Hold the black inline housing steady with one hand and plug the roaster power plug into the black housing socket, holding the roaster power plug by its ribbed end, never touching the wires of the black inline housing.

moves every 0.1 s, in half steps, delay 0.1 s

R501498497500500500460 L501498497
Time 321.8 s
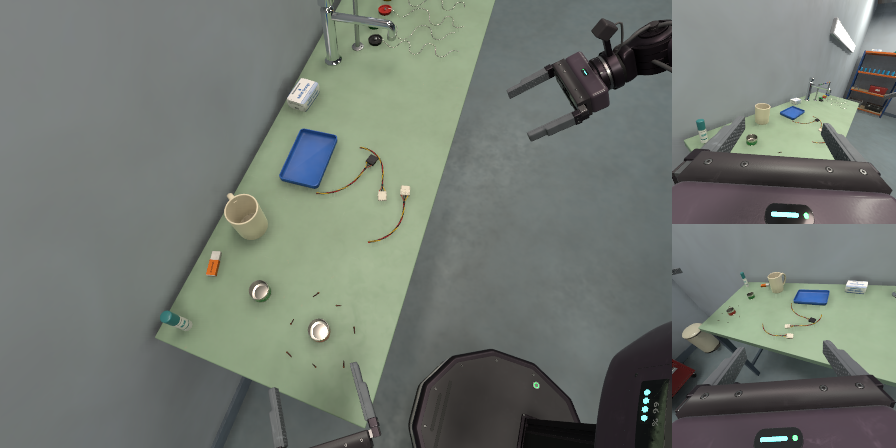C563 R576646373414550488492510599110e654556323 L480642256473508596596496527110e539635124

R495498499494502497460 L501496497
R485498502486508492460 L501494497
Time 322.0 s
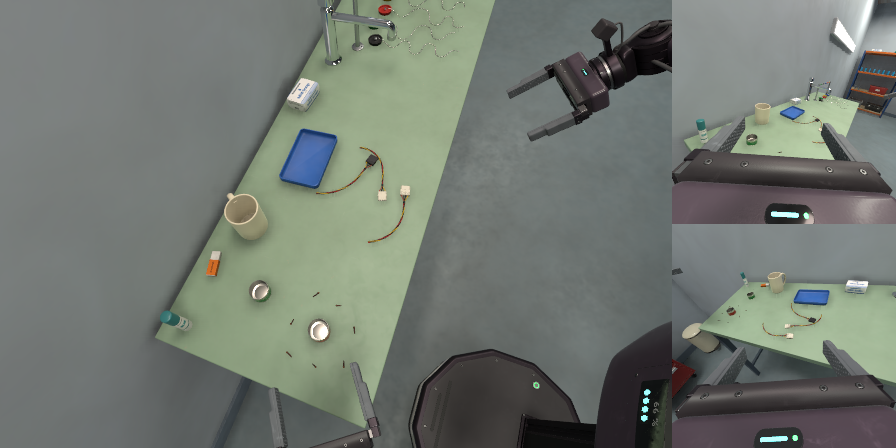C563 R575646373414550488492511599110e654556323 L480642256473508596596496527110e539634124

R463500508469516483500 L501488497
R439500510452526473460 L502480496
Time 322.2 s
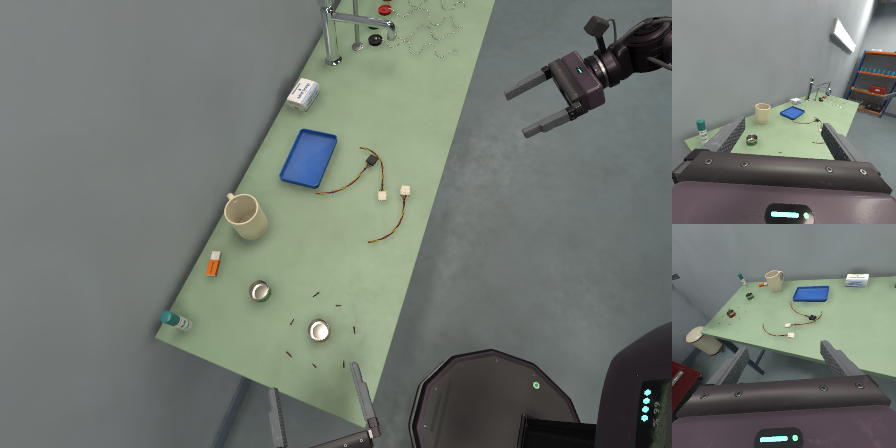C563 R573646373416553487497519598096e654556324 L480641256473508596596496527110e539634124

R420500514442536464460 L501474497
R409498518439542459472 L501470497
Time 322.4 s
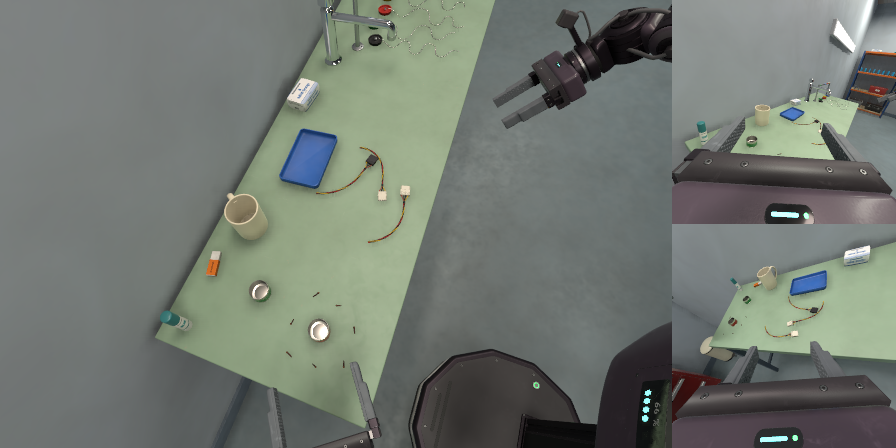C563 R565646375421560485511539592067e651556327 L480639255473508596596496527110e539634124

R401496521441546458500 L501466497
R401494521443550457500 L501466497
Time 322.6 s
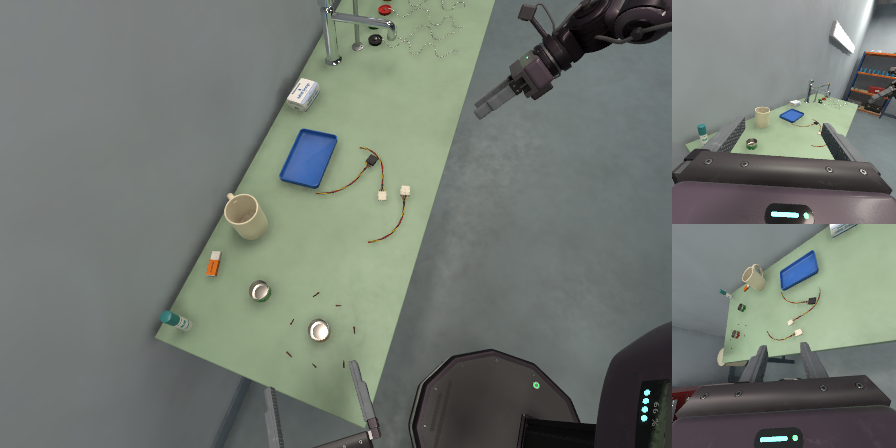C563 R554646378429568482533555577046e647557333 L480635255473508596596496527110e538633124

R409494518449550460500 L503470498
R421494516458544464500e436558560 L502474496
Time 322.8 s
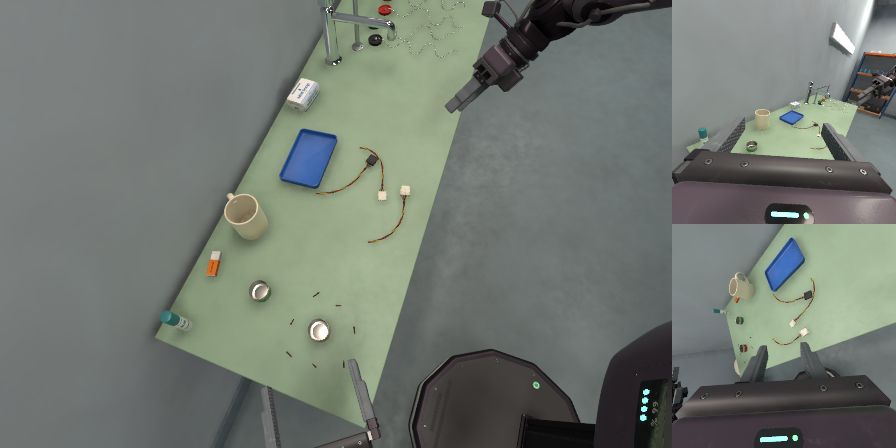C563 R543646380436574480555562555046e640560340 L480632256473508596596496527110e537632123

R430494515467540466500e432574558 L502474496
R448494510476532475500 L502480496
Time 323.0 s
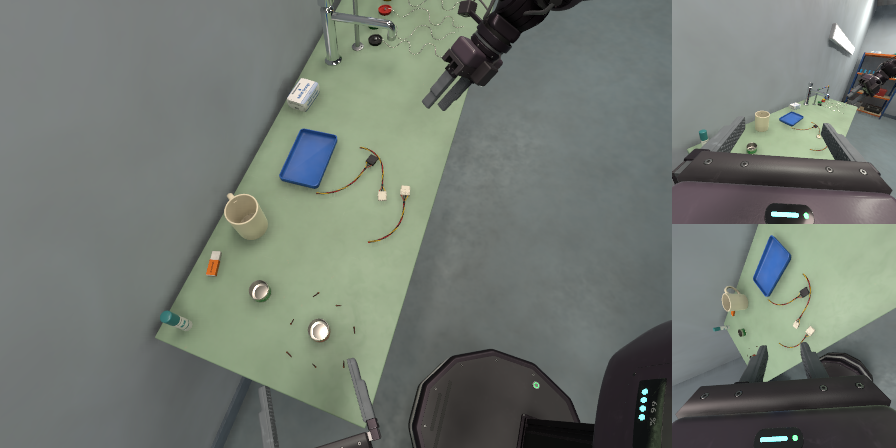C563 R534646382443579478571561536046e633566347 L480629256473508596596496527110e536631123

R470496504485520483500 L501488497
R480496502491514489500 L502492496
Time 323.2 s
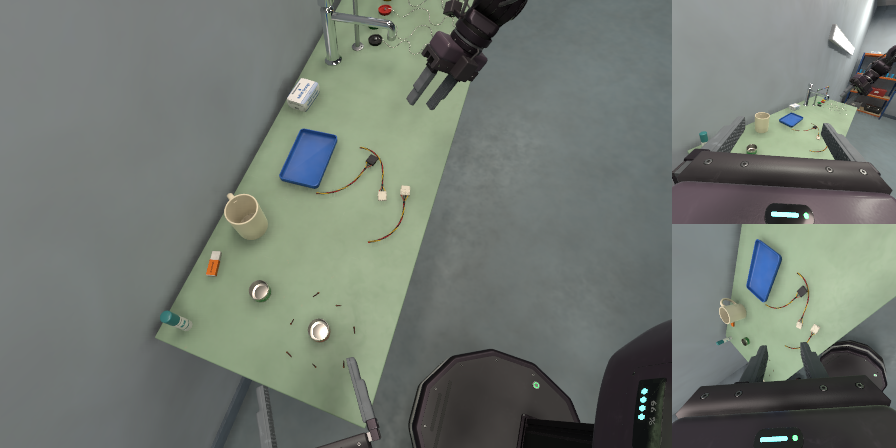C563 R529646383448582477579557523046e626574352 L480627256473508596596496527110e536631123

R482496501492514491500 L502492496
R480498502491514489500 L502492496
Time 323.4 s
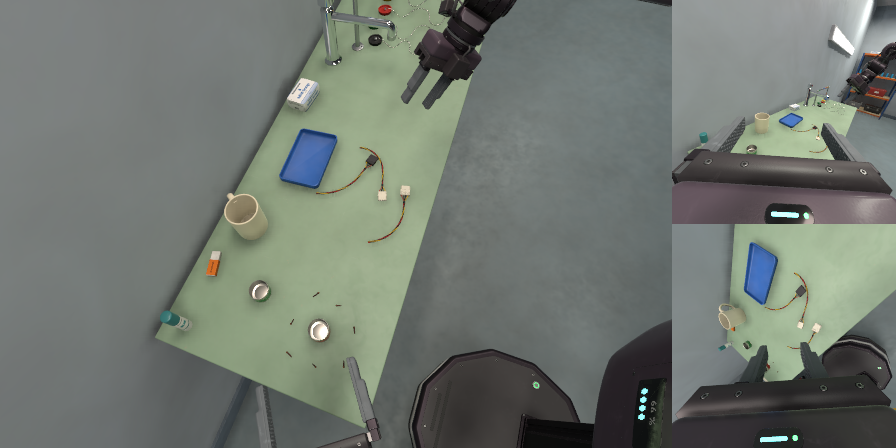C563 R527645384450583477582554516046e623579354 L480627256473508596596496527110e535631123

R479500500491514489500 L501492497
R478500499491512489500e450534510 L499492498
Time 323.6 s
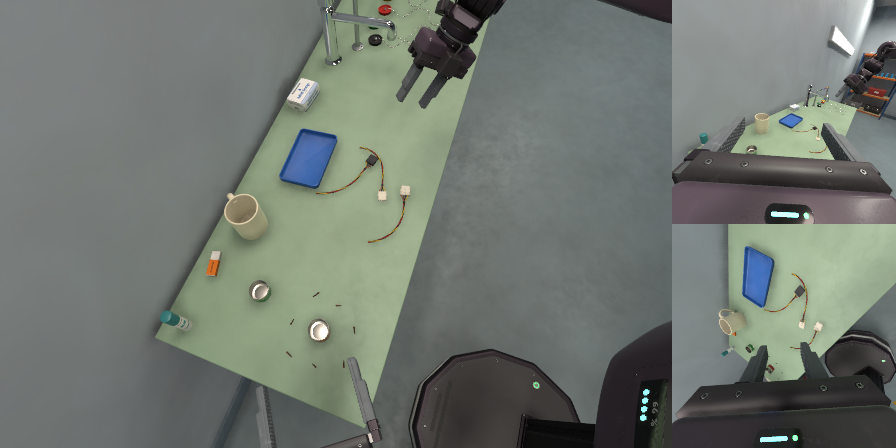C563 R525645385452584477585551510046e618587355 L480626255473508596596496527110e535630123

R479498500491512489500e454506508 L501492497
R478494501491514489500e456492507 L502490496
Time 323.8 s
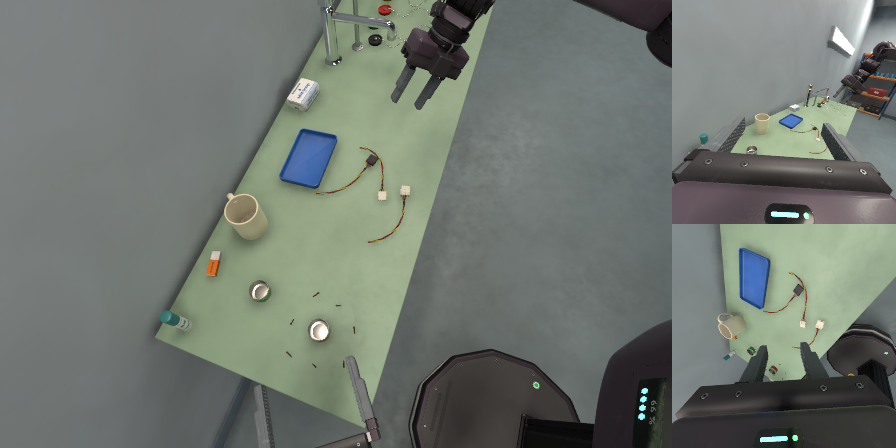C563 R522646385454586476588548504046e613591356 L480625256473508596596496527110e535630123

R478496501490516487500e452482509 L502490496
R474496503490520487500e453478507 L502490496
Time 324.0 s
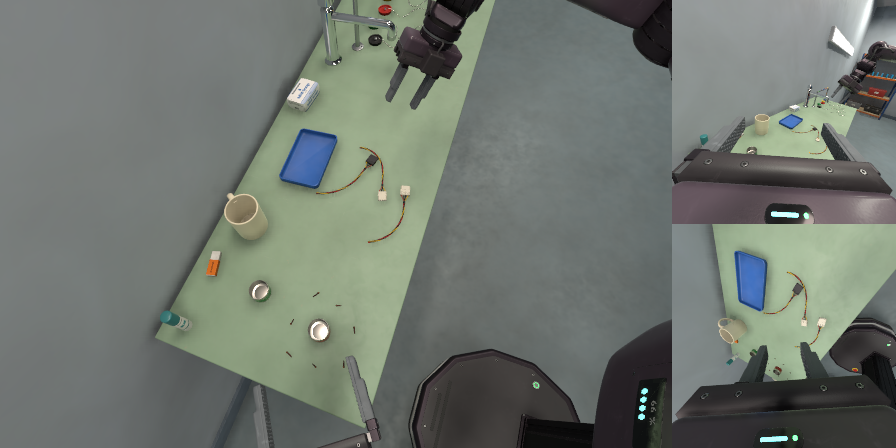C563 R520646385457587475590544497046e609590357 L480624256473508596596496527110e535630123

R472498504491522484500e448478502 L502490496
R474498503490522483500e442474504 L502492496
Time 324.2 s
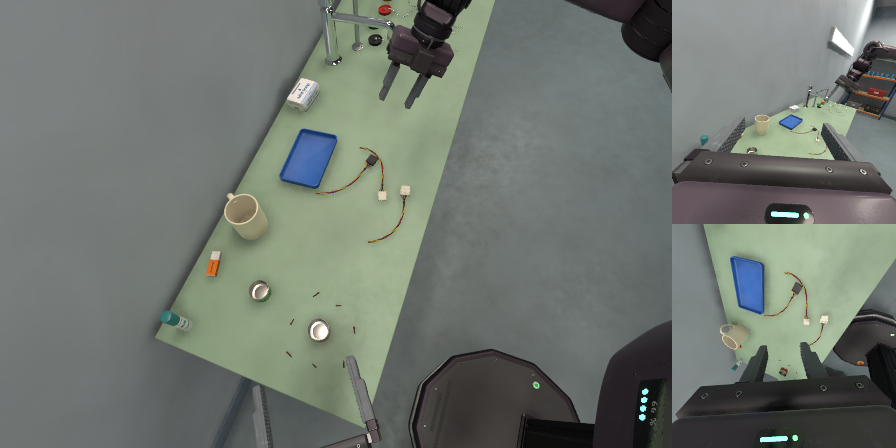C563 R517646386460588475592538488046e604588358 L480623256473508596596496527110e534630122

R474496503490522483500e438472501 L501490497
R474498503490522483500e435468496 L501488497
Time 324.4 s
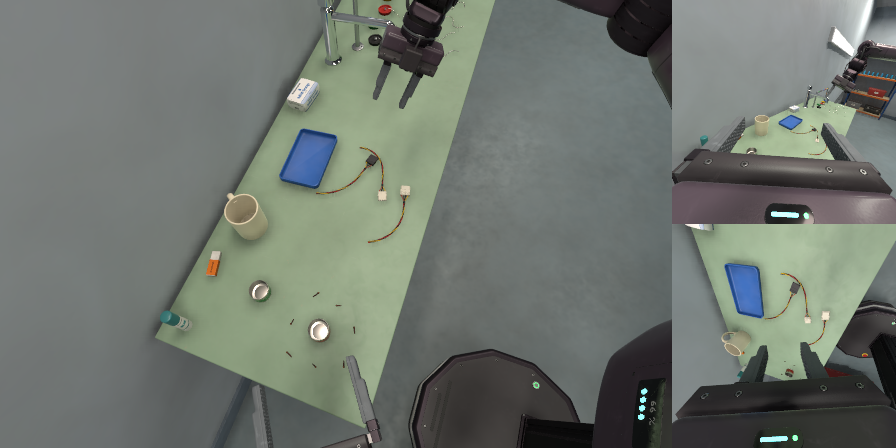C563 R513646387464590474592530476046e594583358 L480622256473508596596496527110e534629122

R471502505487530478500e418462490 L502488496
R466504506485540470500e386458476 L502488496
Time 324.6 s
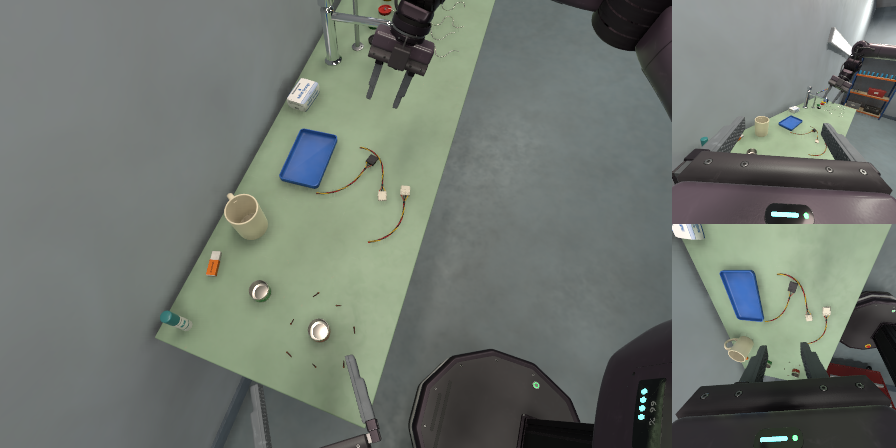C563 R510646387467591473592524469046e591581358 L480621256473508596596496527110e534629122

R468504505486542469500e370466460 L500488496
R477502504490534476500e390484458 L500492496
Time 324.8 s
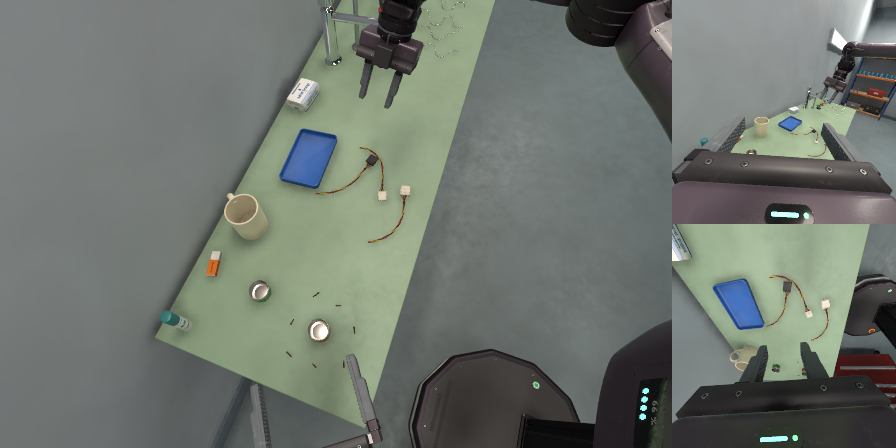C563 R506647388474592472588510453046e579577355 L480620256473508596596496527110e533629122

R488500503495522484500e420498466 L501494497
R497498499
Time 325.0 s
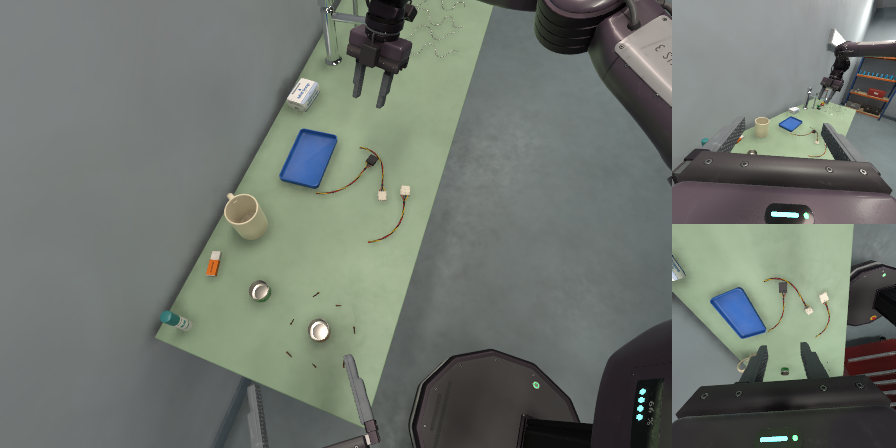C563 R504647389479594472582501443046e568574351 L480619255473508596596496527110e533629122

L505496497
R507500496 L505498497
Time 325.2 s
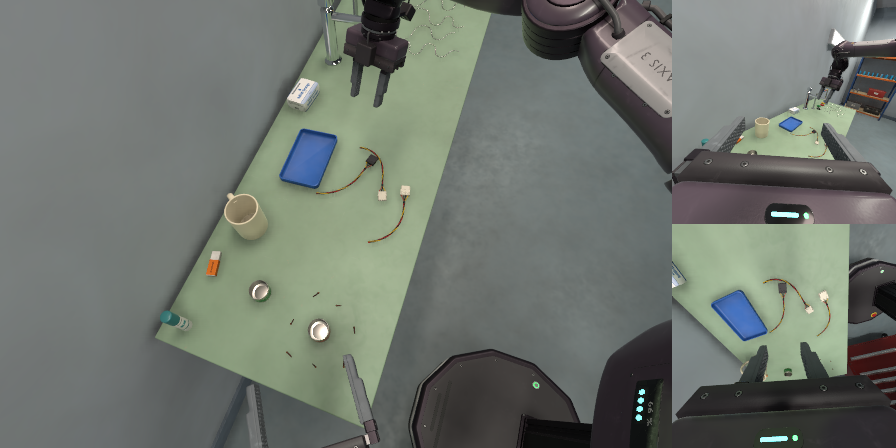C563 R503647389480594472581500441046e563574349 L480619255473508596596496527110e533629122

hold
hold
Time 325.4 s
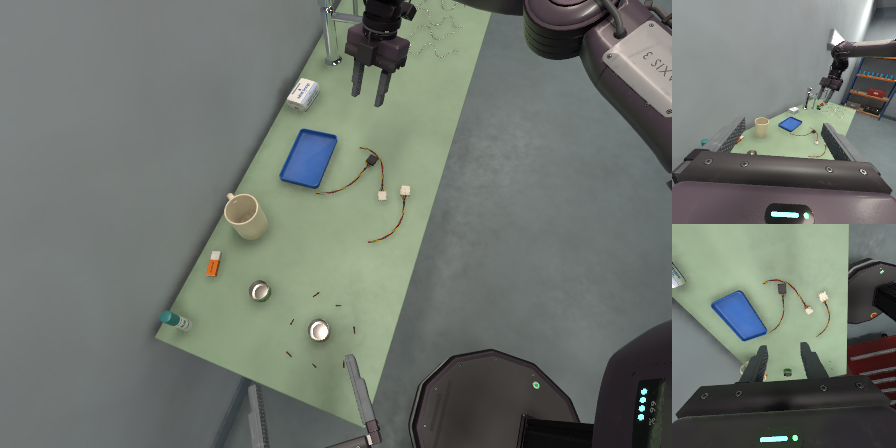C563 R503647390480594472581500441046e563574349 L480619255473508596596496527110e533629122

hold
hold
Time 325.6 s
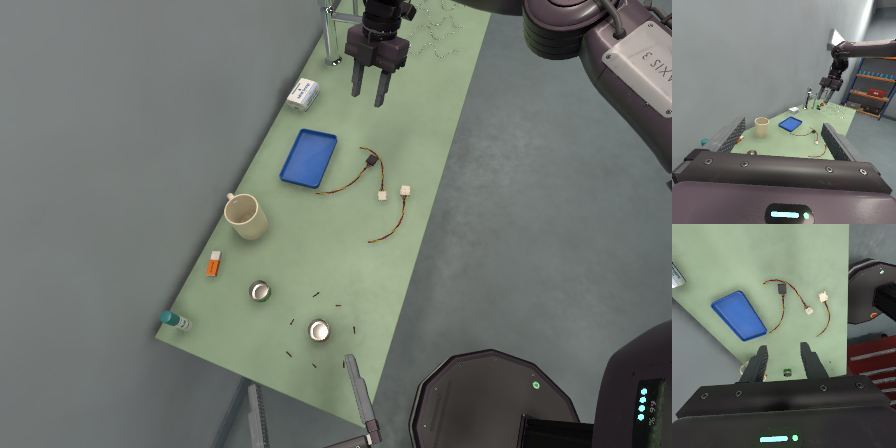C563 R503647390480594472581500441046e563574349 L480619256473508596596496527110e533629122

L501498495
hold
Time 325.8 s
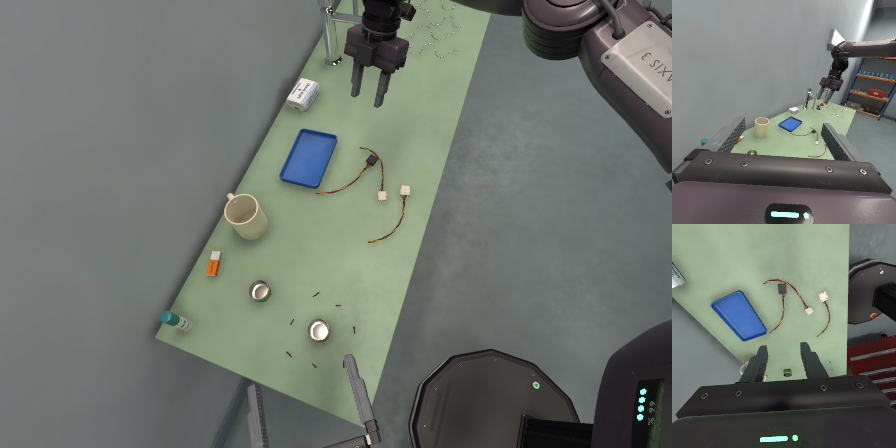C563 R503647389480594472581500442046e563574349 L480619255473508596596496527110e533629122

hold
hold
R504500495 L502500496
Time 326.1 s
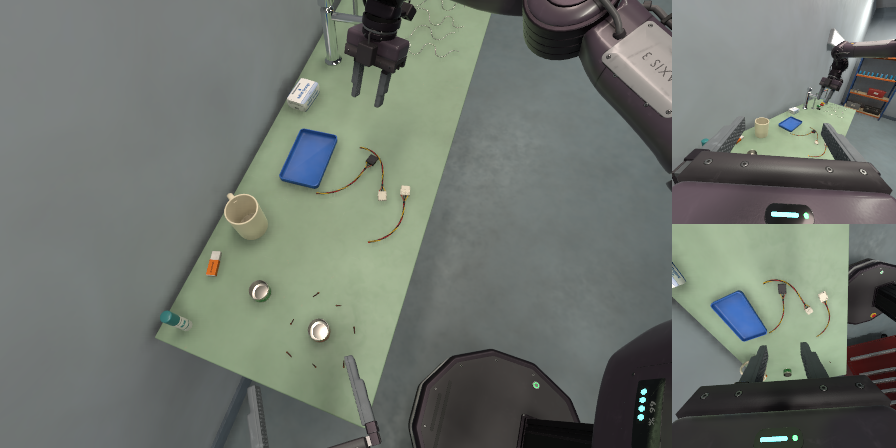C563 R503647390480594472581500442046e563574349 L480619255473508596596496527110e533628122

R504506495e495510499 L502506496e499512503
R503518494e494522497 L502518496e498524504
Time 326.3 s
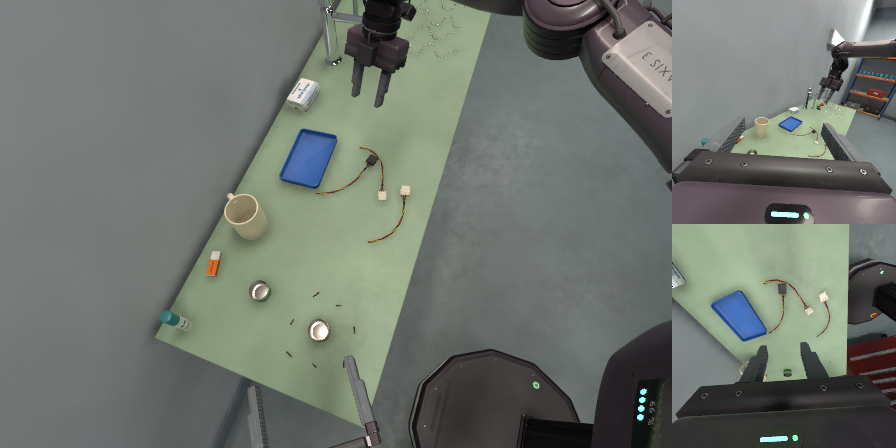C563 R503647390480594472581500442046e563574349 L480619255473508596596496527110e533628122

R503530494e494534497 L501530497e498536504
R501540495e495542499 L501540497e498542504
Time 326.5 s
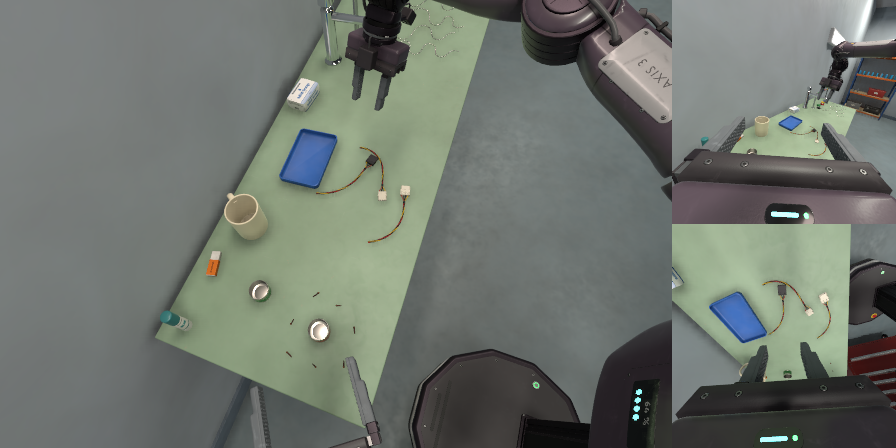C563 R503650389480594472581500442046e563577349 L480622255473508596596496527110e533631122

R502548496e497548499 L501550497e500546504
R504546495e496548498 L501548497e499546503
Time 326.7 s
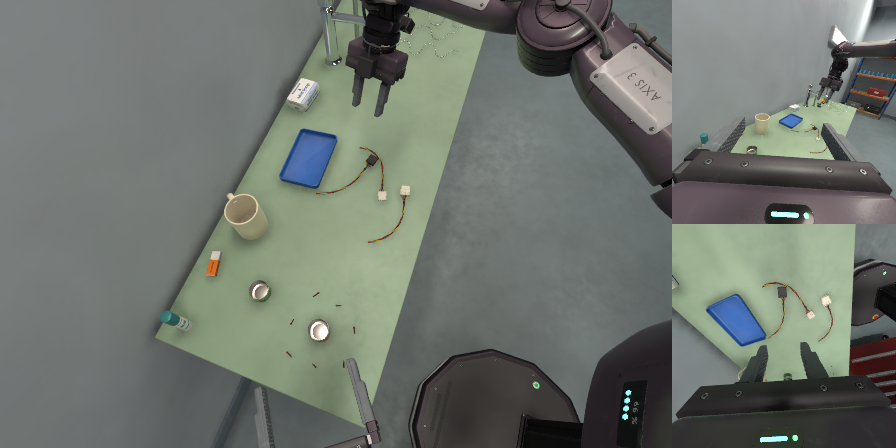C563 R503655389480594472581500441046e563581349 L480627255473508596596496527110e533635122

R504542495e495546499 L502544496e499544503
R504540495e494544497 L502542496e499542503
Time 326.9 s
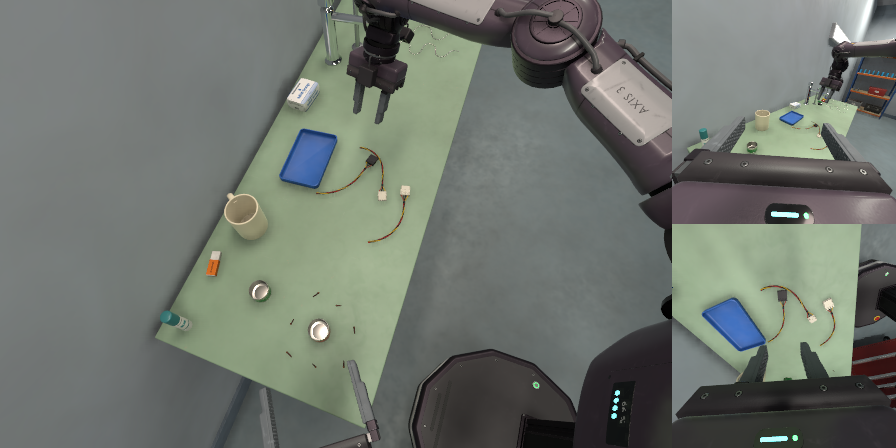C563 R503661389480594472581500442046e563586349 L480632255473508596596496527110e534640122

R503536494e494540497 L502538496e498542504
R501536495e494540497 L501536497e495542503
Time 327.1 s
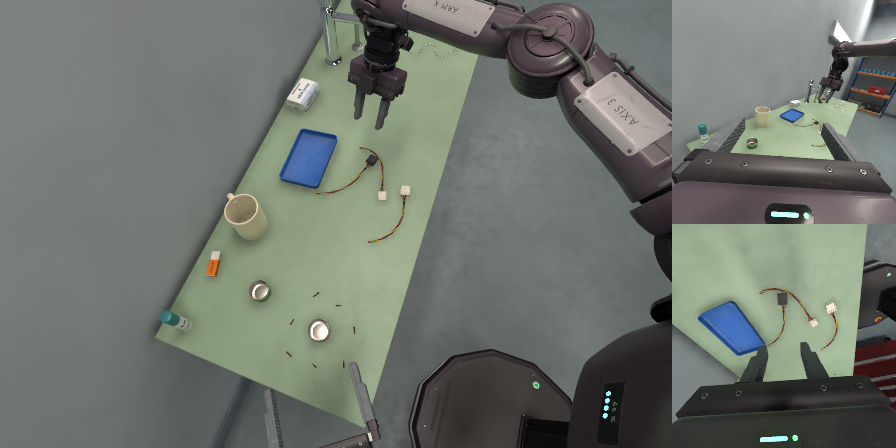C563 R504665390480594472581500441046e563591349 L480637255473508596596496527110e534644122

R502538496e494542497 L501538497e495544503
R502542496e494546497 L501542497e498546504
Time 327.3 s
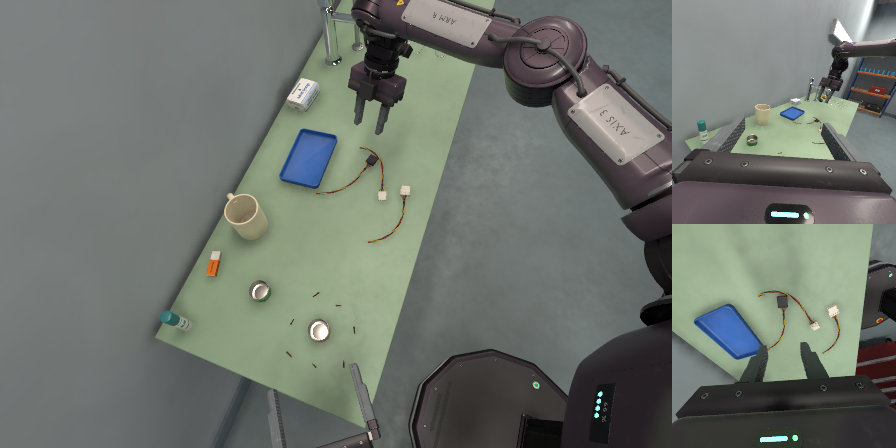C563 R504670389480594472581500441046e563595349 L480641255473508596596496527110e534649122

R501540495e494546497 L503542498e498544504
R503538494e494544497 L503538498e497542502
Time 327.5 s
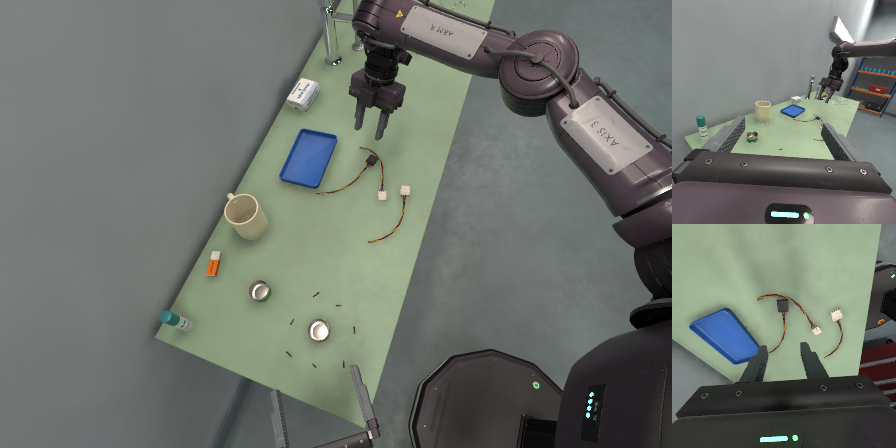C563 R503675389480594472581500442046e563600349 L480646255473508596596496527110e534654122

R504538495e494542497 L501538497e497542502
R504540495e495542499 L501540497e498544504
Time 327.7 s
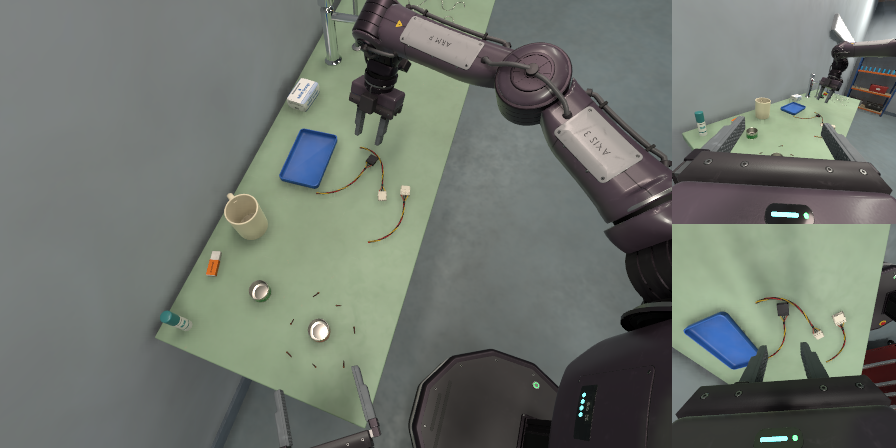C563 R503679389480594472581500442046e563604349 L480651255473508596596496527110e534658122

R502538496e494542497 L501538497e498542504
R502536496e494540497 L502536496e497540502
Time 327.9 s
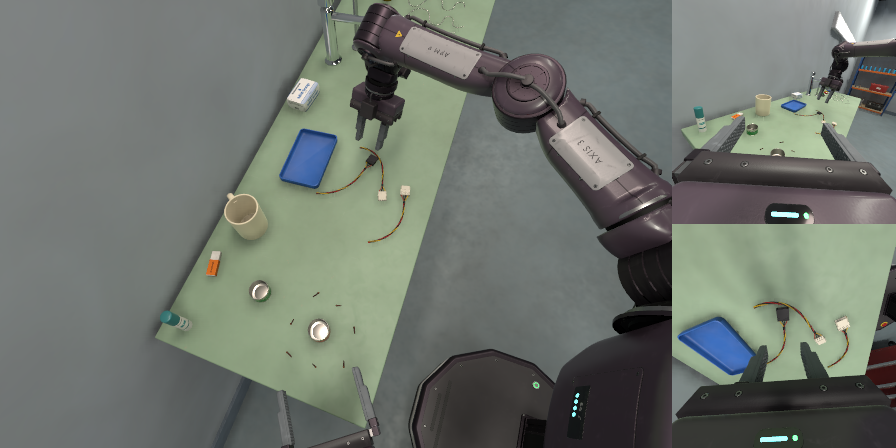C563 R503684389480594472581500442046e563609349 L480655255473508596596496527110e534663122

R501530495e493538495 L502530496e495540503
R501518495e493530495 L501520497e493534504
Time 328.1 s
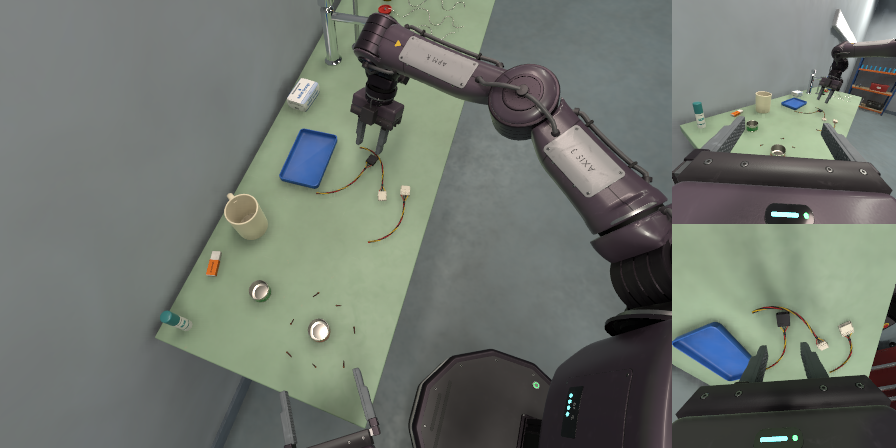C563 R503688389480594472581500442046e563613349 L480659255473508596596496527110e534667122

R502506496 L501508497e495518503
Le497504502
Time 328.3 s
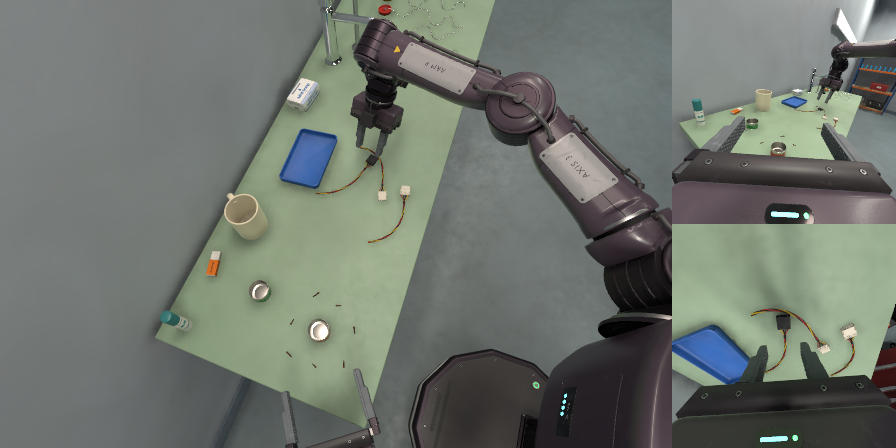C563 R503690389480594472581500442046e563617349 L480661255473508596596496527110e533671122

hold
hold
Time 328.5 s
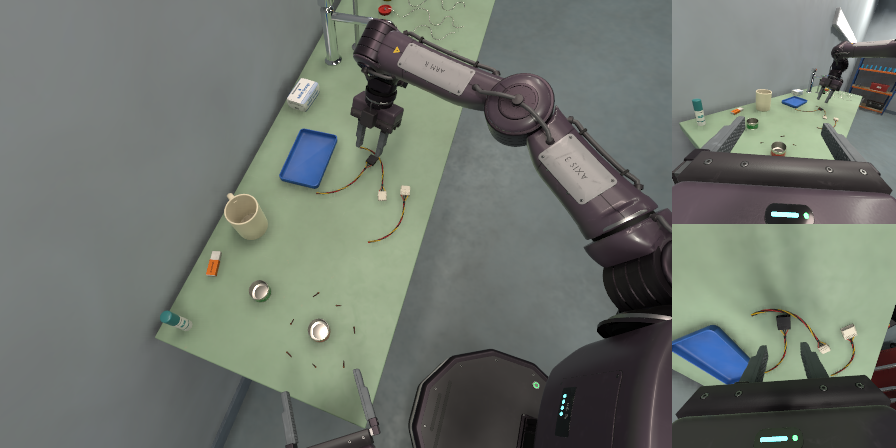C563 R503689389480594472581500442046e563617349 L480661255473508596596496527110e533671122

hold
R503512494500502500486
R503528494e518506511
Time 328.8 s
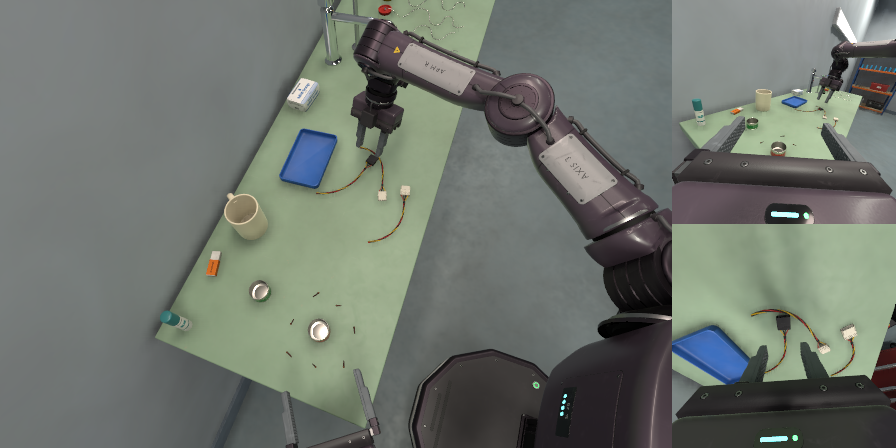C563 R503689389480594472581500442046e563617349 L480661255473508596596496527110e533671122

R503542494e518510511
R503544494e511514507
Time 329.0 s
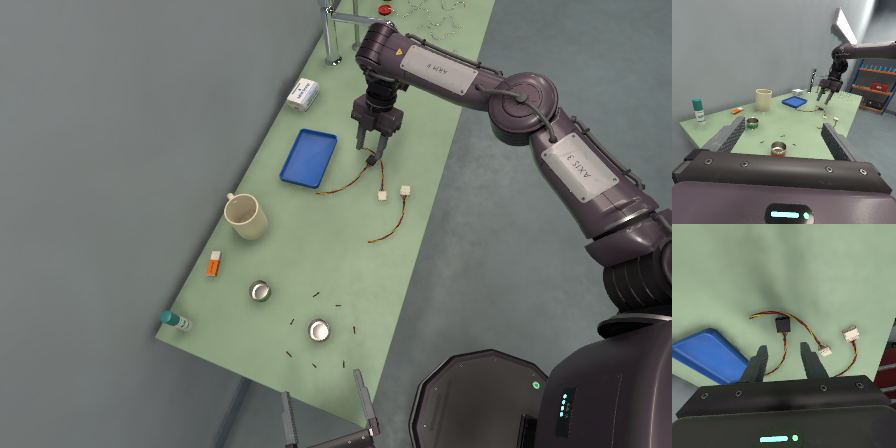C563 R503693389480594472581500441044e565618350 L480661255473508596596496527110e533671122

R501538495e505514504
R502528496
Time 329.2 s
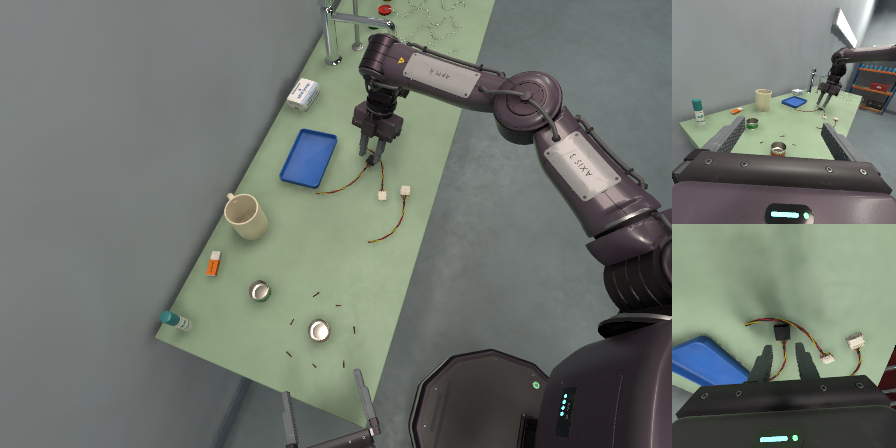C563 R504698389480594472581500441032e567619351 L480661255473508596596496527110e533671122

R502512496
R501502497
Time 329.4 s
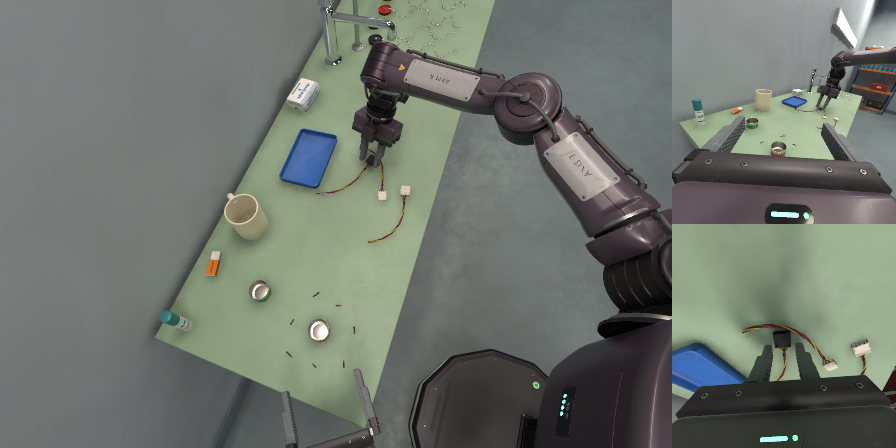C563 R504701389480594472581500441032e568620351 L480661255473508596596496527110e533671122

hold
hold
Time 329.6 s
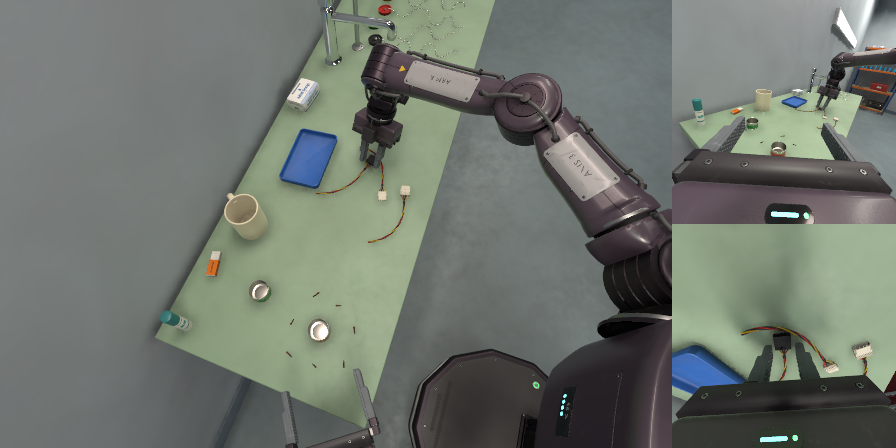C563 R503702389479594472581500441032e568620351 L480661255473508596596496527110e533671122

hold
hold
R504496495
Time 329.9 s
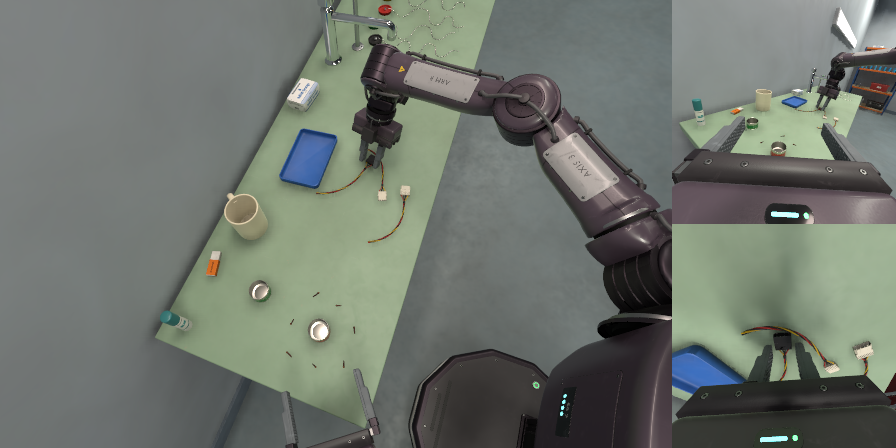C563 R503702389480594472581500441032e567620351 L480661255473508596596496527110e533671122

R505496493
R503496494
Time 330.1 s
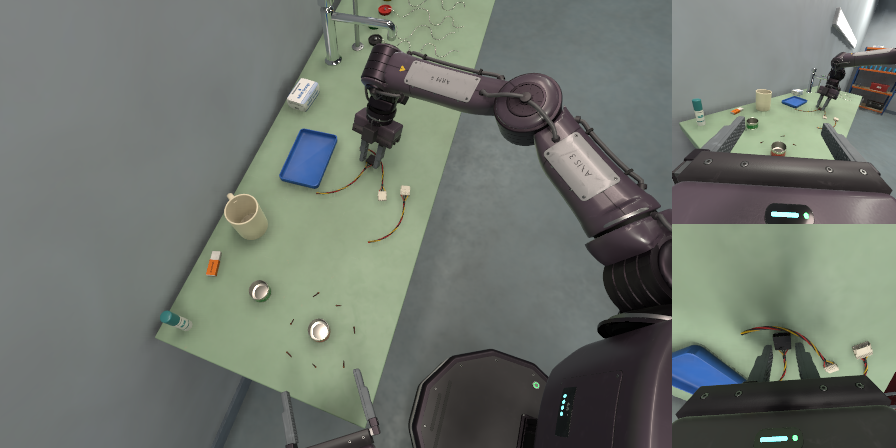C563 R504702388480594472581500441032e568620352 L480661255473508596596496527110e533671122

hold
hold
hold
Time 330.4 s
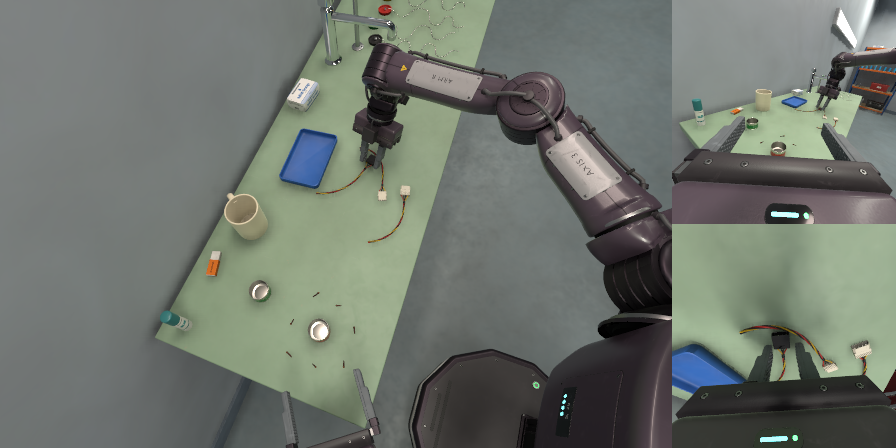C563 R504702388479594472581500441032e569620352 L480661255473508596596496527110e533671122

R502500499
R500502500
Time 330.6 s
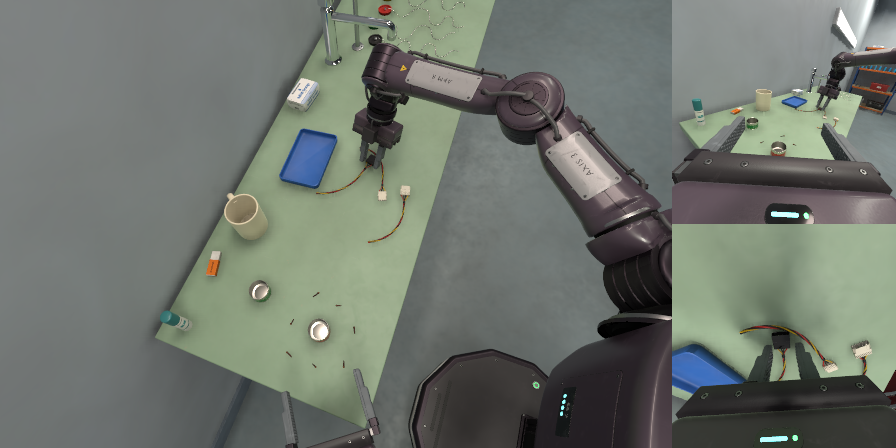C563 R504702388479594472581500441032e568620352 L480661255473508596596496527110e533671122

R500504500
R501504497
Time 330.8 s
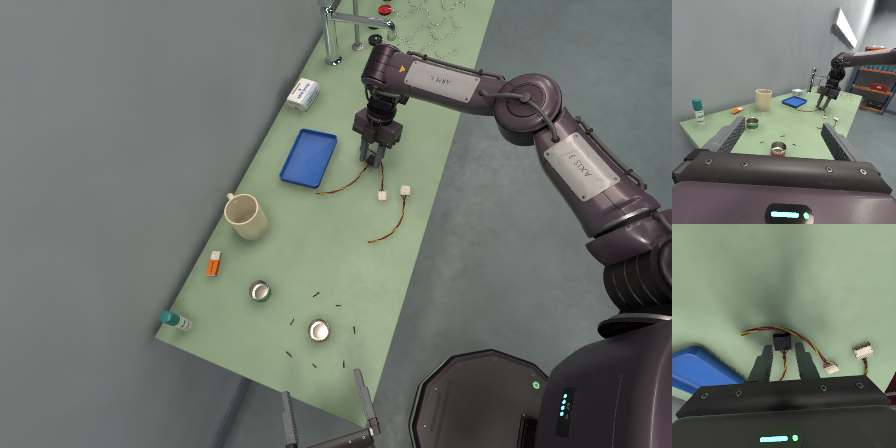C563 R503702389480594472581500441032e568620351 L480661255473508596596496527110e533671122

R502504496
R502502496
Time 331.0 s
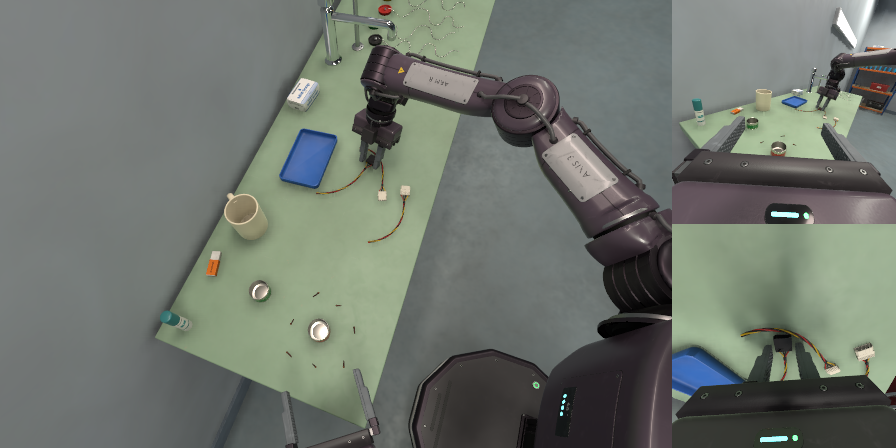C563 R503703389480594472581500441032e567621351 L480661255473508596596496527110e533671122

R502504496
R502506496
R501498497
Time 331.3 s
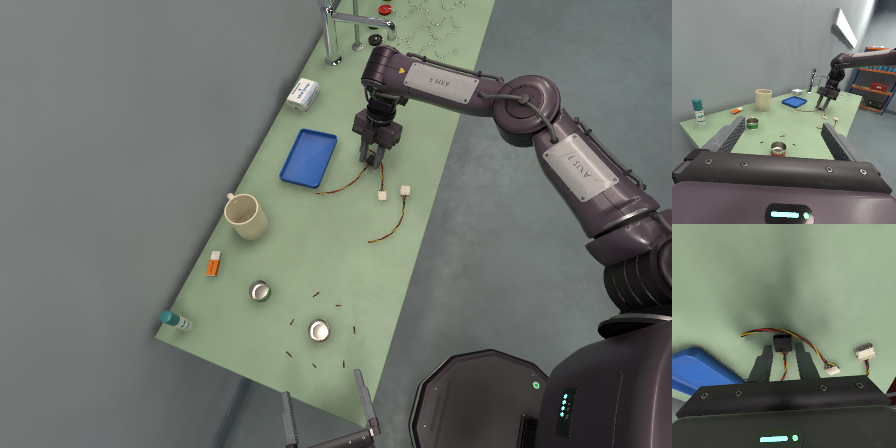C563 R503703389479594472581500441032e567621351 L480661255473508596596496527110e533671122

hold
hold
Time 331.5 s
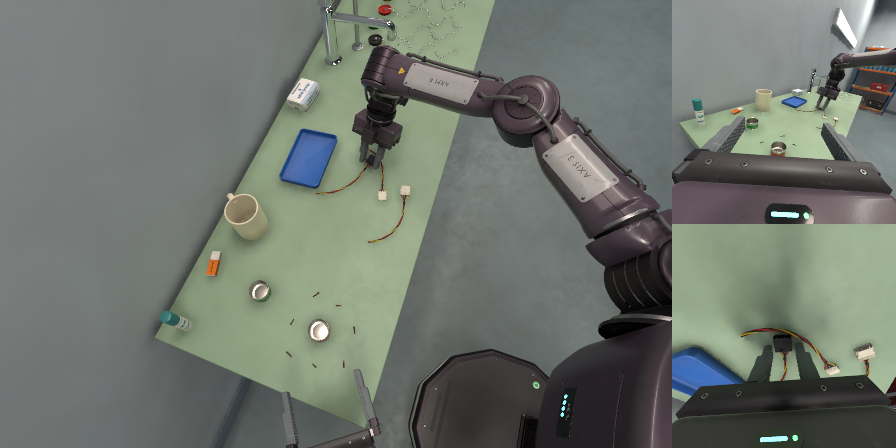C563 R503703389480594472581500441032e567621351 L480661255473508596596496527110e533671122

hold
hold
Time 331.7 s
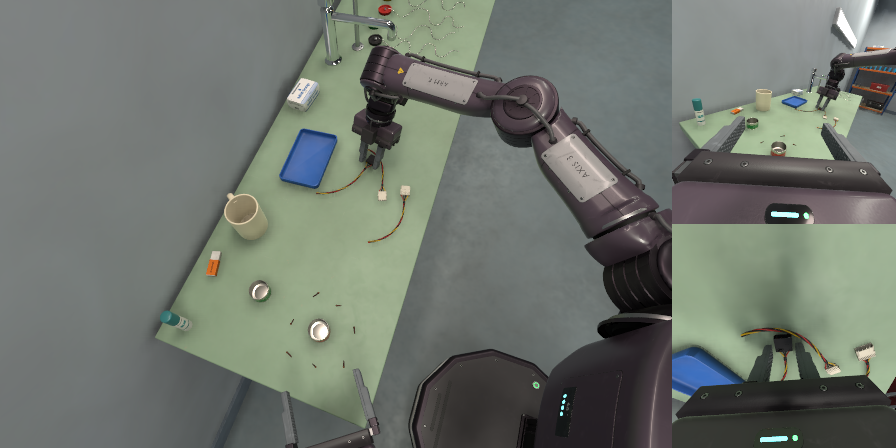C563 R503703389480594472581500441032e567621351 L480661255473508596596496527110e533671122

hold
R506498499500500500496
R508496502
R510496506
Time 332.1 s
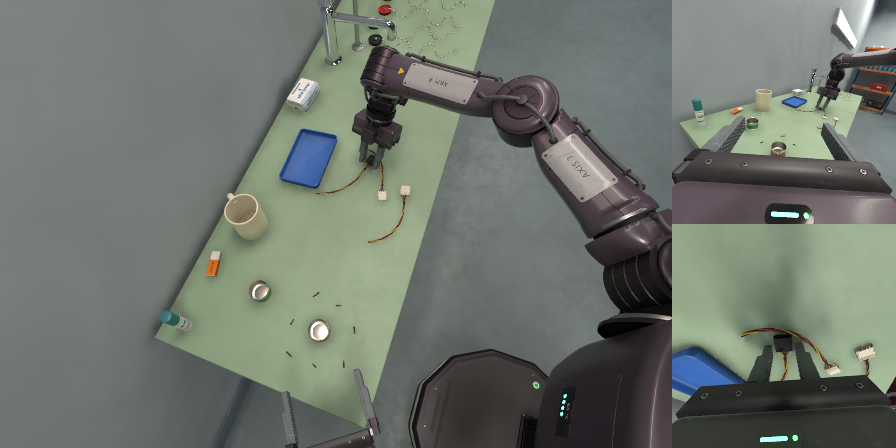C563 R503703389480594472581500441032e567621351 L480661255473508596596496527110e533671122

R509496508502502499500
R512498509
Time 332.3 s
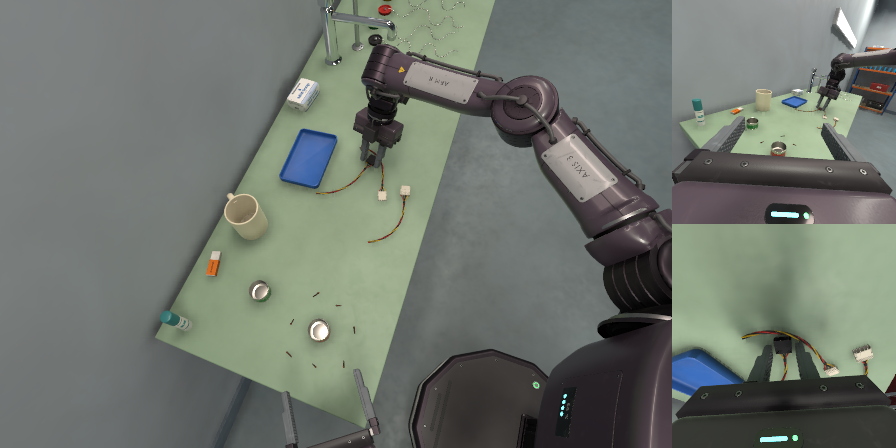C563 R504703390480594472581500441030e567621351 L480661255473508596596496527110e533671122

R512498509
R512498509
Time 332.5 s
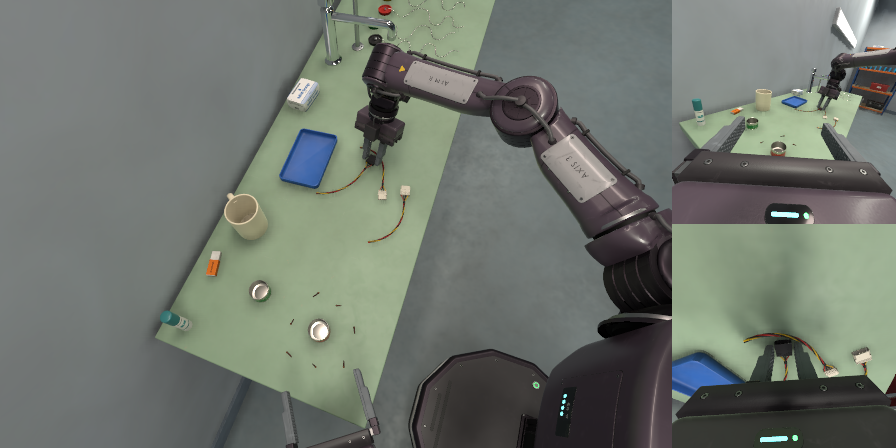C563 R505703391480594473580500440028e567621351 L480661255473508596596496527110e533671122

R508498507
hold
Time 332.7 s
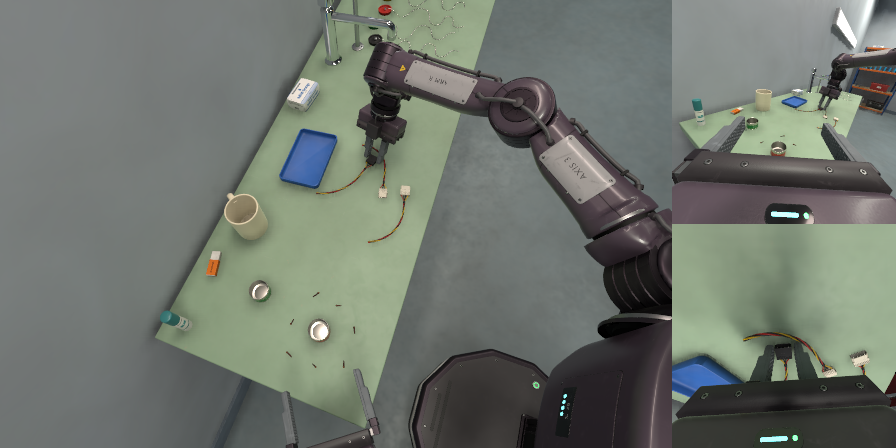C563 R507703393480594473580500440028e566621351 L480661255473508596596496527110e533671122

R502498496
hold
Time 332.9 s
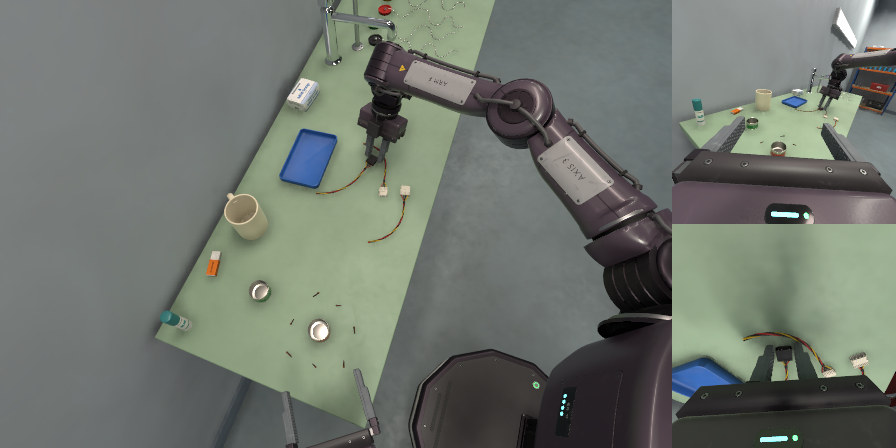C563 R507703393480594473580500440028e565622351 L480661255473508596596496527110e533671122

hold
R502498496500500500472
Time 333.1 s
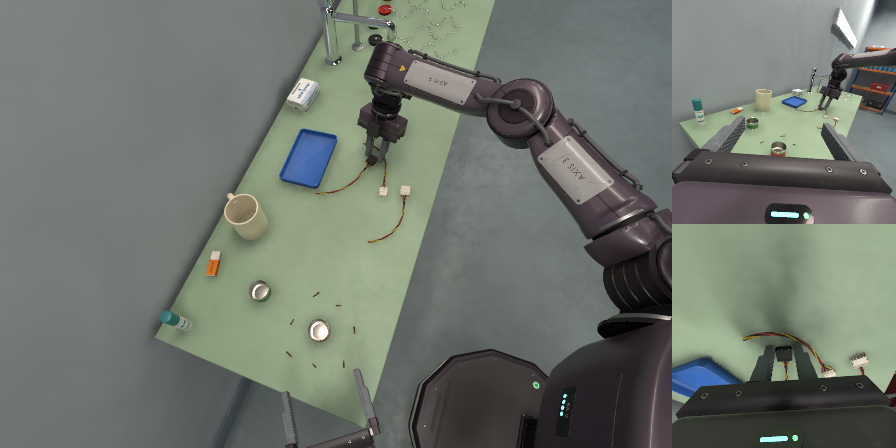C563 R507703393480594473580500440028e566622351 L480661255473508596596496527110e533671122

hold
hold
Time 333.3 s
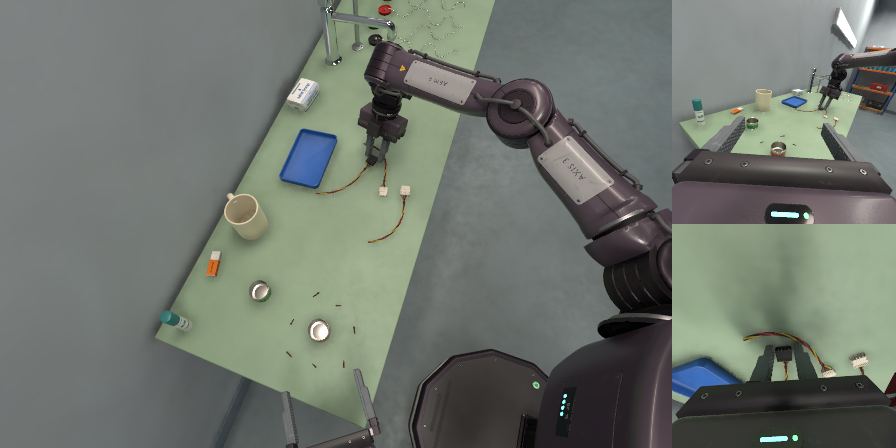C563 R507703393480594473580500440028e566622351 L480661255473508596596496527110e533671122

hold
hold
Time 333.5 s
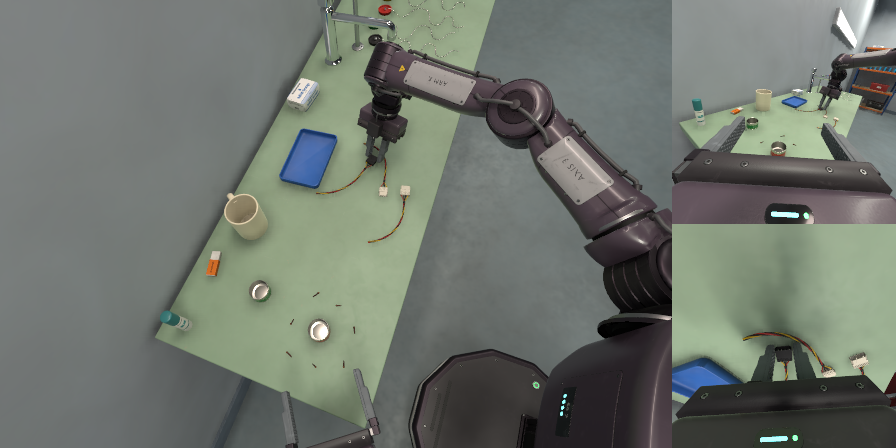C563 R507703393480594473580500440023e566622351 L480661255473508596596496527110e533671122

hold
L502498499500500500460
R502494496 L504494502500500493460
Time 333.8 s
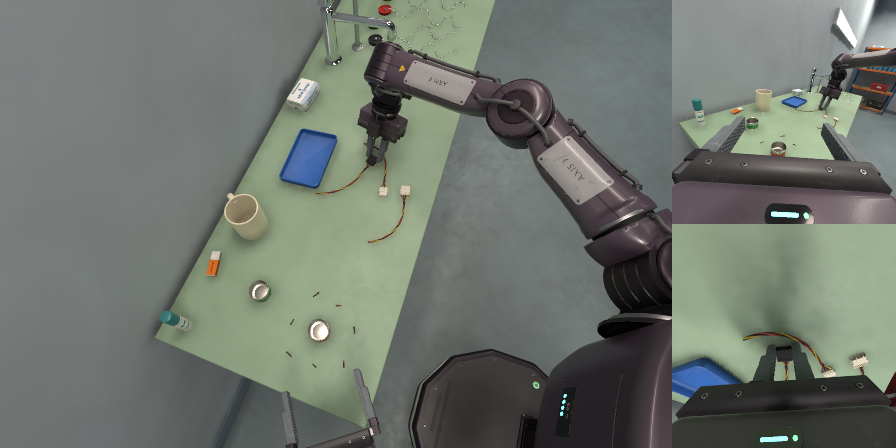C563 R507703393480594473580500440023e566622351 L480661255473508596596496527110e533671122

R502490496 L506488510499502482460
R502480496 L510480524498504469500
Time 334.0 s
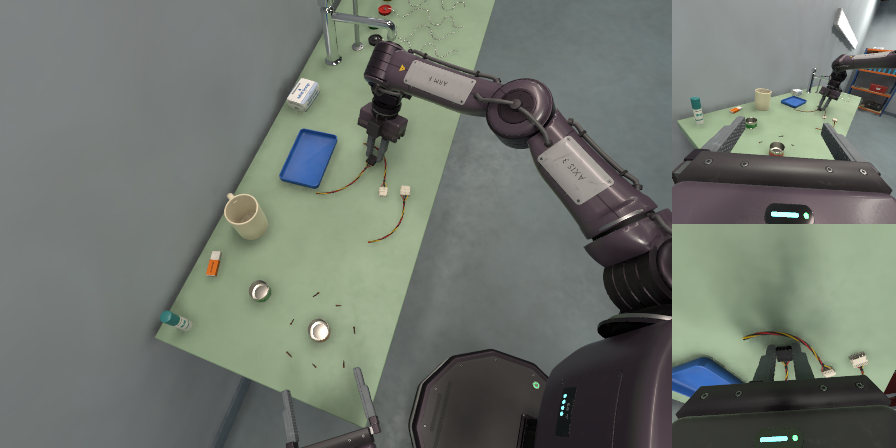C563 R507702393480594473580500440023e566621351 L480660256473509596596492527110e532671123

R500468493 L513472539497504455500
R500442484 L518464552498502448460
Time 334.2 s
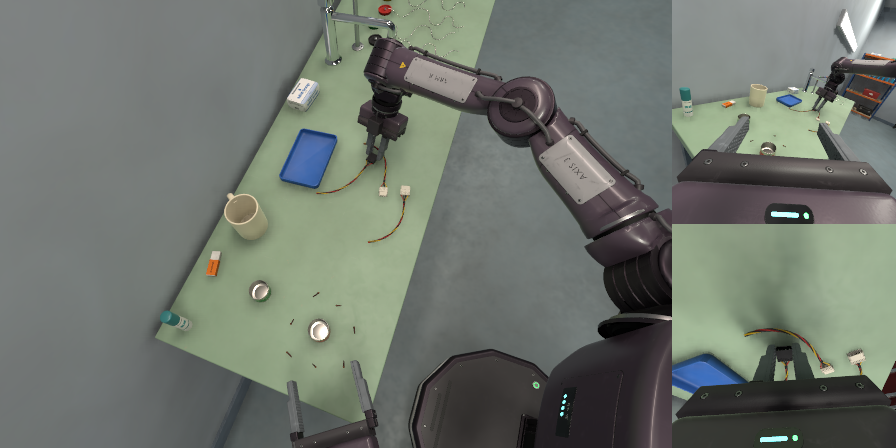C563 R507700393480594473580500440023e566620351 L481658260477513596594478526091e528672125

R501416474498502501500e527446503 L519458561496500445460
R499400454493512500500 L521458564493500444460
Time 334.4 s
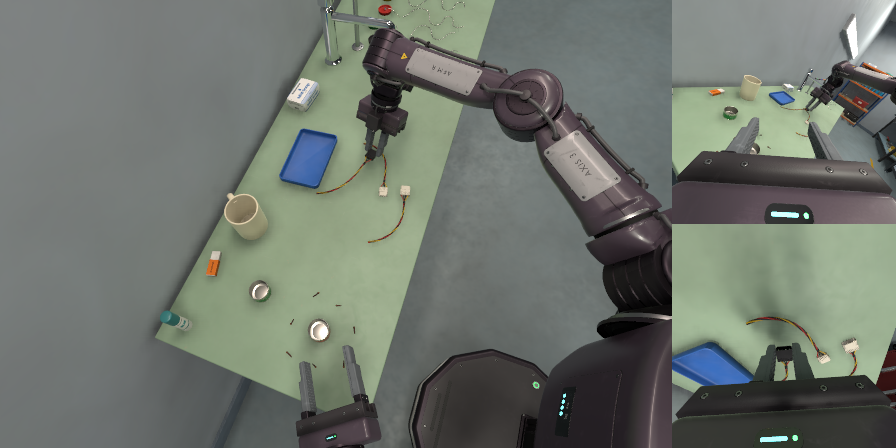C563 R506693392480594473580500440023e567617351 L483654266480519596588460526062e521674133

R497396430487524498500e552450507 L522462566493498444464
R493404412482532497500e564458507 L520466570491496445500
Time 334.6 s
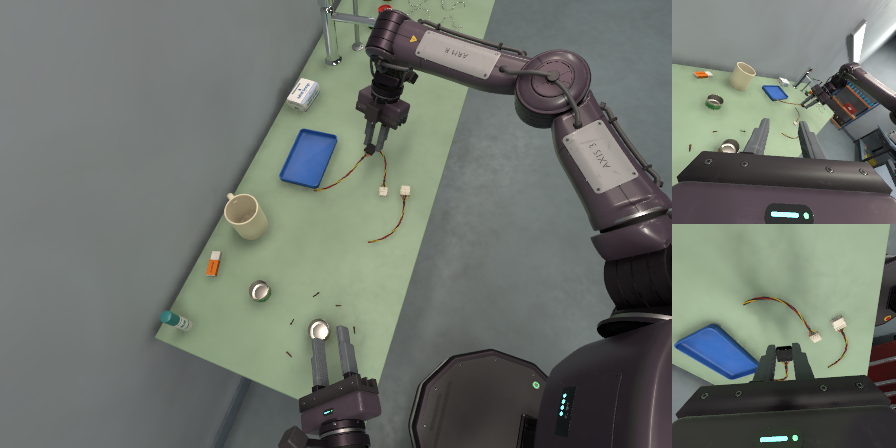C563 R506681386478593471576498435023e572610352 L485650274485525596577443527034e511675143

R492416398476538495500e564474507 L521470571489494446500
R489430389474540494500e557488506 L519476572489492446500
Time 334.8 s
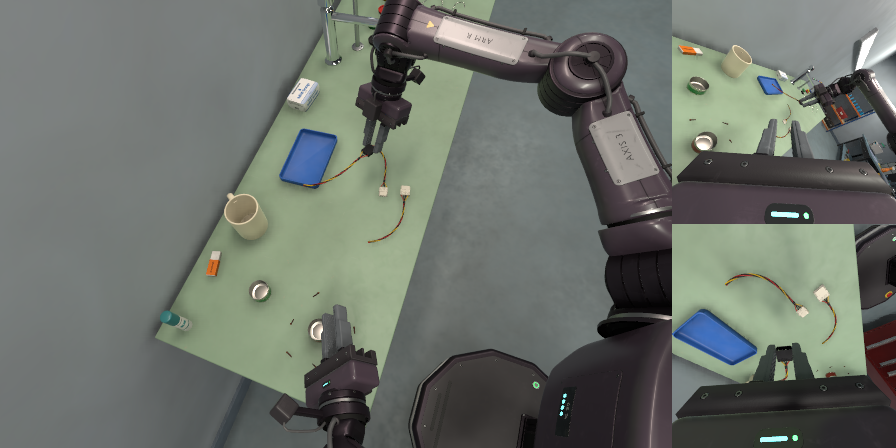C563 R505671376475591468566492426023e581605353 L487646282489531594563429531019e502673156

R486440381473540493500e551502508 L518482575489492446500
R486450376471540494500e543516510 L516490576488490447500
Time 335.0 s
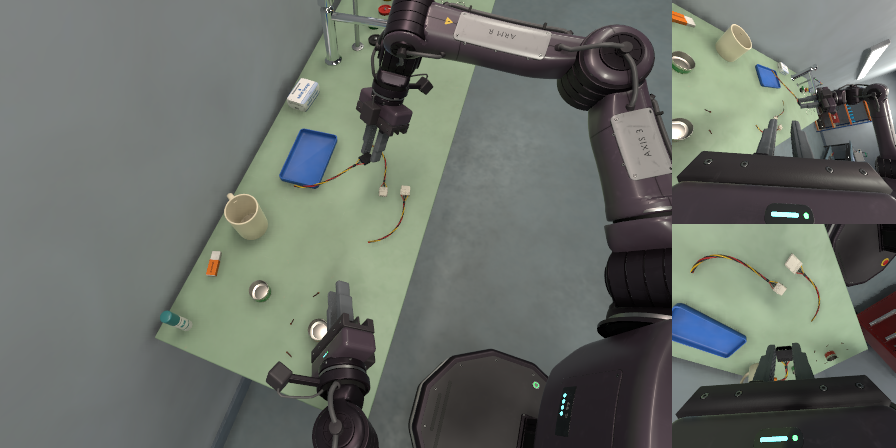C563 R503664364472589464554483417023e588604354 L489644291493537593546419535019e496669168

R484456377470540492500e536524509 L515498574486488448500
R486464381469538490500e525522507 L513506566487490454500
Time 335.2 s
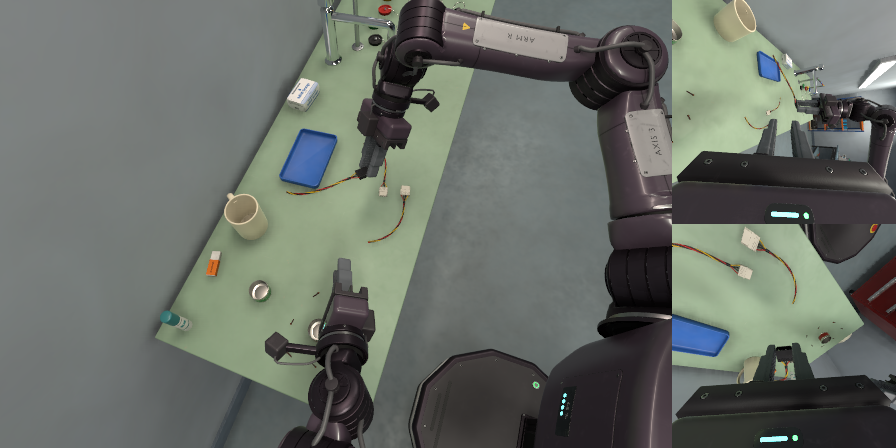C563 R502659351468586459540473412023e594606355 L491644299498542591528413541019e493665179

R487472390472536491500 L510510557491490464500
R488480408477528492500 L506512545493494481500
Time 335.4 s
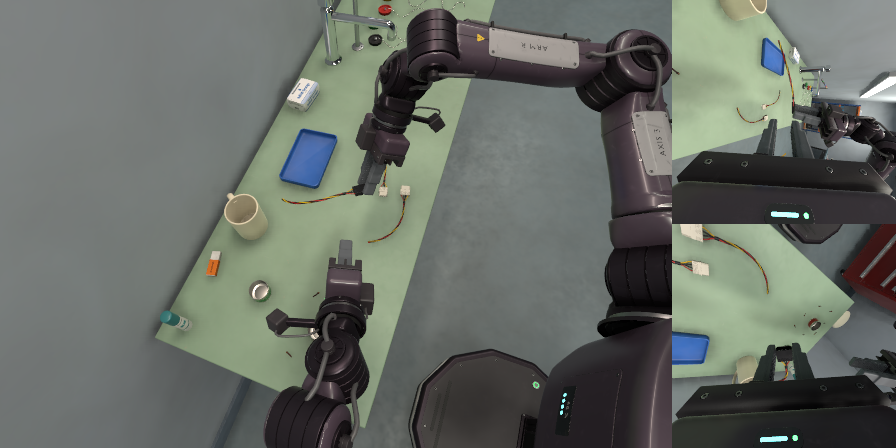C563 R500656339465582455526462411023e598608356 L492645307502547588511412546019e492661188

R493486428484518496500 L503510533498496492500
R496492449490508499500 L503510521
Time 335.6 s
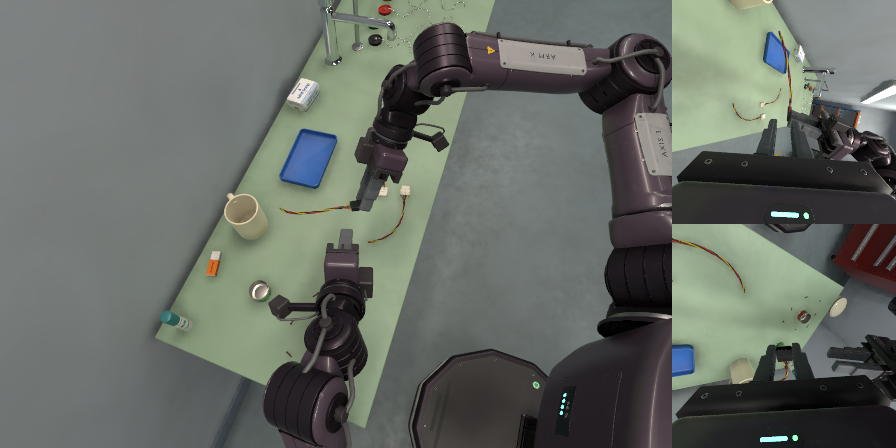C563 R499654329463580453517456412023e599610356 L492646312503548588505413548019e492660194

R498496469 L502506511
hold
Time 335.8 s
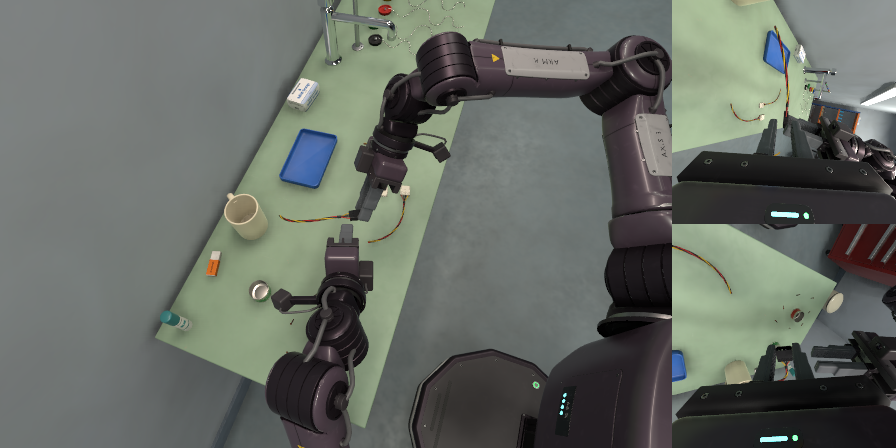C563 R498653325462579451515453413023e600611356 L492648314503548588504412548019e493660196

L502500499
R501498497
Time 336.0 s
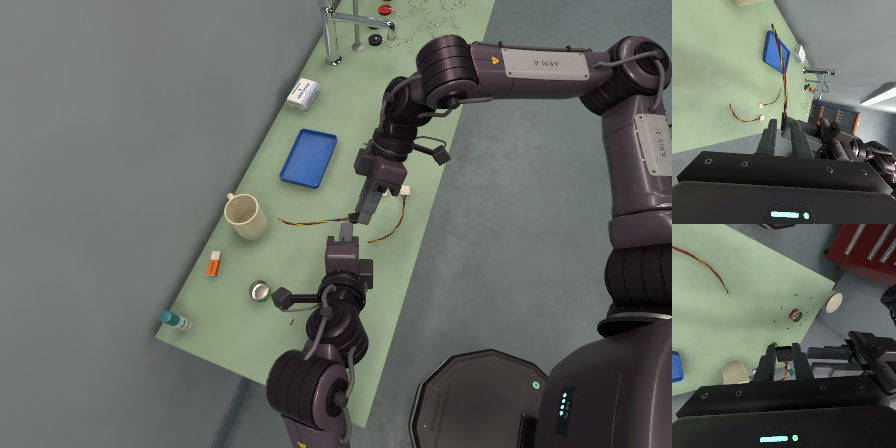C563 R498653324462578451515453413023e600612356 L492648315503548588504412548019e493660196

hold
hold
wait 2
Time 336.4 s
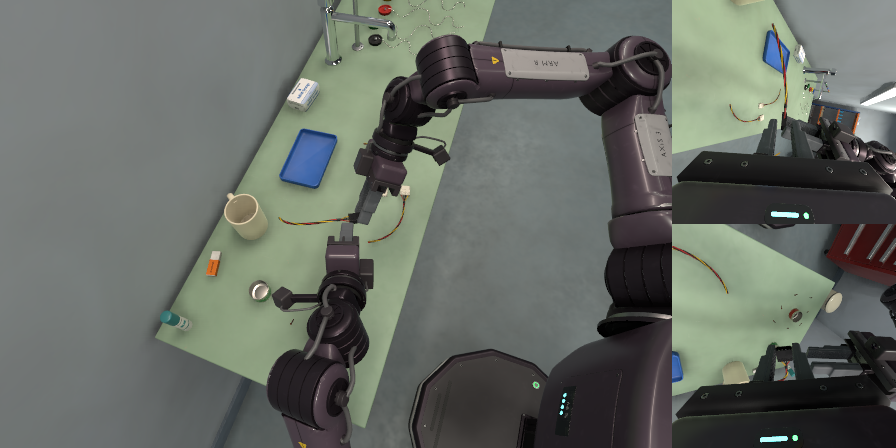C563 R498653324462578451515453413023e600612356 L492648315503548588504412548019e493660196

L502496496
hold
hold
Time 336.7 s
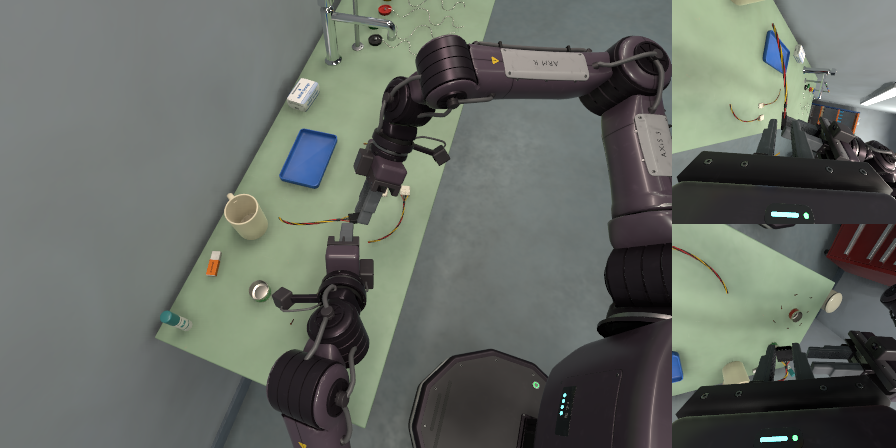C563 R498653324462578451515453413023e600612356 L492648315503548588504412548019e493660196

hold
L503506512
L503514526
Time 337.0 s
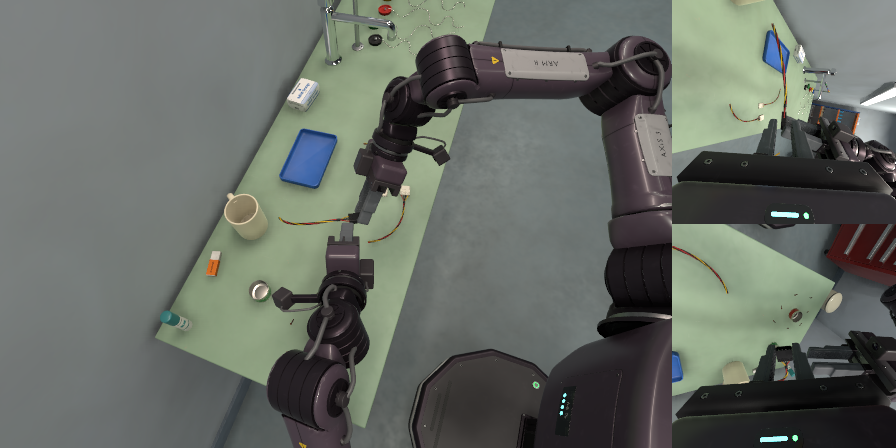C563 R498653324462578451515453413023e600612356 L493648315503548588504412548019e493660196

L505518532
L503518533
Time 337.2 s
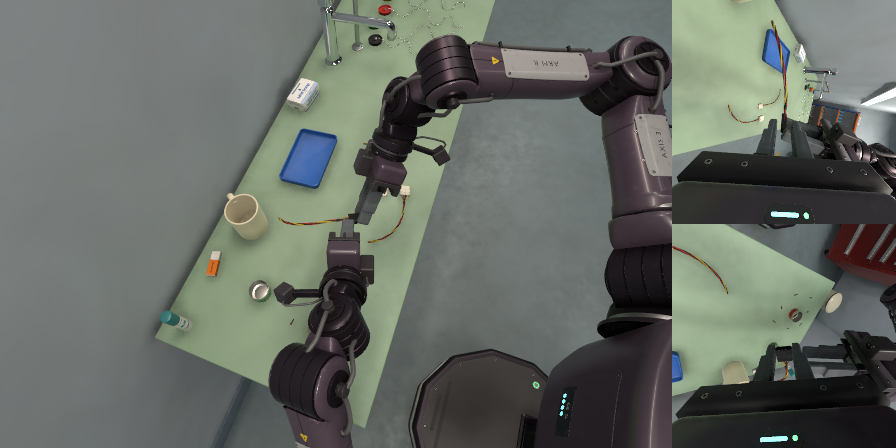C563 R498653324462578451515453413023e600612356 L493649318503548588504412548019e494660198

L502516527
L502510520
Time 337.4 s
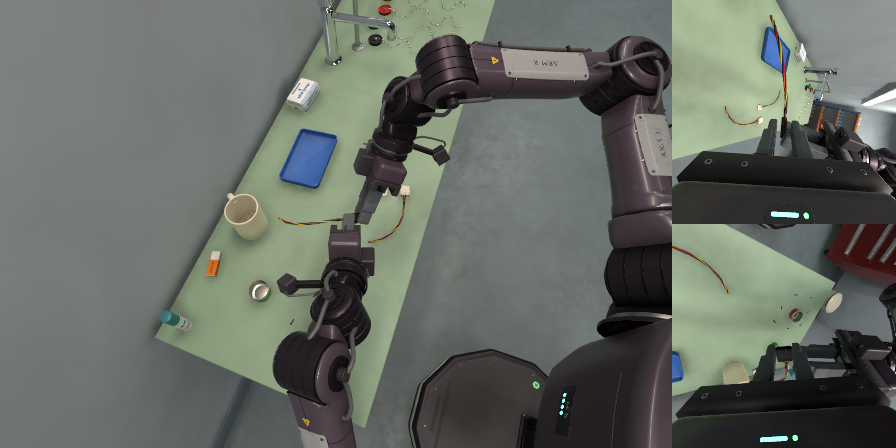C563 R498653324462578451515453413023e600612356 L493652323503548587504412548019e495660201

L503506512
L501502506
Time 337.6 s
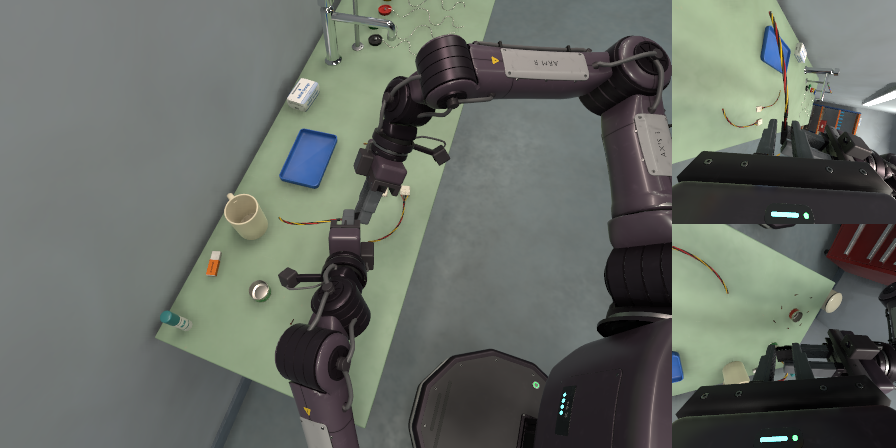C563 R498653324462578451515453413023e600612356 L493653324503548588504412548019e495660201

hold
hold
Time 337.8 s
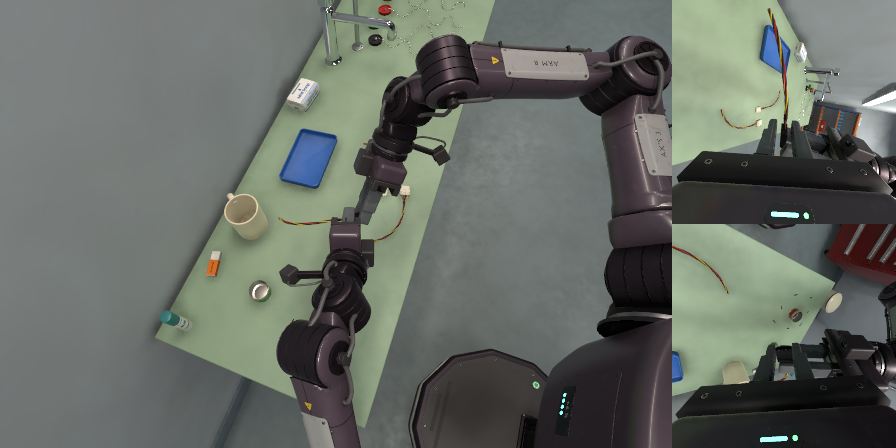C563 R498653324462578451515453413023e600612356 L493654326503548588504412548019e495660202

L502498496498500501480
hold
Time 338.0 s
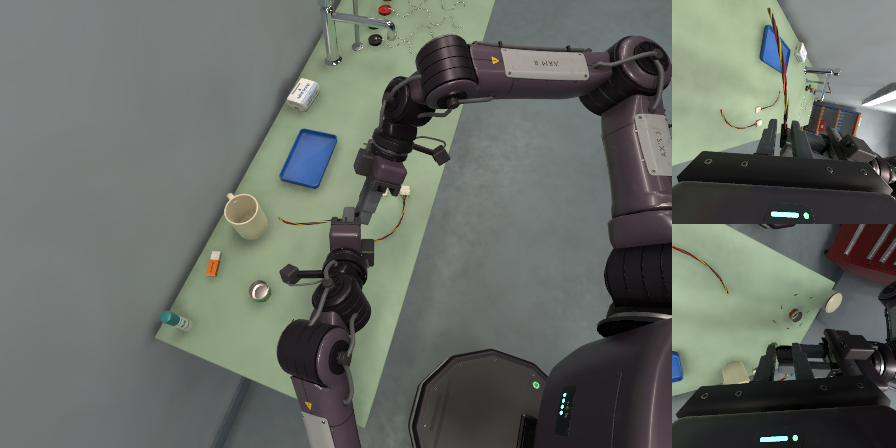C563 R498653324462578451515453413023e600612356 L493654326503548588504412548019e495660202

L502498499
hold
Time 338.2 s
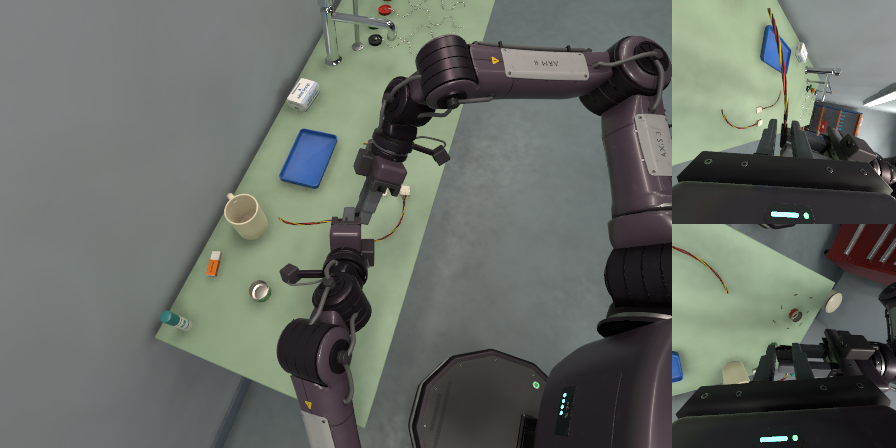C563 R498653324462578451515453413023e600612356 L493654326502549587505413549019e495660202

hold
hold
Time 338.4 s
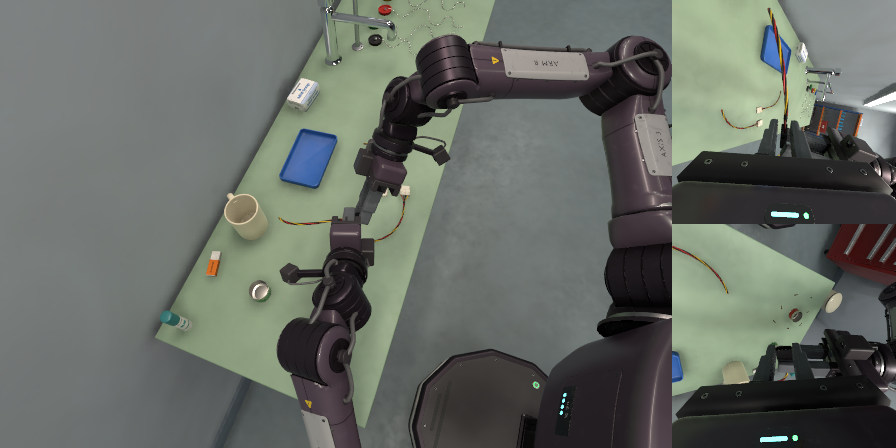C563 R498653324462578451515453413023e600612356 L493654326502549587505413549009e495660202

hold
hold
R501498497500500500513
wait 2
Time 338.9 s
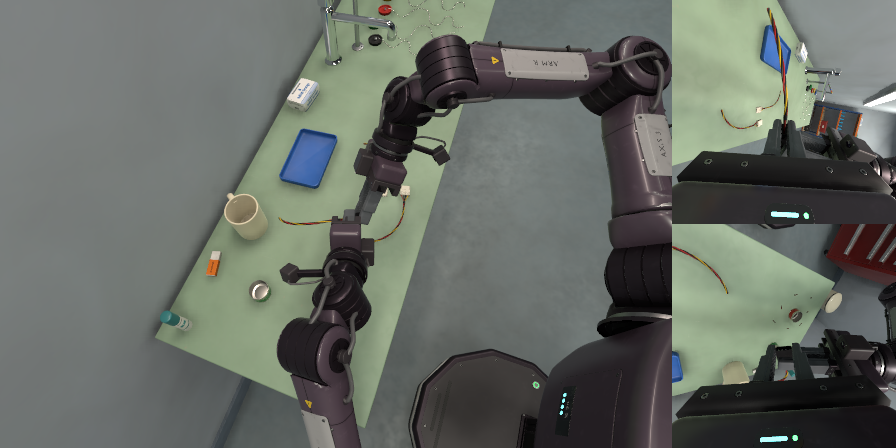C563 R498653324462578451515453413023e600612356 L493654326502549587505413549007e495660202

hold
hold
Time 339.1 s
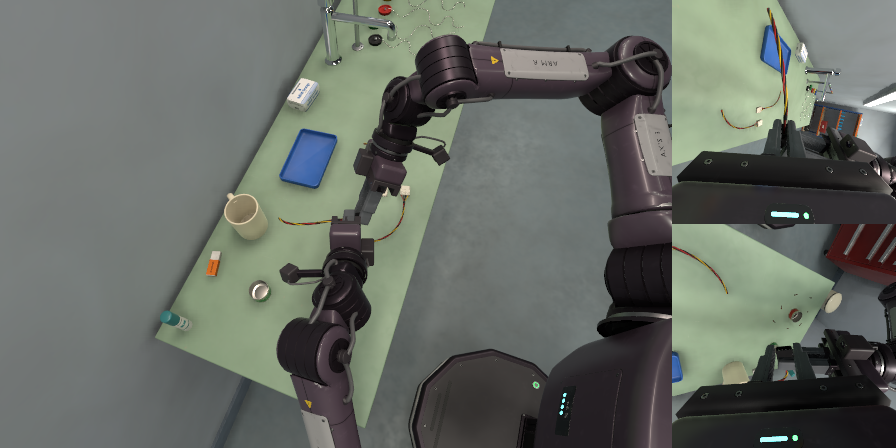C563 R498653324462578451515453413033e600612356 L493654326502549587505413549007e495660202

hold
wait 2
R504492500
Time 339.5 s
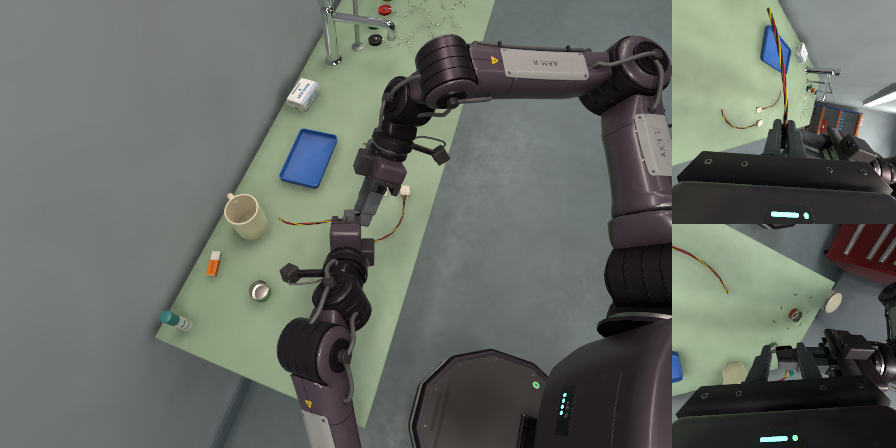C563 R498653324462578451515453413036e600612356 L493654326502549587505413549007e495660202

R511480507
R514476513
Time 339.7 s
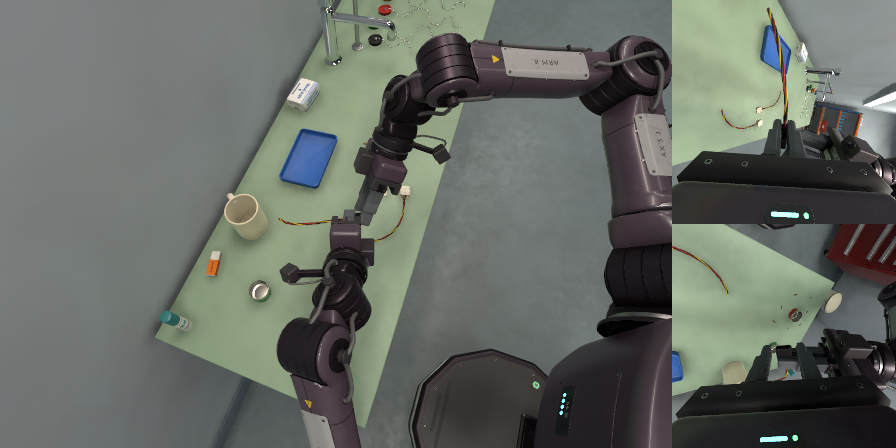C563 R499652325462578451515453413036e600612356 L493654326502549587505413549007e495660202

R511478512
R515484521504498500508
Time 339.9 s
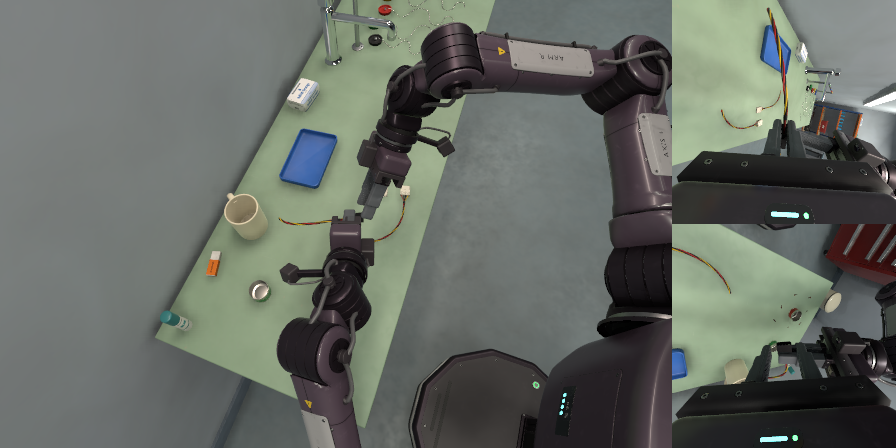C563 R500650326462578451515453413036e601611356 L493654326502549587505413549007e495660202

R520490539507496500500e502486496
R524506558520486502500e499476494 L501498495
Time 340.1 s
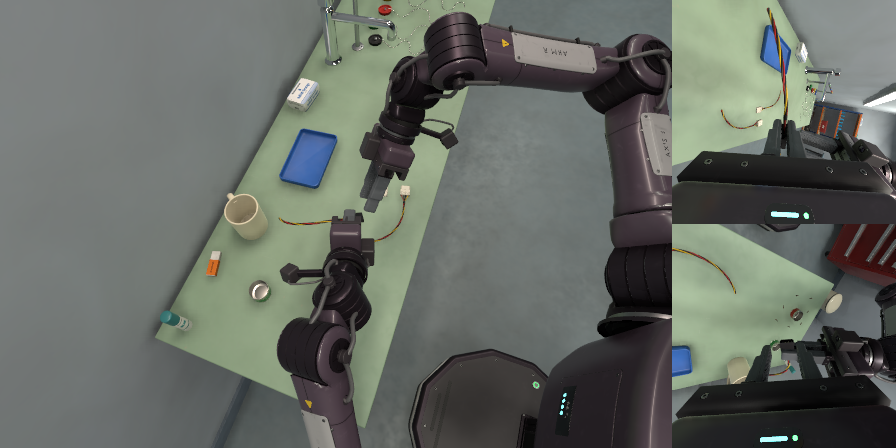C563 R502648330462579452516455412036e601611356 L493654326502549587505413549007e495660202

R525528571537470504500e489472493 L501498490
R523548575550460503500e480474493 L502498483503502505500
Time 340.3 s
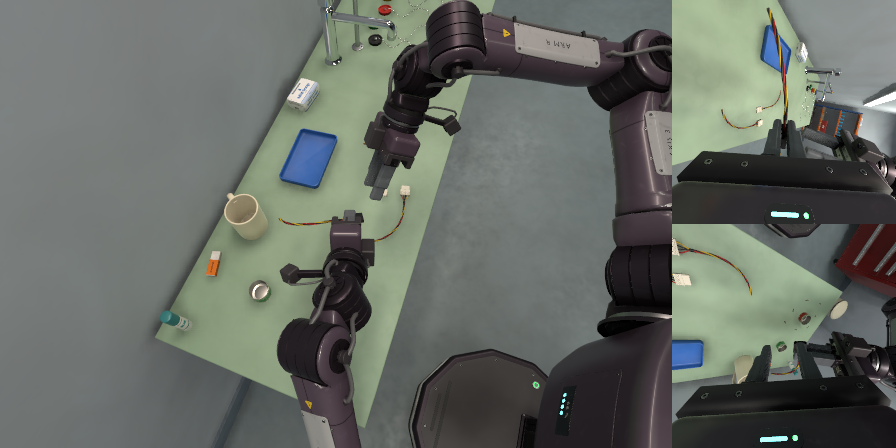C563 R504650337464583457523463410042e602609356 L493654325502549587505413549007e495660202

R519560572558452501500e476480495 L499498475503506512500
R517566569558446496500e474480494 L498498464502512531500
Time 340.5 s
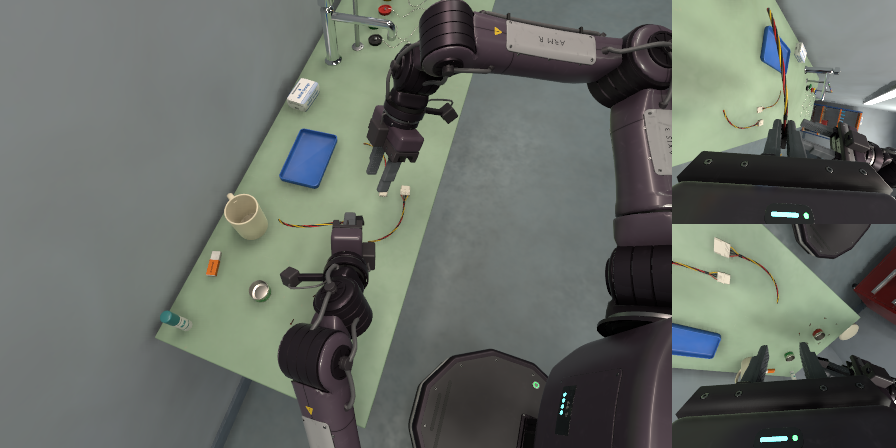C563 R506656346469590469538482409044e601606355 L493654324502548588508413548007e495661201

R517570564558444492500e471480494 L498498457503522554500
R515572561555442487500 L498500453503530572500
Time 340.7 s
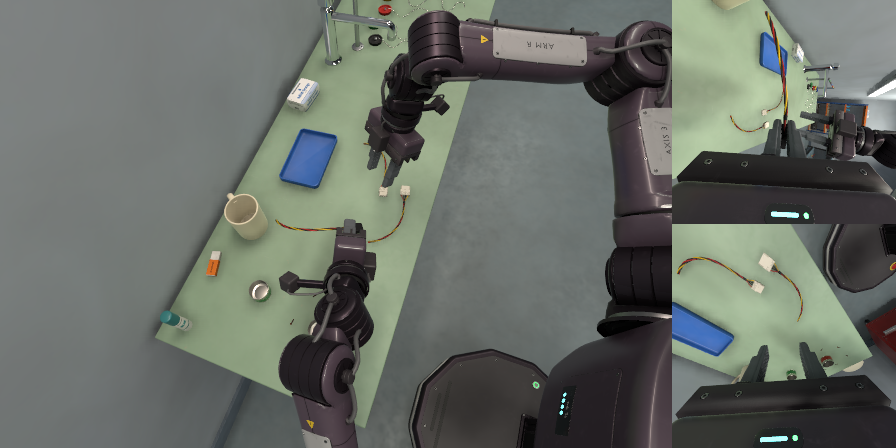C563 R508664354476596483557499418044e598604355 L493654320500548588524415546007e494661197

R513576555552442482500 L499498450501534585500
R512576549550440478500 L498498448500536592500e486490436
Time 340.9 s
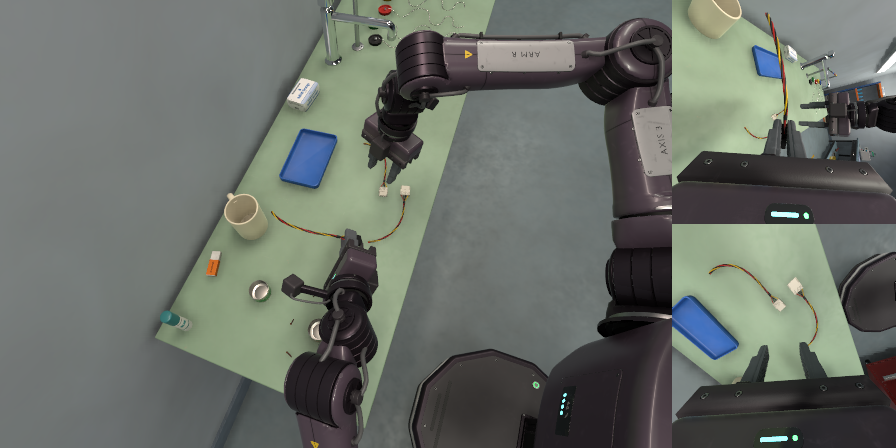C563 R510671360484599498573511433044e595603354 L492654314496547588553426541007e492660191

R511572542548440472500 L498498448499536593500
R509562532543444470500 L499498450496534593500
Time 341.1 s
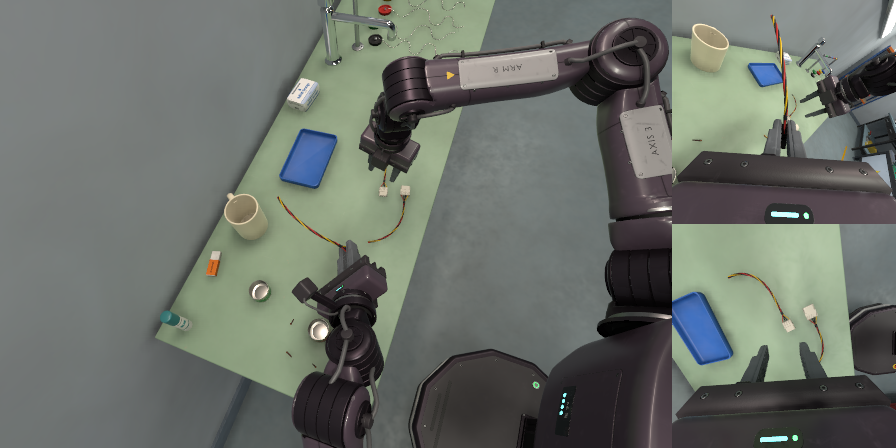C563 R511680366492599513588513454044e591602353 L492654309492545589581450532007e490659183

R507550519537450469500 L499498450494534594500
R506536510527462475500 L499500450492532595500
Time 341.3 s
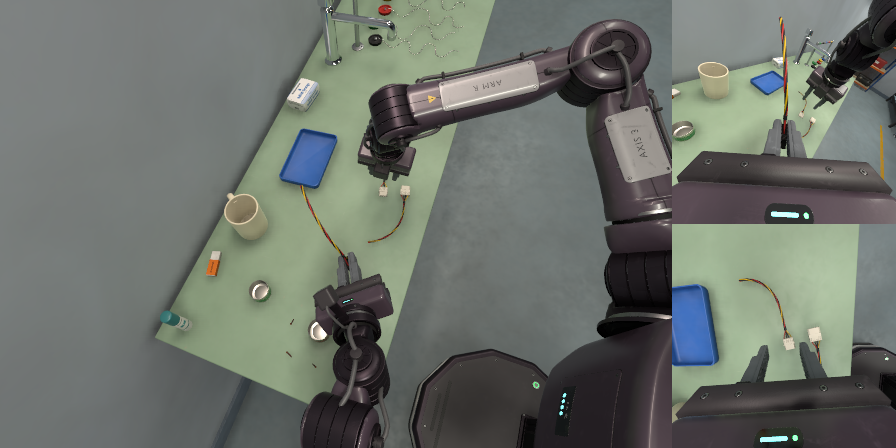C563 R512686369499596527596508475044e585600352 L492654304488543589596483521007e489657176

R502522503515480486500 L499500450491532596500
R503512501506492494500 L501500451488530595500
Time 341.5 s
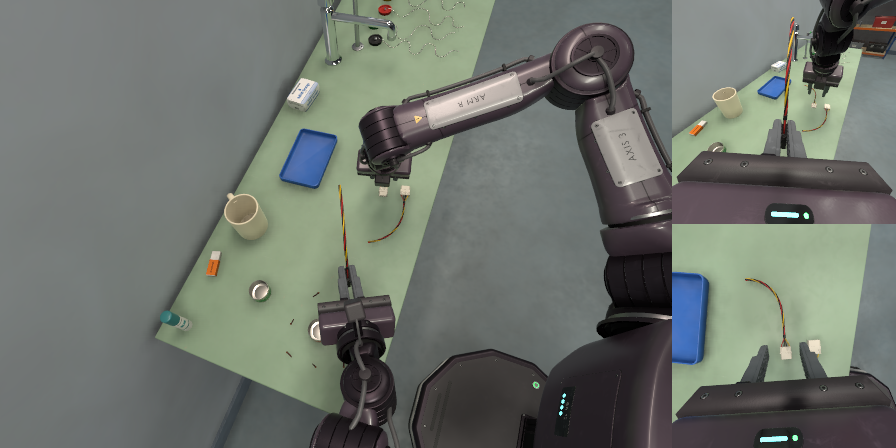C563 R512690370504593536599501487044e579600350 L491654298483541590598520509007e489654169

L502502452485530594500
L503502468483528593500
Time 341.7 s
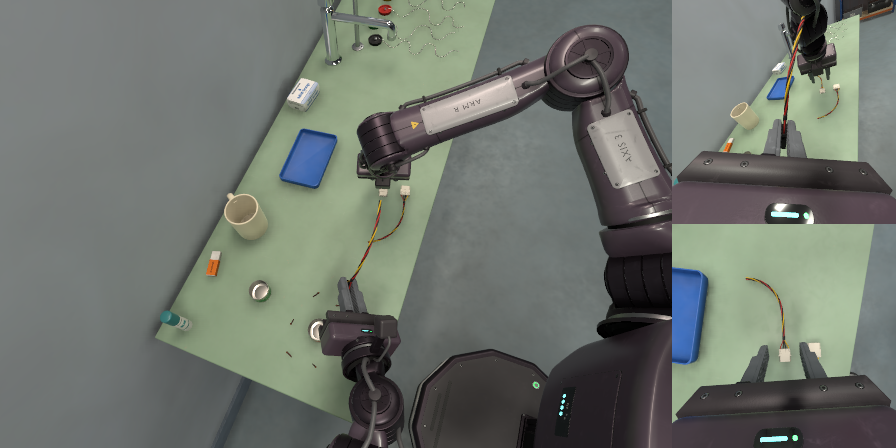C563 R512691371504593537599500489044e577600350 L491654293479539590585553497007e489651162

L502502492481528594500
L502502508483522582500
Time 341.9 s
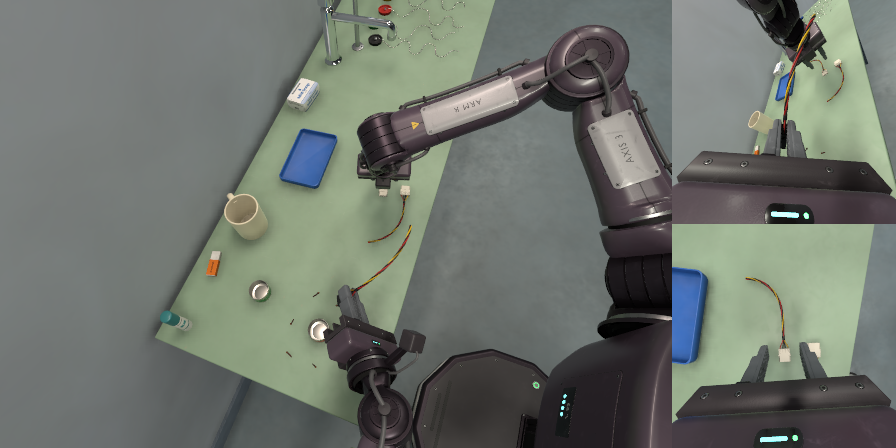C563 R512691370504593537599500489044e577600350 L492654290475537590560579484007e489648157

L502500511488514555500
L502498508492510537500
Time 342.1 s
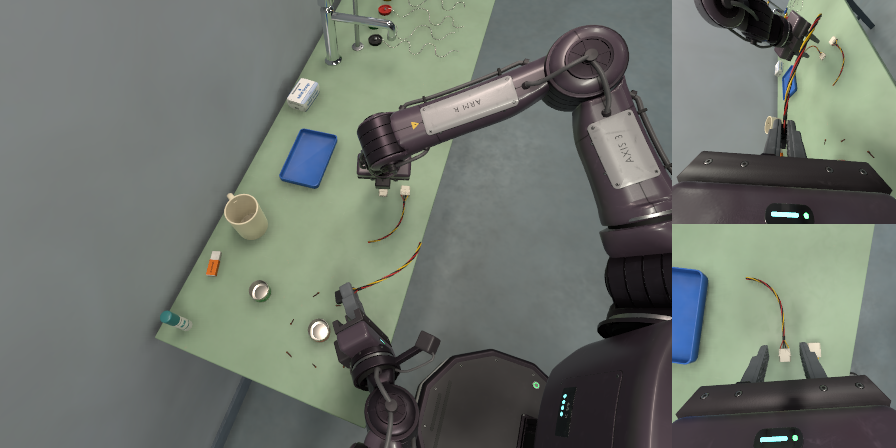C563 R512691370504593537599500489044e577600350 L492655292472535589534591475007e489647157

L500498504491508533500
L503496505491508533500e485438506
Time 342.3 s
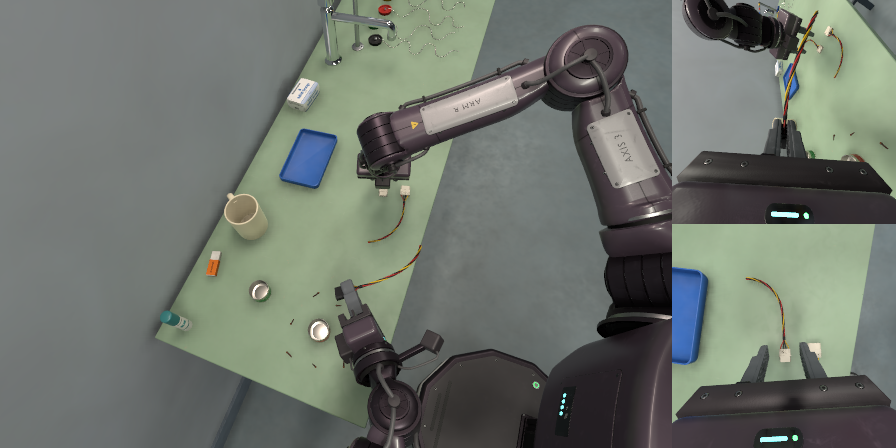C563 R512691371504593537599500489044e577600350 L492655293470534589521594471007e488646158

L504496507492508530500e480392505
L500498504493508527500e491380508
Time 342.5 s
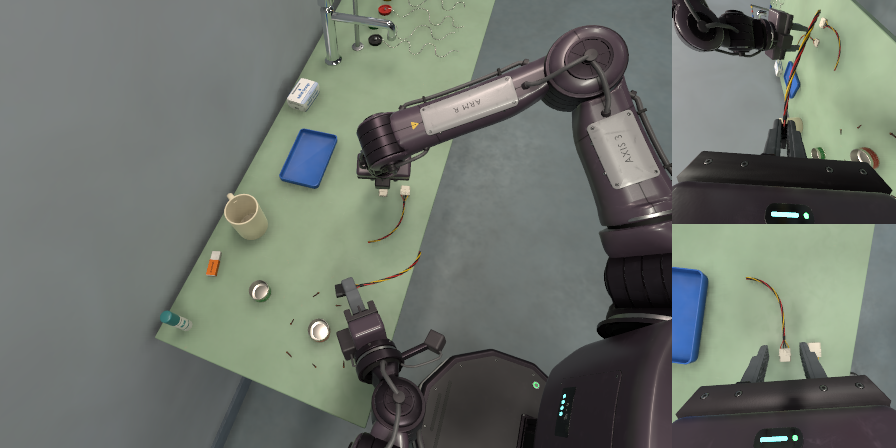C563 R512691370504593537599500489044e577600350 L492654294469533589508594468007e487640159

L498500501494504517500e497420511
hold
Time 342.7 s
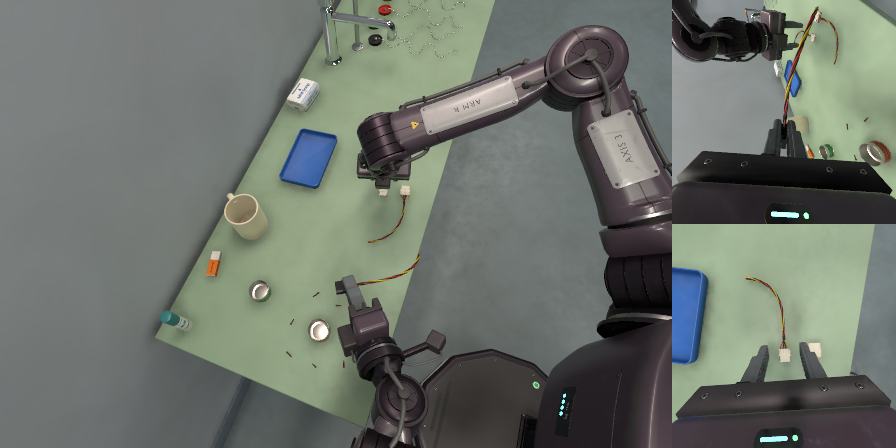C563 R512691371504593537599500489044e577600350 L492654294468532589498594465007e485627160

hold
hold
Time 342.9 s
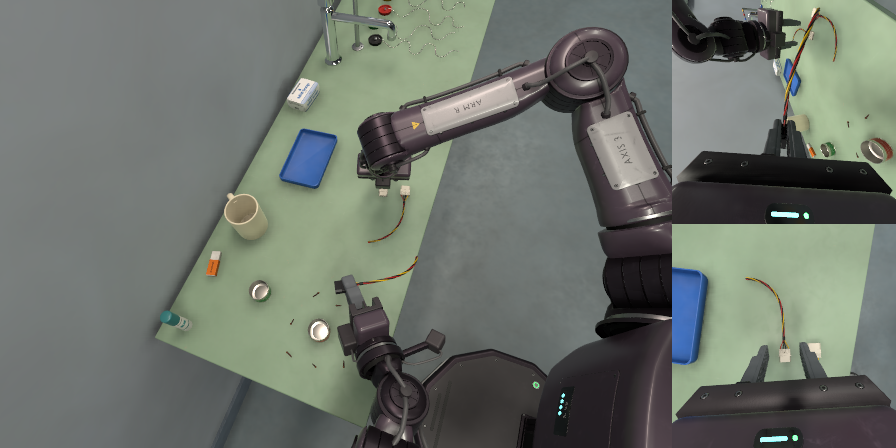C563 R512691371504593537599500489044e578601350 L491654295468533589497593465007e486623161

hold
R502512499500502500500
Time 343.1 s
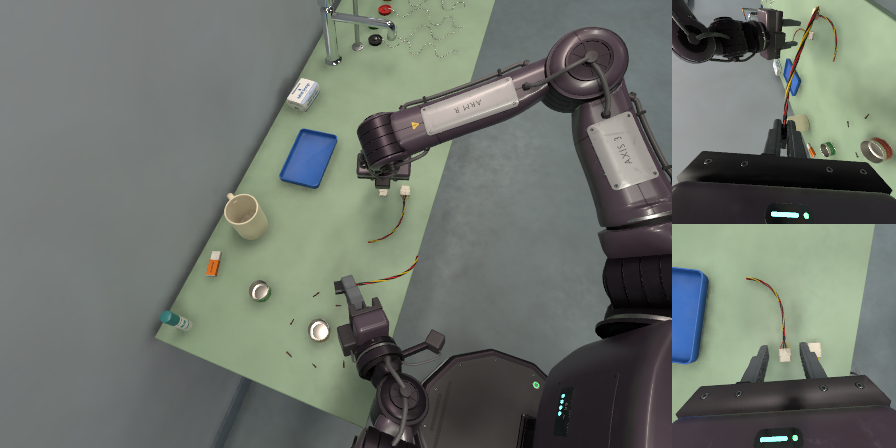C563 R512691370504593537599500489044e578600350 L491654294468533589498593465007e486623161

R502526499500504500490
R499536498
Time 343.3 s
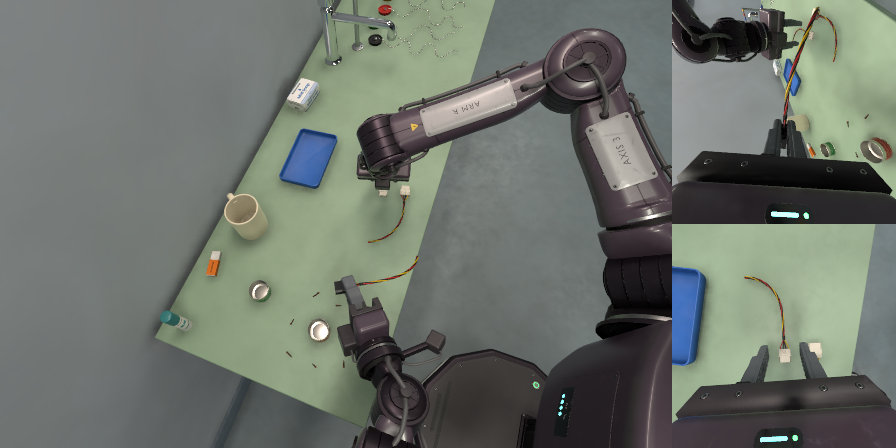C563 R512693371505593537599500488044e577601350 L492654294468533589498593465007e485623161

R499540498501502502500 L501498497
R502534499
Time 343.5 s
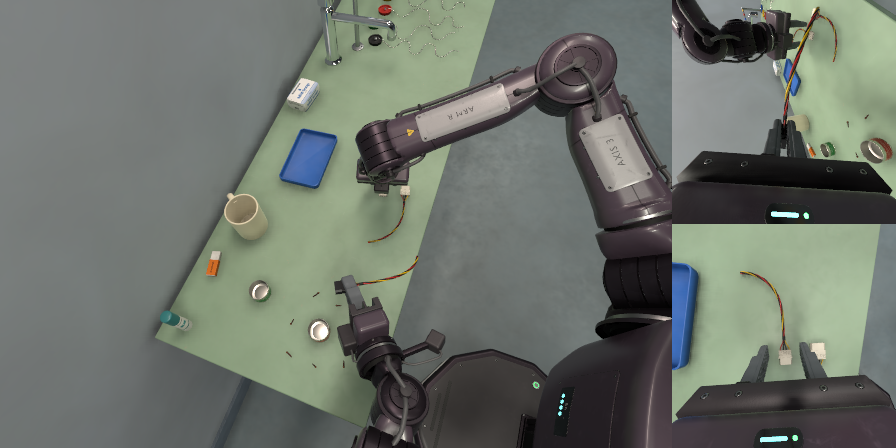C563 R512698371505593537599500487044e576603350 L491655295468533589498593465007e485623161

R503524498
R502512496 L502498496501502502500
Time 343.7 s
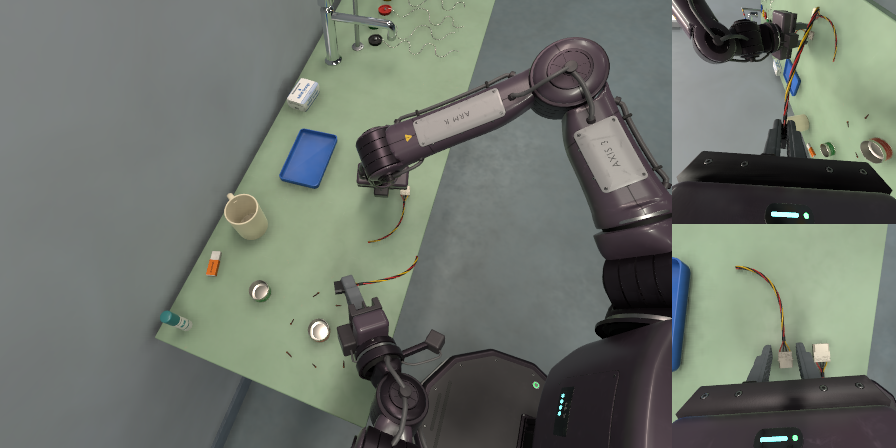C563 R512701371505593537599500487034e575604350 L491655294468533589498593465007e486623160

R501502497
hold
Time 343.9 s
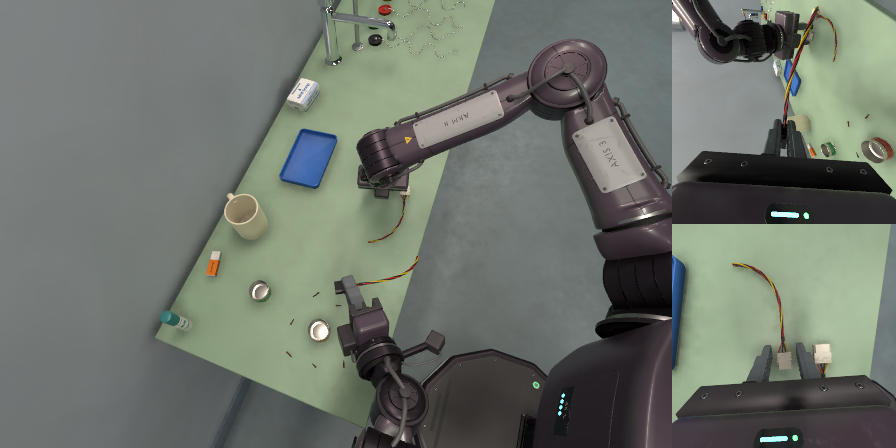C563 R512703371505593537599501486034e574605350 L491654294468532589497594465007e486623160

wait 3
R501498497500500500466
hold
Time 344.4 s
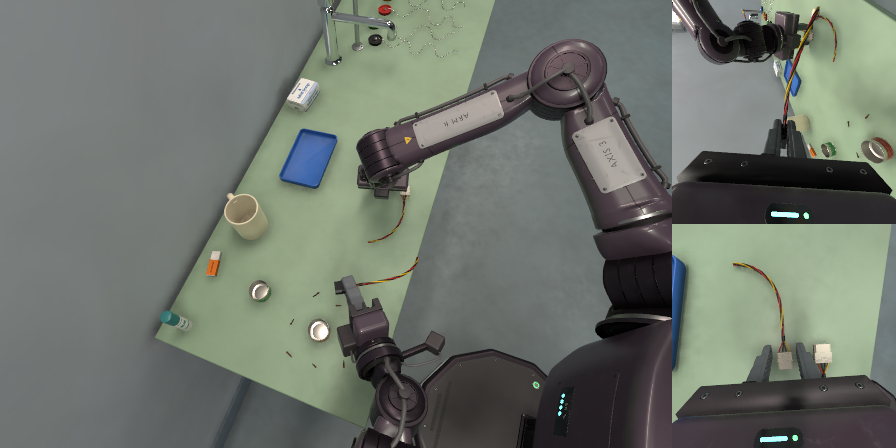C563 R512703371505593537599500487034e574605350 L492654294468532589497594465007e486623160

hold
hold
hold
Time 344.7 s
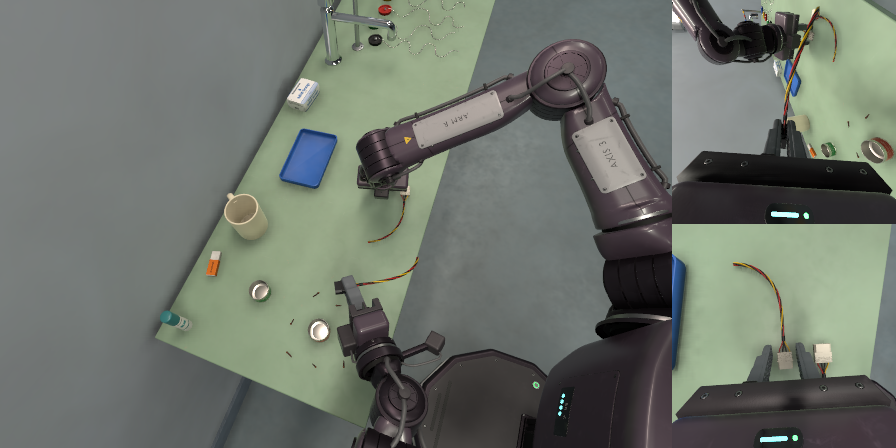C563 R512703371505593537599500487025e574605350 L492655294468532589497594465007e486623160

hold
hold
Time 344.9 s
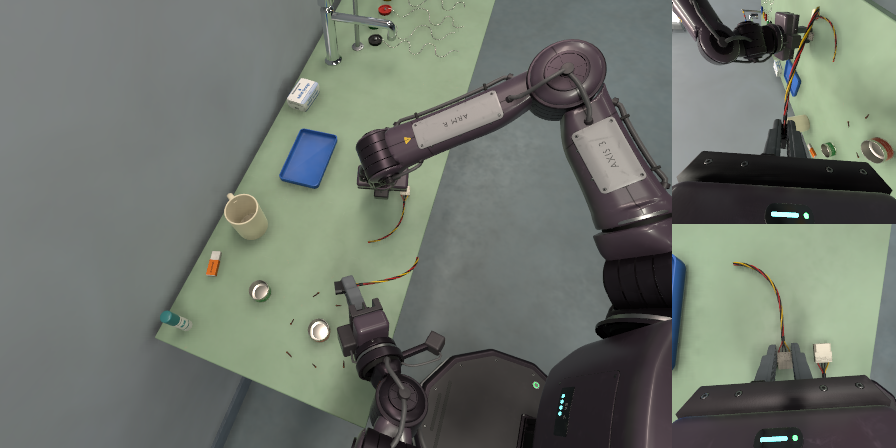C563 R512703371505593537599500487020e574605350 L491655294468532589497594465007e486623160

hold
R502496499
R502492499
R501486497
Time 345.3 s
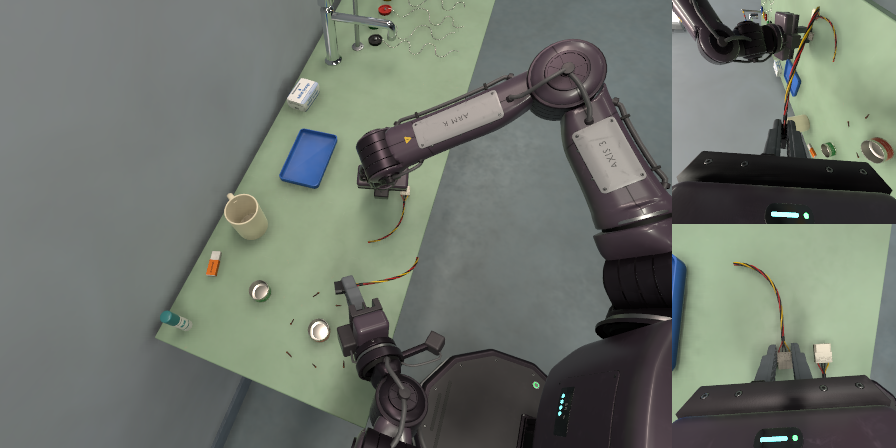C563 R512702371505593537599500487020e575605350 L491655294468532589497594465007e486623160

R502478496
R500462493
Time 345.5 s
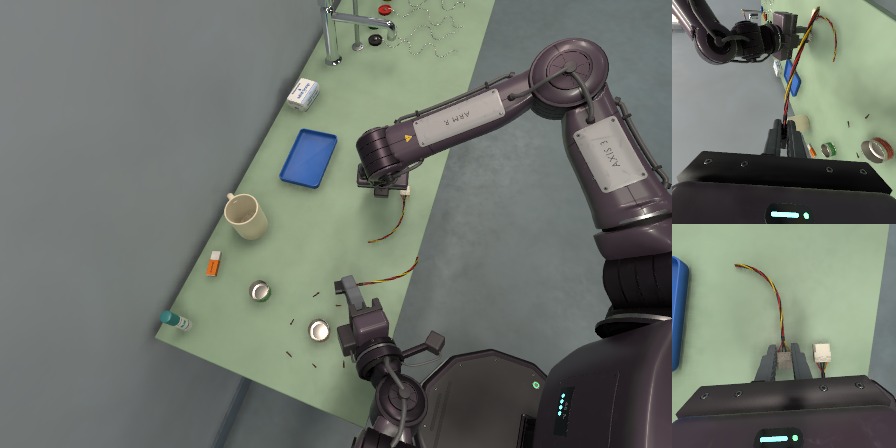C563 R512701371504593537599501487020e575605350 L491655294468532589497594465007e486623160

R496442489
R487424473499496498500
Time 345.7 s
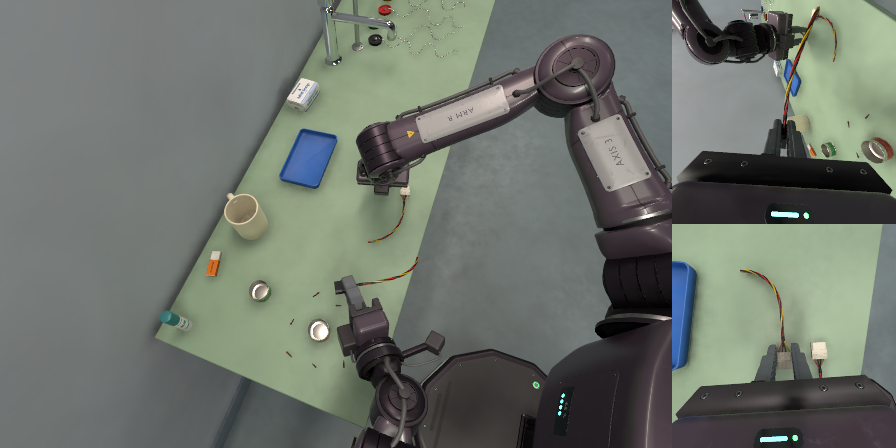C563 R511696370504593537599501487020e576604350 L492655294468532589497594465007e486623160

R477410456496490498500 L501498497
R466406437489474497500e490448471
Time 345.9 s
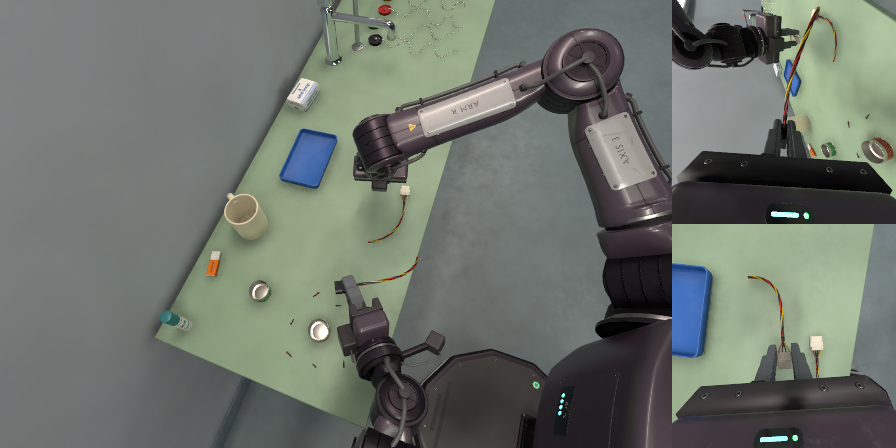C563 R509687367504593536599500489020e576601349 L492654294468532589497594465007e486623160

R457414421478452499500e497448471
R452424410475434501500e503466482
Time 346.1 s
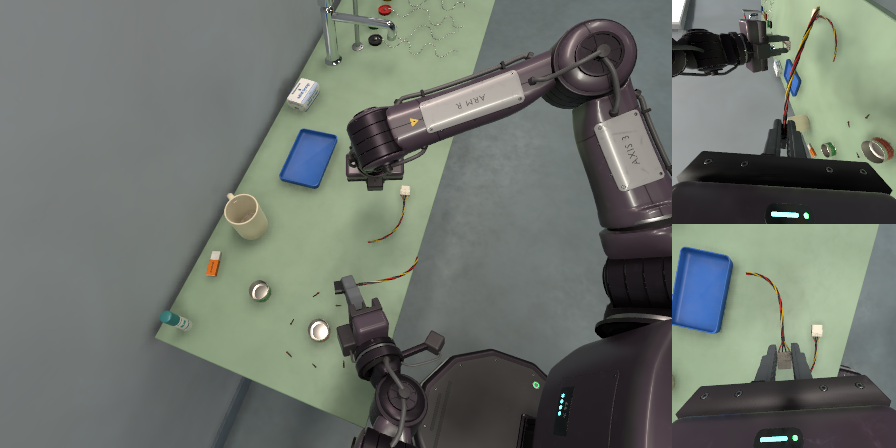C563 R505677359500595531600499502020e576595346 L491654294468532589497594465007e486623160

R448432403472426504500e502478487
R445442398475424508500e498484489
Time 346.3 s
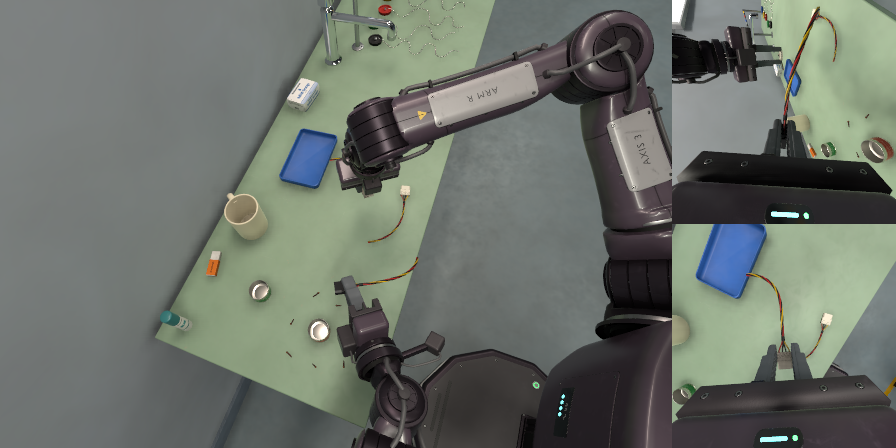C563 R499669349493598521596501529020e577591344 L491654294468532589497594465007e486623160

R443448394478422513500e495490491
R443452390481422518500e494496494
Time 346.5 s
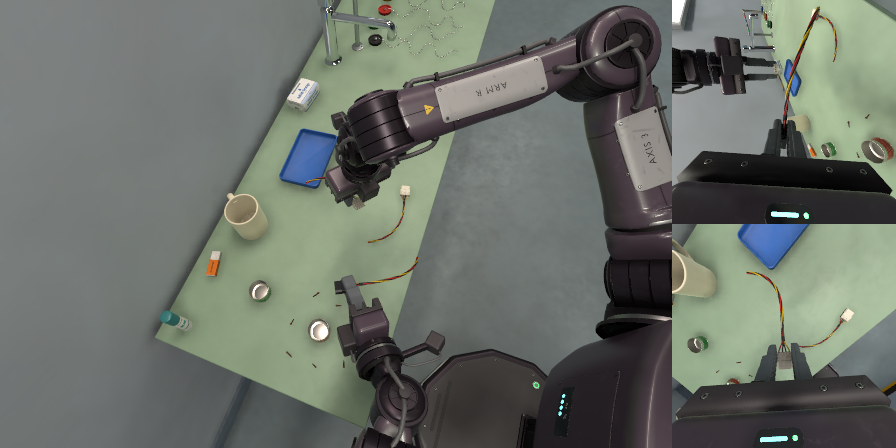C563 R493663338485599508583508555020e577589343 L492654294468532589497594465007e486623160

R444456387484424523500e488506500
R445462386486424527500e489512504
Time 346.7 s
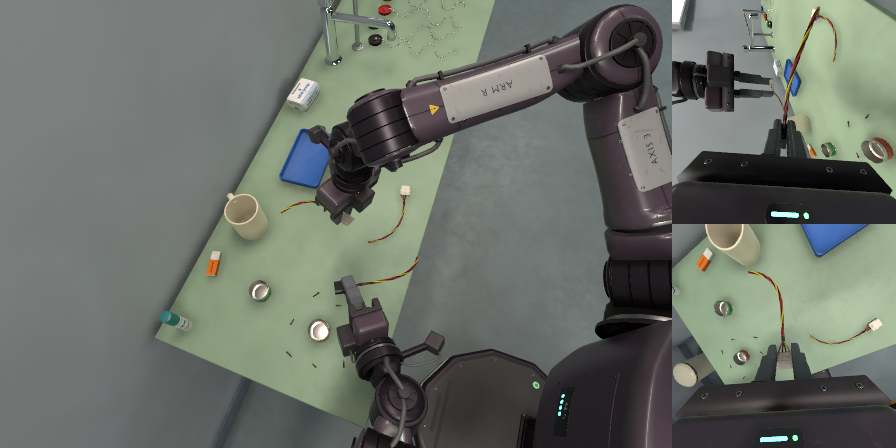C563 R485657322476597493556520580020e576588342 L491654294468532589497594465007e486623160

R450468386486424531500e489512504
R456476392490430534500
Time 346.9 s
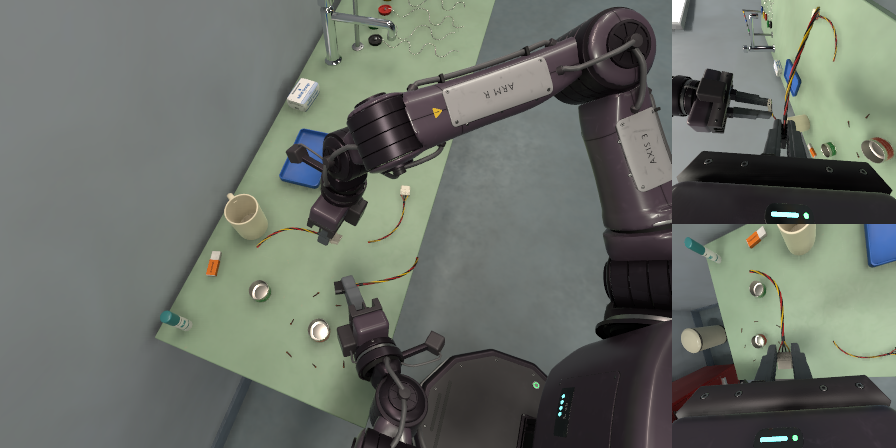C563 R481654313470594483536527589020e575589343 L491654294468532589497594465007e486623160

R466482402493436536500
R481490419495450531500
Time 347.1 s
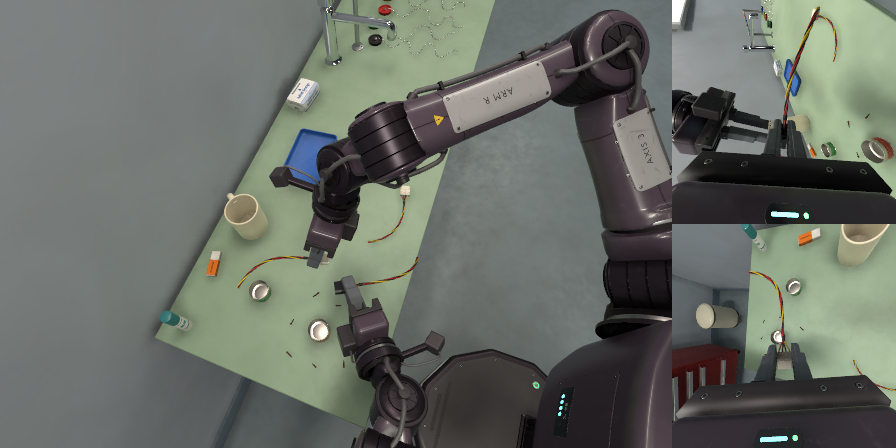C563 R476652302465589472508533594020e575590343 L491654294468532589497594465007e486623160

R497498439496472521500
R509504460497488511500
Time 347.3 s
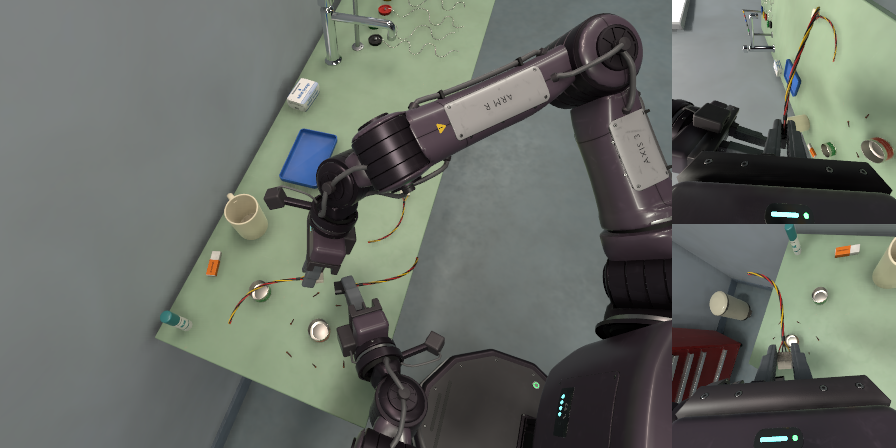C563 R475651294461585465489534593020e574592344 L491654294468532589497594465007e486623160

R516506479
R512506493
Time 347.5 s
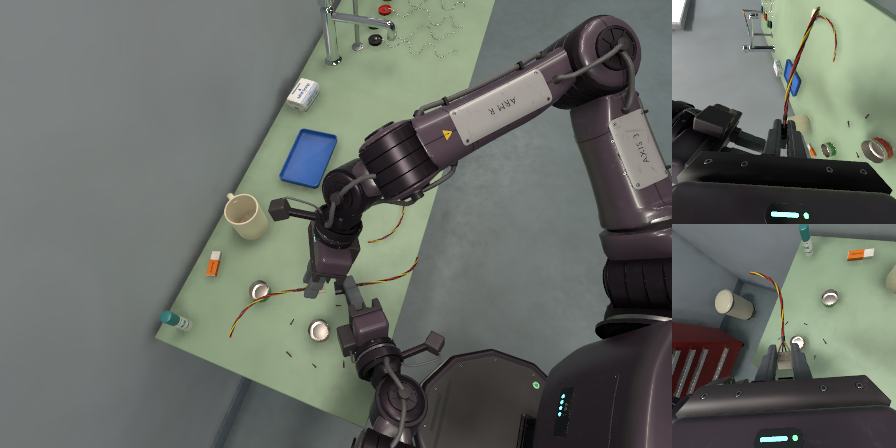C563 R476651290460583463484534593020e575593345 L491654294468532589497594465007e486623160

R506502499
hold
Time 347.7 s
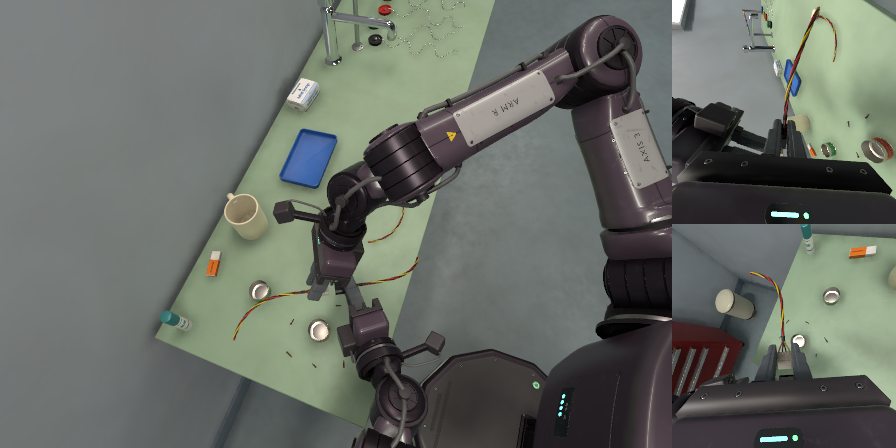C563 R477652290459583462485534593020e576594346 L492654294468532589497594465007e486623160

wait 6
R507500500
R511502503
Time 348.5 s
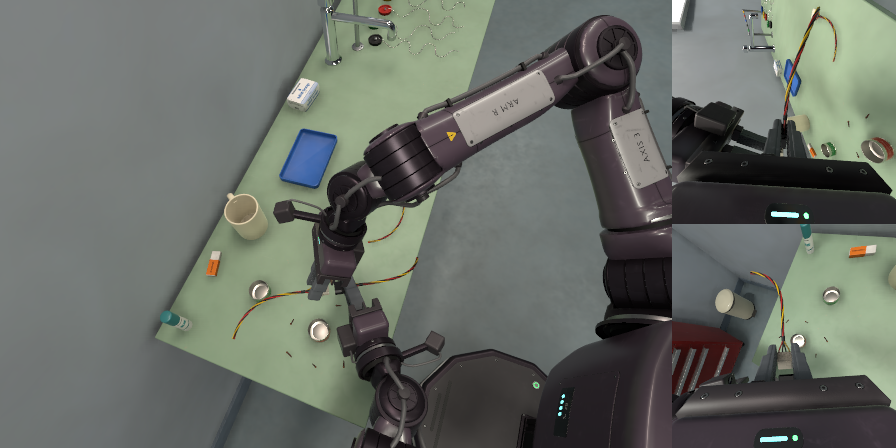C563 R477652290460583462485534593020e576594346 L491654294468532589497594465007e486623160

R513502506499500498500
R513500506
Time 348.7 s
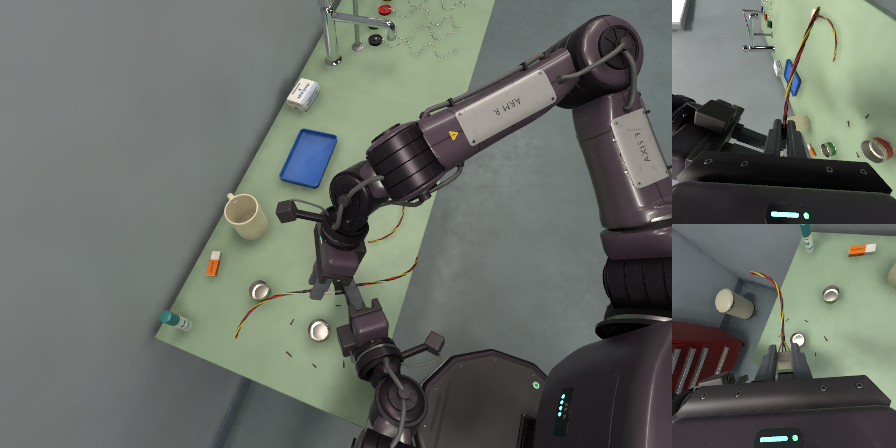C563 R478653290460583462485534593020e577594347 L491654294468532589497594465007e486623160

R508496502
R505494497
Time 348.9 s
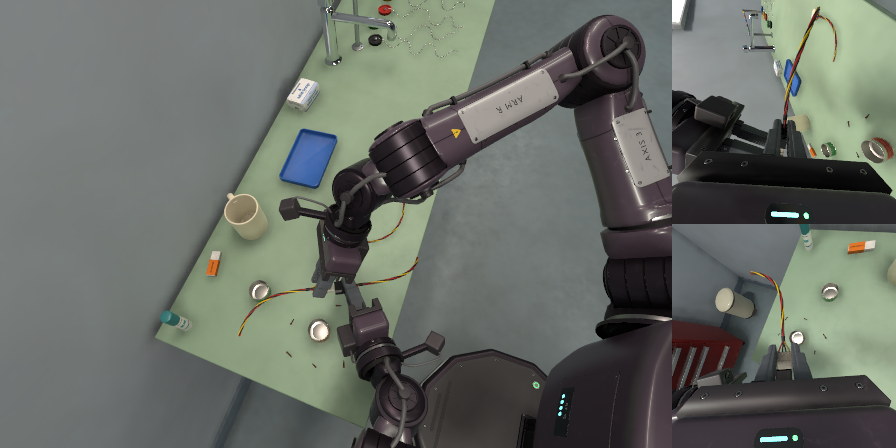C563 R479653291460583462485535592020e578595347 L491654294468532589497594465007e486623160

R505494493
R506496490
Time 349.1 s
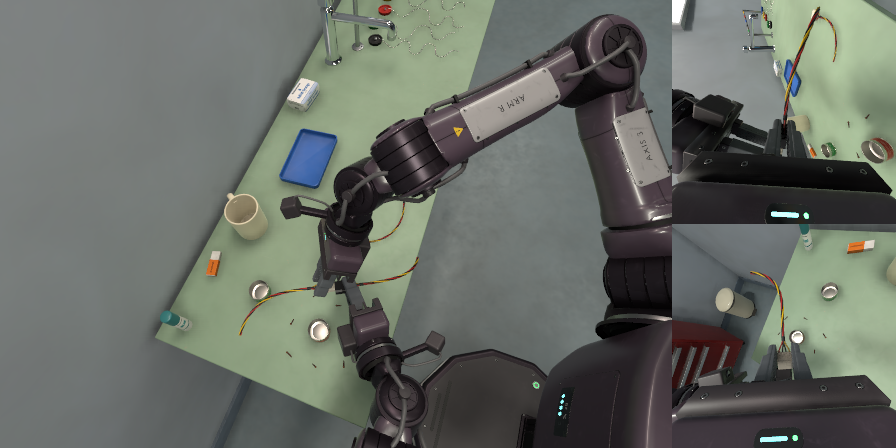C563 R479652291460583462485535593020e578594347 L492654294468532589497594465007e486623160

R504502491
R503506494502500499500 L499498498500498500500
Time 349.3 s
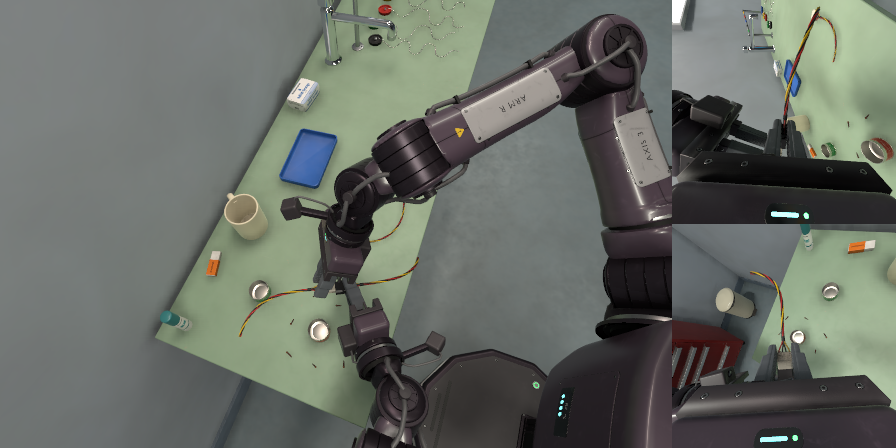C563 R480652290460583462485535593020e578594347 L492654294468532589497594465007e486623160

R504506500
R505506504
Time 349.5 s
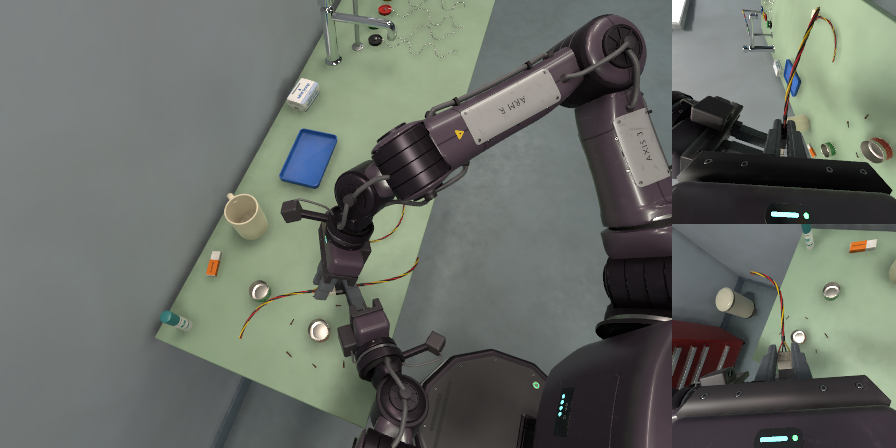C563 R480653290460584463485534593020e578594347 L492655294468533589497593465007e486623160

R504502507
R502498508
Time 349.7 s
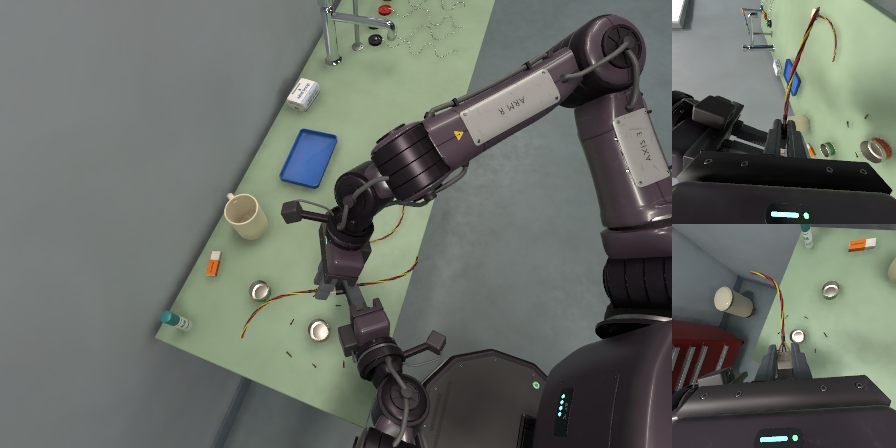C563 R480653290460584463485534593020e578594347 L492655294468533589497593465007e485623161

R505498504 L498496497
R508498498 L494498494
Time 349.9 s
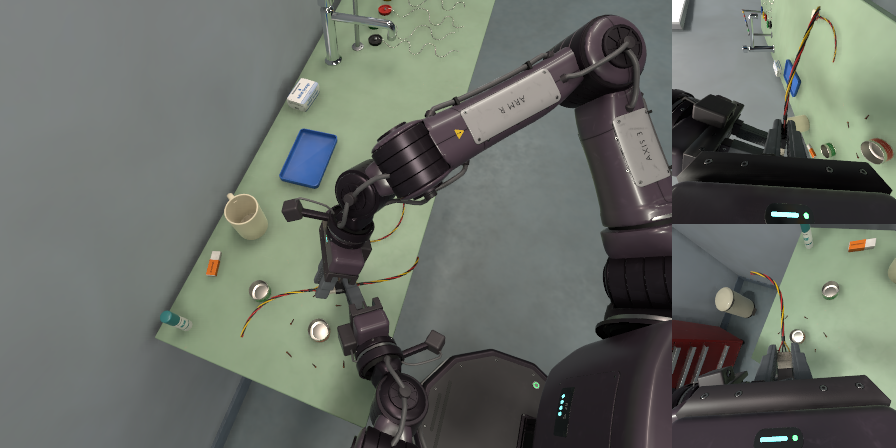C563 R480653291460584462485535593020e578595347 L492655295468533589497594465007e485623161

R510498497 L492496493
R511498498 L489496493
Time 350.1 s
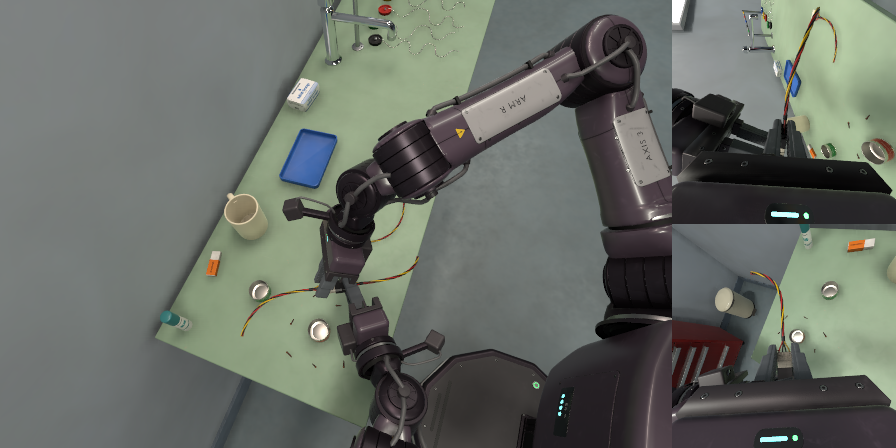C563 R480653291460584463485534593020e578595347 L492654295469533589497594465007e486623160

L488498495
hold
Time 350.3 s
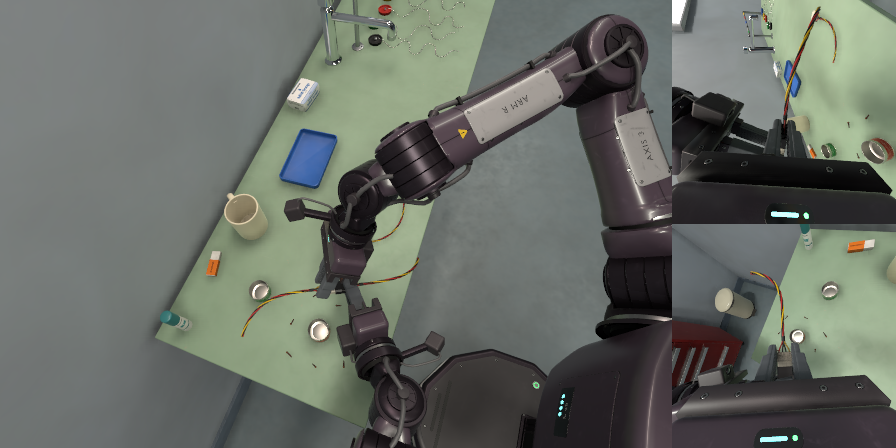C563 R480653291459583463485534593020e579595347 L491654294469533589497594465007e486623160

hold
R512500500e503494498 L488498495
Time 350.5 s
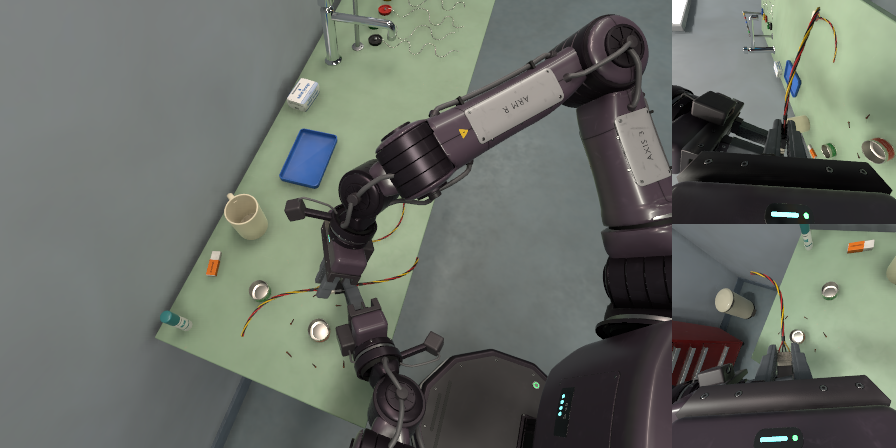C563 R480653291459583463485534593020e579595347 L491654294469532589497594465007e486623160

R516500500 L485498495
R522500501 L480498493
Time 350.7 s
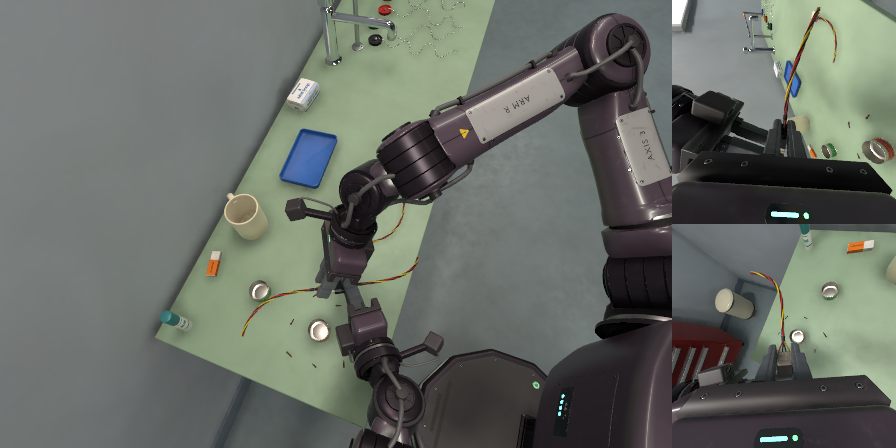C563 R481653291459583463485534593020e579595347 L491654295470532590497594465007e486623160

R523502500 L475498493
R526504501 L471498494
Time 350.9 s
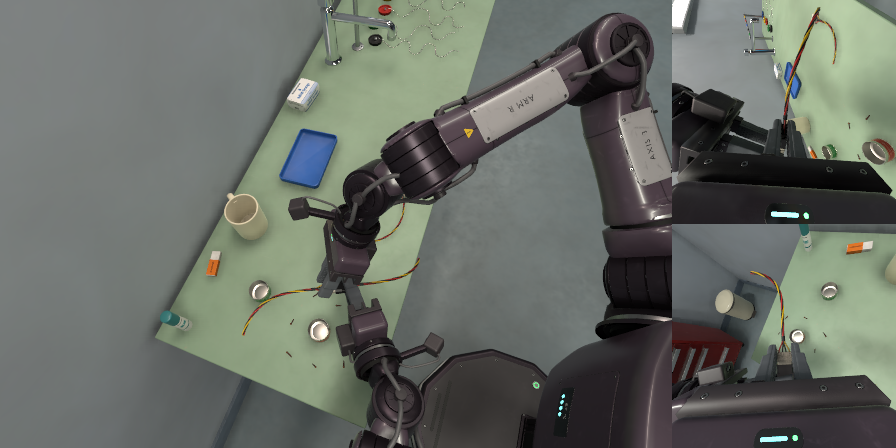C563 R481652291458583463485534593020e580595348 L492654294471532590496594465007e486623159

R526504501 L466498494
R528504500 L464498493
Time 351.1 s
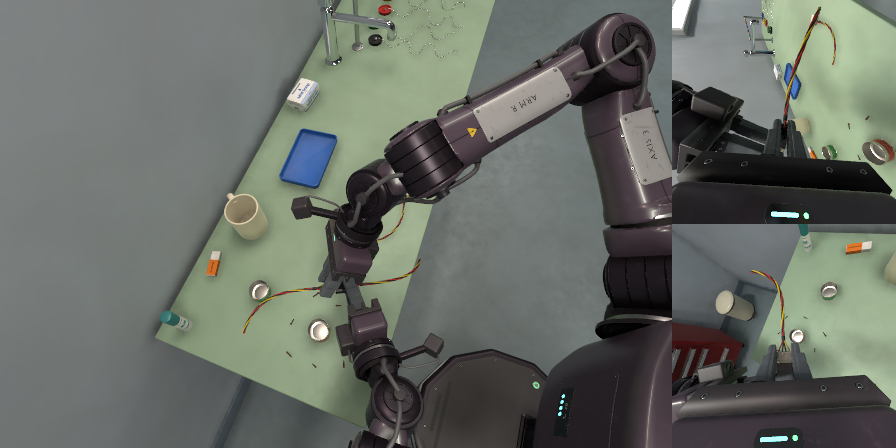C563 R482652291457582463485534593020e581595348 L492654294471533590496594465007e486623159

R528504500 L465498492e501492497
hold
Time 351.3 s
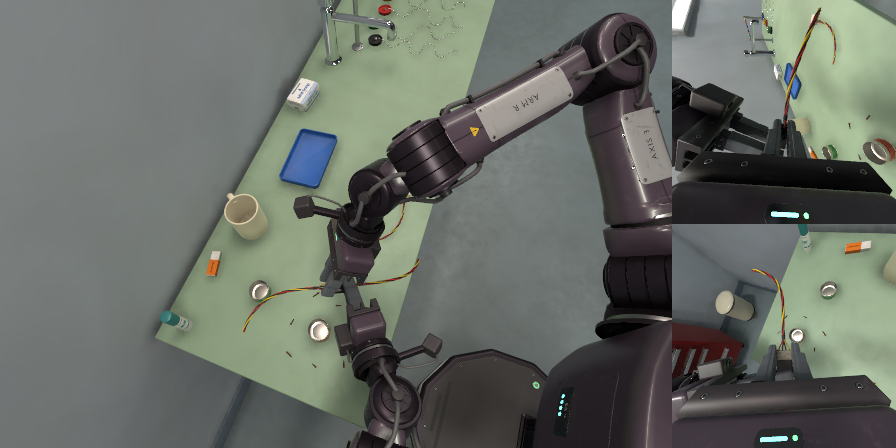C563 R483652291457582463486534593020e582596349 L492654295472532590496594465007e486623159

hold
hold
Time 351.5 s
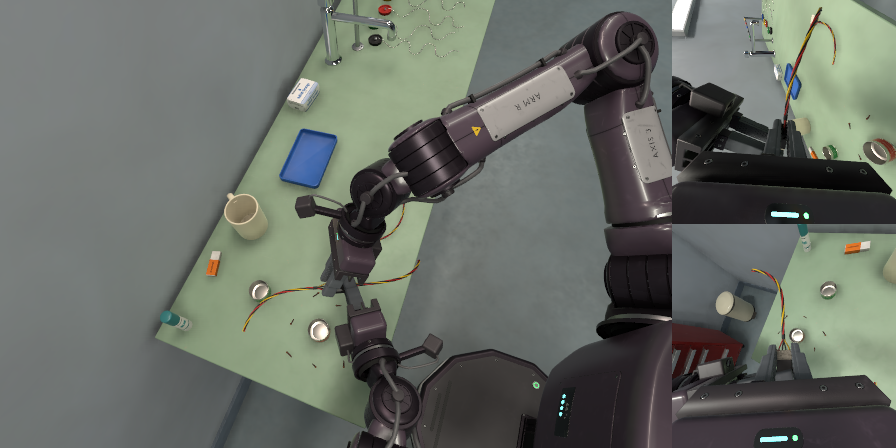C563 R483652291456582463486534593020e582595349 L492654294472532590496594465007e486622159

L463498492
L465498492
R522504499 L470498492
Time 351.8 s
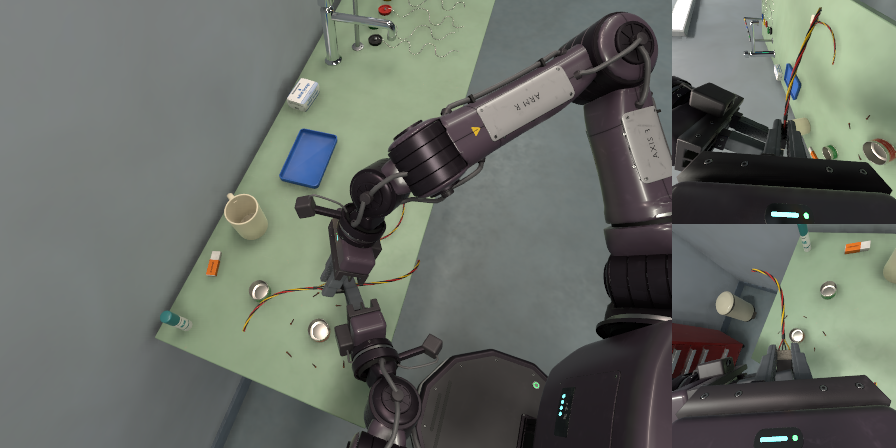C563 R483652291456582463486534593020e582595349 L492654294472533590496594465007e486622159

R520504498 L478498494
R511504498 L484500496
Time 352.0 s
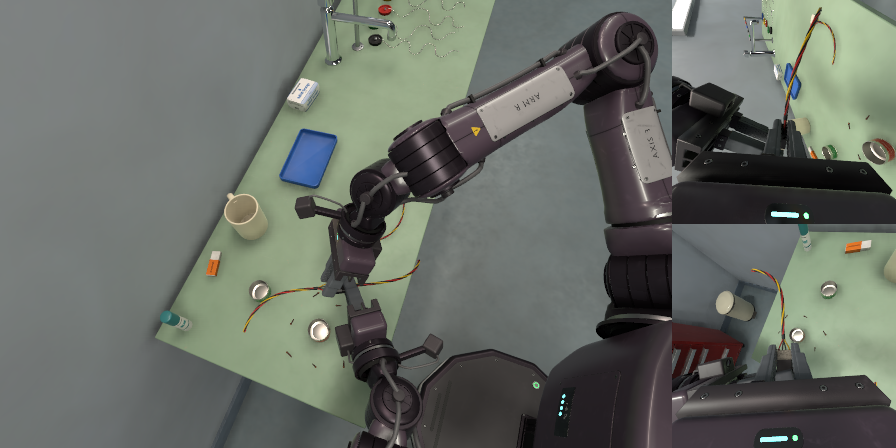C563 R483652291457582463486534593020e582595349 L492654294471533590496594465007e486622159

R503502498 L492500498
R497500499 L501498497
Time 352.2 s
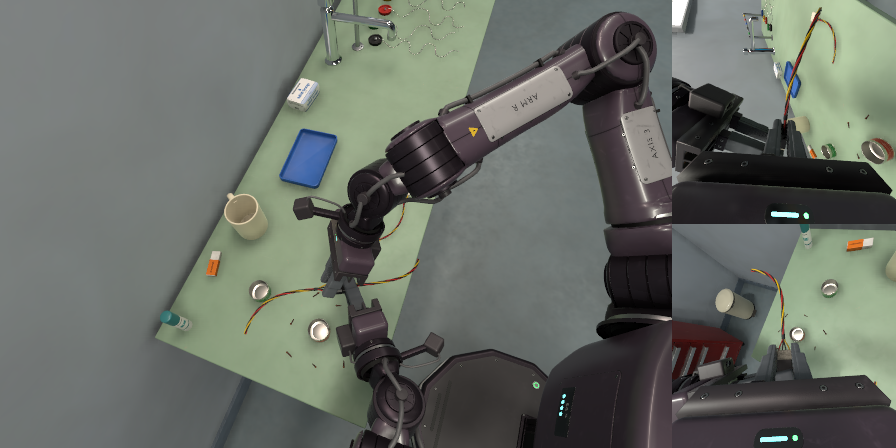C563 R483653291459583463485534593020e582595348 L491654294469533589497594465007e486622159

R495498499 L508498498
R495498499 L511498498
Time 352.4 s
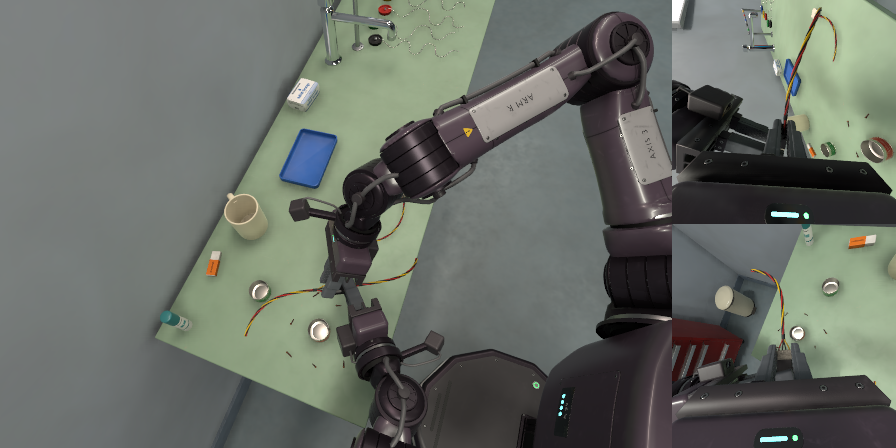C563 R482653291461584462485534593020e580594348 L491655294468533589497594465007e486622160

hold
hold
R498496501 L508498498500502500515
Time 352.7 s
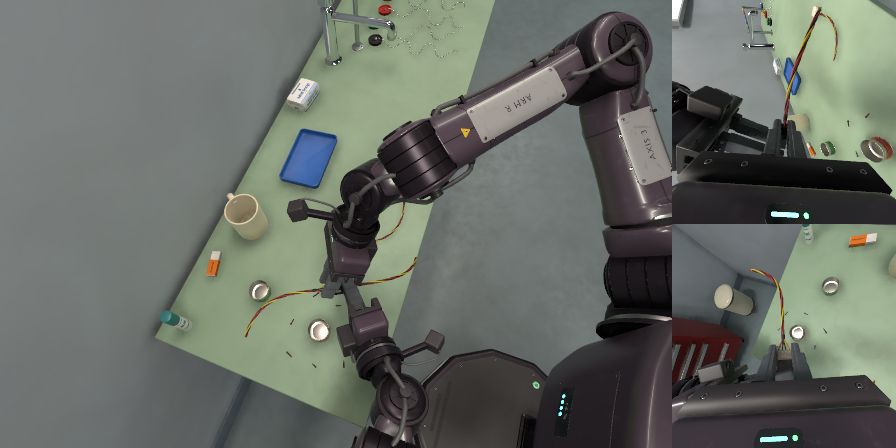C563 R482653291462584462485534593020e580594347 L491655294467533589497594465007e486622161

R503498501 L505498497
hold
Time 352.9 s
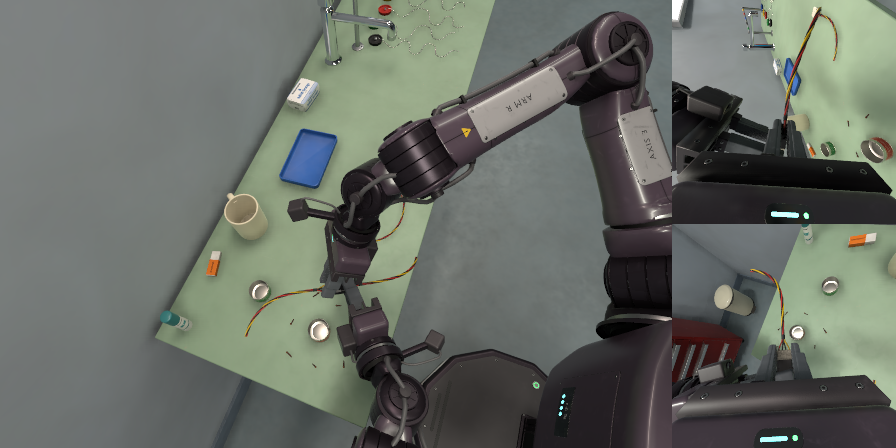C563 R482653291461584463485534593020e580594347 L491654294467533589497594465007e486622161

L505496493
L509490476
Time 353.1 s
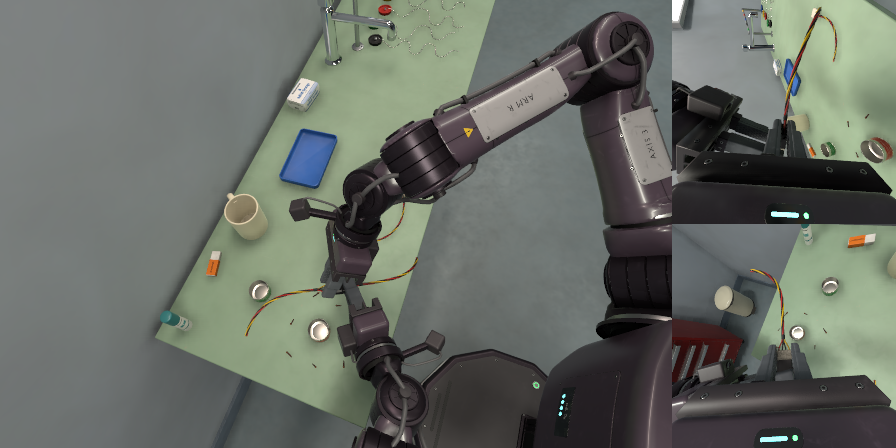C563 R483653291461584463485534593020e580594348 L492654294468533589497593465014e486622160

R502498499 L516482456
R504498507500502500500 L525476439
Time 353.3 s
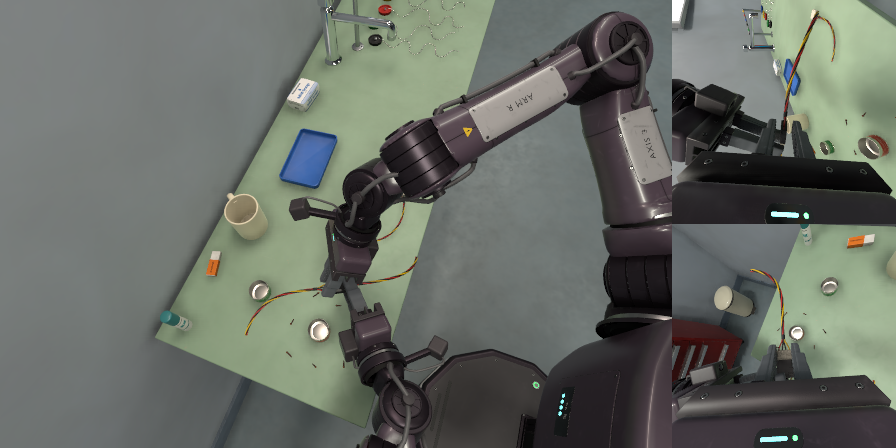C563 R482653291460584463485534593020e580594348 L493653291468533589497593465022e486622158

R507500519501506497500 L527474431
R511506542499518487500 L521478441
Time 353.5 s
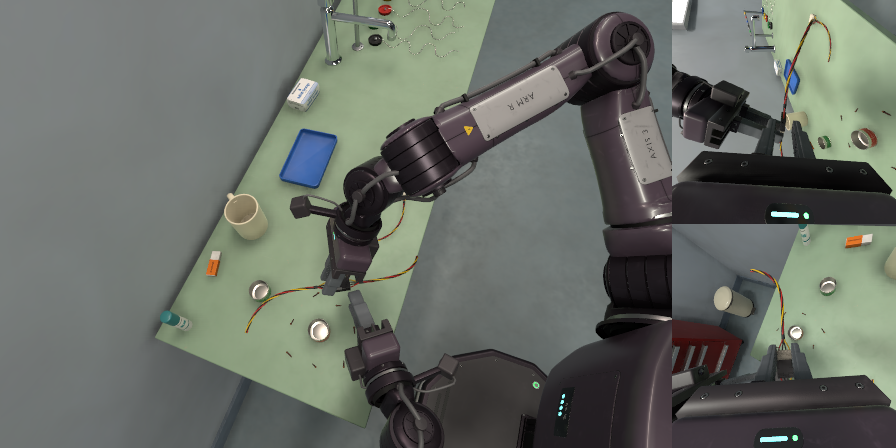C563 R483653293460584463487534593020e581595348 L495651284468532589497594465022e488621152

R517512564499534475500 L515484459500500500528
R522518589502554467500e498488492 L509492479
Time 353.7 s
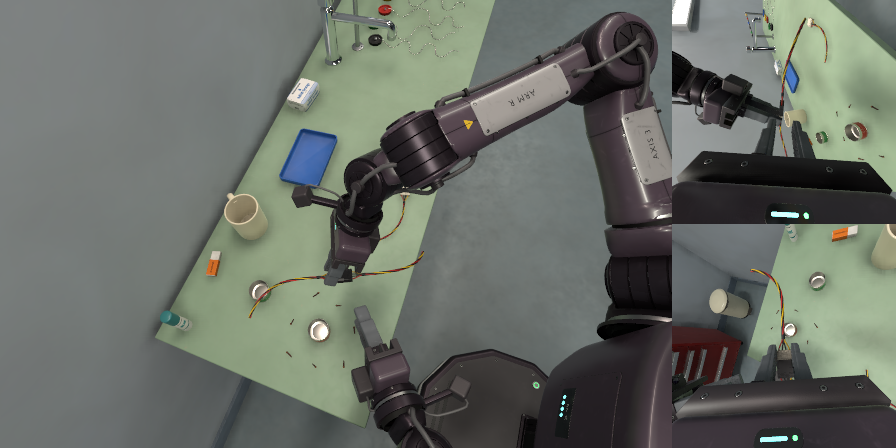C563 R484654298463586466497535593020e582595348 L497648278468532589497594465022e491620145

R526522608503568461500e493484488
R529524617506572462500e487488489
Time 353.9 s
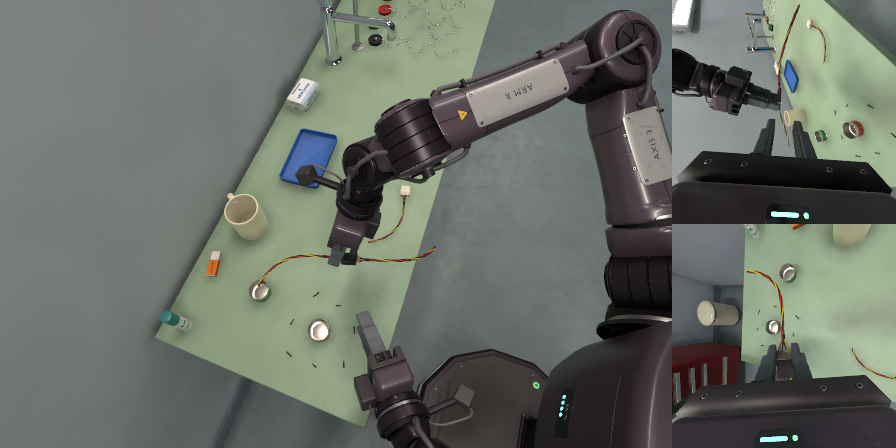C563 R486656309468591475523534591020e582594348 L498648276468532589497594465032e493620143

R530528624509576464500e480490489
R530530624512578470500e475492489
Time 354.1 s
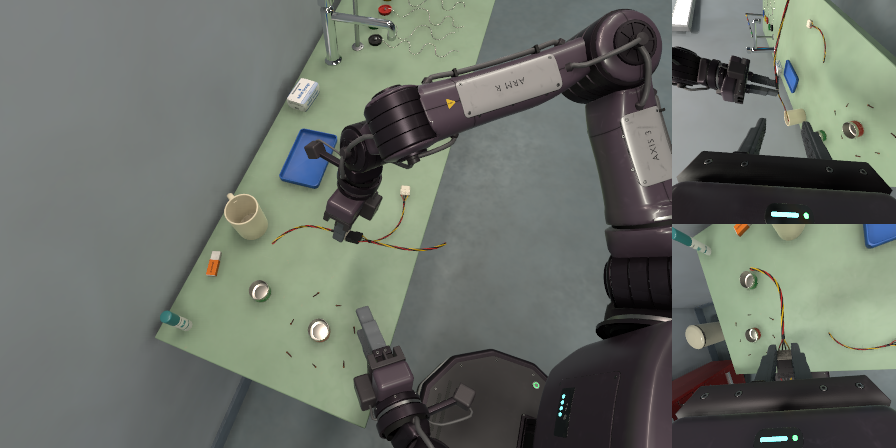C563 R489659323476596484552527581020e581593347 L498648276468533589497594465050e493620143

R532532623514578473500e471496489
R532534623519578477500e466500490
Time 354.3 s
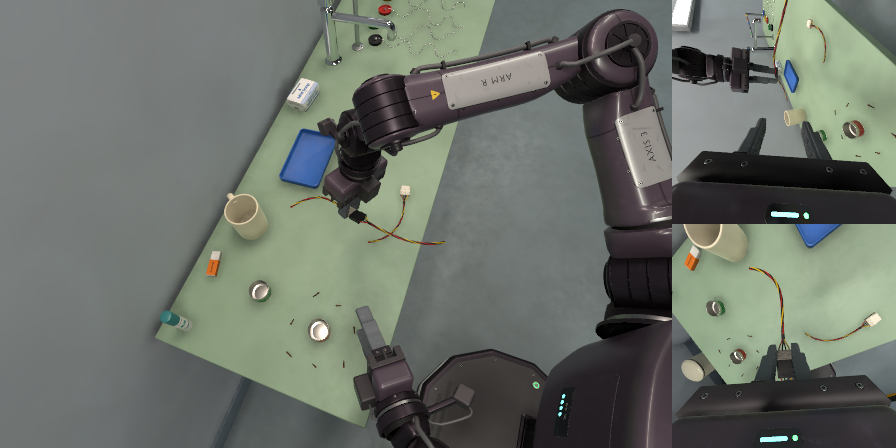C563 R493663336483598494576516563020e579592346 L498648276468533589497594465050e493620143

R531536621523580480500e461504488
R531540621526580485500e457512490
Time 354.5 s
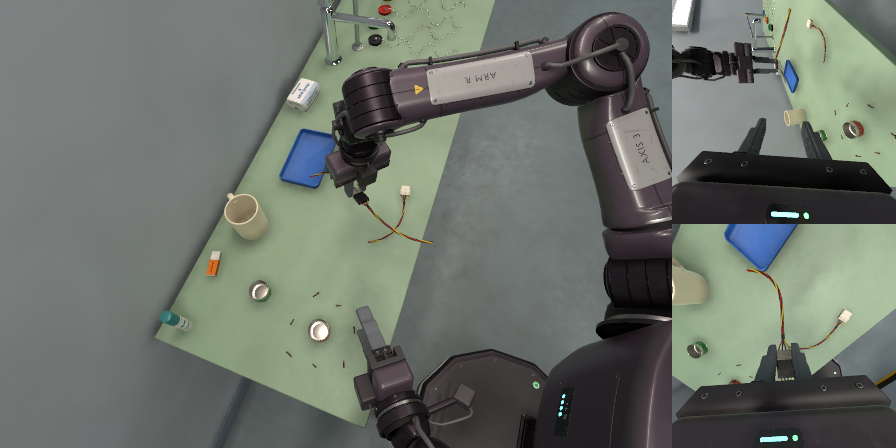C563 R496667350492600505592506538020e577592345 L498648276468533589497594465050e493620143

R530544619528578488500e453520490
R528550616531576494500e451526491
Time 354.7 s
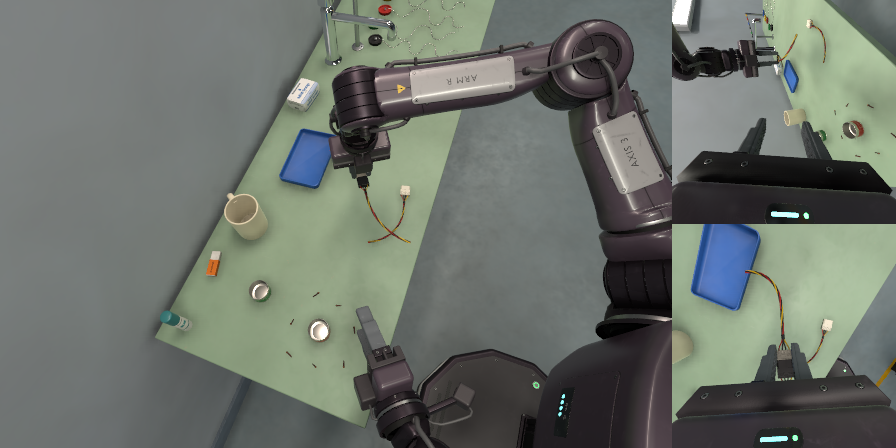C563 R499672363501599516600498508020e573593344 L498648276468533589497594465050e493620143

R527556609533570497500
R525562599527554498500
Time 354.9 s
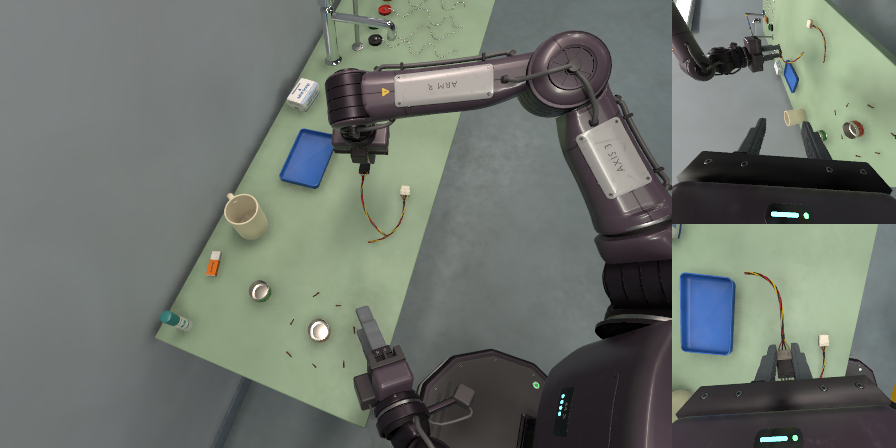C563 R502678376509596525598496480020e568596344 L498648277468533589497594465050e493620143

R520564586519536501500
R515566565513518502500
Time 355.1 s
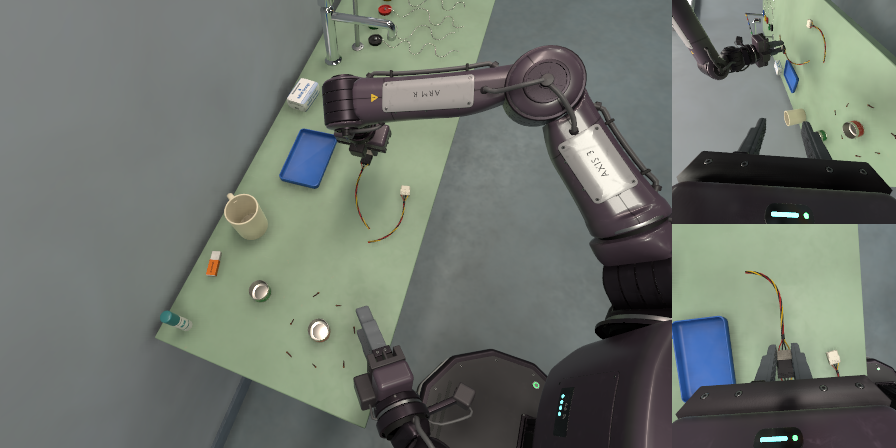C563 R505685387515594531592498462020e564601344 L498648277468533589497594465050e493620143

R511564547505506501500
R507556528
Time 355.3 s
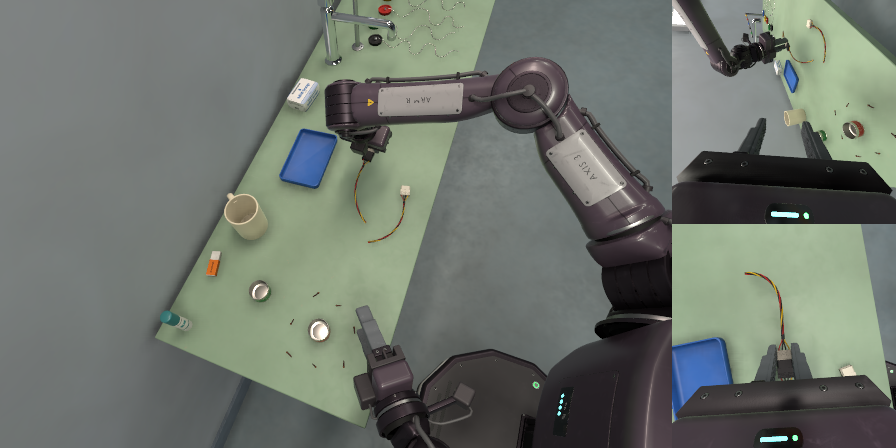C563 R506692393516593534590500457020e561605344 L498648277468533589497594465050e493620143

R503544512
R502530503
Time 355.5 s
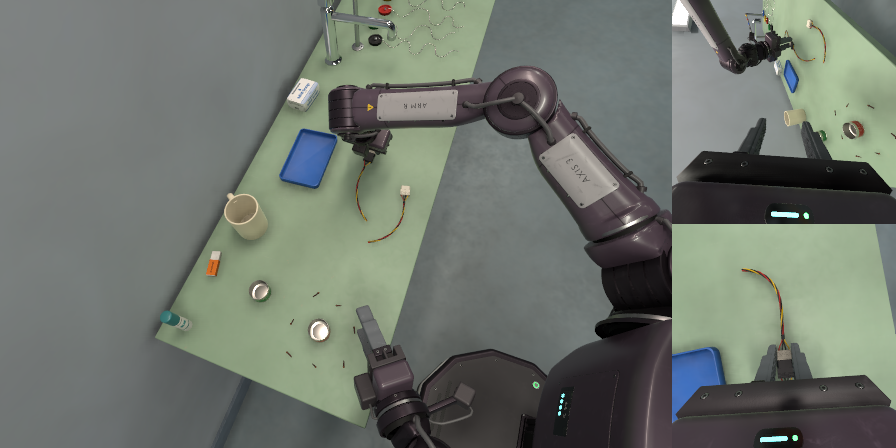C563 R507698396516593534590500457020e560609345 L498648277468533589497594465050e493620143

R502518499
R501508497
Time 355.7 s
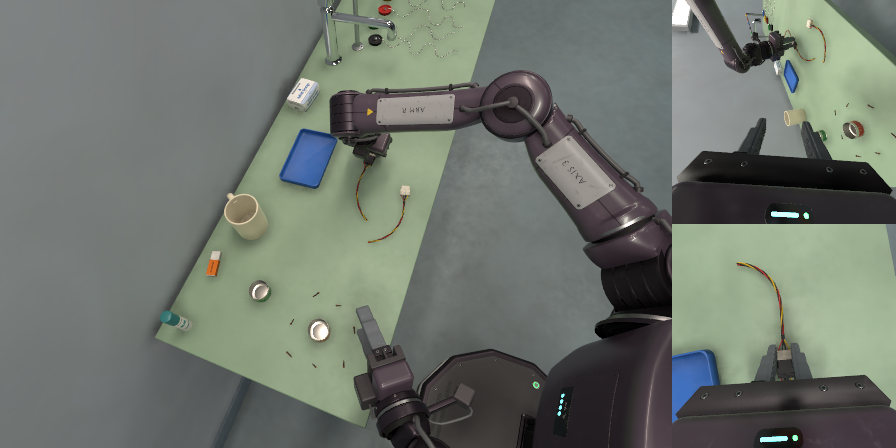C563 R506701397516593534590500457020e560611345 L498648277468533589497594465050e493620143

hold
hold
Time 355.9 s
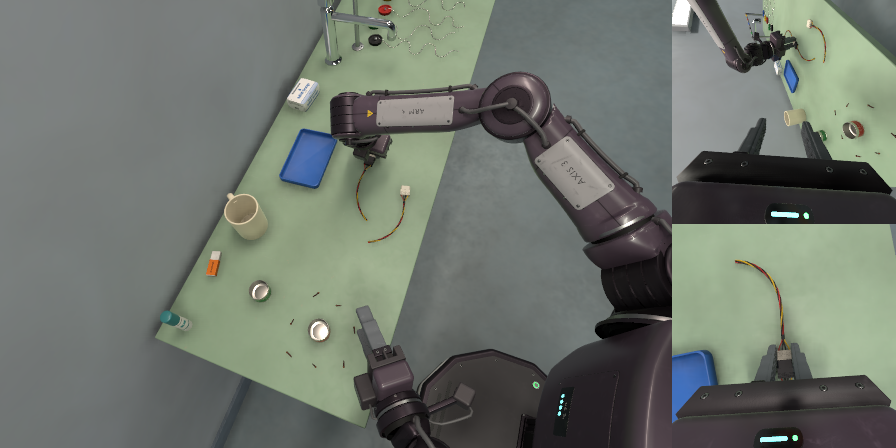C563 R506702397516593534590500457020e559612345 L498648277468533589497594465050e493620143

R502498496
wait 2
R502498499500500500514
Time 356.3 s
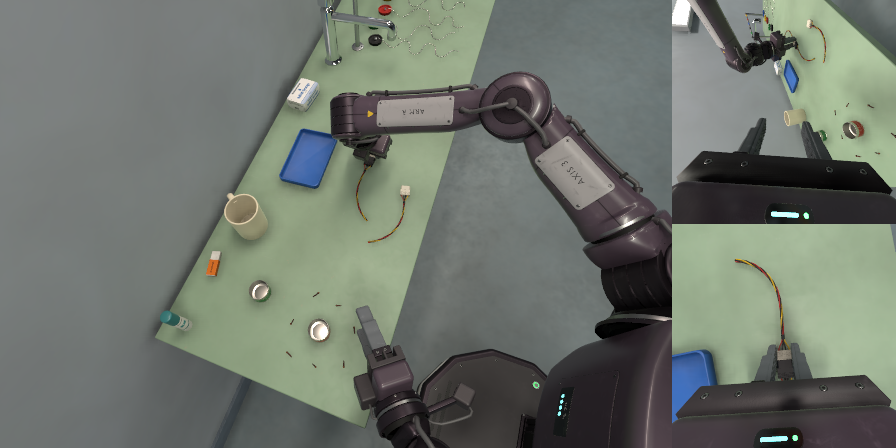C563 R507702397516593534590500457020e560612345 L498648277468533589497594465050e493620143

hold
hold
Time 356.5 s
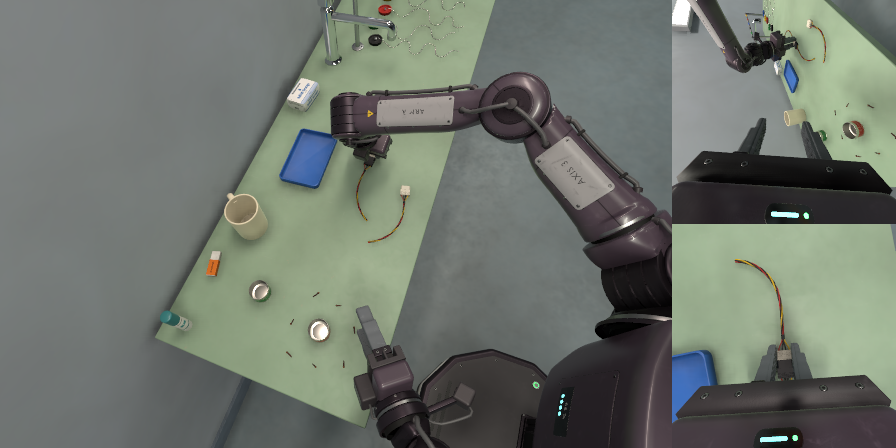C563 R506702397516593534590500457020e559612345 L498648277468533589497594465050e493620143

hold
hold
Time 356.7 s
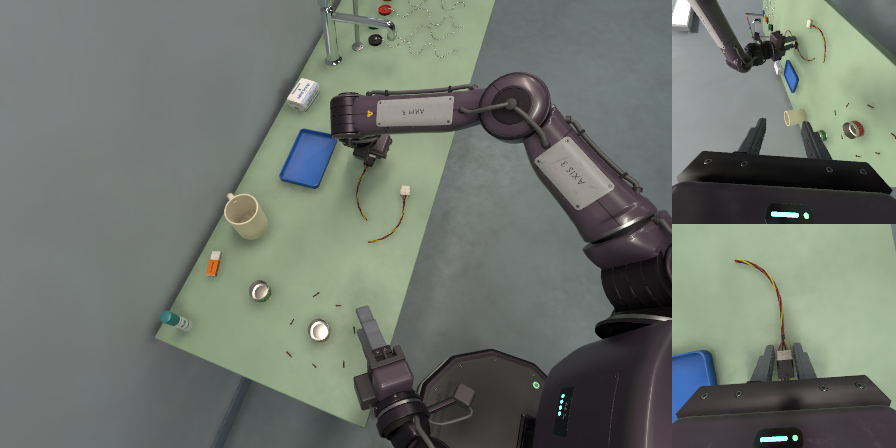C563 R506702397516593534590500457033e559612345 L498648277468533589497594465050e493620143

hold
R502494496
R501474495
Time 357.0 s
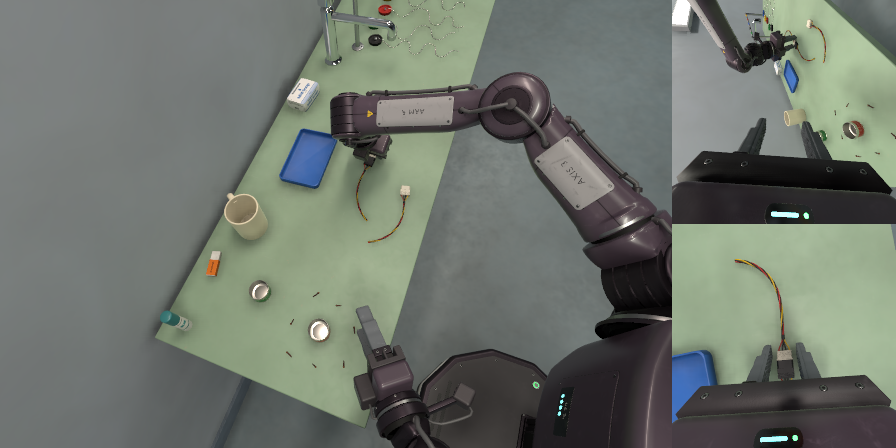C563 R506703397516593534590500457034e559612345 L498648277468533589497594465050e493620143

R500448493500500500526
R498422489
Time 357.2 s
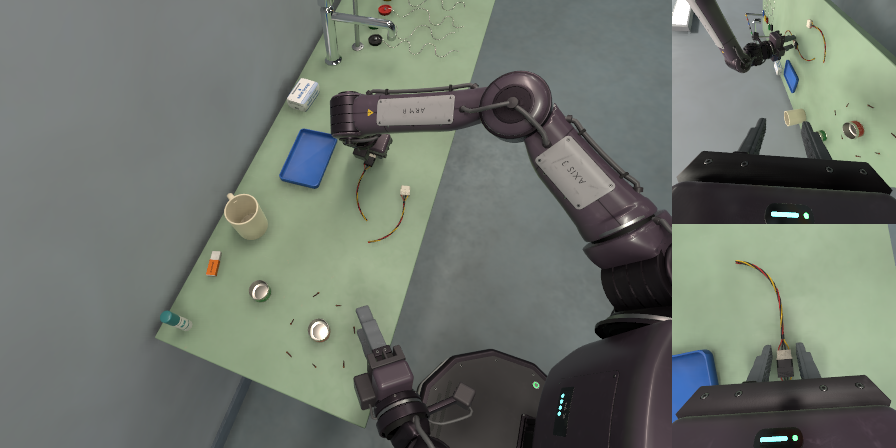C563 R506700397516593534590500457034e560611345 L498648277468533589497594465050e493620143

R496406486
R494402482
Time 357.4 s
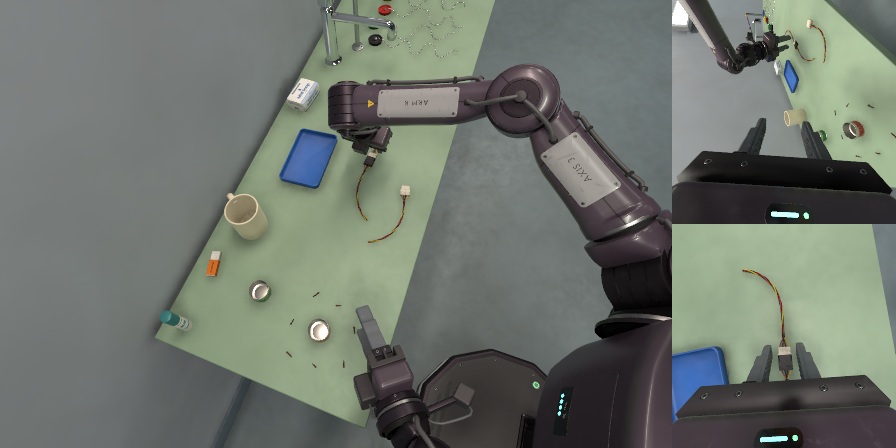C563 R506693396516593534590500457034e561608345 L498648277468533589497594465050e493620143

R497408483e489456474
R497428488e486458471
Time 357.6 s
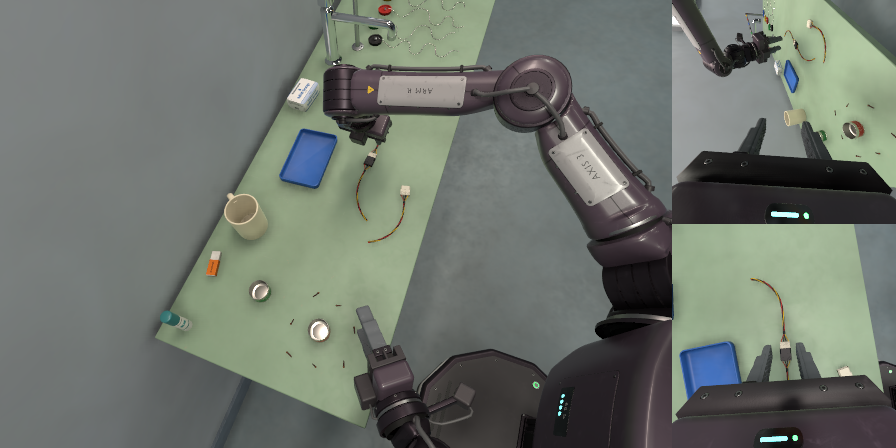C563 R505682394516593534590500457034e561603344 L498648277468533589497594465050e493620143

R498452489e487472478
R500478493e489488485
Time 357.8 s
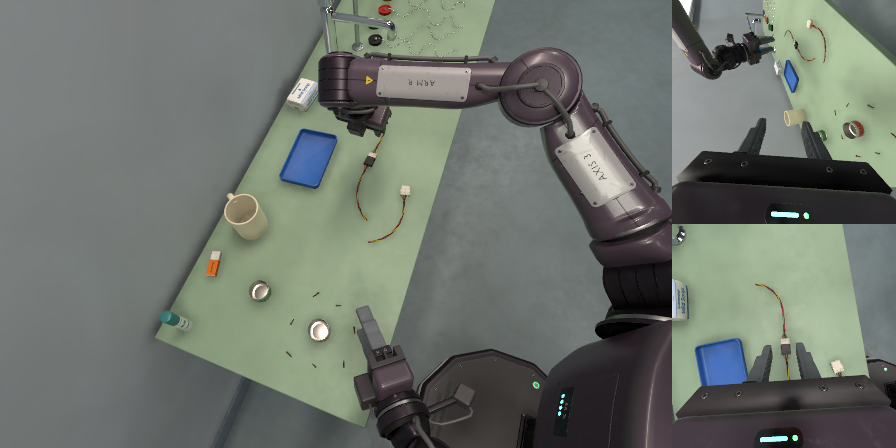C563 R505673393516593534590500457035e561598341 L498648276468533589497594465050e493620143

hold
R502498499
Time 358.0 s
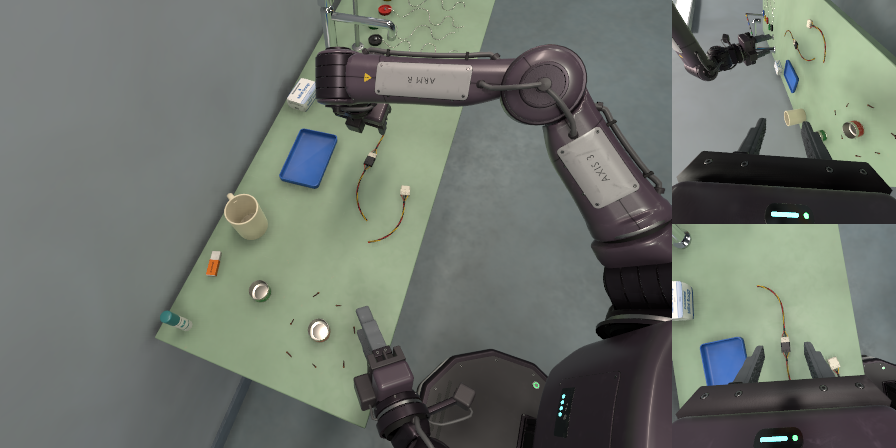C563 R504671392516593534590500457060e561596339 L498648276468533589497594465050e493620143

hold
hold
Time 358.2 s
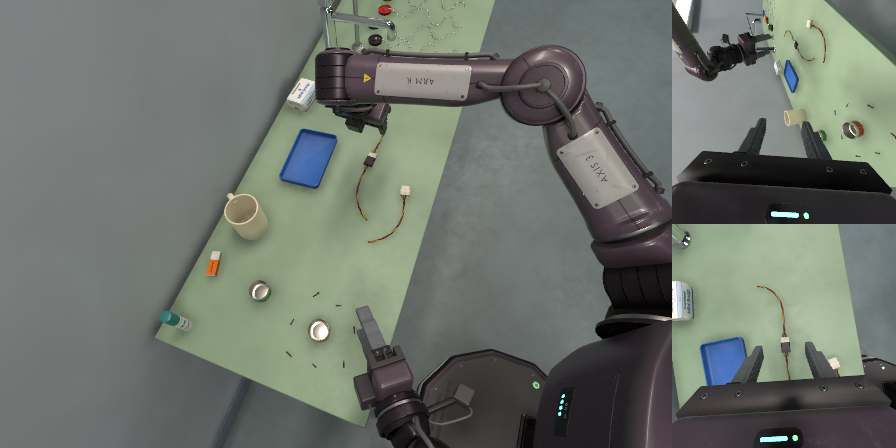C563 R504671392516593534590500457060e560596339 L498648277468533589497594465050e493620143

hold
hold
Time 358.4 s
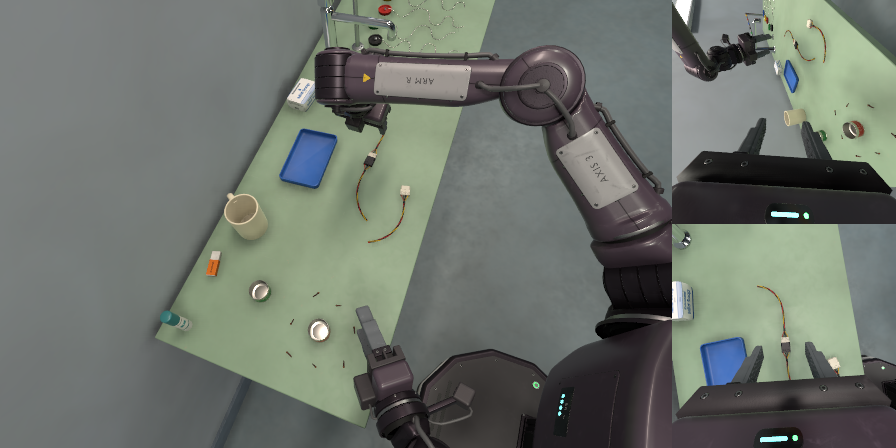C563 R504671392516593534590500457060e560596339 L498648277468533589497594465050e493620143

hold
hold
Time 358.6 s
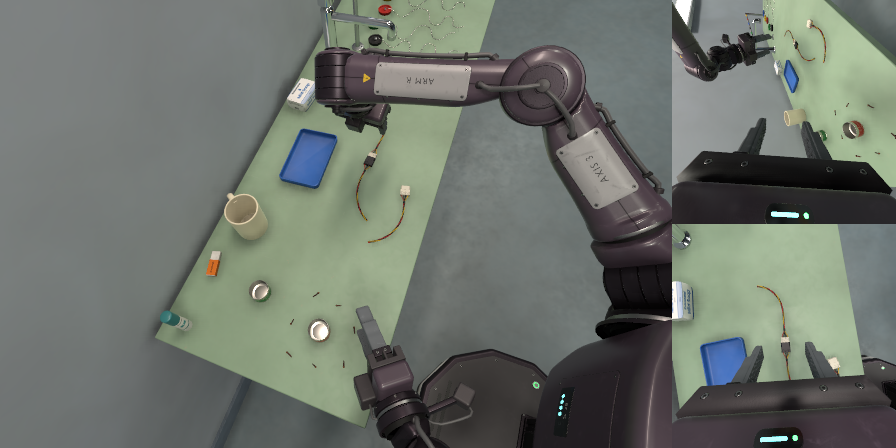C563 R504671392516593534590500457060e560596339 L498648277468533589497594465050e493620143

hold
hold
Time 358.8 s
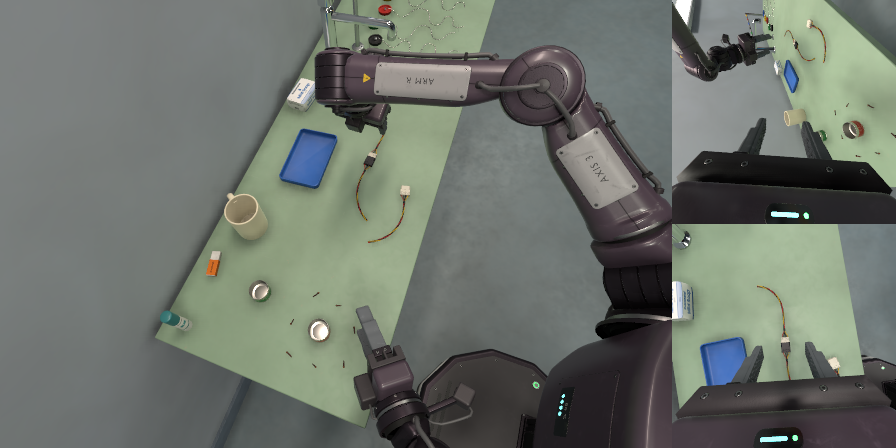C563 R504671392516593534590500457060e560596339 L498648277468533589497594465050e493620143

hold
hold
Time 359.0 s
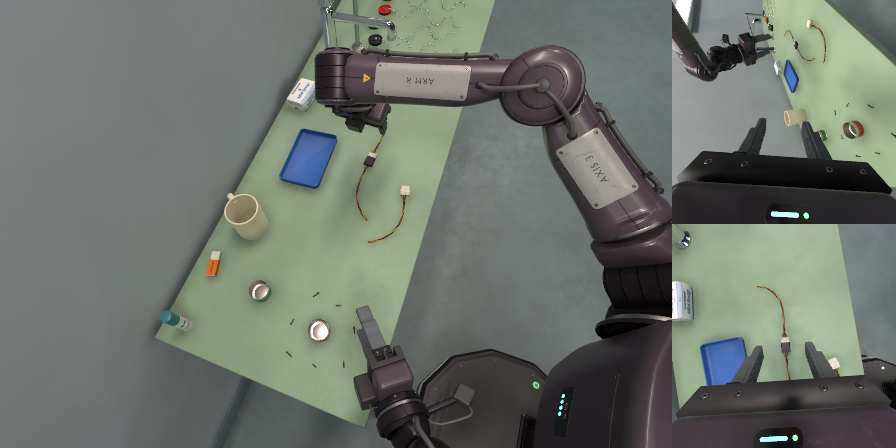C563 R504671392516593534590500457060e560596339 L498648277468533589497594465050e493620143

done
